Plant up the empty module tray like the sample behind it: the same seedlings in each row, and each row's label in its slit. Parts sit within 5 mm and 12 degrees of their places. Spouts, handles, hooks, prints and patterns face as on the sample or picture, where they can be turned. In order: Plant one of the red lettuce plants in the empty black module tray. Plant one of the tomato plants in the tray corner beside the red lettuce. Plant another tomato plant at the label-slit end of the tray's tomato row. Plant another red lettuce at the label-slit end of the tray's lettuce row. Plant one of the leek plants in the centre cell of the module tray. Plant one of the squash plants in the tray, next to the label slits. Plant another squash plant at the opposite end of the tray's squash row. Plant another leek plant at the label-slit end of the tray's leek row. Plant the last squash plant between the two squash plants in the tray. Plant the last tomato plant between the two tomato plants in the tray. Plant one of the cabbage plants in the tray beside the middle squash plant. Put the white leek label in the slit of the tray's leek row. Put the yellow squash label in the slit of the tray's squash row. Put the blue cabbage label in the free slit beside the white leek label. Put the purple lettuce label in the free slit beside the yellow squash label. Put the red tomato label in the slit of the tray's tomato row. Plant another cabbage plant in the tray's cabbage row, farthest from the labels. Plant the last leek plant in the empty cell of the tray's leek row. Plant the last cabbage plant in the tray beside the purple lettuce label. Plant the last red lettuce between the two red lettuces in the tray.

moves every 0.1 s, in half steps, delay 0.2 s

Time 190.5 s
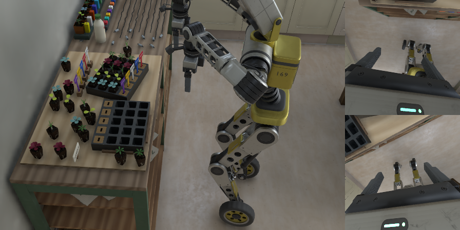C545 R512740608500600500524500597110e550697667 L521729524501600500524500597110e563686466

hold
B500500502
B500500509
B500500518
B500500527
R499500498 B500500536
B500500544
L501500497 B500500551
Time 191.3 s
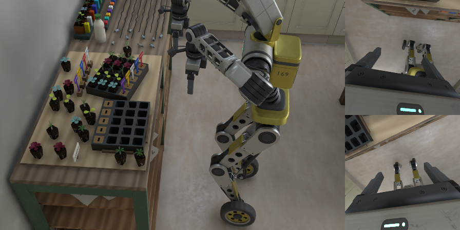C545 R510740603500600500520500598110e546697665 L524729520501600500520500598110e568686464

B500500558
B500500565
B500500571
R501500497 B500500575
B500500578
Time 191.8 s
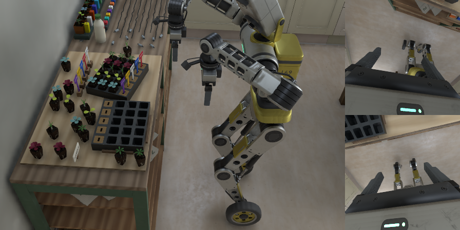C545 R507740583500600500500500600110e530697651 L537729504500600500500500600110e591686459

B500500581
B500500583
L502500499 B500500584
B500500584
B500500583
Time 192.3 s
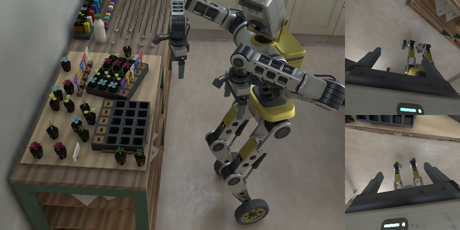C545 R509740554500600500471500596110e511697625 L561729487500600500471500596110e626686459

B500500580
B500500577
B500500572
B500500568
L498500501 B500500562
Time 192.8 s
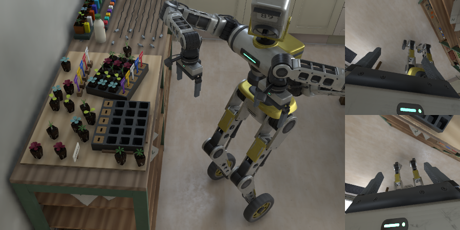C545 R520740525500600500444500583110e501697594 L590729477500600500444500583110e660687470

R498500501 B500500555
B500500548
B500500540
B500500532
B500500523
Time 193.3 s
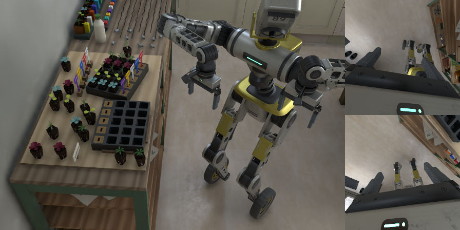C545 R533740507500600500427500568110e500697570 L612729475500600501427500568110e682687484

R499500503 L498500501 B500500514
B501500505
B507500501
L497500499 B517500499
B530500500
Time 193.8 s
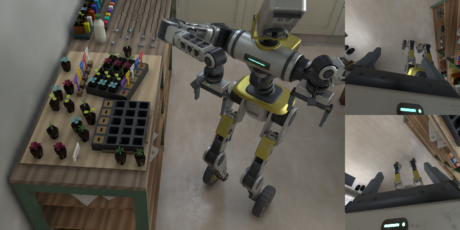C545 R539740502500600500422500563110e500697562 L619729476500600500422500563110e689686490

B541500500
R497502497 B550500500
B557500500
B563500500
B566500500
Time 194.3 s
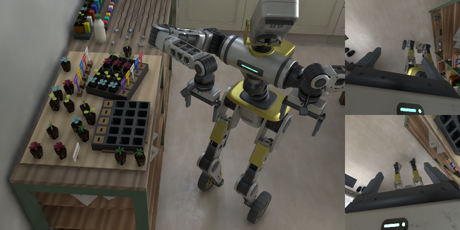C545 R528740489500600500422500563110e490697549 L608729463500600500422500563110e678686477

B567500499
B565500499
B562500500
B556500500
B548500500
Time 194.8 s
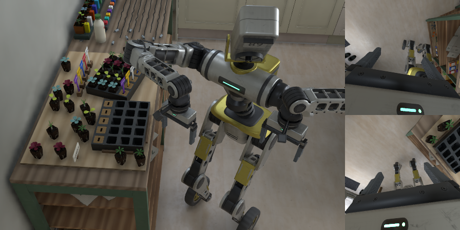C545 R506740462500600500422500563110e468697523 L586729436500600501422500563110e656686450

B538500500
B527500500
B516500500
B506500497
B500500485
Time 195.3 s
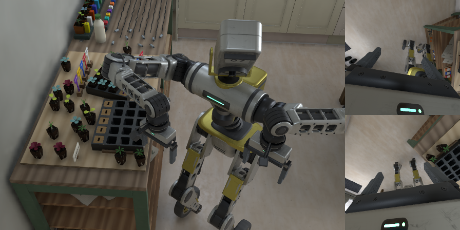C545 R491740444500600500422500563110e453697504 L571729417500600501422500563110e641686431

B499500469
B500500459
B500500464
B500500480
hold
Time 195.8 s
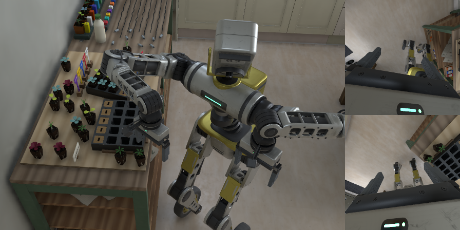C545 R485740448500600500427500569110e451697511 L563729416500600500427500569110e633686424

hold
hold
hold
hold
R481508506498504501500
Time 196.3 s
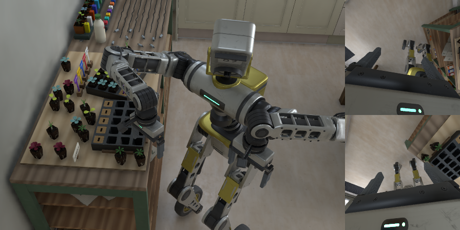C545 R482740451500600500430500571110e451697515 L559729416500600500430500571110e630686422

R458516514497510503460
R432528525496518506460
R413534531492522508460
R402538535493524509486
R398540537493524509500
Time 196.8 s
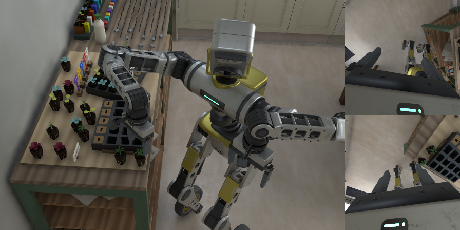C545 R472744455497600498437500577070e448699520 L559729416500600501430500571110e630686422

R399540534495524509500e478520561
R400538536496524511500
R400536536496526511500
R400540536496526511500
R399540534496524511500
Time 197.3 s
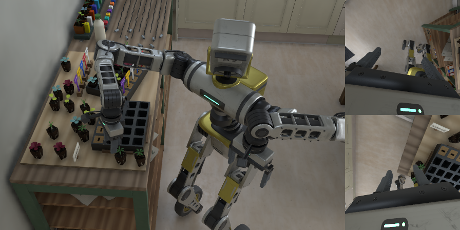C545 R445755464487599494455500590055e441706537 L559729416500600500430500571110e630686422

R400538536497524512500
R401538538497524512500
R400538536497524512500
R398538537498526512500
R401538538498526512500e498512512
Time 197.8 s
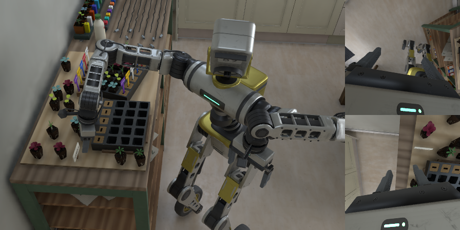C545 R418765474476597494477500597055e438713548 L559729416500600500430500571110e630686422

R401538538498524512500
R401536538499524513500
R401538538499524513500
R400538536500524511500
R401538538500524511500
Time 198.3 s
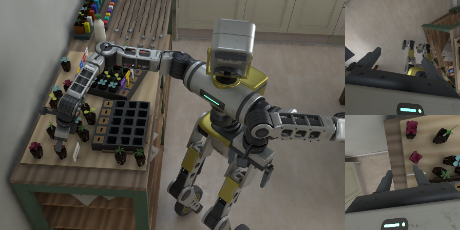C545 R392775484466594500500500600055e437717550 L559729416500600500430500571110e630686422

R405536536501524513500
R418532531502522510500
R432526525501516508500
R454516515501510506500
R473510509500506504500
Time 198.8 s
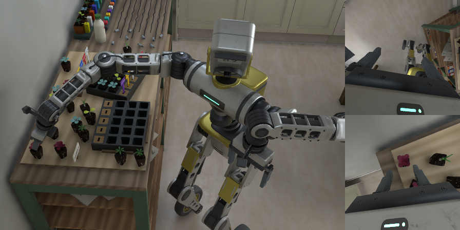C545 R367785493458590509521500598055e437724543 L559729416500600500430500571110e630686422

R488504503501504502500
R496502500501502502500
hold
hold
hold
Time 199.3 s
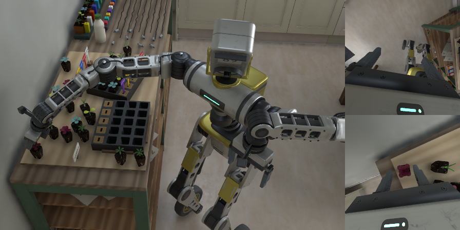C545 R362787495456589512525500597055e437727538 L559729416500600500430500571110e630686422

R501522502500502500500
R501546502
R501554502500502500500
R500542500
R500526500
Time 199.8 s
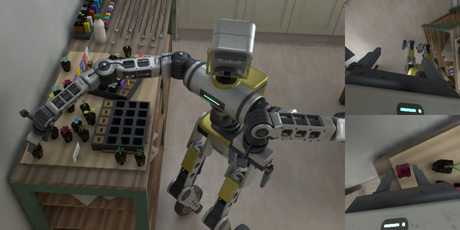C545 R362793495456589512526500596055e437729537 L559729416500600500430500571110e630686422

R500512500
R500504500
hold
R500500500500500500479
hold
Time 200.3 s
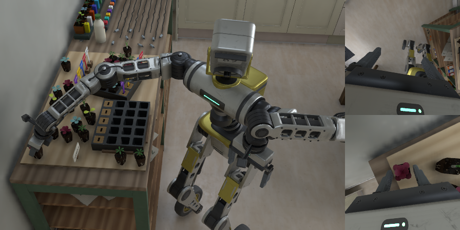C545 R362798495456589512527500596055e438732536 L559729416500600500430500571110e630686422

hold
hold
R502488499
R503470501
R512446503500506500500
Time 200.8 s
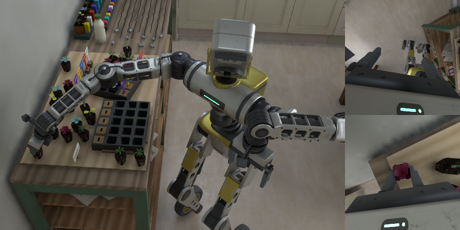C545 R362798495456589512527500596037e438732536 L559729416500600500430500571110e630686422

R530424509500512500500
R552418515500520500500
R570426522500526500500
R584446523499532498500
R593464523499536498500e505470541
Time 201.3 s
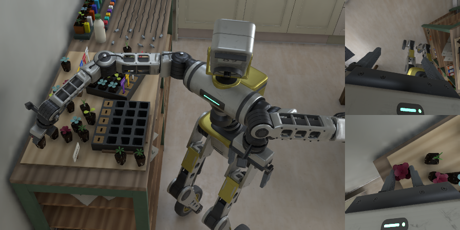C545 R370781497457589517537500593037e437724544 L559729416500600501430500571110e630686422

R598482526502536499500
R599492527502538499500
R599498527501538497500
R600500525499538498500
R600502525500538500500
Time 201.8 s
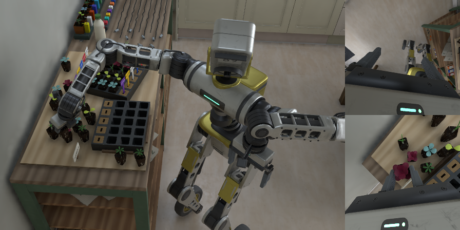C545 R395774504465589529564501577037e438717555 L559729416500600500430500571110e630686422

R600504525502538499500
R600508525501538497500
R600512525501538497500e502500510
R602514524499538498500e503492507
R602514524499538498500e503490507
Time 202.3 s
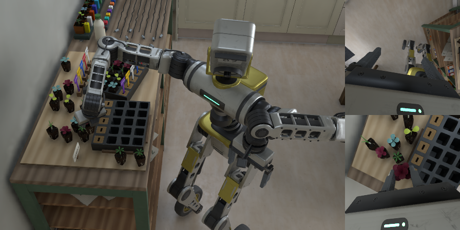C545 R421775511476589539586501551037e439718561 L559729416500600501430500571110e630686422

R602516524501538497500e502496504
R601516522501538497500e500504500
R601516522501536497500e499506503
R601518522499536498500e500506500
R591520520500534500500
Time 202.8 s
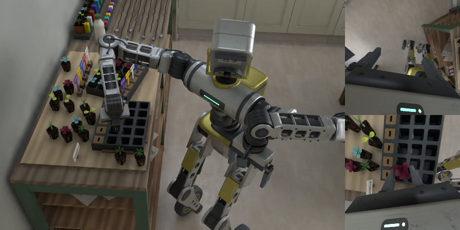C545 R447778517490589544598501520037e439717562 L559729416500600501430500571110e630686422

R579522516502530499500
R558520512501522497500
R534520507499512498500
R514514503499506498500
R506508499
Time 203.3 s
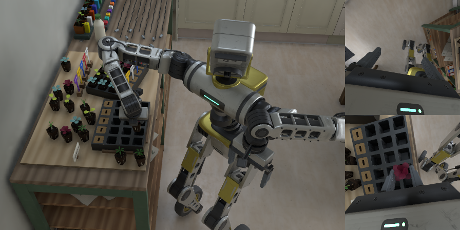C545 R467783522502589545600500495037e439719562 L559729416500600501430500571110e630686422

hold
hold
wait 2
R500518500
R502536499
R502546499
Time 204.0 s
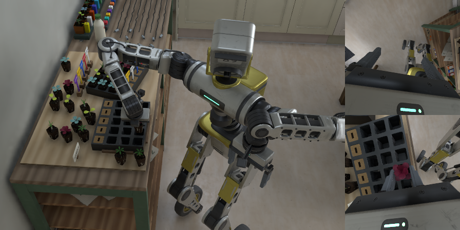C545 R468785522503589545600500494037e439720562 L559729416500600500430500571110e630686422

R502544499
R500534500
R500522500
R500512500
R500506500500500500506
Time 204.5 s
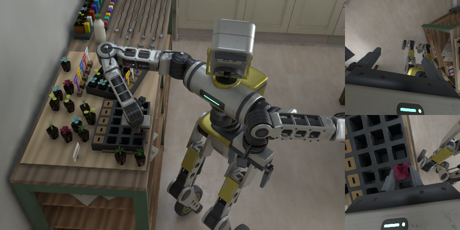C545 R468795522503589545600500494037e438724559 L559729416500600500430500571110e630686422

hold
hold
hold
R500496500
R500480500
R499458498e502476506
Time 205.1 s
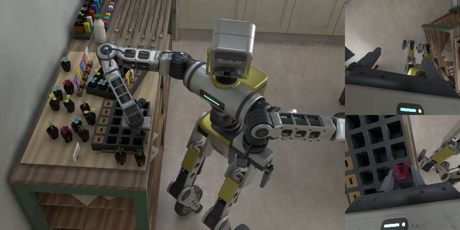C545 R468797522503589545600500494043e438725559 L559729416500600500430500571110e630686422

R498432494498502501500
R492416486498506501512
R480434458498518501500
R466464432496530500500
R458488418494534501500
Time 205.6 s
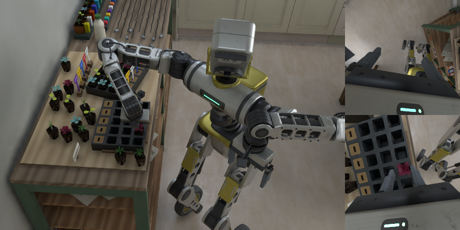C545 R467783520504590544600500492053e438719561 L559729416500600500430500571110e630686422

R456500417493534503500e497490451
R456508419493534503500
R457512420493534503500
R465520432494528502500
R474528448494522502500
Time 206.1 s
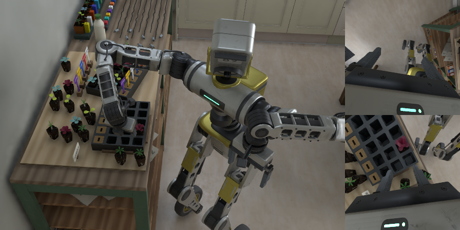C545 R457779500515592537593500463055e438716550 L559729416500600500430500571110e630686422

R486528471497512503500
R493522488499506503500
R498514496498502501500
hold
hold
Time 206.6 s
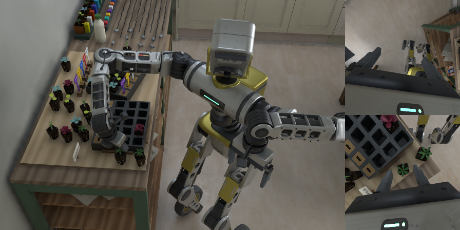C545 R451785488519593531585500448055e437719542 L559729416500600500430500571110e630686422

hold
R497526499
R497550497
R497556499
R499546498
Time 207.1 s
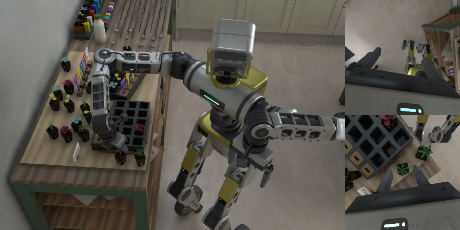C545 R451788488519594530585500448055e437720542 L559729416500600500430500571110e630686422

R500530500500502500500
R500514500
R500504500
hold
hold
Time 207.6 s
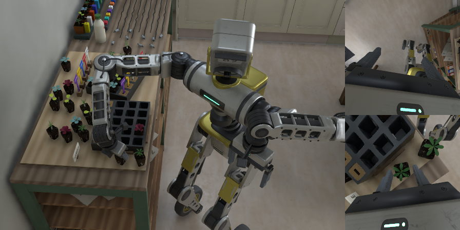C545 R451798488519593530585500447055e437725540 L559729416500600500430500571110e630686422

R500500500500500500479
hold
hold
hold
R500496500
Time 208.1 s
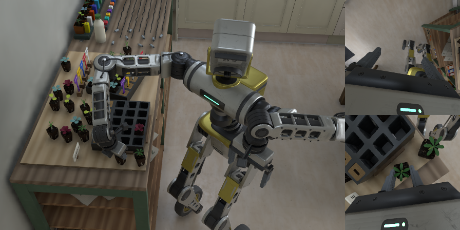C545 R451798488519593530585500447037e437725540 L559729416500600500430500571110e630686422

R501480502500498500500
R504458505500496500500
R516440517500488500500
R528434534500476500500e502464530
R537448545500468500500e503468532
R541470550500466500500
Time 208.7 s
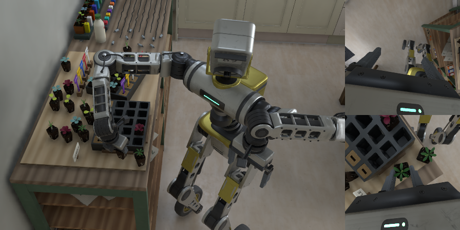C545 R453789490517593531588500453036e437722542 L559729416500600501430500571110e630686422

R543486549502464499500
R543492549502464499500
R538500543500470500500
R528506536500476500500
R518512523502484499500
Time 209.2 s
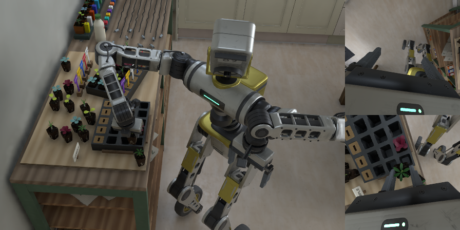C545 R464782503506593535599500483036e438717550 L559729416500600501430500571110e630686422

R511514511502490499500
R506510504
hold
R500502500
hold
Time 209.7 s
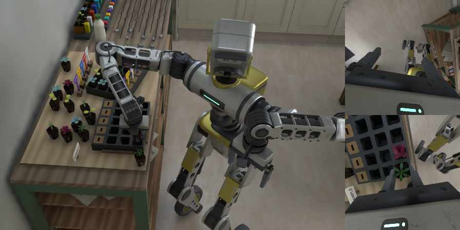C545 R468785508502593536600500494036e437718552 L559729416500600501430500571110e630686422

hold
hold
R499518498
R498536494
R498546496
R499544498
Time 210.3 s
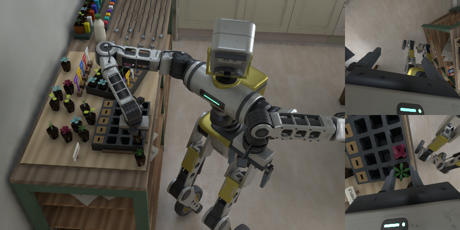C545 R467786507502593536600500494036e437719552 L559729416500600500430500571110e630686422

R500534500
R502524499
R502512499e499500498
R499504498498500501506e500494500
hold
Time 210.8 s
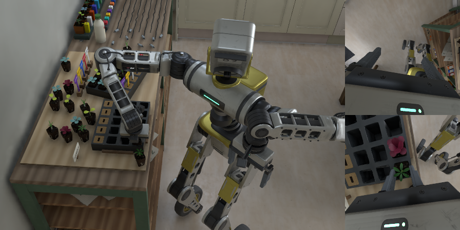C545 R467796507502593536600500494036e437724549 L559729416500600500430500571110e630686422

hold
hold
R501498502
R501480502
R499460498
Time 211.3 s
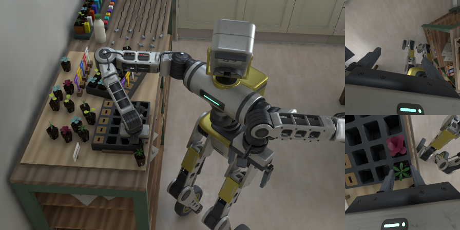C545 R467797507502594535600500494042e437723549 L559729416500600500430500571110e630686422

R501438491497494499500
R503430481496486500500
R504448470491478499500
R507476460487470499513
R507496456487468499500
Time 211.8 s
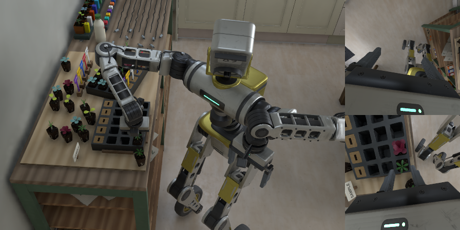C545 R468784504500594533600500500042e437718550 L559729416500600500430500571110e630686422

R509504455486466497500
R509508455486468497500
R508510457486468497500e501498478
R506510463488472497500
R506510469491478495500
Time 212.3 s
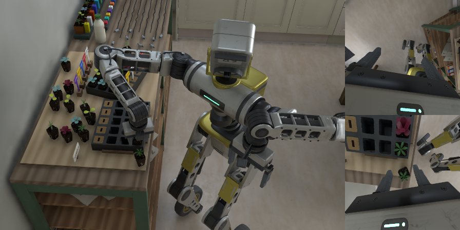C545 R470783492494598519596500530055e438717544 L559729416500600500430500571110e630686422

R504512479494486496500
R502514488497492499500
R500510496497496499500
R501504497
hold
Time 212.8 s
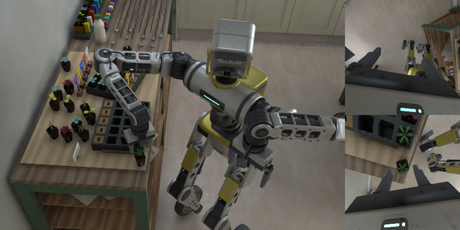C545 R471786486494599513590500544055e438718540 L559729416500600500430500571110e630686422

hold
R500526500
R501550497501498502500
R501556497
R499546498500500500500
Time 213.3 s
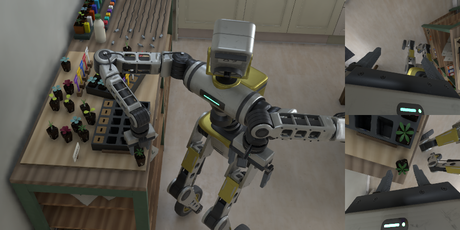C545 R471790486494599512590500544055e438719540 L559729416500600500430500571110e630686422

R500528500
R500514500
hold
hold
R500498500500500500478
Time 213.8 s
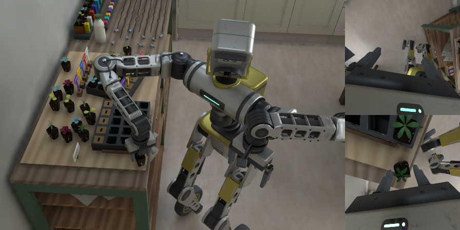C545 R471799486494599513589500545055e437724538 L559729416500600500430500571110e630686422

hold
R500500500
hold
R500498500
R498480501
R495460504500496500500
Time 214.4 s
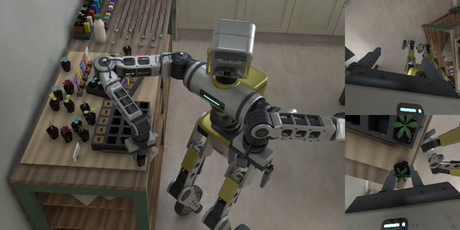C545 R471799486494599513589500545037e437724538 L559729416500600500430500571110e630686422

R484448513500484500500
R470446522500472500500
R463456526500466500500e500474552
R462472529500464500500
R462484527500464500500
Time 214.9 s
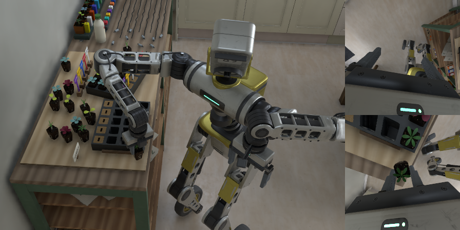C545 R468789488492599511584500554036e437720544 L559729416500600501430500571110e630686422

R462490527500464500500
R462492527500464500500
R462494527501464502500
R462494527501464502500
R462496529503464501500
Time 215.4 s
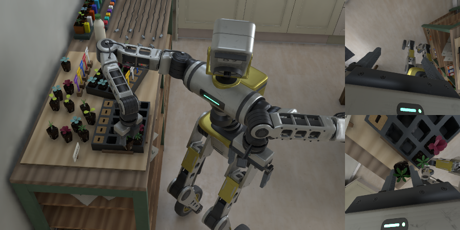C545 R458784496489599508562500579036e438718558 L559729416500600501430500571110e630686422

R462496529502464499500
R463498526500464500500
R463500526500464500500
R463502526500466500500
R468506522500470500500
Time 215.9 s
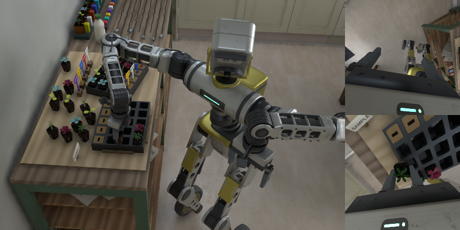C545 R447783503487599504533500594036e441720571 L559729416500600501430500571110e630686422

R476508519500476500500
R483512512501484502500
R490512507501490502500
R495508504
hold
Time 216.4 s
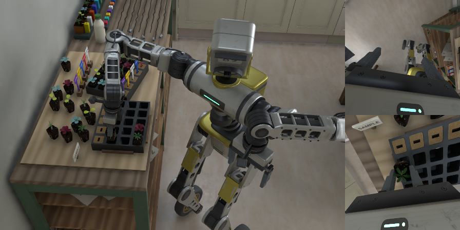C545 R440784508486599501509500600036e444723580 L559729416500600500430500571110e630686422

R500500500
hold
hold
R503518501
R505538502499500498500
R504546500
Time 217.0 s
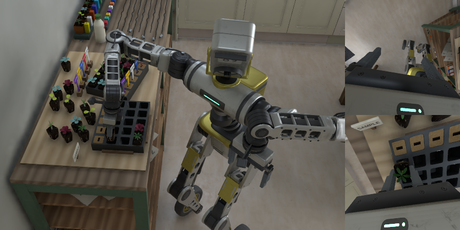C545 R439786509485599501507500600036e444723580 L559729416500600500430500571110e630686422

R500544500
R500534500
R500522500e498498496
R500510500
R500504500500500500506
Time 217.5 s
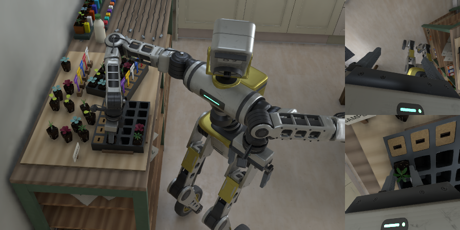C545 R440796509486599501507500600036e444726579 L559729416500600500430500571110e630686422

hold
R500498500
R500480500
R498460501
R490434502501504502500
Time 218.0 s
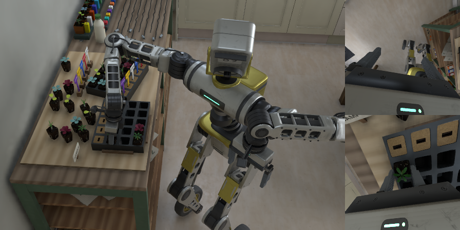C545 R440797509487599501507500600042e444725579 L559729416500600500430500571110e630686422

R477420503501510502512
R453438507500522504500
R431468512500530504500
R421490514502534504500
R420500512502536506500
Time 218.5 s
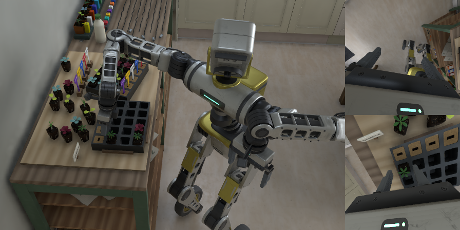C545 R433781510484599502518500598054e445723581 L559729416500600500430500571110e630686422

R420504512503536507500
R420506512502536506500e491492480
R421506514502536506500e491492478
R421504514502536506500e488496472
R423504513504534505500e488494468
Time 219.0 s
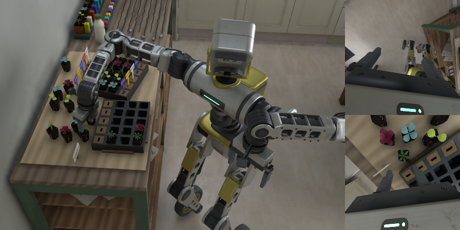C545 R412782514483598510549500587054e443722577 L559729416500600500430500571110e630686422

R425506513504532505500
R435512510502528506500
R449518509502524504500
R468522507502516504500
R484518503
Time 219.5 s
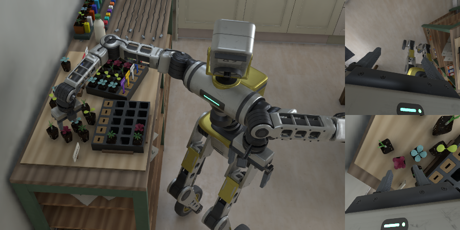C545 R393784517483597518572500569054e440721569 L559729416500600500430500571110e630686422

R494512501501502502500
hold
hold
hold
R499524503
R498548505
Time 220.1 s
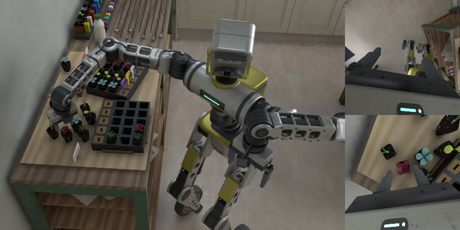C545 R389787517483597519576500565054e439722565 L559729416500600500430500571110e630686422

R500554504
R500542500
R500526500
R500514500
hold
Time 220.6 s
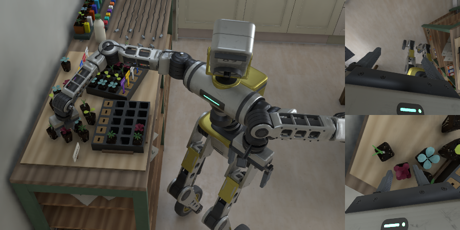C545 R389797518483597519576500565054e439725564 L559729416500600500430500571110e630686422

hold
R500500500499500498480
hold
hold
hold
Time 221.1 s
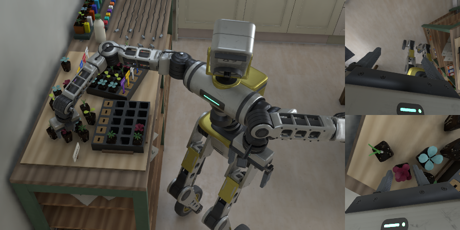C545 R389798518483597519576500565048e439726564 L559729416500600500430500571110e630686422

R500496500
R500478500
R502456499
R509426501500502500500
R519406503500508500500
R538404503500518500500
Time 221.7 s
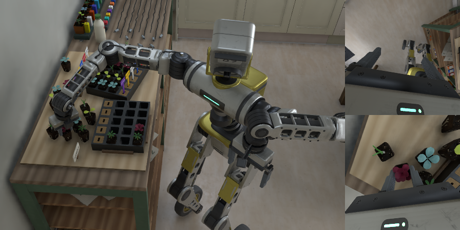C545 R389794518483597519576500565037e439725565 L559729416500600500430500571110e630686422

R557418506502526499500
R573446508502532499500e511480526
R582472508500536500500
R587492511502538499500
R587504511502538499500
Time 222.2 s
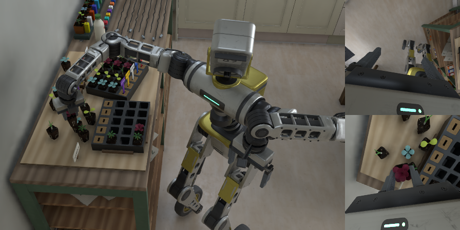C545 R401772519487597522586500551037e441718571 L559729416500600501430500571110e630686422

R588512508500538500500
R588518508499538498500
R586526509499538498500
R584534508499536498500
R570542507501532497500
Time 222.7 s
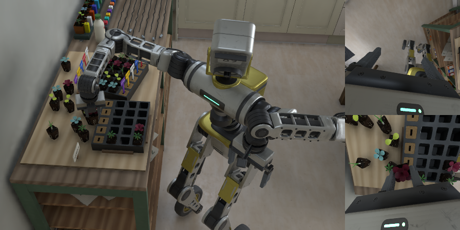C545 R424773522495597525598501519037e444720578 L559729416500600500430500571110e630686422

R554544503502524499500
R531538502500514500500
R513528501
R503514501
R500506500
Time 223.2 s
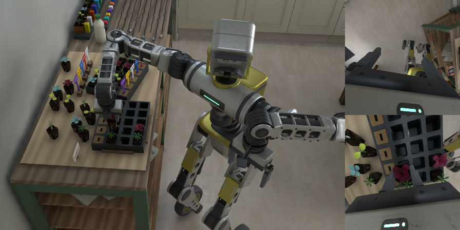C545 R440783523501597526600500494037e445723581 L559729416500600501430500571110e630686422

hold
hold
hold
R497516499
R497536499
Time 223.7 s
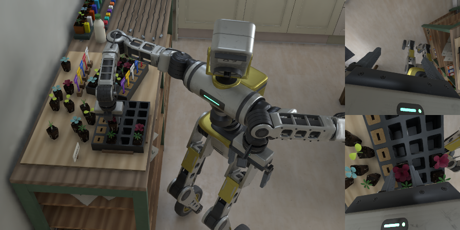C545 R441785524502597526600500494037e445724581 L559729416500600500430500571110e630686422

R498546501e497502493
R500544500
R499532498
R500524500
R500512500
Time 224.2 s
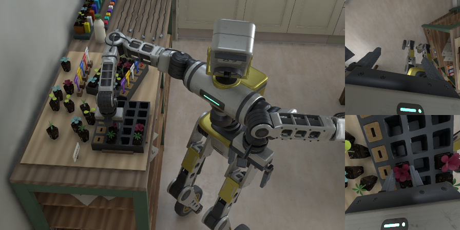C545 R440795523502597526600500494037e444724579 L559729416500600500430500571110e630686422

R500506500500500500506
hold
hold
hold
R500496500
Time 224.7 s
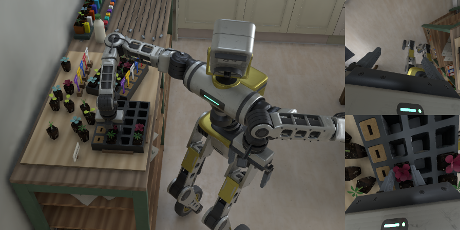C545 R440797523501597526600500494043e444725579 L559729416500600500430500571110e630686422

R500480500
R500458500
R500432500
R494414501497502499512
R467420499491508499500
R436440499483516501500
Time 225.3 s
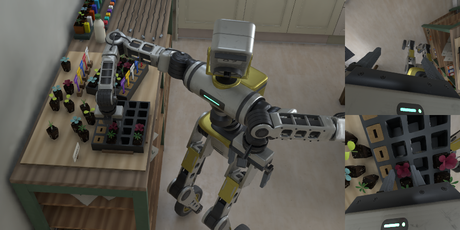C545 R440789523501597526600500494043e445724580 L559729416500600500430500571110e630686422

R414466498477520503500
R403484498475522507500
R399492498475522507500
R400494499475522507500
R399496498473522509500
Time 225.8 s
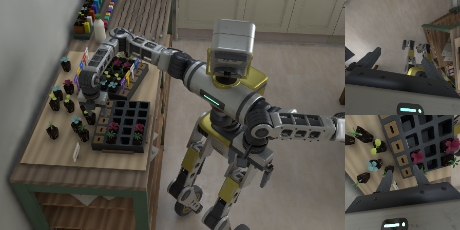C545 R423775523502600509598500480055e447723585 L559729416500600500430500571110e630686422

R397496498474522511500
R397496498474522511500e495490489
R397496498475522513500e492494486
R396496496476522515500e490498481
R403504498478520514500
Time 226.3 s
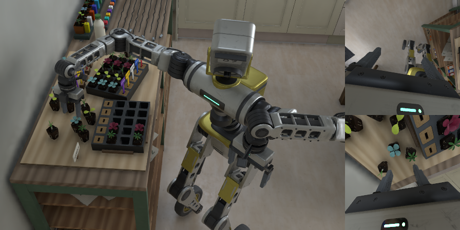C545 R396774522495599486592499461055e447723584 L559729416500600500430500571110e630686422

R424524500483516512500
R452542499489510509500
R475542498493506505500
R488528498
R495514498
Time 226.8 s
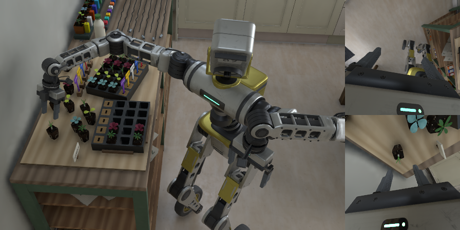C545 R375777522482594471585500447055e444724579 L559729416500600500430500571110e630686422

hold
hold
hold
R499524503
R497550503
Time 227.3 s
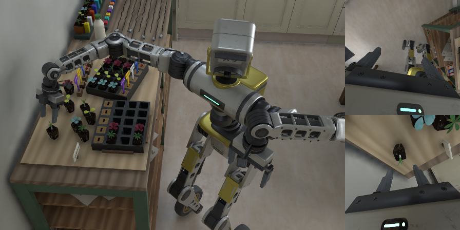C545 R373781522481593470584500446055e444725578 L559729416500600500430500571110e630686422

R498566501500502500500
R499564498
R500548500
R500532500
R500518500
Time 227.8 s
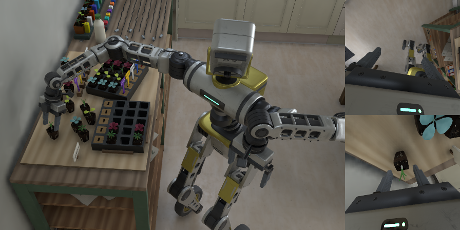C545 R373795522481593470584500445055e443728577 L559729416500600500430500571110e630686422

R500510500
hold
hold
R500500500500500500479
hold
hold
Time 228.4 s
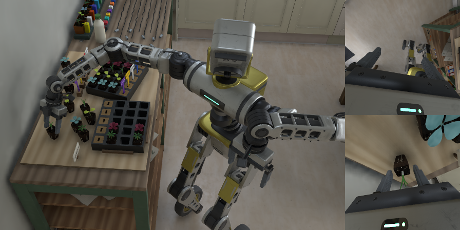C545 R373798522481593470584500445055e443729576 L559729416500600500430500571110e630686422

hold
R500496500
R502478499500498500500
R507456501500494500500
R523436503500484500500
R539426505500472500500
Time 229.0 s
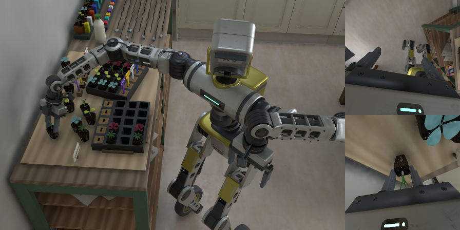C545 R373796522481593470584500446036e443729577 L559729416500600500430500571110e630686422

R550432505500464500500
R553446506500462500500
R553458506500462500500
R553468508500462500500
R554478505500462500500
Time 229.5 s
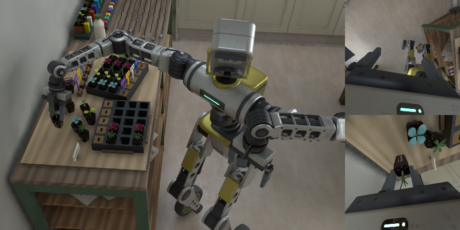C545 R383780523488593466595500468036e447726585 L559729416500600500430500571110e630686422

R554488505499462498500
R553492506499462498500
R553496508500462500500
R555498507500462500500
R554498510502462499500
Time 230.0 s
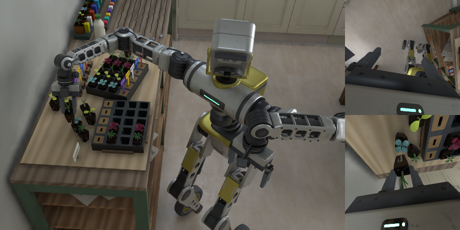C545 R397774525501593464600500503036e452726592 L559729416500600500430500571110e630686422

R551498508500462500500
R553500508499462498500
R554500510499462498500
R554500510500462500500
R553500508500462500500
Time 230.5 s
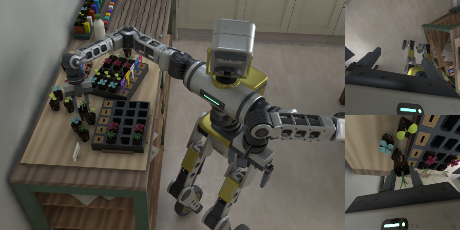C545 R411774527513593466593500537036e455727597 L559729416500600500430500571110e630686422

R553500508502462499500
R551500508502462499500
R552500510499462498500
R552500510499462498500
R552498510500462500500e509508507
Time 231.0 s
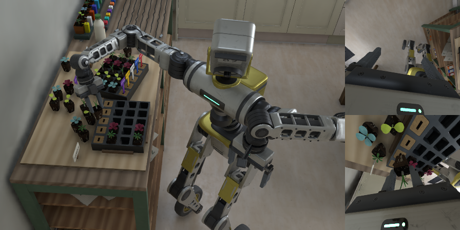C545 R426774530524594474574500567036e458728600 L559729416500600500430500571110e630686422

R552500510500462500500e508510508
R552500510500462500500
R550504511500462500500
R550510511500462500500
R550520509499462498500
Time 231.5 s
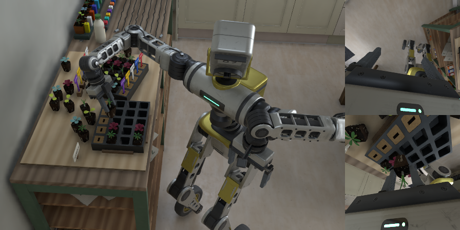C545 R440774533531593483546501589036e461730602 L559729416500600500430500571110e630687422

R550528509501464497500
R543534510502468499500
R534536507500474500500
R521532504500484500500
R510524502500492500500
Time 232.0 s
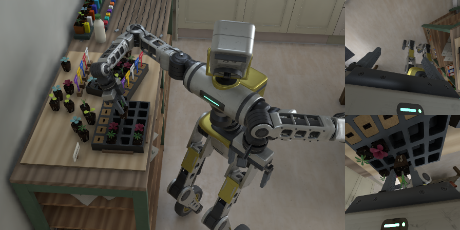C545 R452780535536593495515500599036e463730604 L559729416500600500430500571110e630687422

R503514501
hold
R500500500
hold
hold
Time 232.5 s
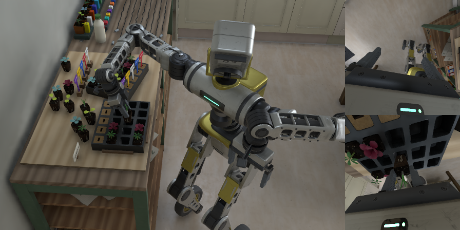C545 R455785536536593498506500600036e463730604 L559729416500600500430500571110e630687422

R502518499
R503538501
R503546501
R500544500
R500534500
R500522500
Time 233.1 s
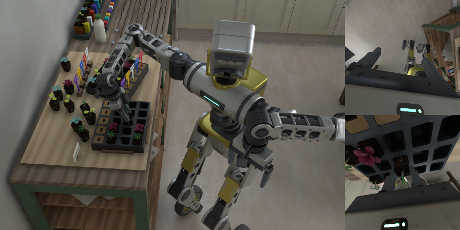C545 R456793536536593498507500600036e463730604 L559729416500600500430500571110e630687422

R500512500
R500506500500502500506
hold
hold
hold
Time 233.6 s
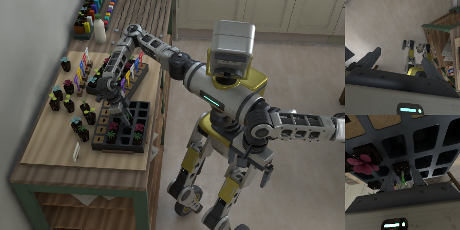C545 R456797536536593497507500600042e462730603 L559729416500600500430500571110e630687422

R500496500
R500480500
R500460500
R499432498
R497412493499498503500
R489408474499500509500
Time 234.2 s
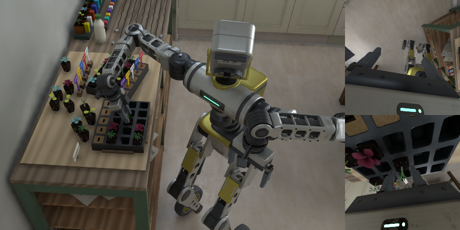C545 R456791536536593497508500600042e463729604 L559729416500600500430500571110e630687422

R480416454503500516517
R471428438502500521500
R468436429502500525500
R463440424503500527500
R466444425502500525500e449470422
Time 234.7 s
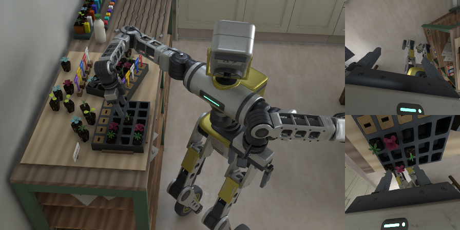C545 R451769526523597498507500600059e456728598 L559729416500600500430500571110e630687422

R470452435501500523500
R475460447500500520500
R482472464501500513500
R488482477501500508500
hold
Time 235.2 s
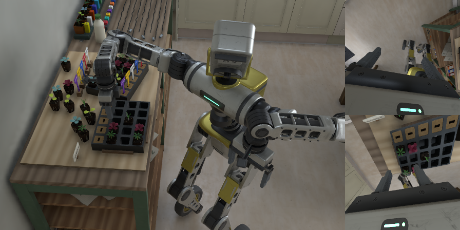C545 R443756509503600500507500600059e444722580 L559729416500600500430500571110e630687422

hold
R500500500
hold
hold
B500500506
B500500517
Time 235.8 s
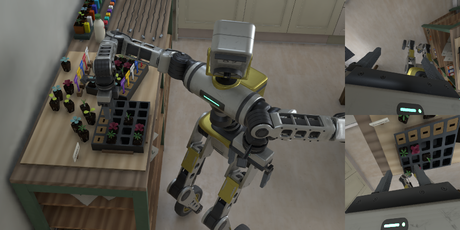C545 R442755507500600500507500600059e443720576 L559729416500600500430500571110e630687422

B500500530
L502500499 B500500541
R501500497 B500500551
B500500560
L502500499 B500500567
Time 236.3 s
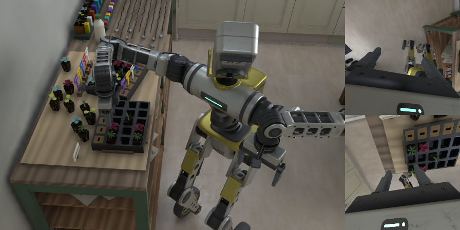C545 R444755495500600500497500600059e439720567 L569729416500600501423500564110e637687428

B500500573
B500500577
B500500579
B500500579
B500500577
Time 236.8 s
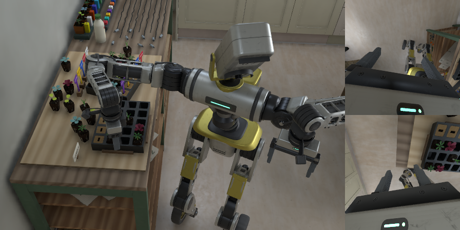C545 R453755466500600500471500596059e430720534 L595729422500600501409500542110e657687450

B500500572
B500500566
R500500500 B500500559
B500500550
B500500539
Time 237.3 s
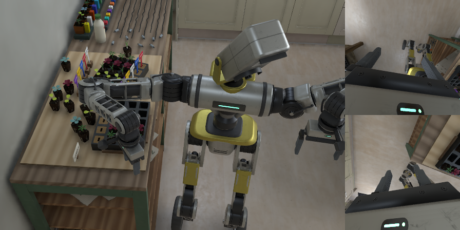C545 R471755439500600500447500585059e430720498 L619729435500600500401500516110e672687479

R498500501 B500500527
L497500499 B500500515
R499500503 B497500505
B488500500
R499500503 B474500499
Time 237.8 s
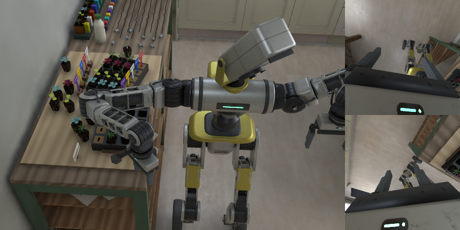C545 R480755430500600500438500578059e433720482 L627729442500600500400500505110e675687494

B459500500
B448500500
B441500500
B439500500
B441500500
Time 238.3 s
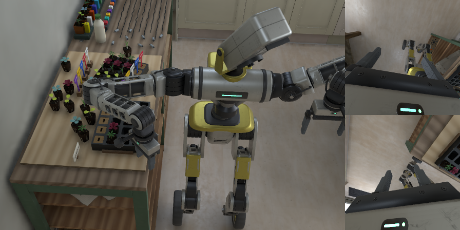C545 R480755449500600500438500579059e434720498 L628729461500600501400500505110e676687510

B447500499
B456500499
B468500500
B483500500
B496500498
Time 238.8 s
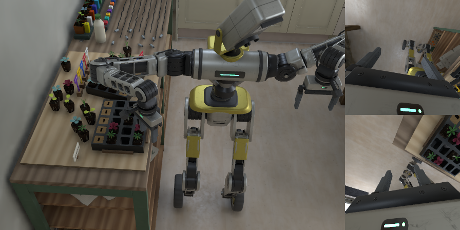C545 R482755478500600500438500579059e436720528 L629729489500600500400500505110e678687539

B501500491
B501500481
B500500470
L498500501 B500500460
R498500501 B500500451
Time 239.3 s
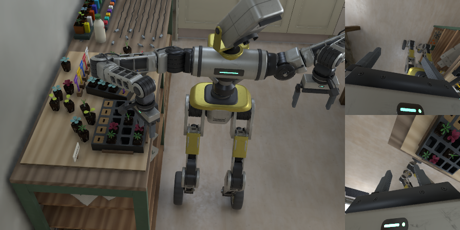C545 R479755483500600500441500581059e435720535 L627729489500600500400500509110e677687540

R498500501 B499500443
B499500436
L498498501 B500500430
B500500425
R498500501 B500500421
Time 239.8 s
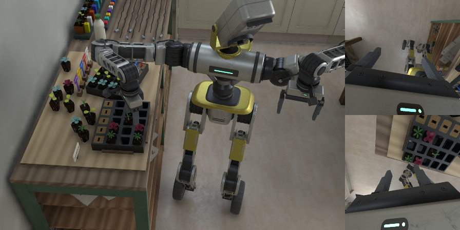C545 R464755502500600500459500591059e431720560 L610729477500600501404500529110e670686519

B500500419
B500500418
B500500419
B500500421
B500500424
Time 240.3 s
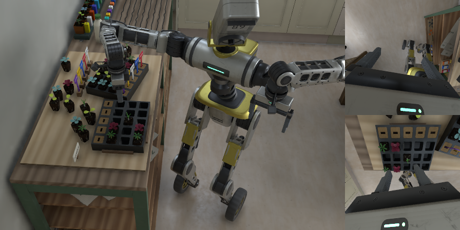C545 R449755534500600500487500599059e435720598 L581729467500600501417500556110e652686490

B500500428
B500500434
B500500442
R501500497 B500500450
L502500499 B500500458
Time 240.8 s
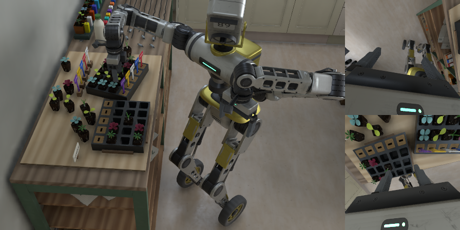C545 R444755565500600500514500599059e449720631 L554729466500600500435500576110e628686468

B500500467
B500500477
B500500488
R499500498 L502500499
hold
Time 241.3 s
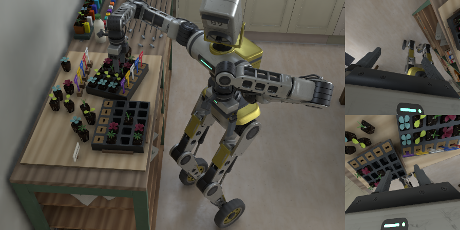C545 R445755579500600500526500596059e459720647 L542729467500600500445500583110e613686460

hold
hold
hold
R481508497501498502500
R458516494502498506496
R428528489502496510500
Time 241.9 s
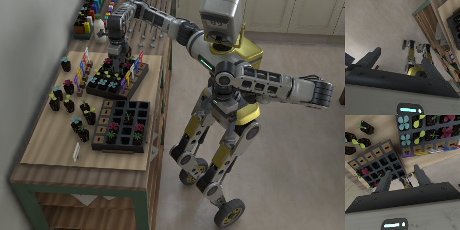C545 R445755579500600500527500596059e459720647 L542729467500600500445500584110e613687459

R408538487503494512500
R398542485504494514500
R397542483502494514500
R397540483502492514500
R396540486502492514500
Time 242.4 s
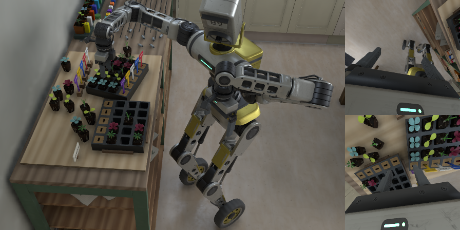C545 R426762577492600502523500597055e456722641 L542729467500600500445500584110e613687459

R395540484502492514500e481502456
R395542484503494516500
R395540484503494516500
R395540484502494514500
R395540484502492514500
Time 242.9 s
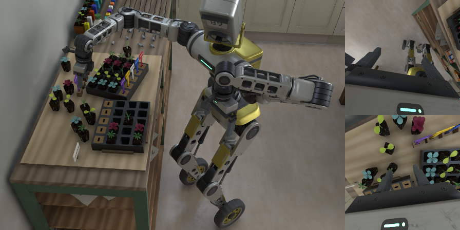C545 R399773572480598503516500599055e451724630 L542729467500600500445500584110e613687459

R400540484500492515500
R411534486500494515500
R427526488501496513500
R450518491501496508500
R469510494
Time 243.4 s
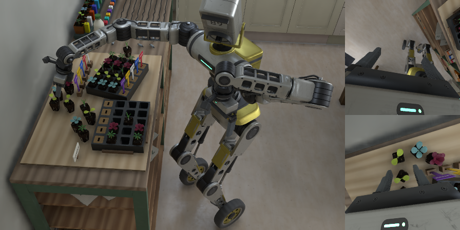C545 R373783568469595503510500599055e447729612 L542729467500600500445500584110e613687459

R484504498
R493502499499500503500
hold
R500500500
hold
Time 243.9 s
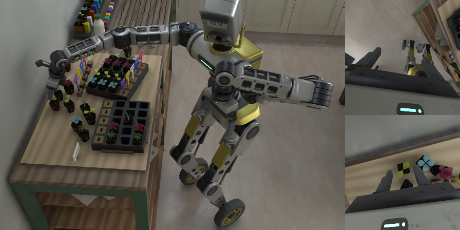C545 R365786567465594503509500600055e446731602 L542729467500600500445500584110e613687459

hold
R499524503
R499548503
R498556501
R500546500
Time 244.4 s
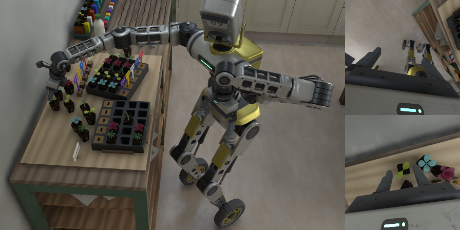C545 R365790567465593503509500600055e446732602 L542729467500600500445500584110e613687459

R502528499
R500512500
R500504500
hold
R500500500500502500479
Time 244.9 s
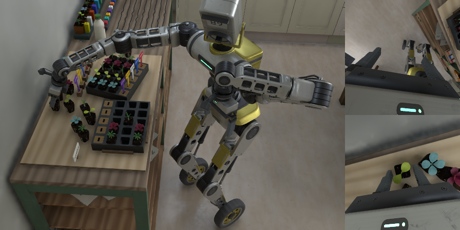C545 R365798567465593503509500600055e447737601 L542729467500600500445500584110e613687459

hold
hold
R500500500
R500496500
R500478500
R504454500
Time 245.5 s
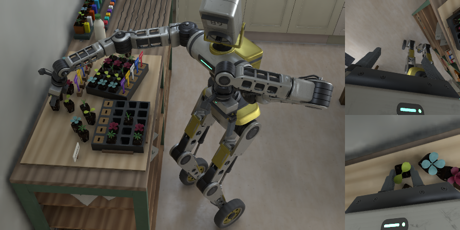C545 R365798567465593503510500600038e447737600 L542729467500600500445500584110e613687459

R516426497
R532406493500498500500
R554404488
R574416484
R590438481
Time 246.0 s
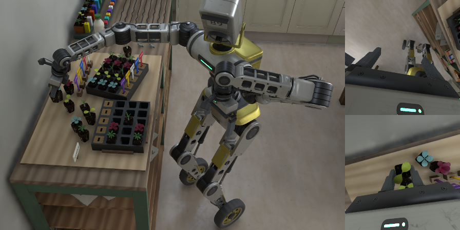C545 R370781566464593503509500600038e446730607 L542729467500600500445500584110e613687459

R602458478
R610474477
R613486475501498497500
R613498475
R613510475
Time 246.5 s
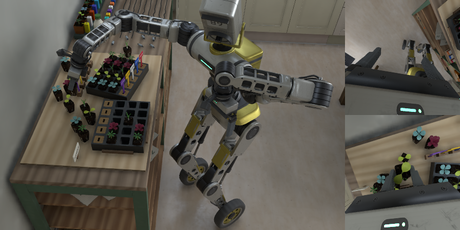C545 R395768561464593503509500600038e448722622 L542729467500600500445500584110e613687459

R612522476
R609534475499498498500
R607542476e497508493
R601548476e494510481
R584548482e493512475
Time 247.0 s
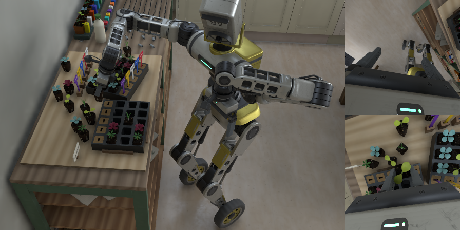C545 R425772555464593502507500600038e449723626 L542729467500600500445500584110e613687459

R564548486
R538538492
R517528495
R504514498
R500506500
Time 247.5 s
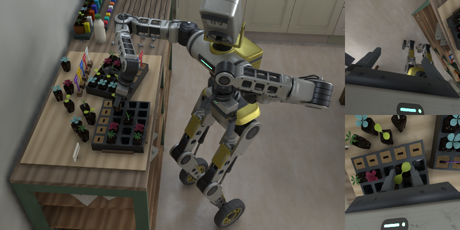C545 R442784551464593502507500600038e448726621 L542729467500600500445500584110e613686459

hold
R500500500
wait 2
R499518498
R497538499
R498548501
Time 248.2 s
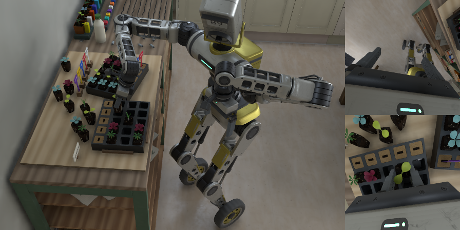C545 R442785551465593502507500600038e448727621 L542729467500600500445500584110e613686459

R500546500
R500534500
R500522500
R500512500
R500506500501500502510
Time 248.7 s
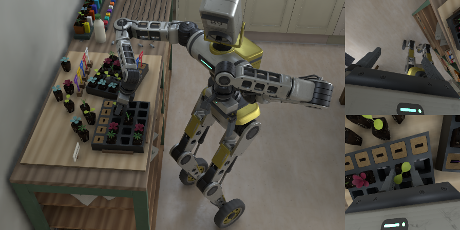C545 R442796551465594502507500600038e448732620 L542729467500600500445500584110e613686459

R500500500501500502507
R500500500500500500500
R500500500
R500496500
R500480500
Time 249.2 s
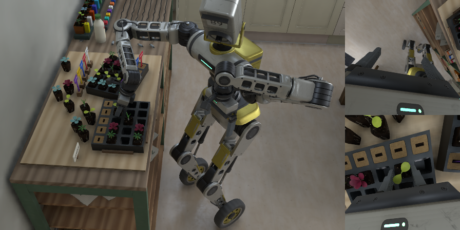C545 R442797551464593503507500600045e448733619 L542729467500600500445500584110e613686459

R498456501
R493426499
R482410494499502498510
R450432489499508494500
R416466482501512491500
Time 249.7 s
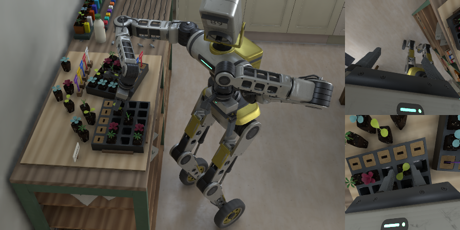C545 R441786551464593502507500600045e448729620 L542729467500600500445500584110e613686459

R397494477500516489500
R398508476498516490500
R416524482497512493500
R435532486498508496500
R462532492499504498500
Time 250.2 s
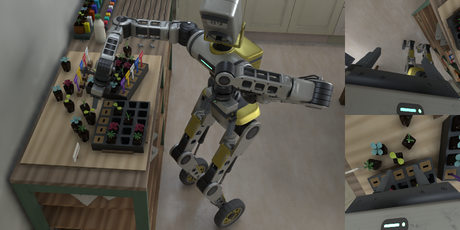C545 R418780546473596506519500598055e447726615 L542729467500600500445500584110e613686459

R483526496500502500500
R497516499
R500506500
hold
hold
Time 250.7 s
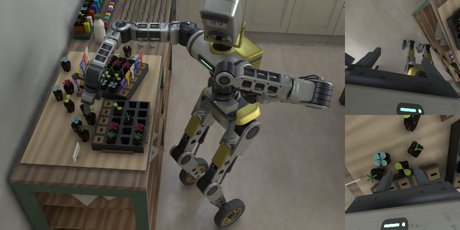C545 R411786544475597506522500598055e446729610 L542729467500600500445500584110e613686459

R498526501500504500500
R498550501500506500500
R501558502e500518496
R500546500
R500528500
R500514500
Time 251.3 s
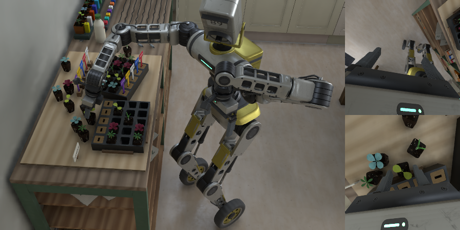C545 R411794544475597507525500597055e447732609 L542729467500600500445500584110e613686459

R500504500
hold
R500500500498500501480
R500500500
R500500500500500500500
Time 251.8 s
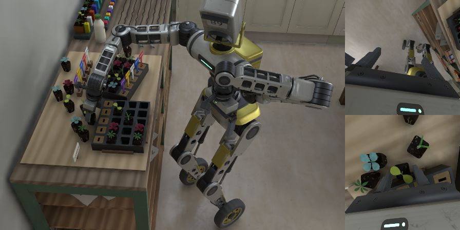C545 R411798544475597507524500597055e447734609 L542729467500600500445500584110e613686459

hold
R500496500
R500480500
R503460501500502500500
R513436501500510500500
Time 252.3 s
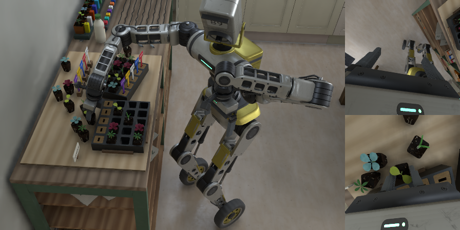C545 R411798544475597506525500597038e447734609 L542729467500600500445500584110e613686459

R527424502500518500500
R538432503500526500500
R548452506500534500500
R553466506502536499500
R553472506502536499500
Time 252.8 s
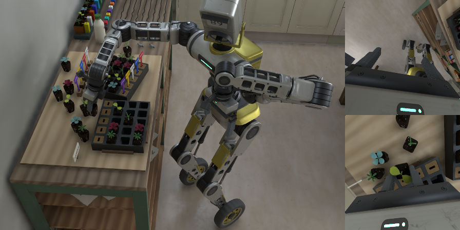C545 R416783545475597509536501593038e446727610 L542729467500600500445500584110e613686459

R553476506500536500500
R553476506500536500500
R554478505499536498500
R554480503499536498500e501478493
R554484503500536500500e503466492
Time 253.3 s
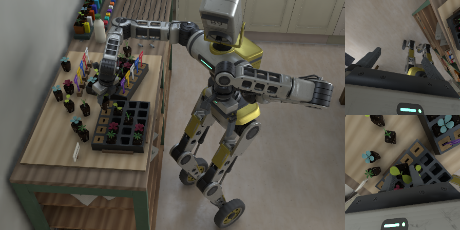C545 R430775547479596517564500576038e447724609 L542729467500600500445500584110e613686459

R554486503500538500500e504464494
R554488505500538500500e504468494
R553490506499536498500e505468491
R554498503501536497500e505472491
R554504503502536499500e503482492
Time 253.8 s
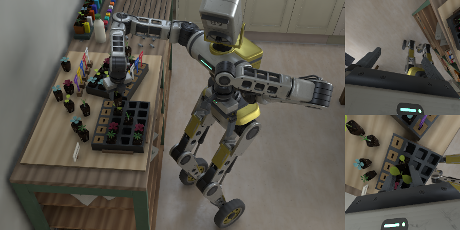C545 R445771548486597522586501551038e447717608 L542729467500600500445500584110e613686459

R554512503500536500500
R554520503500536500500
R554532503500536500500
R551542502500536500500
R545546503499532498500
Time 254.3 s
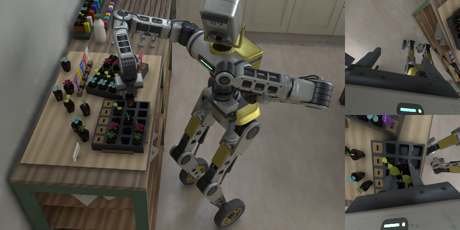C545 R459773549495597526598500520038e448714605 L542729467500600500445500584110e613687459

R538546503499526498500
R522536501500516500500
R511524500
R504512498500502500500
hold
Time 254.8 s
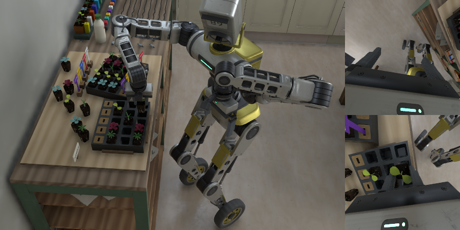C545 R470784550501597526600500495038e447719603 L542729467500600500445500584110e613687459

R498502501
hold
hold
hold
R500518500
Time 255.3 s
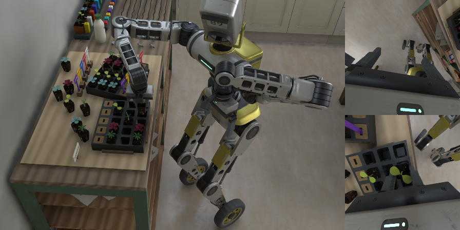C545 R470786550502597526600500494038e447720603 L542729467500600500445500584110e613687459

R500536500498502501500
R499546498
R499544498
R502534499
R502522499
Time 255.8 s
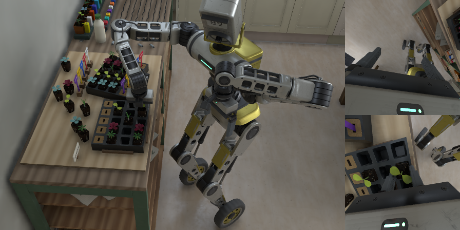C545 R470793549502597526600500493038e447723602 L542729467500600500445500584110e613687459

R500510500
R500504500500500500510
R500502500500500500507
R500498500
R500480500
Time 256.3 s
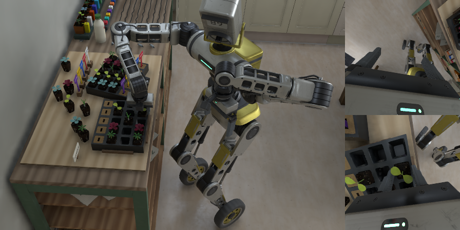C545 R470797549502597525600500493047e446726602 L542729467500600500445500584110e613687459

R500458500e502472504
R500430500
R494410502500498500510
R467416505497490499500
R437436510494482501500
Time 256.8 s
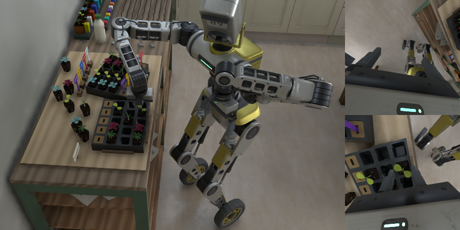C545 R470786549501597525600500493046e447721602 L542729467500600500445500584110e613686459

R412464514491478499500
R402484514489474500500
R397496514488472498500
R397498514488472498500
R397498514488472498500
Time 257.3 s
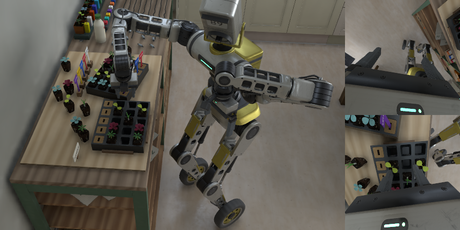C545 R450774552498598518599500511055e448716613 L542729467500600500445500584110e613686459

R397498514488472498500
R398498515490472498500e502502510
R398498515490472498500
R399498513490470498500
R405504512490472498500
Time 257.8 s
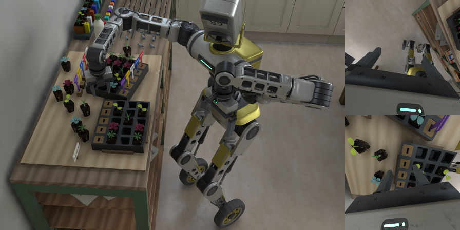C545 R423774556498600507593499536055e448719620 L542729467500600500445500584110e613687459

R430524508492480497500
R457542505495486498500
R477542501
R489528500498496501500
R497512499
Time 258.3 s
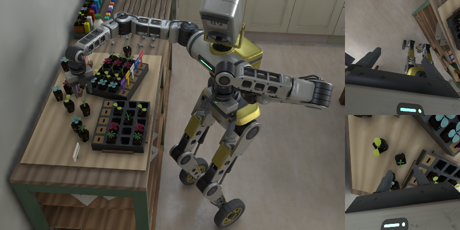C545 R404779559500600500585500552055e447722616 L542729467500600500445500584110e613687459

R500504500
hold
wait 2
R500526500
R498550501500502500500
R498566501
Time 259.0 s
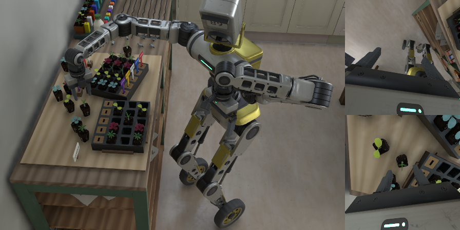C545 R403782558500600500585500553055e447724616 L542729467500600500445500584110e613687459

R500564500
R500550500
R500532500
R500518500
R500510500
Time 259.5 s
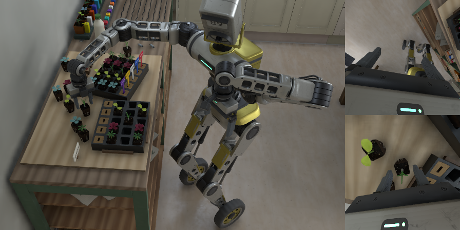C545 R403796558500600500585500553055e447730615 L542729467500600500445500584110e613687459

hold
hold
R500500500500500500479
hold
hold
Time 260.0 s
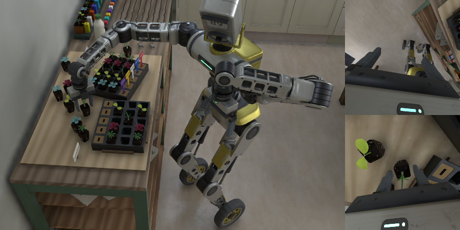C545 R403799558500600500585500553055e447731614 L542729467500600500445500584110e613687459

hold
R500496500
R502480499
R507458497500504500500
R530442485500514500500
R553436471500524500500e501464508
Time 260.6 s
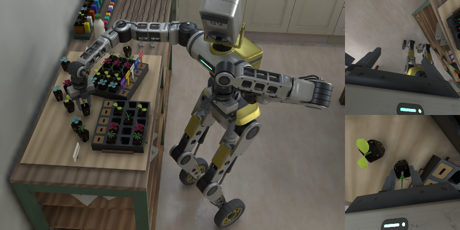C545 R403797558500600500585500553036e447731615 L542729467500600500445500584110e613687459

R570448459500532500500
R577464456502536499500
R579478455502538499500
R578482454500538500500
R579488455499538498500
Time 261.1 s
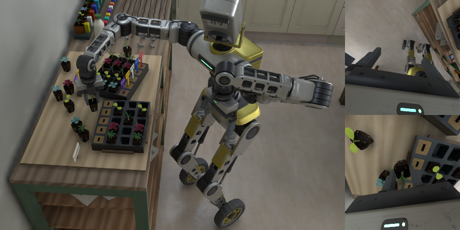C545 R417784551500600500595500532036e447724616 L542729467500600500445500584110e613686459

R577492456499536498500
R567506463500530500500
R553518471500524500500
R532524482499516498500
R512520493
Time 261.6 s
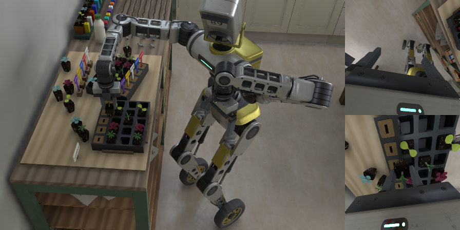C545 R437782539499600500600501501036e447722611 L542729467500600500445500584110e613686459

R502514499
R500506500500500500500
hold
hold
R500518500e500502500
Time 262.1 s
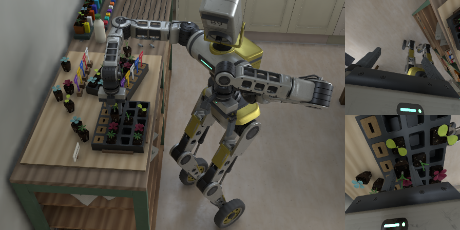C545 R441786537500600500600500493036e447724609 L542729467500600500445500584110e613686459

R500538500e499508494
R500548500
R498544501
R498534501
R500524500
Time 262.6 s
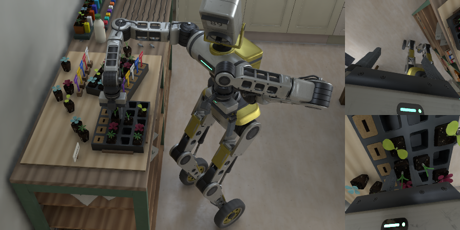C545 R441794537500600500600500494036e446726608 L542729467500600500445500584110e613687459

R500512500
R500506500500500500506
hold
hold
hold
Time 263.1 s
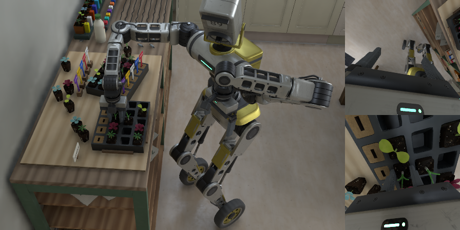C545 R441798537500600500600500494043e446728608 L542729467500600500445500584110e613687459

R500496500
R500478500
R500454500
R500424500
R498402501
R484400509503494501500
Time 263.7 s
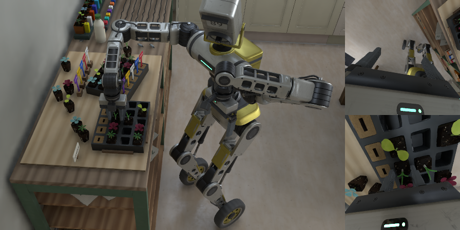C545 R441794537500600500600500494042e446726608 L542729467500600500445500584110e613687459

R464414518506486499513
R439452530509474501500
R419488539511466500500
R410510545512464502500
R410514545512464503500
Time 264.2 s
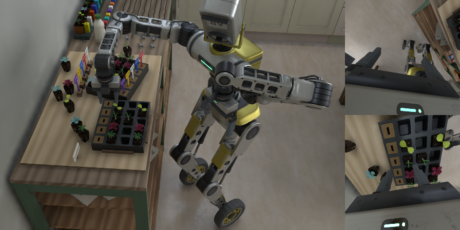C545 R434772541500600503600500504055e447718610 L542729467500600500445500584110e613687459

R410514545512462503500e499502492
R410512543512462503500e499500487
R409512541511462506500e498504486
R409514541509462507500e497508484
R410516543509462507500e499506483
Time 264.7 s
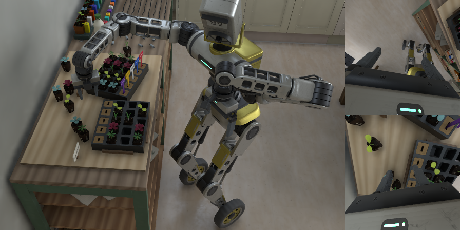C545 R410775552495599513593500537055e447719608 L542729467500600500445500584110e613686459

R413520540509464507500e499512478
R428532531508470508500
R449542522505478507500
R471540513503488503500
R485526506501494502500
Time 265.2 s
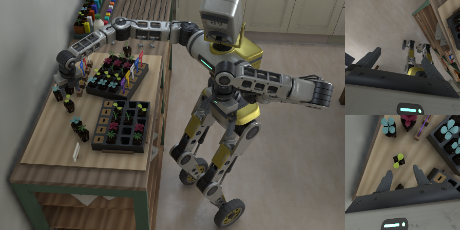C545 R387780563485597518577500564055e447722603 L542729467500600500445500584110e613686459

R496514500
hold
hold
hold
hold
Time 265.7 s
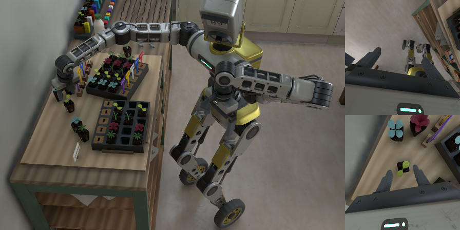C545 R383786564482597518573500569055e446725602 L542729467500600500445500584110e613686459

R498526501
R499550503
R499558503
R498546501
R500528500
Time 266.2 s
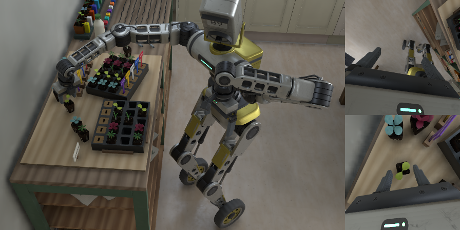C545 R383793565482597518573500569055e446728601 L542729467500600500445500584110e613686459

R500514500
hold
hold
R500500500500500500480
hold
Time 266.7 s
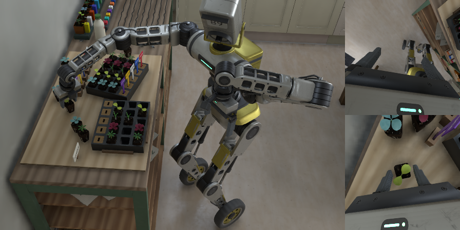C545 R383798565482597518573500569055e447731600 L542729467500600500445500584110e613686459

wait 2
R500496500
R500478500
R504456498
R524432494500494500500
R548420490500486500500
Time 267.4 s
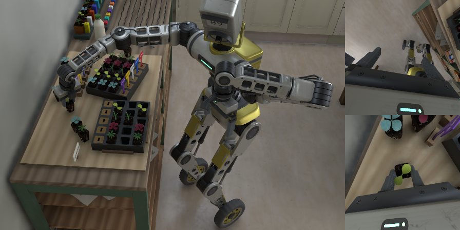C545 R383797565482597519573500569038e447731601 L542729467500600500445500584110e613686459

R574430486500478500500
R594448481502472499500
R604460479502468499500
R608462478500468500500
R608464478499468498500
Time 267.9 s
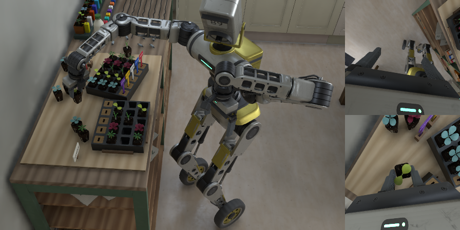C545 R397780562479597516562500579038e447721614 L542729467500600500445500584110e613686459

R608466478499468498500
R608470478501468497500e507476512
R610476477501468497500
R613486475499468498500
R612498476500468500500
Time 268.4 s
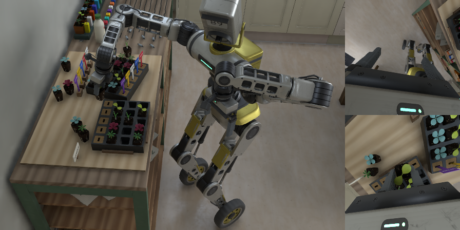C545 R426770556475596509536500593038e450715623 L542729467500600500445500584110e613686459

R600524479500470500500
R584550482501476497500
R554566488501484497500
R524568494
R508554499
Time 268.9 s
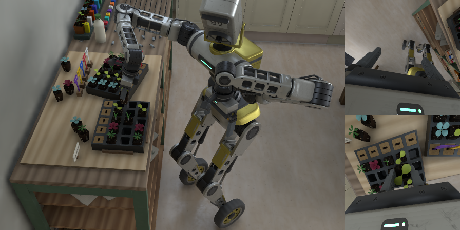C545 R452773551474596503510500600038e449715619 L542729467500600500445500584110e613686459

R502534499
R500514500
R500504500
hold
hold
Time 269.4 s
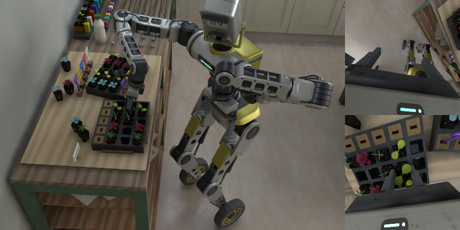C545 R456785550474597502507500600038e448720617 L542729467500600500445500584110e613686459

R500518500
R499538498
R500548500e497516493
R500544500
R502534499
R500524500
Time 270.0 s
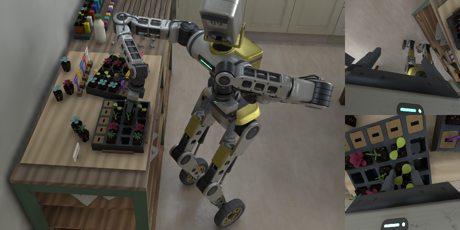C545 R455792550474597502507500600038e447723616 L542729467500600500445500584110e613686459

R500512500
R500504500500500500506
hold
R500498500
R500480500
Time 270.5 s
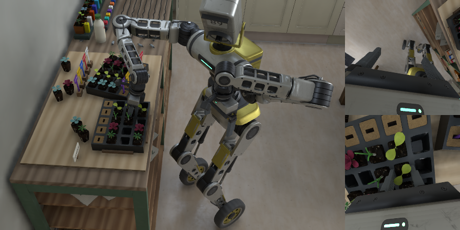C545 R456797550474597502507500600044e447725615 L542729467500600500445500584110e613686459

R498458501
R498430501
R497414497500502500511
R476418484500508500500
R450438469500516500500
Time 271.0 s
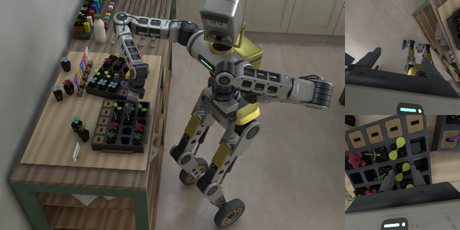C545 R455789550474597502507500600044e447721616 L542729467500600500445500584110e613686459

R431466456500524500500e499480461
R420490450500530500500
R416504447500532500500
R415510445500530500500
R415514445498530501500
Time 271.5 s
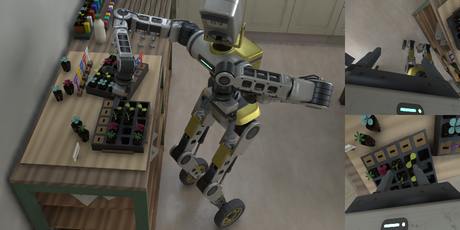C545 R442775541475597506523500597055e448715609 L542729467500600500445500584110e613686459

R414518446499530503500
R416522447501530502500
R420526450501528502500
R432530457499524503500
R446530466499520503500
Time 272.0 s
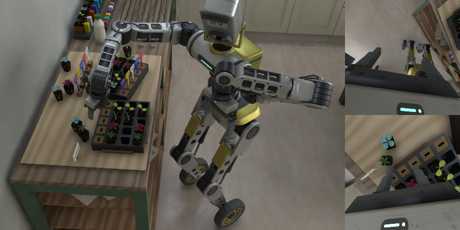C545 R420779527478597513550499587055e449719590 L542729467500600500445500584110e613686459

R466526477498512501500
R482520488
R492514497501502502500
R497506499
hold
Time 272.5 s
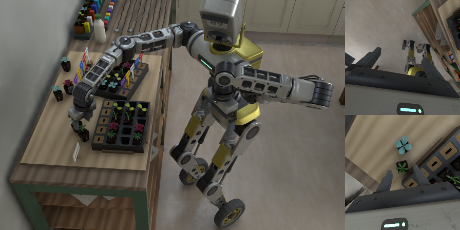C545 R408786519481597516562500578055e454726573 L542729467500600500445500584110e613686459

hold
hold
R498526501
R498550501
R498558501
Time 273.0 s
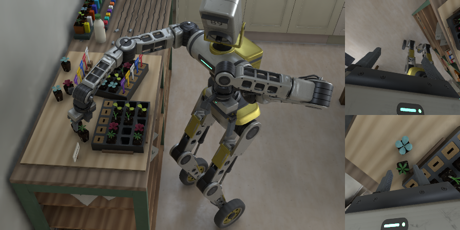C545 R407786519480597516563500578055e454726572 L542729467500600500445500584110e613686459

R500546500
R500528500
R500514500
hold
hold
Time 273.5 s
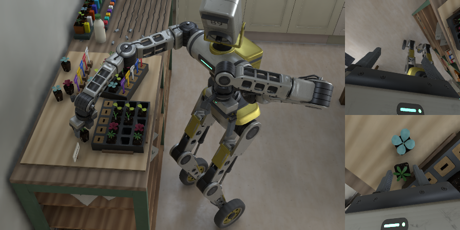C545 R407798519480597517563500578055e455732571 L542729467500600500445500584110e613686459

R500500500498500501479
hold
hold
hold
R500496500
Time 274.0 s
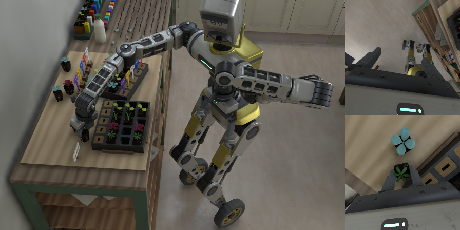C545 R407799519479597516563501578037e455733572 L542729467500600500445500584110e613686459

R500480500
R500458500
R508432499500498500500
R520414496502494499500
R541414489500484500500
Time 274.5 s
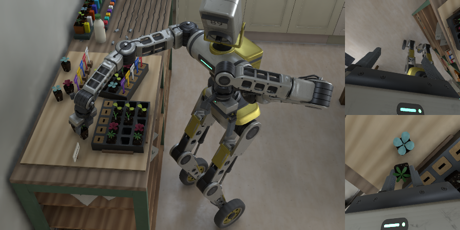C545 R407793519479597516563501578037e454730572 L542729467500600500445500584110e613686459

R563426484500476500500
R577440482500470500500
R584450482502468499500
R587464480501466497500
R590476477499464498500
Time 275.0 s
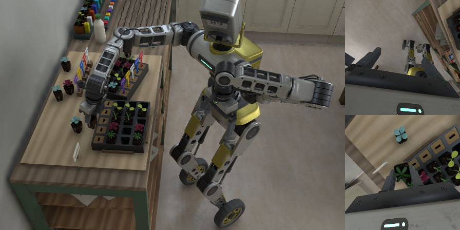C545 R422773516476596512546501589037e452718579 L542729467500600500445500584110e613686459

R589490479500464500500
R587504480500466500500e505488491
R578530480500470500500
R565554483501476497500
R542568491501486497500
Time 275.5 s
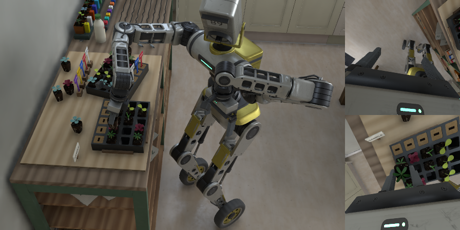C545 R445769510474596504516501599037e452713580 L542729467500600500445500584110e613686459

R518564497500494500500
R506548498
R502530499
R500514500
hold
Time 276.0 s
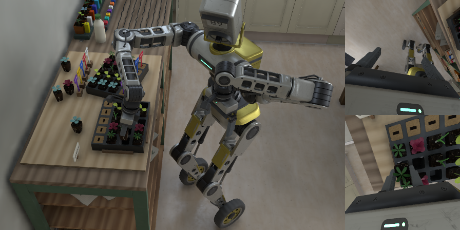C545 R453784509474597502507500600037e452719577 L542729467500600500445500584110e613686459

hold
hold
R500518500
R501536497
R501546497
R502544499
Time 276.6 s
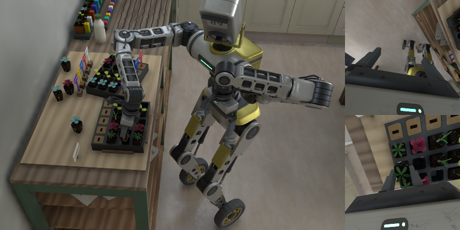C545 R453787509474597502507500600037e452721577 L542729467500600500445500584110e613686459

R500536500
R500522500
R500512500
R500504500500500500506
hold
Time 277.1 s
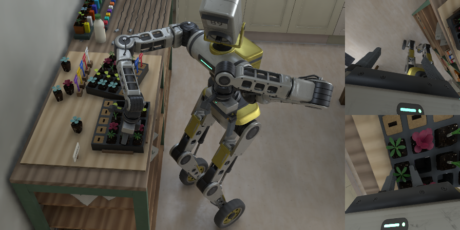C545 R453797508474597502507500600037e453726576 L542729467500600500445500584110e613686459

R500500500
hold
R500498500
R500482500
R500458500
R496430502
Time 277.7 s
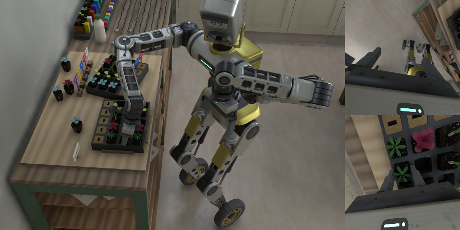C545 R453797508474597502507500600043e453727576 L542729467500600500445500584110e613686459

R489416505500500500512
R461430517500504500500
R432456529500510500500
R413482540500514500500
R409500541499514498500
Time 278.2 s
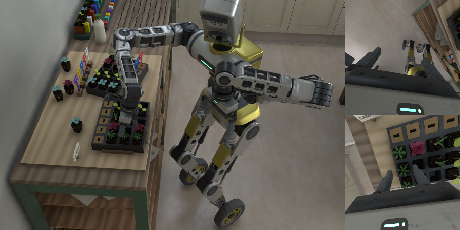C545 R450781510474596502508500600055e452719579 L542729467500600500445500584110e613686459

R406508540500512500500
R406510540500512500500
R406508540500514500500
R406508540500514500500
R408512539501512502500
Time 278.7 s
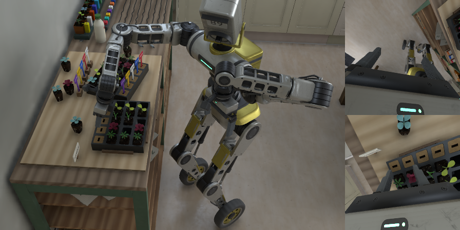C545 R426780520475597504520501598055e449720589 L542729467500600500445500584110e613686459

R412516538501512502500
R426522531501510502500
R447528523500508500500
R469528513
R485520506
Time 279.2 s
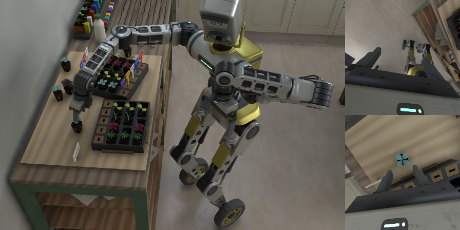C545 R402783530476597508531500595055e448724590 L542729467500600500445500584110e613686459

R496510500
R499504498
hold
R500500500500502500500
hold
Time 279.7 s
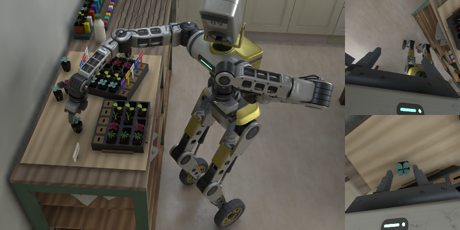C545 R398788532476597508532500595055e448726588 L542729467500600500445500584110e613686459

hold
R501522502500502500500
R499542503501504502500
R499548503
R500538500
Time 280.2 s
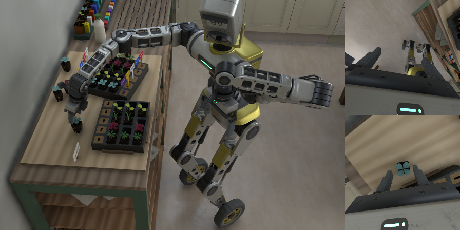C545 R398789532476597508534500594055e448727588 L542729467500600500445500584110e613686459

R501524502
R500512500
hold
R500502500
R500500500500500500480
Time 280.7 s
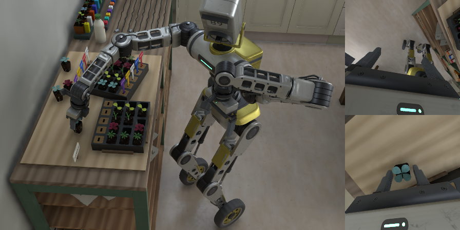C545 R398798532475597509535500594055e449731587 L542729467500600500445500584110e613686459

hold
hold
hold
R500496500
R503480501500502500500
R509462505500506500500
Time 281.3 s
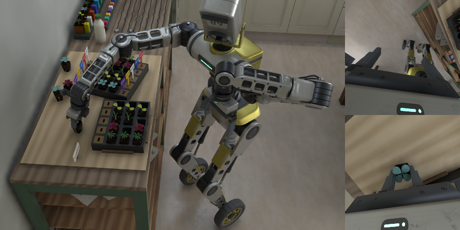C545 R398798532475596509535500594037e449731587 L542729467500600500445500584110e613686459

R526448515500516500500
R544444527499528498500
R555450533499536498500
R557462532500536500500e498464540
R559470531500536500500e499472538
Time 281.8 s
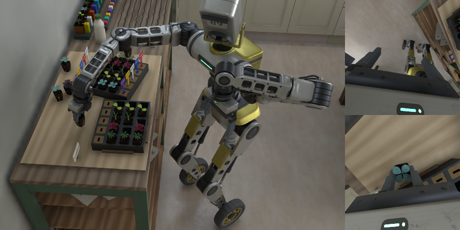C545 R403788535477597512545500589037e447726593 L542729467500600500445500584110e613686459

R560472533502536499500
R558472534501536497500
R557472532499538498500
R559476531500538500500
R559478531502536499500
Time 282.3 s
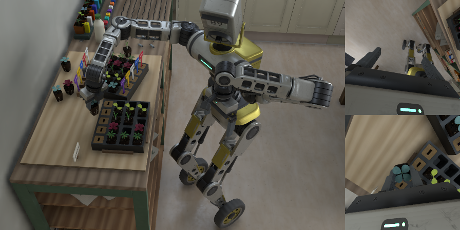C545 R418780544482597518572500570037e447719603 L542729467500600500445500584110e613686459

R559482531502536499500
R558484529500536500500
R558488529500536500500
R559494531499536498500
R559500531499536498500e505494526
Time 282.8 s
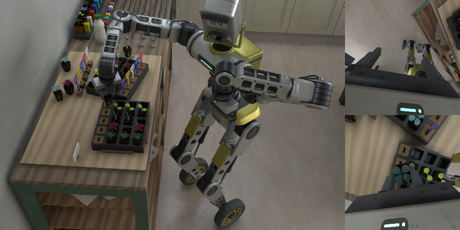C545 R434774552488597523591501542037e448716611 L542729467500600500445500584110e613686459

R557504532502536499500
R558512529502536499500
R556524528499536498500
R544540522499530498500
R533552516500520500500
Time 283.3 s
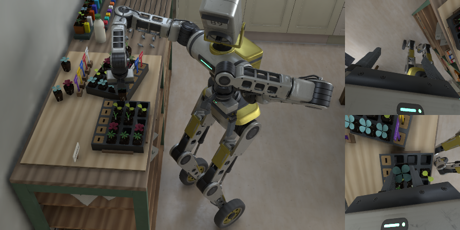C545 R450774561497597526599500510037e449716618 L542729467500600500445500584110e613687459

R518544507500510500500
R508528503500504500500
R501514502
R500506500
hold
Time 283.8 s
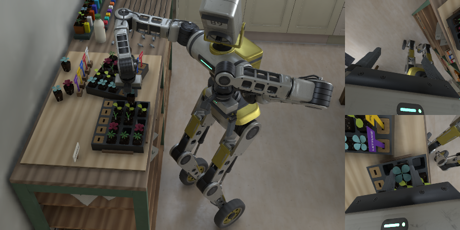C545 R457785564502597526600500494037e448721621 L542729467500600500445500584110e613686459

hold
hold
R500518500
R499536498
R500546500
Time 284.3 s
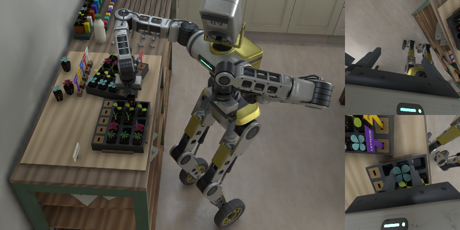C545 R457786564501597525600500494037e448721621 L542729467500600500445500584110e613686459

R500544500
R500534500
R500522500
R498510501
R500504500500500500506
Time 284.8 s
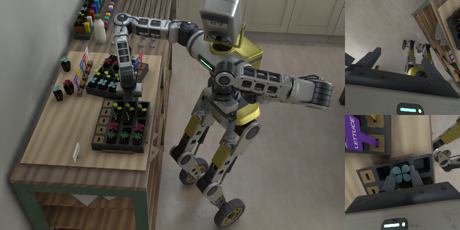C545 R457796564502597526600500494037e448726620 L542729467500600500445500584110e613686459

R500502500
hold
hold
R500496500
R500480500e501484502
R500458500
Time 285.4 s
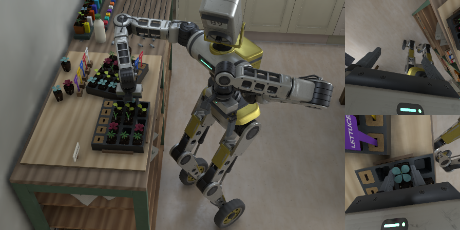C545 R457797564501597526600500494043e448727620 L542729467500600500445500584110e613686459

R497428503
R492408512
R478408531497502499500
R463424551496500500500
R449444570494500501500
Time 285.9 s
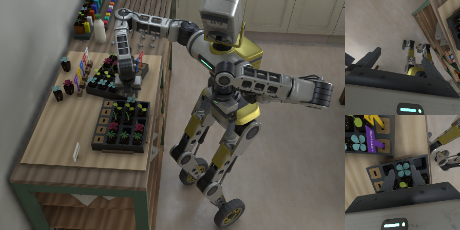C545 R456783565501597525600500494043e449720623 L542729467500600500445500584110e613686459

R444462578494500501500
R440480582494500501500
R438494583494500501500
R437502586494500501500
R437504586494500501500
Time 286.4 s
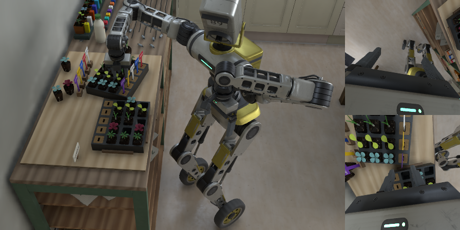C545 R443769583501598520600500494043e457719643 L542729467500600501445500584110e613686459

R437504586494500501500
R437504586494500502500
R438506585494500502500
R438506585494500501500
R437506586492500501500
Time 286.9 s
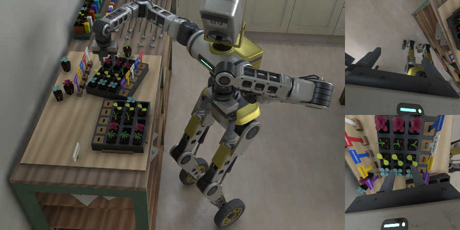C545 R426770606501599513600500493043e467724657 L542729467500600500445500584110e613686459

R437506586492500501500
R438504585494498502500
R438504583494498502500
R438508583494500501500
R439510581494500501500
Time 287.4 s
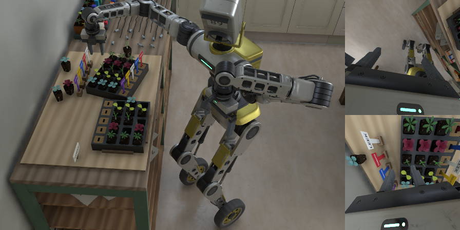C545 R410772629501600506600499493043e471726661 L542729467500600500445500584110e613686459

R448516568494500502500e480492478
R459522552e480492478
R473522533499500503500e482498484
R483518516498500501500e493500488
R493510505
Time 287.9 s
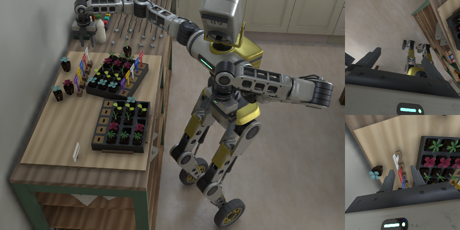C545 R395775648501600501600499493043e467725656 L542729467500600500445500584110e613686459

hold
R500500500
hold
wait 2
R500516500500500500483
R501532502
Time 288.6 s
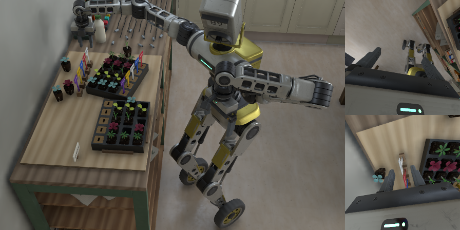C545 R393778650500600500600500493043e465725655 L542729467500600500445500584110e613686459

R501536502
R500528500
R500518500
R500510500
hold
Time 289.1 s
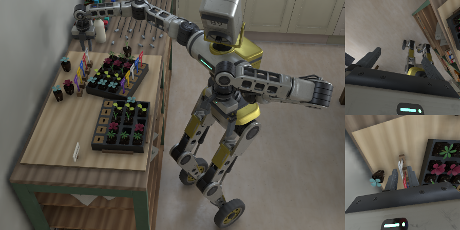C545 R393784651500600500600500493026e465726655 L542729467500600500445500584110e613686459

hold
R500500500500498500474
hold
hold
hold
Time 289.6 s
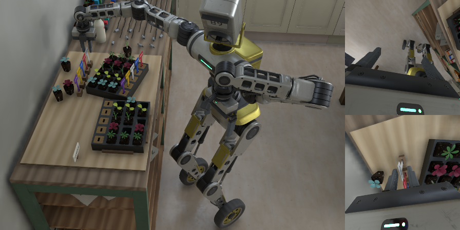C545 R393786651500600500600500494019e465727655 L542729467500600500445500584110e613686459

R500496500
R500480500
R500456500
R502424495
R503402488
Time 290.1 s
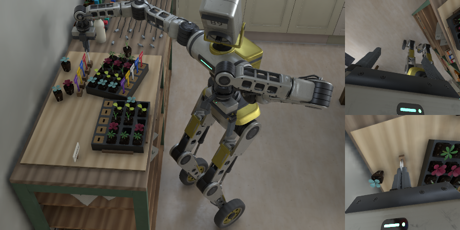C545 R393784651500600500600500494001e465726655 L542729467500600500445500584110e613686459

R507392480
R508398468
R515424444
R524456418
R530488402
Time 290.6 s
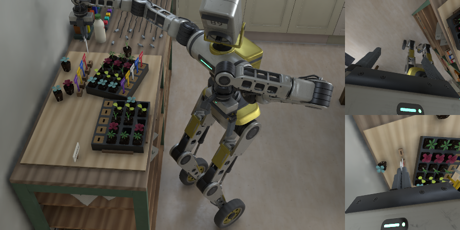C545 R395760647500600500600500494001e464721654 L542729467500600500445500584110e613686459

R531506395e499498498
R531516395e495494493
R531518393
R532520393
R532518393
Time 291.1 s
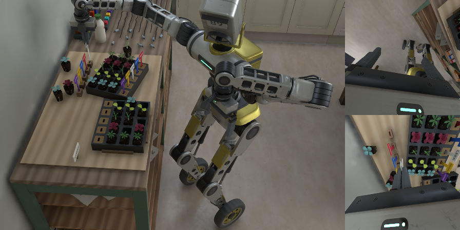C545 R402755622500600500600500494001e464720653 L542729467500600500445500584110e613687459

R532516393
R531516393
R531518393
R531518395e475486452
R531516395
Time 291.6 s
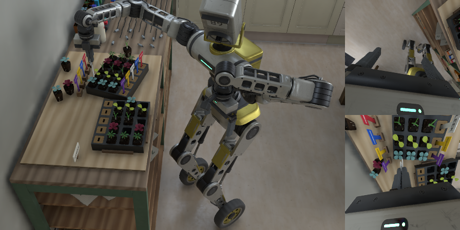C545 R411760593500600500600500494001e459719645 L542729467500600500445500584110e613687459

R531516395
R531518393
R531516393
R531516395
R531518400
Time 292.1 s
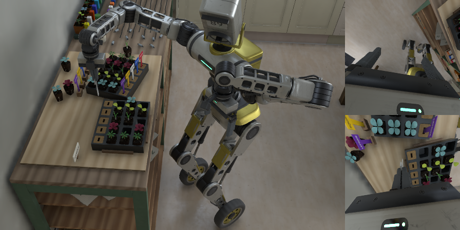C545 R419765565500600500600500494001e451716629 L542729467500600500445500584110e613687459

R526520413
R520522430
R512522458
R506518478
R501510493
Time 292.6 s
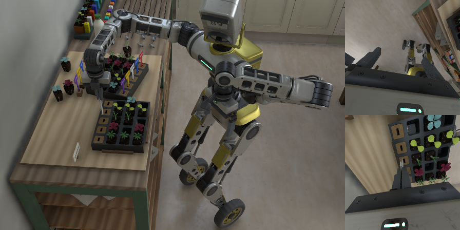C545 R427770541500600500600500494001e448716610 L542729467500600500445500584110e613687459

R499504498
hold
hold
hold
R500502504496502502500
R498508505492502501500
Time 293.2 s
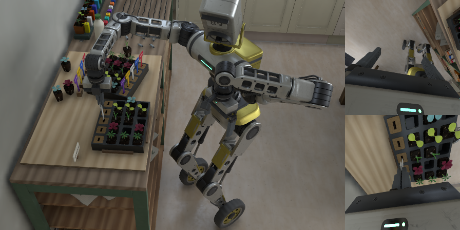C545 R427772538500600500600500494001e447717607 L542729467500600500445500584110e613687459

R498518505
R499528503e499508509
R500534500e500508504
R500536500e499512503
R500530500e499512498
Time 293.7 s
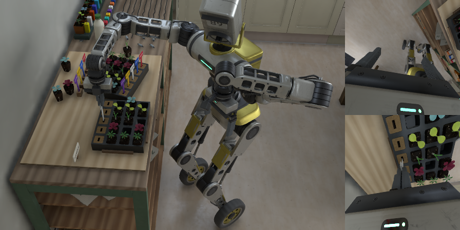C545 R427776539500600496600500493001e447719610 L542729467500600500445500584110e613687459

R500520500e499506498
R499510498
R500504500498500501515
R500502500
hold
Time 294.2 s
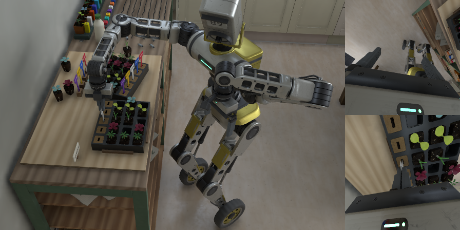C545 R427783539500600496600500493001e447721610 L542728467500600500445500584110e613686459

hold
R500496500
R500480500
R499460503
R492442517
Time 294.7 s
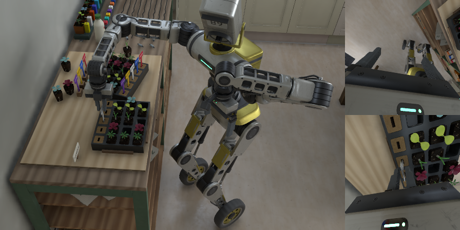C545 R427783539499600496600500493016e447721610 L542729467500600500445500584110e613687459

R481434536502500499510
R468452562
R458482581
R453500590502500499500
R452506590
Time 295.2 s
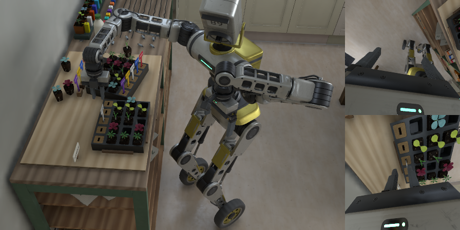C545 R423769546499600496600500493026e448717616 L542729467500600500445500584110e613686459

R452508590
R452508590503500501500
R452506590e515502541
R453506590e517498539
R454506591502500499500e514504533
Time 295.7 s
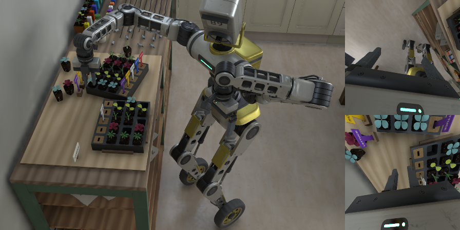C545 R410770570500600497600500493026e451719631 L542729467500600500445500584110e613687459

R452508592
R452510590
R454510585503500501500
R462516573
R470522556
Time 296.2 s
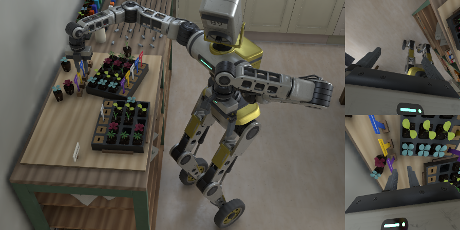C545 R398772594500600498600500493026e455721639 L542729467500600500445500584110e613687459

R482524534
R492518517
R496512506
hold
hold
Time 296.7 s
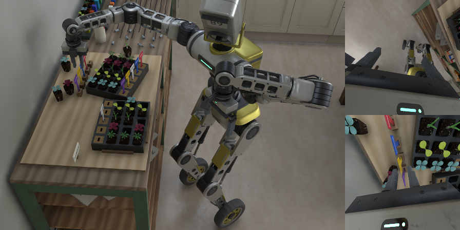C545 R391777607500600499600500494026e455723640 L542729467500600500445500584110e613687459

hold
hold
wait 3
R500516500502500499500
R500530500
R500534500
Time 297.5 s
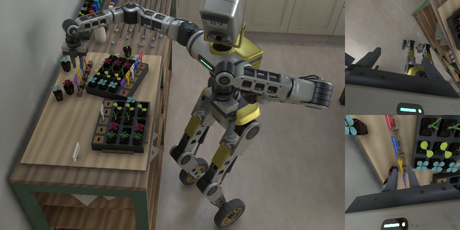C545 R391778607500600499600500493026e455723640 L542729467500600500445500584110e613687459

R500528500
R500518500
R500510500
R500504500
hold
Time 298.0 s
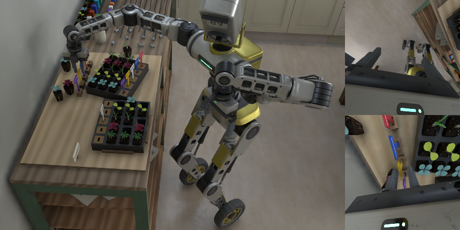C545 R391785607500600500600500493026e455725640 L542729467500600500445500584110e613686459

hold
R500500500500500500474
hold
hold
hold
R500488500
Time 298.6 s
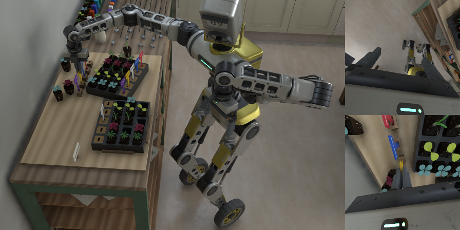C545 R391786607500600500600500493001e455726640 L542729467500600500445500584110e613687459

R500470500
R501442497
R506416493
R509400485
R515396478e503460492
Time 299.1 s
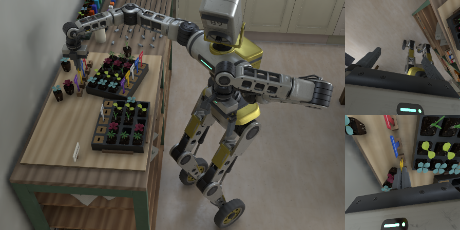C545 R391779607500600500600500493001e455724640 L542729467500600500445500584110e613687459

R526418463
R538454442
R549490427
R554512418
R557522415
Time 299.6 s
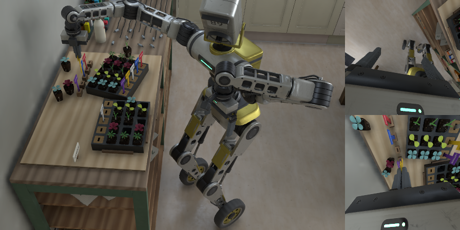C545 R396757599500600500600500494001e455716638 L542729467500600500445500584110e613687459

R558524412
R558524412
R559524414e487498469
R558524412e487496464
R557526415e486494458
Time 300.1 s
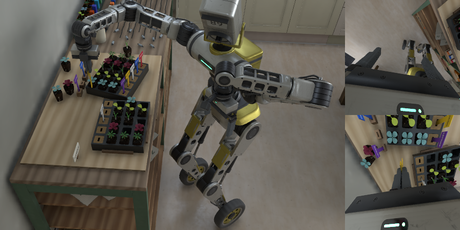C545 R412762576500600501600500493001e453717634 L542729467500600500445500584110e613687459

R552528423
R542528436
R531526454
R517522473
R506514489
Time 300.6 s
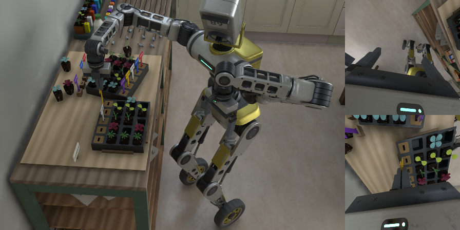C545 R426769555500600501600500493001e450716623 L542729467500600500445500584110e613687459

R501506497
R500502500
hold
hold
hold
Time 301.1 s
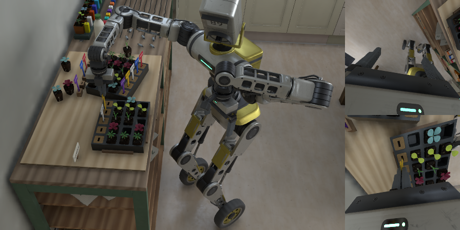C545 R428772552500600500600500493001e449717621 L542729467500600500445500584110e613687459

hold
hold
R501500502
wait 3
R501516502
R501532502
R501540502
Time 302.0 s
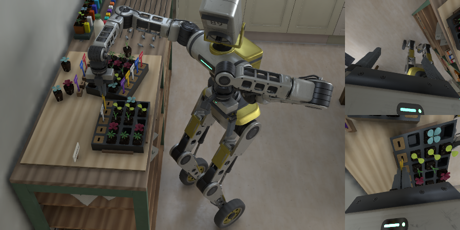C545 R428773552500600500600500493001e449717621 L542729467500600500445500584110e613687459

R500538500
R501532502
R499522503
R499510503
R501504502500500500515
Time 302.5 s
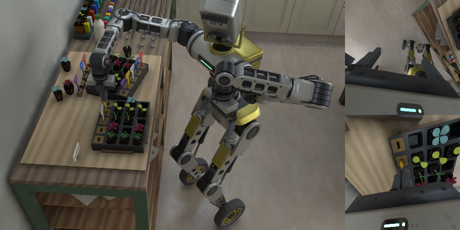C545 R428782552500600500600500494001e448721621 L542729467500600500445500584110e613687459

R501502502
hold
hold
R499496498
R500480500
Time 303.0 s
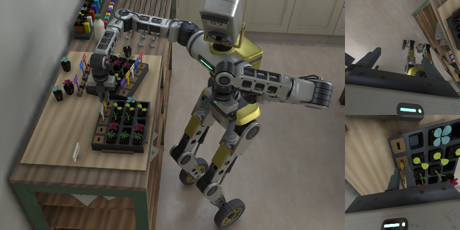C545 R428783553500600500600500494016e448722622 L542729467500600500445500584110e613687459

R499460503
R490442517
R479434537500500500510
R468454562
R458482581e519494555
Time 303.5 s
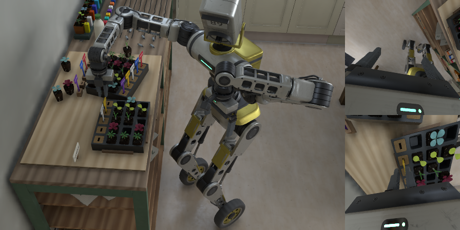C545 R427773555500600500600500494016e449719623 L542729467500600500445500584110e613687459

R452500590
R452504592
R452506592
R452506590
R452508590
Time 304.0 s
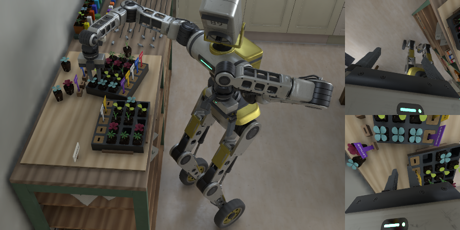C545 R415770577500600499600500494026e454719636 L542729467500600500445500584110e613687459

R452508590
R452506590
R453506590
R453508590
R454512587
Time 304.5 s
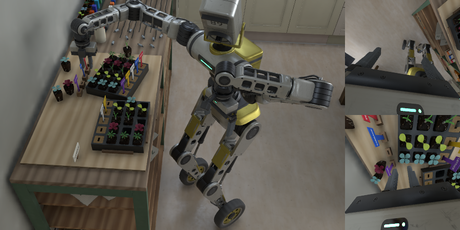C545 R402772601500600499600500494026e458722645 L542729467500600500445500584110e613687459

R462518573
R470522556
R480522535
R490518517
R496512506
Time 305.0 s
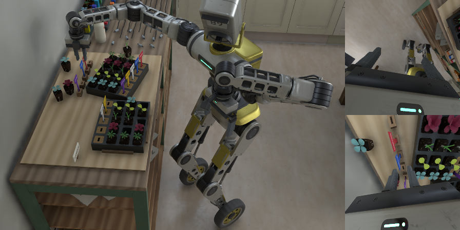C545 R392776620500600499600500494026e459724647 L542729467500600500445500584110e613687459

hold
hold
hold
hold
R502516499e500494500
R503532501e498500501
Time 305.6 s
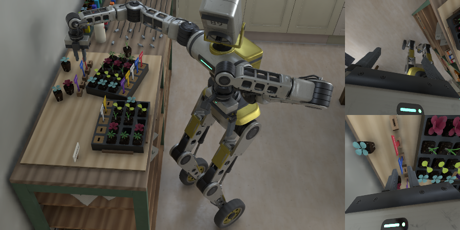C545 R391778621500600500600500494026e459725647 L542729467500600500445500584110e613687459

R501534502
R501528502
R500518500
R500510500
hold
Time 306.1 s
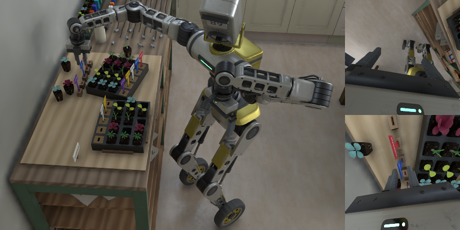C545 R392785621500600500600500494026e459725647 L542729467500600500445500584110e613687459

hold
R500500500500500500474
hold
hold
hold
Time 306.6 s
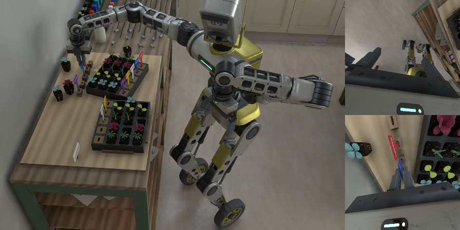C545 R392786621500600500600500494001e459726647 L542729467500600500445500584110e613687459

R500496500
R500480500
R501458497
R505432487
R510416472
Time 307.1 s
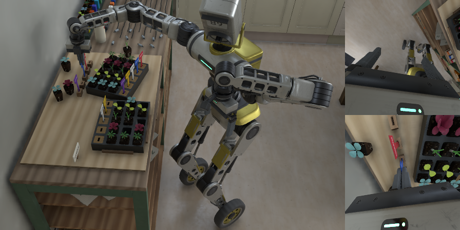C545 R392783621500600500600500494001e459725647 L542729467500600500445500584110e613687459

R517420447
R525434426
R530448413
R533458410
R533468405
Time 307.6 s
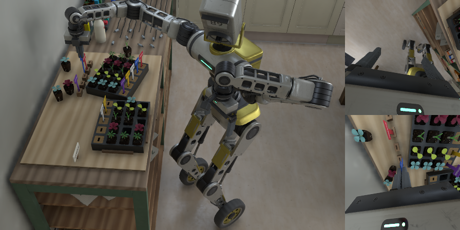C545 R396764609500600500600500494001e458720645 L542729467500600500445500584110e613687459

R534474403e485480465
R536478402e482478458
R534480403e482480453
R534482401
R534482401
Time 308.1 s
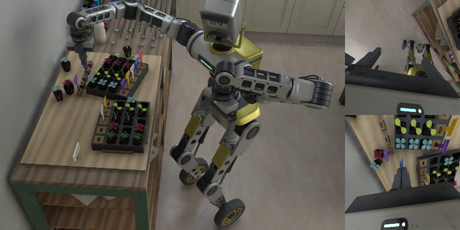C545 R405756583500600500600500494001e454715636 L542729467500600500445500584110e613686459

R536484402
R536484402
R534482403
R534482401
R534484401
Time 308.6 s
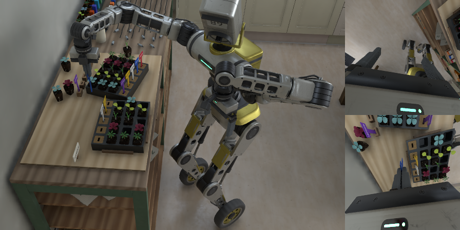C545 R415751557500600500600500494001e450711621 L542729467500600500445500584110e613687459

R534488403e502480419
R532506408
R528530418
R519566444
R512588467
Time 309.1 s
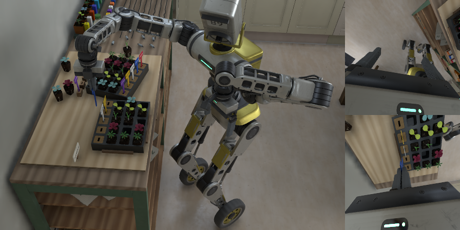C545 R424750532500600500600500494001e450707600 L542729467500600500445500584110e613686459

R506588482
R504572489
R500548496
R500530500
R500514500
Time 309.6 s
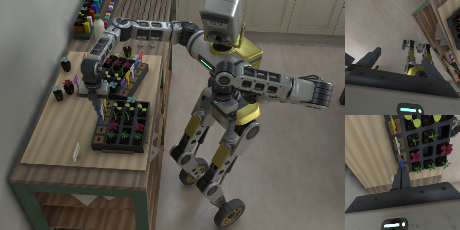C545 R427770525500600500600500494001e449716593 L542729467500600500445500584110e613687459

hold
hold
R497516499
R497532497
R499540498
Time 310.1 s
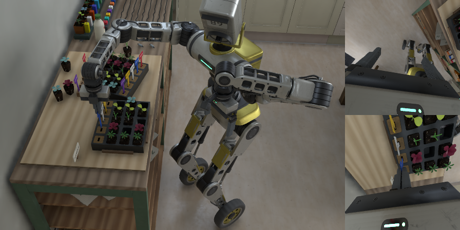C545 R427773524500600500600500494001e448717593 L542729467500600500445500584110e613687459

R500538500
R500530500
R500520500
R500510500
R500504500500500500515
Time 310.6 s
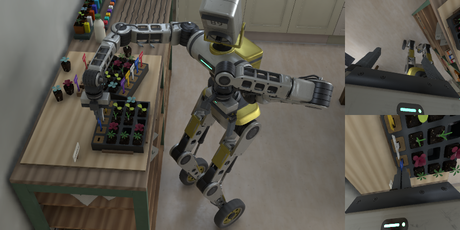C545 R426782524500600500600500494001e448722593 L542729467500600500445500584110e613687459

R500502500
hold
hold
R500496500
R500480500
R499460503
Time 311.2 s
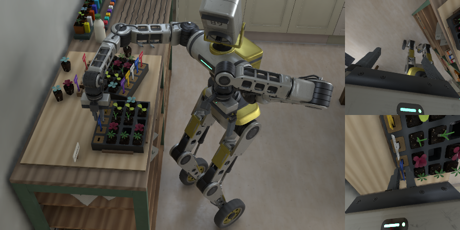C545 R426783524500600500600500494016e448722593 L542729467500600500445500584110e613687459

R490440517
R481434536500500500510
R468452562
R458482581
R452500590e499498568
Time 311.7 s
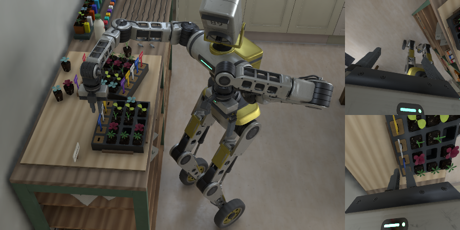C545 R424772528500600499600500494026e448717596 L542729467500600500445500584110e613687459

R452506592e502498566
R453506590
R452506590
R452506590
R452508592
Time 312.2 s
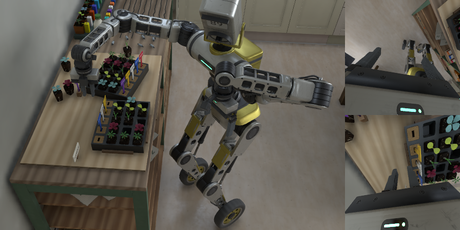C545 R412770551500600499600500494026e448717614 L542729467500600501445500584110e613687459

R454508591
R453506590
R453506588
R454510585
R460518574
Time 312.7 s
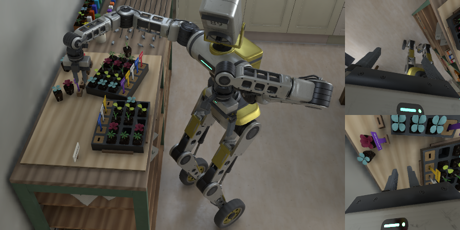C545 R399772575500600499600500494026e450720626 L542729467500600500445500584110e613687459

R471524558
R483522536
R490518517
R496512506
hold
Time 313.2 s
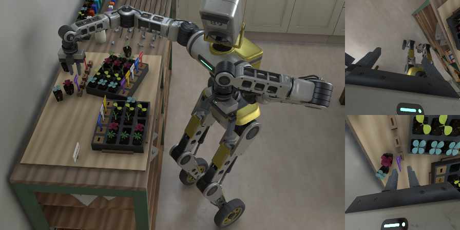C545 R390776592500600499600500494026e451722631 L542729467500600500445500584110e613687459

R500500500
hold
hold
R502516499
R502532499
R501536502
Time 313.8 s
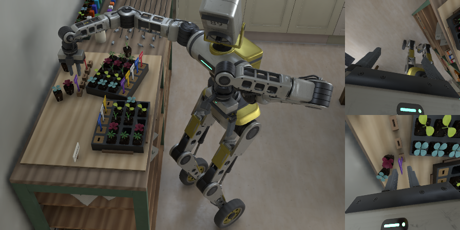C545 R390778593500600500600500494026e451723631 L542729467500600500445500584110e613687459

R501528502
R500516500
R500510500
hold
hold
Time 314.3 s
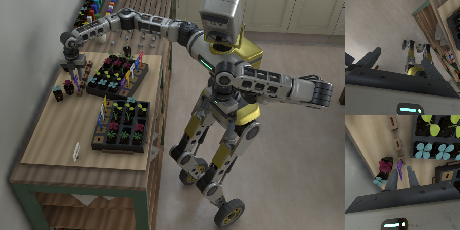C545 R390785593500600500600500494026e451726631 L542729467500600500445500584110e613687459

R500500500501500502474
hold
R500500500500500500500
hold
R499496498
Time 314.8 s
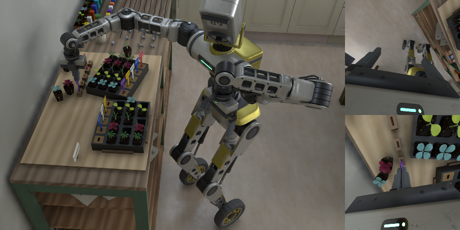C545 R390786593499600500600501494001e451726632 L542729467500600500445500584110e613687459

R499480498
R503462497e503476501
R524446485e505474511
R546440470e511474521
R566456456e509484520
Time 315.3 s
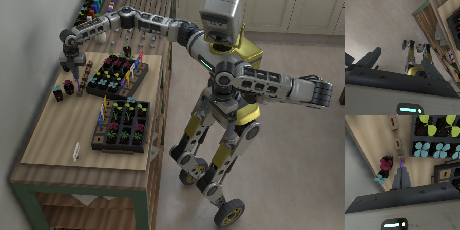C545 R391780592500600500600500494001e451724631 L542729467500600500445500584110e613687459

R576474448
R582486443
R582490443
R582492443
R580494444
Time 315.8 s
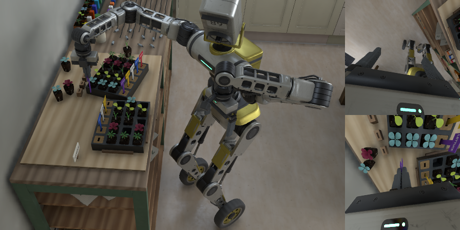C545 R409771580499600500600501494001e454720637 L542729467500600500445500584110e613687459

R572498450
R557504460
R535512474
R519514488
R507510495
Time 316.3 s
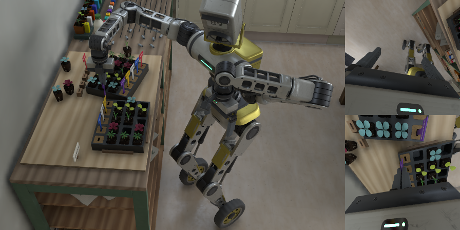C545 R428771567499600500600501494001e453719635 L542729467500600500445500584110e613687459

R502504499
hold
R500500500
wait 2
R499516498e500498500
R499530498
R499538498
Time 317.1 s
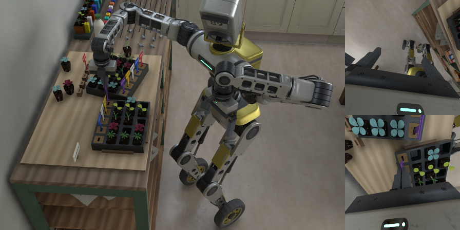C545 R429772566500600500600500494001e453720634 L542729467500600500445500584110e613687459

R500538500
R500530500
R500518500
R500510500
R500504500500500500515
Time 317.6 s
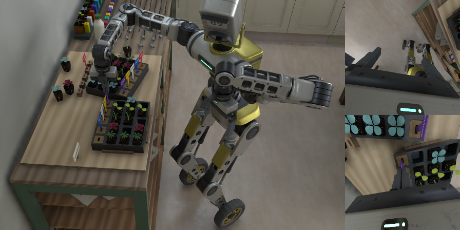C545 R429781566500600500600500494001e452722634 L542729467500600500445500584110e613687459

hold
R500500500
hold
R500496500
R500478500
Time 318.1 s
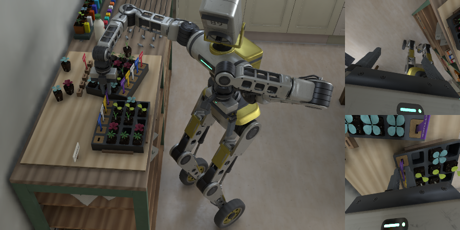C545 R429782566500600500600500494016e452722634 L542729467500600500445500584110e613687459

R498458505500500500510
R483448531
R468450562
R456470586
R450492597
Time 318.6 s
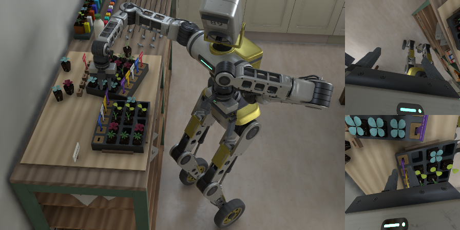C545 R428775568500600500600500494026e453720636 L542729467500600500445500584110e613687459

R447504601
R447508601
R449508600e526506537
R448506603e521504528
R447506601e518506523
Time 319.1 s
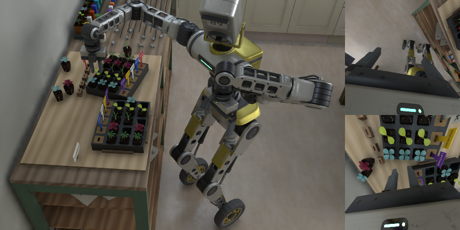C545 R415772593500600500600500494026e460723649 L542729467500600500445500584110e613687459

R449508600e510506513
R449508600e505502507
R450508597
R456510584
R464514568
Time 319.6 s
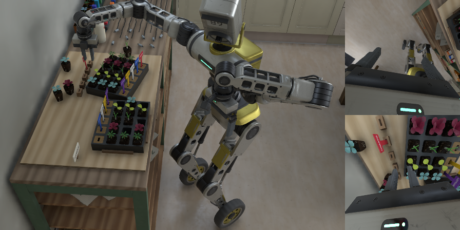C545 R401774620500600500600500494026e464724654 L542729467500600500445500584110e613687459

R475514543
R486514523
R495510509
R499504503
hold
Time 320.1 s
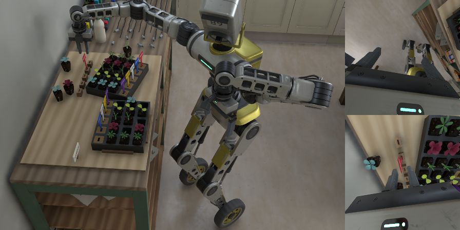C545 R393777636500600500600500494026e463725652 L542729467500600500445500584110e613687459

hold
R500516500
R500532500
R498536501
R500528500
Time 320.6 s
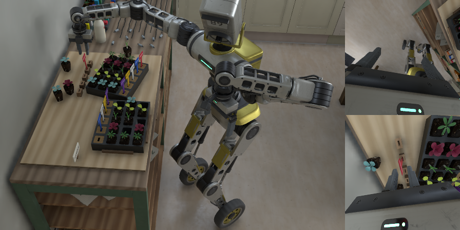C545 R392780636500600500600500494026e463725652 L542729467500600500445500584110e613687459

R500518500
R500510500
R500504500
hold
hold
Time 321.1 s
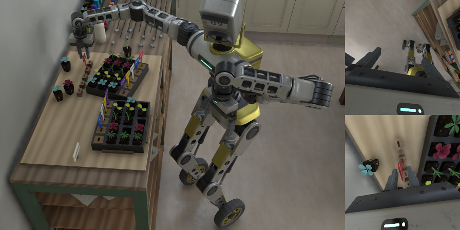C545 R392785636500600500600500494026e463727652 L542729467500600500445500584110e613687459

R500500500500500500474
hold
hold
hold
R500496500
R500480500
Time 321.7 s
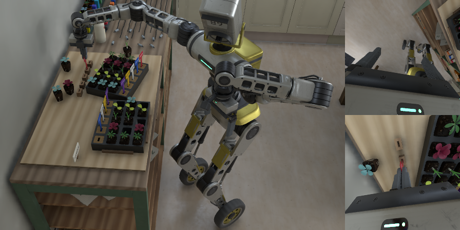C545 R392786636500600500600500494001e463727652 L542729467500600500445500584110e613687459

R499456498
R503428488
R508412473
R513422444
R520440420
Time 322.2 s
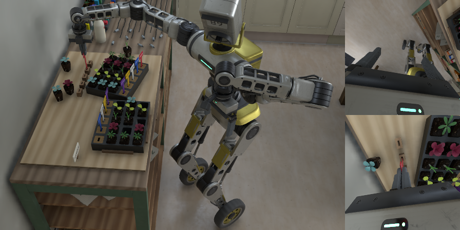C545 R393777635500600500600500494001e463725652 L542729467500600500445500584110e613687459

R525454405e488478481
R527462399
R526468398
R526472398
R528476397
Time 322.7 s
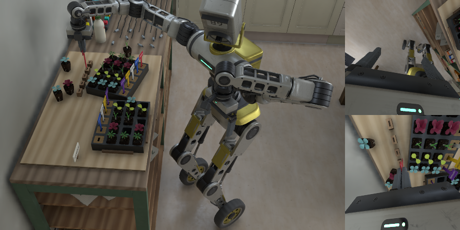C545 R398761615500600500600500494001e460720648 L542729467500600500445500584110e613686459

R527480395
R527482395
R527484395e478478444
R527484395e481474441
R529484394e481480434
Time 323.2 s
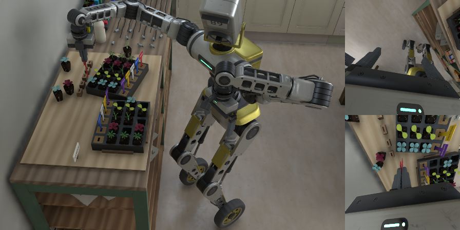C545 R405755587500600500600500494001e455716637 L542729467500600500445500584110e613686459

R528484392e483484429
R527486395e485484424
R527484395
R527484395
R527484395
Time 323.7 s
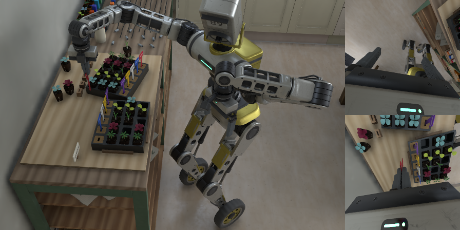C545 R413750559500600500600500494001e450710619 L542729467500600500445500584110e613687459

R527486395
R527488395
R527492395
R524514403
R521544417
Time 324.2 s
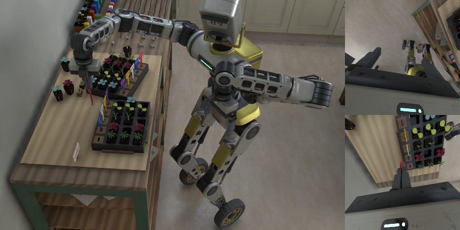C545 R420746531500600500600500494001e451707594 L542729467500600500445500584110e613686459

R514576442
R508592462
R505590481
R504574489
R500550496
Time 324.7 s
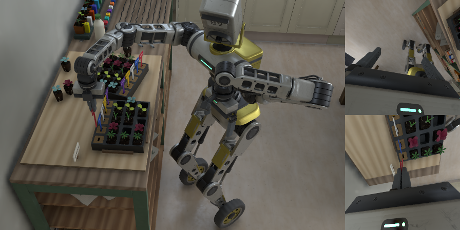C545 R425760512500600500600500493001e454713577 L542729467500600500445500584110e613686459

R499530498
R500514500
hold
R500500500
hold
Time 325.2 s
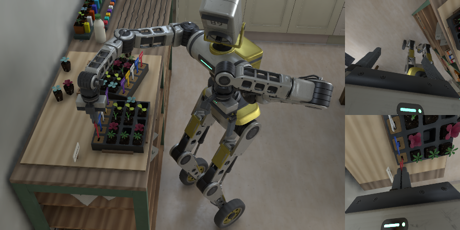C545 R426772510500600500600500494001e453719577 L542729467500600500445500584110e613687459

hold
R498516501
R496532500
R498540501
R500538500
R500530500
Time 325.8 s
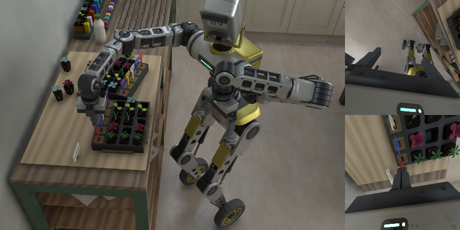C545 R425777510500600500600500494001e452721577 L542729467500600500445500584110e613687459

R500520500
R500510500
R500504500500500500515
hold
hold
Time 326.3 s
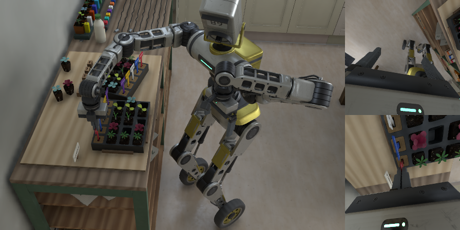C545 R425783510500600500600500494001e452724577 L542729467500600500445500584110e613687459

hold
R500498500
R497482508500498500500
R493462518502496499539
R482444540504490500500
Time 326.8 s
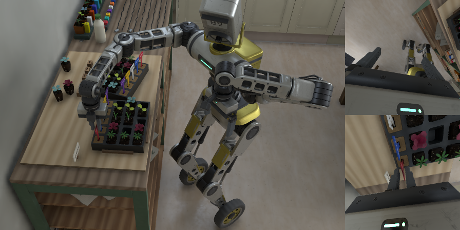C545 R425782510500600500600500494016e452724577 L542729467500600500445500584110e613687459

R472440562506482499500
R464458583509478501500e487470556
R460482595511474500500
R457500599511472500500
R456506599509472501500
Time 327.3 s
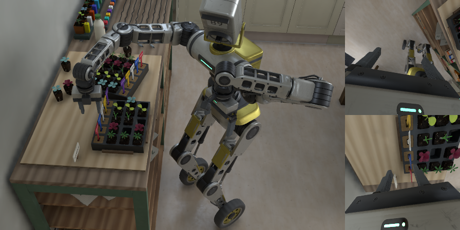C545 R418770525499600505600501508055e450717586 L542729467500600500445500584110e613686459

R454510600510472502500
R456510599511472504500
R456512599511472504500
R456512599511472504500
R456512599511472504500
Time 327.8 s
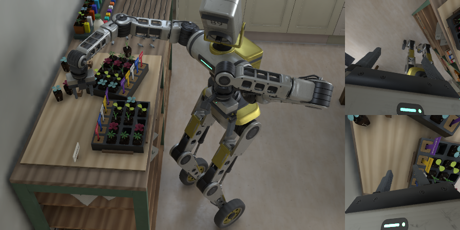C545 R406772552495599513594501534055e447717604 L542729467500600500445500584110e613686459

R455510598511472504500
R455510598509474505500
R455512598509474505500
R453512598509472505500
R453512598509472507500e515502550
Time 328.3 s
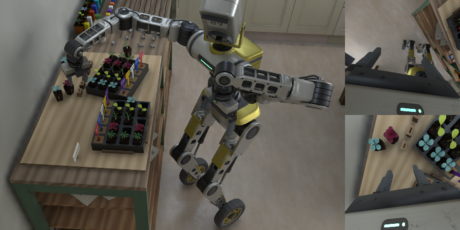C545 R394775578486597519583500556055e449719621 L542729467500600500445500584110e613686459

R455510598508472508500
R454510596508472508500
R454512596508472508500
R452512597508472508500
R454510596506472508500
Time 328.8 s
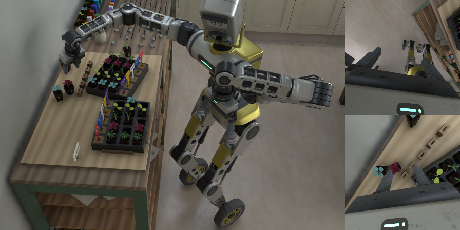C545 R382778604475594522566500575055e453721634 L542729467500600500445500584110e613686459

R454510596506472508500
R454514596504472509500
R456518591504474509500
R462524575504478509500
R472528557503482507500
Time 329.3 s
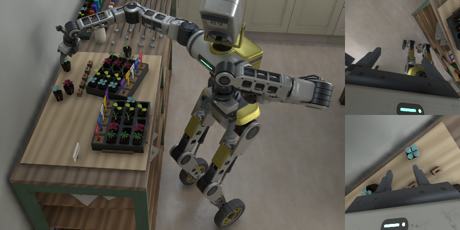C545 R369782630463591518544500590055e457724643 L542729467500600500445500584110e613686459

R483526536502488506500
R490518522
R495508509
R498504501500498500500
hold
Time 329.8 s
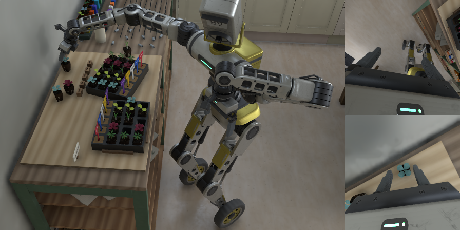C545 R364787641457589515534500594055e458728645 L542729467500600500445500584110e613686459

R500500500
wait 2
R501520502
R502542504
R501548502
R500538500
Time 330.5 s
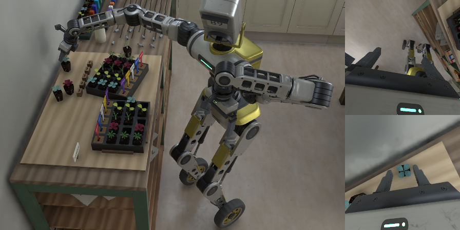C545 R364789641457589515533500594055e457729645 L542729467500600500445500584110e613686459

R502522499
R502512499
hold
hold
R500500500500500500480
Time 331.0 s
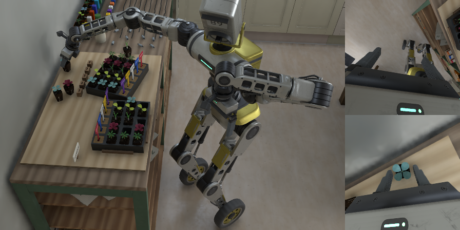C545 R364798641457589515533500594055e457731644 L542729467500600500445500584110e613686459

hold
hold
hold
R500496500
R500480500
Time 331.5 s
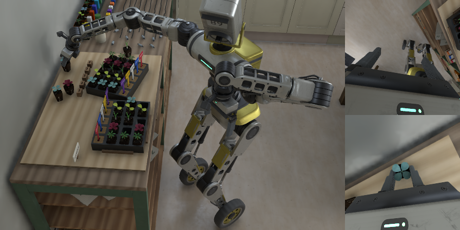C545 R364798641457589515533500594037e457732644 L542729467500600500445500584110e613686459

R506458498500502500500
R526440480500510500500
R550434464500518500500e526466535
R566440452500524500500e526472537
R577452445500526500500
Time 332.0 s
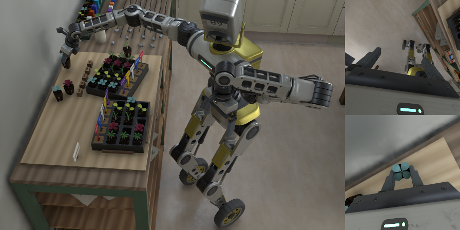C545 R366790640458589516536500593037e459729647 L542729467500600500445500584110e613686459

R581460439502528499500
R583462439501530497500
R583464439499530498500
R583466440500530500500
R584470438500530500500
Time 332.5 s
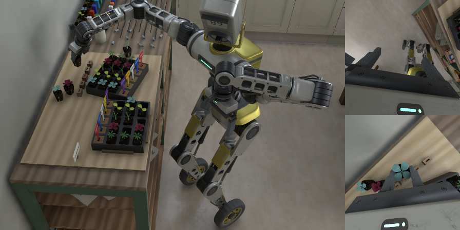C545 R386777625462589526557500582037e464724654 L542729467500600500445500584110e613686459

R585472435499530498500
R585474435499532498500
R588478436499532498500
R587480434501530497500e476478465
R587480434501530497500e473476457
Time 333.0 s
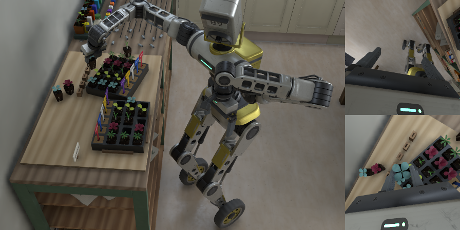C545 R408769609470589535577501564037e463722651 L542729467500600500445500584110e613686459

R589480434499532498500e475468452
R591482433499532498500e478456449
R589482434501532497500e482438438
R589488434501530497500e486432432
R589504434499532498500e489444429
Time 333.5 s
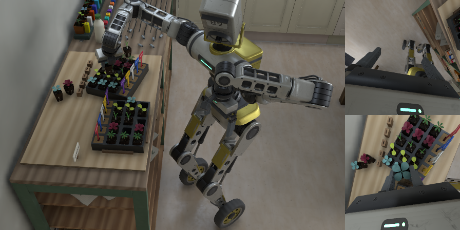C545 R431763593481589541592501540037e457715640 L542729467500600500445500584110e613687459

R587520434499532498500e486466428
R584536438499530498500e483486425
R583546439499528498500
R579554440499528498500
R572560445499526498500
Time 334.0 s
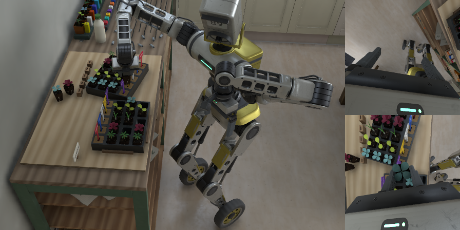C545 R454765576493589545599501514037e453703622 L542729467500600500445500584110e613686459

R554564459499518498500
R535562474499512498500
R516548487
R507530495
R502514499
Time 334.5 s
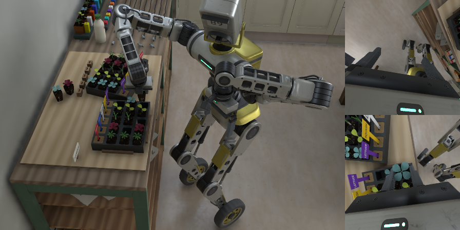C545 R470781564502589546600500494037e449708604 L542729467500600500445500584110e613686459

R500504500
hold
hold
R500518500e499502494
R501538497498500501500
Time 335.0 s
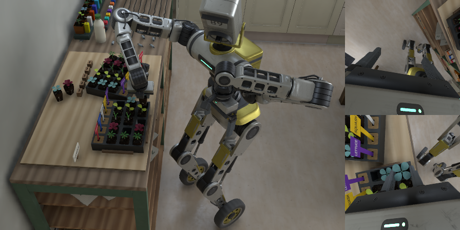C545 R471785563503589545600500494037e449710603 L542729467500600500445500584110e613686459

R501548497
R500546500
R500534500
R500522500
R500512500
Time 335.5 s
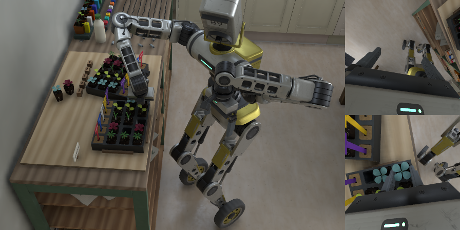C545 R471795563503589545600500494037e448714600 L542729467500600500445500584110e613686459

R500506500500500500505
hold
R500496500
R500478500
R500456500
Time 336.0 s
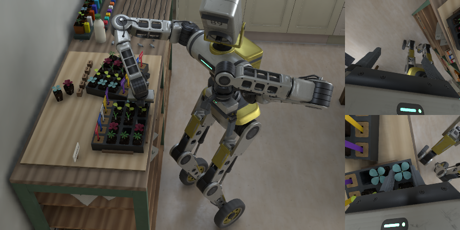C545 R471797563503589545600500494042e448716600 L542729467500600500445500584110e613686459

R499426503
R494406511498498501513
R481412536491494499500
R467430564485490500500e522472617
R458448581480488500500e531494643
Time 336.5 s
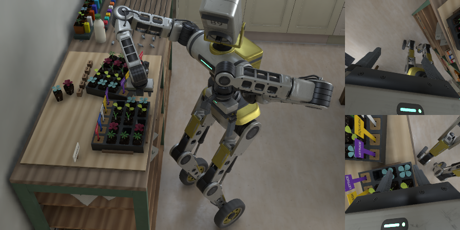C545 R470780565502590543600500495055e449709605 L542729467500600500445500584110e613686459

R457462588478486501500e543518651
R457470592478484499500
R458478594478484499500
R458488596478484499500
R462496599478484499500
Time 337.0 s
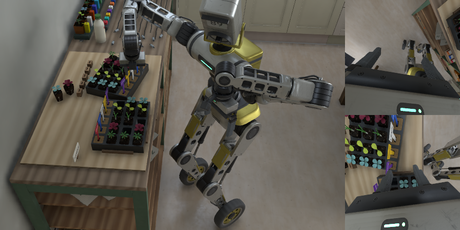C545 R459768587499597524600500507055e459710642 L542729467500600501445500584110e613687459

R465500602477484497500
R467502601477484497500
R472504601476484495500
R474504602478484494500e585556536
R478508605478484494500e576530526
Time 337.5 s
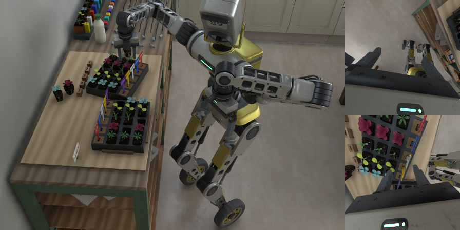C545 R449767613499600502598500522055e483734669 L542729467500600501445500584110e613687459

R480512606477484492500e569504523
R482512606477484492500e556486519
R484512605479484492500e541474515
R488512605479482492500e529464512
R491512606479482492500e512454508
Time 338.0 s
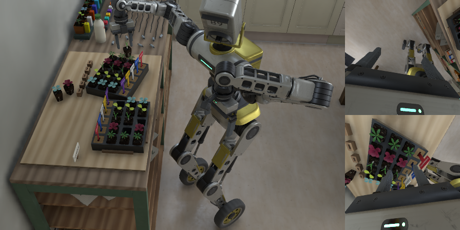C545 R444770641507598480593500536055e502740677 L542729467500600500445500584110e613687459

R495516605481484491500e497452503
R496522597481486491500e480458498
R499534579485488491500e473464494 Le501498497
R501542558491490493500e473476492
R500538535494494496500e475488493
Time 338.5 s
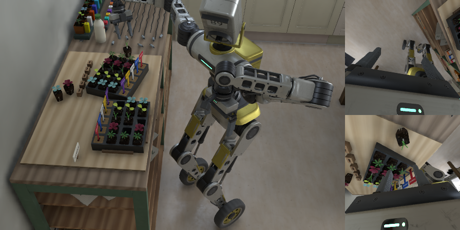C545 R443774668520591464587501549055e504730678 L542728467500600500445500584110e613686459

R499526518497496499500
R501512506
R501504502
hold
hold
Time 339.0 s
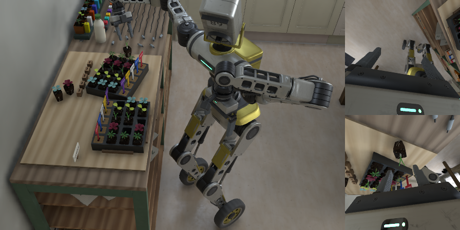C545 R443781674524589461585501553055e499726677 L542729467500600500445500584110e613687459

hold
R500524500
R500550500
R500564500
R500562500
R500548500
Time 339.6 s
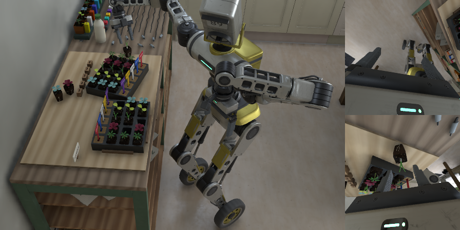C545 R443788674524589461585500552055e499727677 L542729467500600500445500584110e613687459

R500532500
R500518500
R500510500500500500479
hold
hold
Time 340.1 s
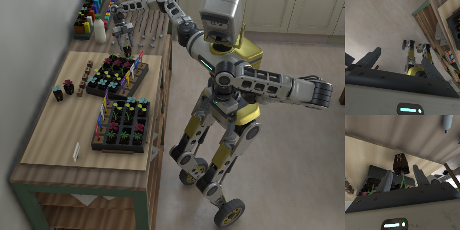C545 R443798674524589461585500553055e496728676 L542729467500600500445500584110e613687459

hold
R500496500
R500476500
R499452498
R493422490500504500500
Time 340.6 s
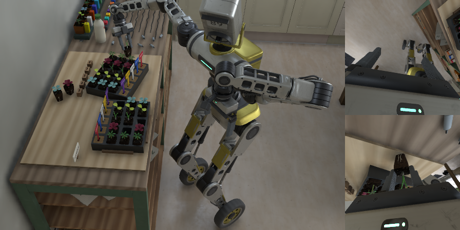C545 R443797674524589461585500553036e496728676 L542729467500600500445500584110e613687459

R486400478500508500500e515496504
R475398456499516498500
R464408435499524498500
R458426416500530500500
R455440404500536500500
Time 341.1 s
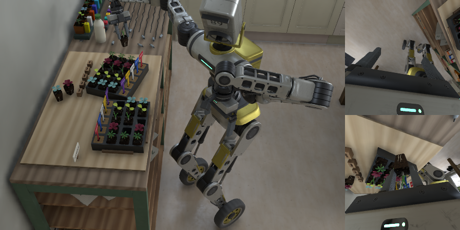C545 R439775668520589459589500545036e499726677 L542729467500600500445500584110e613686459

R453456396500540500500
R455468389497542499500
R459478385497544499500e480506493
R466482386500548500500e482510494
R474484387500548500500e486502493
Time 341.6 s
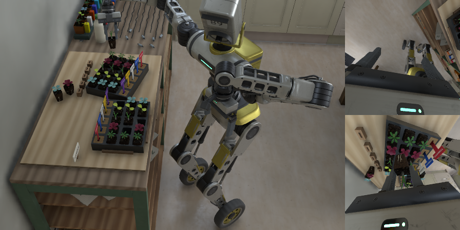C545 R427762641506589455599500512036e495725675 L542729467500600500445500584110e613687459

R481486389498548501500e479498492
R488490390498546501500
R493490392498546501500
R503490394499548498500
R510490396499548498500
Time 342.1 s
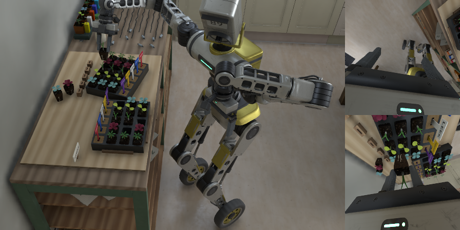C545 R422758611486589457595500470036e489726673 L542729467500600500445500584110e613687459

R518490399498548501500
R523490401498548501500
R533492403499548498500
R540494405499546498500
R547498406500546500500e420500419 Le500500500
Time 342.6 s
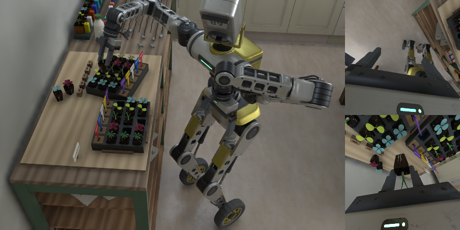C545 R426756584469589466574500433036e477727665 L542729467500600500445500584110e613687459

R555500409498548501500
R562506411497548499500
R569512412499548498500
R577516415499546498500e444476354
R582518417499544498500e463450357
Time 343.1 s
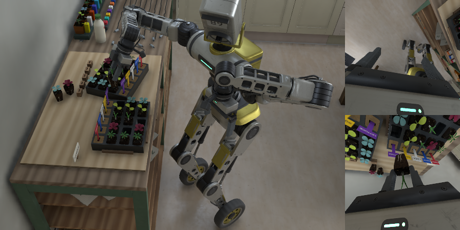C545 R441756560458589482540500408036e456727642 L542729467500600500445500584110e613687459

R585526424499542498500e484426361
R584540432500538500500e501426365
R570564446500532500500e512444382
R555586461499524498500e515480402
R532590478497516499500e506516437
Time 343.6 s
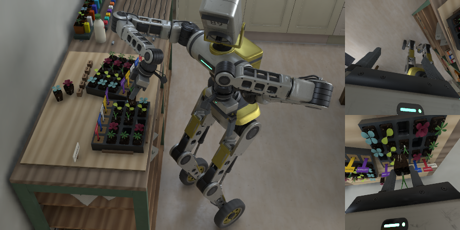C545 R462764540454589499504500400036e448714604 L542729467500600500445500584110e613687459

R517580488
R507556495
R502534499499500498500
R500516500
hold
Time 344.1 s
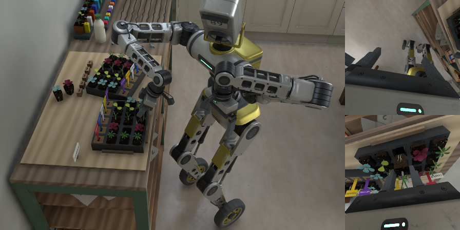C545 R468783535454589503494500400036e449717588 L542729467500600500445500584110e613687459

hold
hold
R501518502
R501538502
R501548502
R500544500
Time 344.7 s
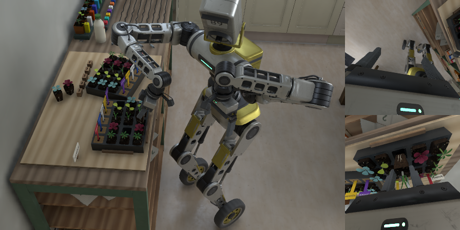C545 R468786535455589502494499400036e449719588 L542729467500600500445500584110e613687459

R502534499
R500522500
R500512500
R500506500500500500506
hold
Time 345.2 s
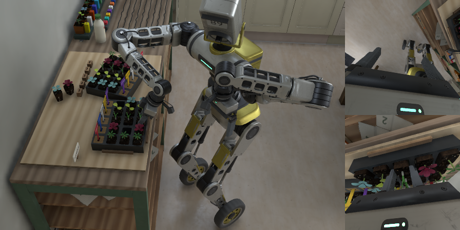C545 R468796535455589502494499400036e449725587 L542729467500600500445500584110e613687459

hold
hold
R500496500
R500478500
R500456500
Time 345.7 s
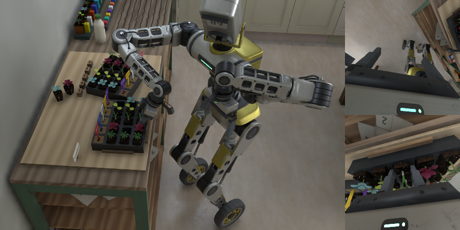C545 R468797535455589502493499400042e449725587 L542729467500600500445500584110e613687459

R500426500e501452513
R496404502e506440515
R482400508502498499500
R464412518502494499513
R437440531499490498500
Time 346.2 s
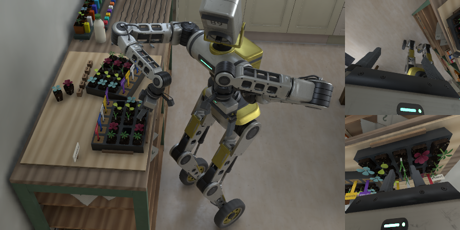C545 R468782535455589502494499400042e449716589 L542729467500600500445500584110e613687459

R415466541499486498500
R402484546501486497500
R400492547501484497500
R400492547501484497500
R402494546501484497500e516512578
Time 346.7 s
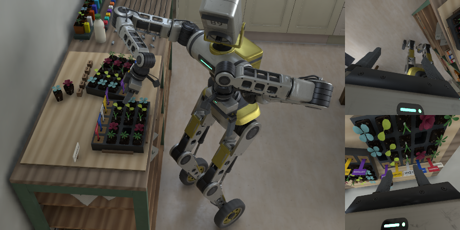C545 R451768544457590498503500400055e449712612 L542729467500600500445500584110e613687459

R402496546500484500500e518510568
R402498546500484500500
R402508546501484497500
R402516546501484497500
R402520546501484497500
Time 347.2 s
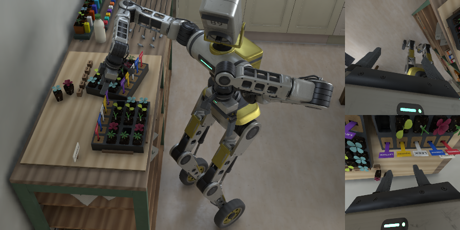C545 R424767556459591493517500402055e452716632 L542729467500600500445500584110e613687459

R404522545502484499500
R406524545500482500500
R406526545499482498500
R404524545501484497500
R406524545502484499500e486506473
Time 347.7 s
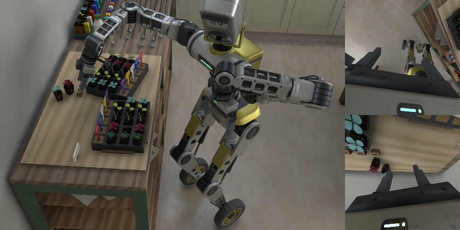C545 R398772568463592487532500405055e454721638 L542729467500600500445500584110e613687459

R408528544502484499500
R411532542502486499500
R428540531502488499500
R450546521500490500500
R470538511500494500500
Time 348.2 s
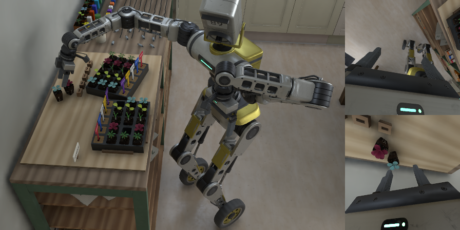C545 R373779580468593484545500411055e451724630 L542729467500600500445500584110e613687459

R485526506
R494512501
hold
hold
hold
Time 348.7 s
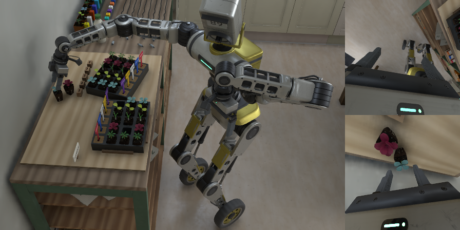C545 R366788584469593482549500413055e448729623 L542729467500600500445500584110e613687459

hold
R500522500
R500544500
R502550499
R499538498
R500524500
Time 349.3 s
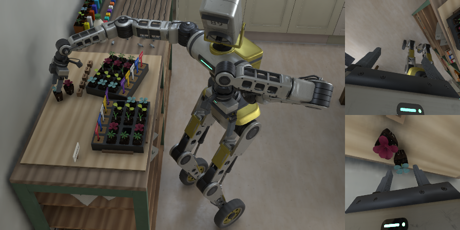C545 R366792584469593482549500413055e448731622 L542729467500600500445500584110e613687459

R500512500
R500504500
hold
R500500500500500500479
hold
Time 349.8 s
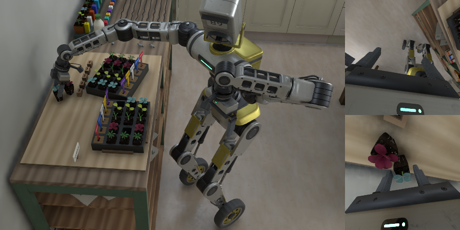C545 R366798584469593482549500413055e448734621 L542729467500600500445500584110e613687459

hold
R500500500
R500496500
R500480500
R502458499
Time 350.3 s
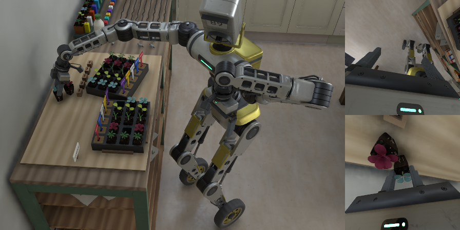C545 R366798584469593482549500413037e448734621 L542729467500600500445500584110e613687459

R512430497500502500500
R525412493500506500500
R549414488500510500500
R573430482500516500500
R587446480500520500500
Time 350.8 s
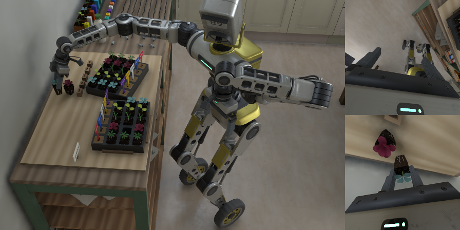C545 R368785583468593483547500412037e449728626 L542729467500600500445500584110e613687459

R593456478499520498500
R596460476499520498500e519478535
R598462475501520497500
R598462475501520497500
R597464474499522498500
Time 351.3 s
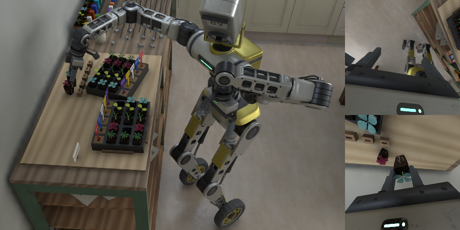C545 R390770578465593488532500405037e455721640 L542729467500600500445500584110e613687459

R596466476500522500500
R598468475500522500500
R602476474501522497500
R601490472501520497500
R594520475499520498500e491486478
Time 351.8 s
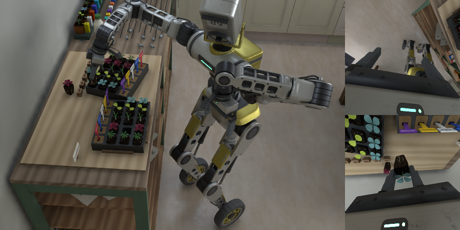C545 R416760572463593495513500401037e457717643 L542729467500600500445500584110e613687459

R584550477499518498500
R563578484501514497500
R541592489501508497500
R523588492499504498500
R514574496
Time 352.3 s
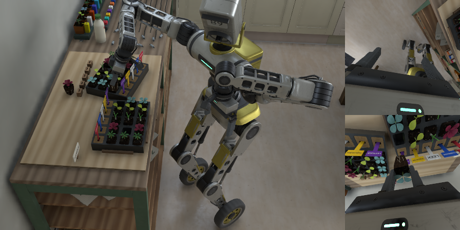C545 R439768566464593502496500400037e455716637 L542729467500600500445500584110e613686459

R506550499
R502528499
R500514500
hold
hold
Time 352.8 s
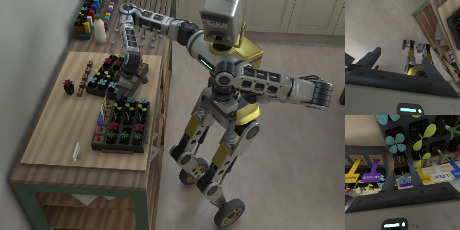C545 R442784565464593502494500400037e453722635 L542729467500600500445500584110e613687459

hold
R500518500500502500500e498500496
R498536501e497506493
R498544501
R500544500
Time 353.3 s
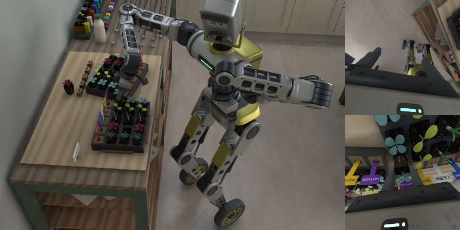C545 R442787565464593502494500400037e452722634 L542729467500600500445500584110e613687459

R502536499
R500522500
R500510500
R500504500500500500506
R500502500
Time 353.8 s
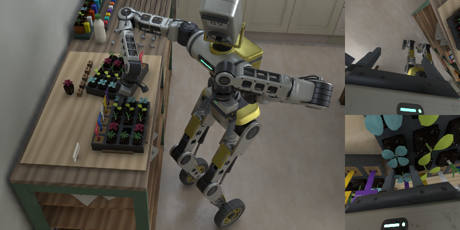C545 R442796565464593502493500400037e451726633 L542729467500600500445500584110e613687459

hold
hold
R500496500
R500480500
R500458500
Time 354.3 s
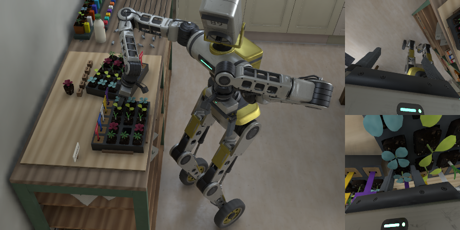C545 R442797565464593502493500400043e451726632 L542729467500600500445500584110e613687459

R494432502
R483414507500502500512
R462414518499508498500e515468526
R441432530501512497500
R422462537500514496500
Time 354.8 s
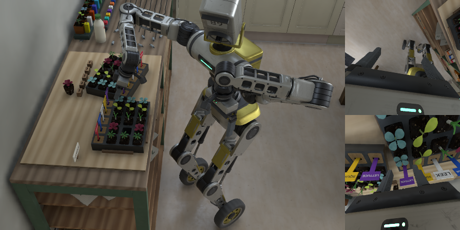C545 R440781566464593503492500400055e453722635 L542729467500600500445500584110e613687459

R411490542498516496500
R408508544498516496500
R408518544500516496500
R407522542501518497500
R409524541499518498500
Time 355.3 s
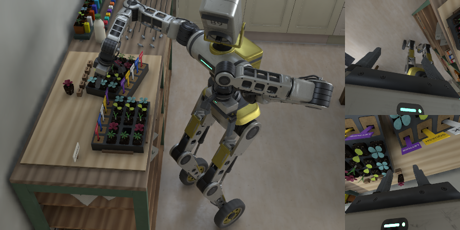C545 R418776577469595507479500402055e456720642 L542729467500600500445500584110e613687459

R410526543499516498500e490502482
R410526543498516496500
R409524541499516498500
R414524539499516498500
R423520533497514499500
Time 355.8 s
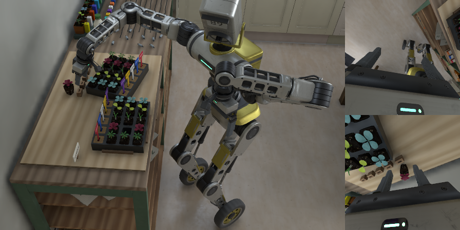C545 R394782588474596510463500407055e454722638 L542729467500600500445500584110e613687459

R437518527497510499500
R458514518500508500500
R474508511
R488504503500502500500
R496502500
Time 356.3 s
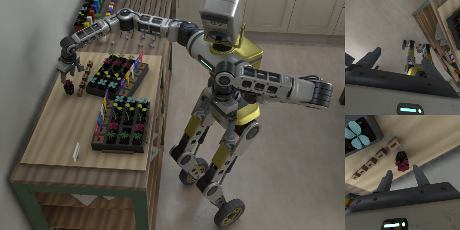C545 R377787595477597512454500411055e450725629 L542729467500600500445500584110e613687459

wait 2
R500500500
hold
R500504500
R500524500
R499546503
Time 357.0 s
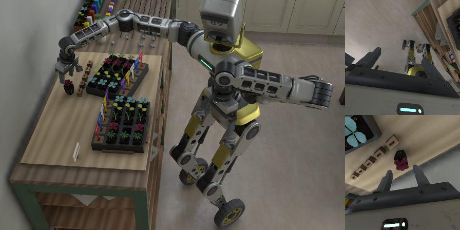C545 R376787596477597512453500411055e450725627 L542729467500600500445500584110e613687459

R499552503500502500500
R500542500
R502526499
R500512500
R500506500
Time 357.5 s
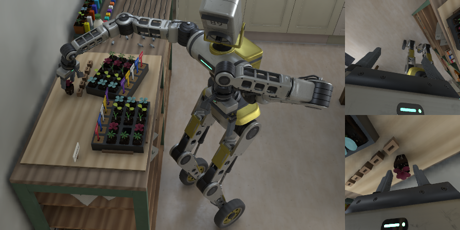C545 R376797596477597512453500412055e449729626 L542729467500600500445500584110e613687459

hold
hold
R500498500500500500480
hold
hold
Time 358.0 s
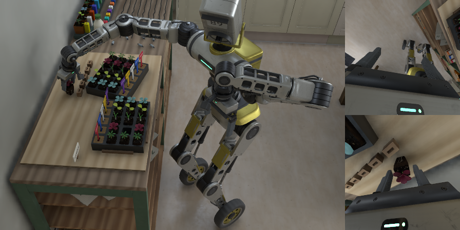C545 R376798596477597512453500412055e449730626 L542729467500600500445500584110e613687459

hold
R500496500
R501480497
R508462492500498500500
R527444476500494500500
R547436456500492500500
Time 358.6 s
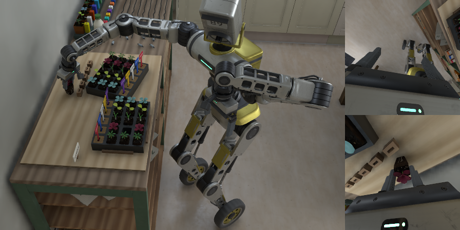C545 R376797596477597512453500412037e449729626 L542729467500600500445500584110e613687459

R562440441500490500500e508466518
R569450433500490500500e507468512
R570458431500490500500
R571460433500490500500
R570458431499488498500
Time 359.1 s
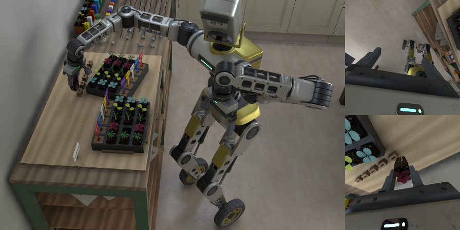C545 R389782584476596510459500409037e451722631 L542729467500600500445500584110e613686459

R572458430499488498500
R572458430500488500500
R571460433502488499500
R572462430499488498500
R574468429499490498500e495474457
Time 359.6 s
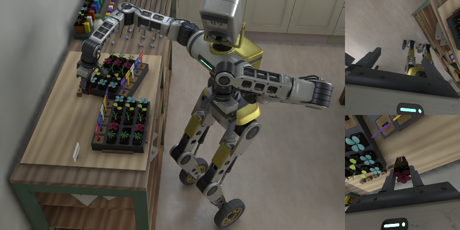C545 R408771566475596508469499405037e451717628 L542729467500600500445500584110e613687459

R574478429500488500500e495474452
R575488427500488500500
R577500426499488498500
R577510426499488498500
R575522427500488500500
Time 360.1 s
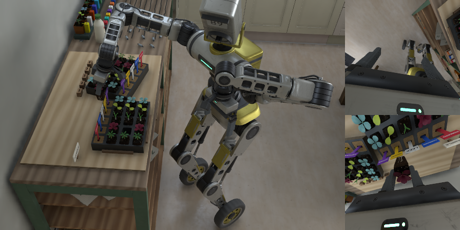C545 R428764547474596505480500402037e449711616 L542729467500600500445500584110e613686459

R572532430500488500500
R563550438500490500500
R554564449500492500500e503518440
R539570464499494498500
R525562476499496498500
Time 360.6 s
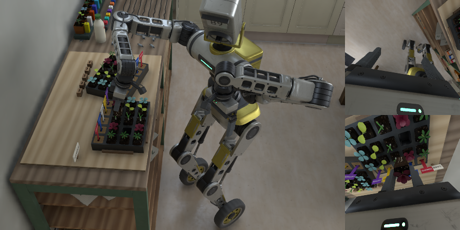C545 R447771528474596503490500401037e449712598 L542729467500600500445500584110e613687459

R512546488
R504530494500498500500
R501514497
R500504500
hold
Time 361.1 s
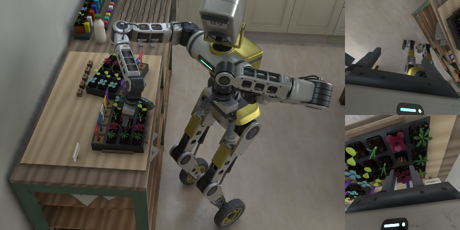C545 R453785522474597502493500400037e449718590 L542729467500600500445500584110e613687459

hold
hold
R501518502
R501536502
R501546502
R500542500
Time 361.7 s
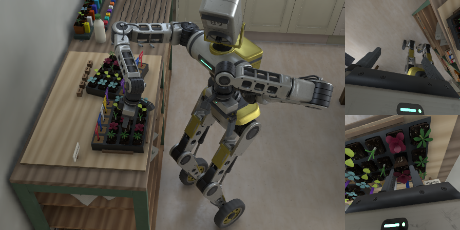C545 R454787522474597502494500400037e449719590 L542729467500600500445500584110e613687459

R502534499
R500522500
R500512500
R500504500498500501506
hold
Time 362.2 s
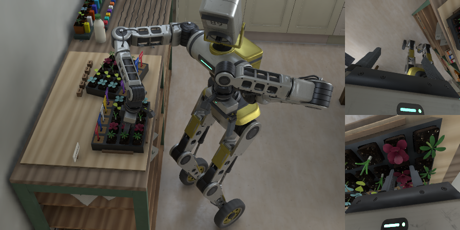C545 R454797523474597502494500400037e448724588 L542729467500600500445500584110e613687459

R500500500
hold
R500496500
R500478500
R500454500
R499424503
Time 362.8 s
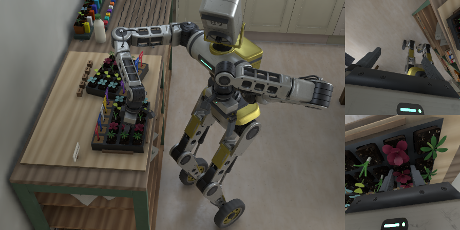C545 R454797523474597501494499400043e448724589 L542729467500600500445500584110e613687459

R496404511501500497517e503444523
R483406538501500493500e500450550
R472422566501500491500
R463442587499502487500
R461454593498500486500
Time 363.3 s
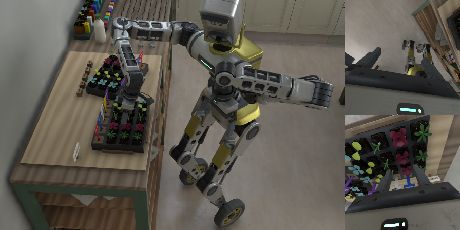C545 R452777526476597501494500400060e449714595 L542729467500600501445500584110e613687459

R459458593500500485500
R458458596500500485500
R458458596500500485500
R461460593500500485500
R467466580501500487500
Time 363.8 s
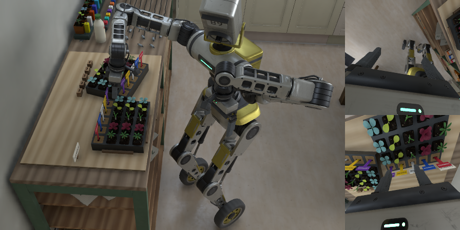C545 R442764550488599500493499400060e450713622 L542729467500600501445500584110e613687459

R471472565501500491500
R480480545499500494500
R488488529
R495494513
R497498503502500499500
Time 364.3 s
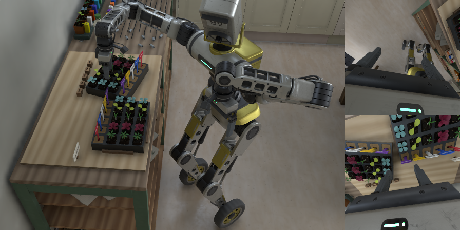C545 R434755569499600499494499400060e455715637 L542729467500600500445500584110e613687459

hold
hold
hold
hold
hold
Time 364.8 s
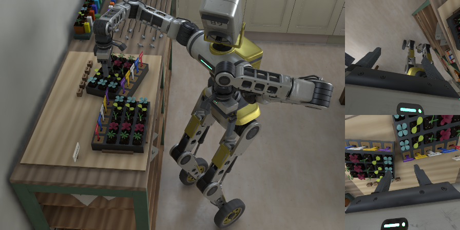C545 R433755571500600500494500400060e455715638 L542729467500600500445500584110e613687459

hold
hold
hold
hold
hold
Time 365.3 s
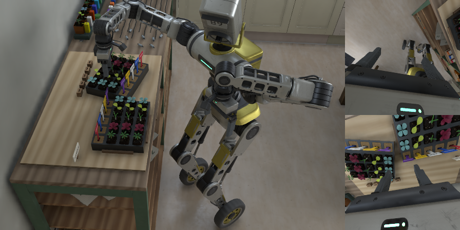C545 R433755571500600500494500400060e455715638 L542729467500600500445500584110e613687459

hold
hold
hold
hold
hold
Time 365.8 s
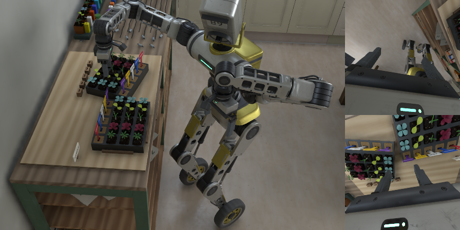C545 R433755571500600500494500400060e455715638 L542729467500600500445500584110e613687459

done
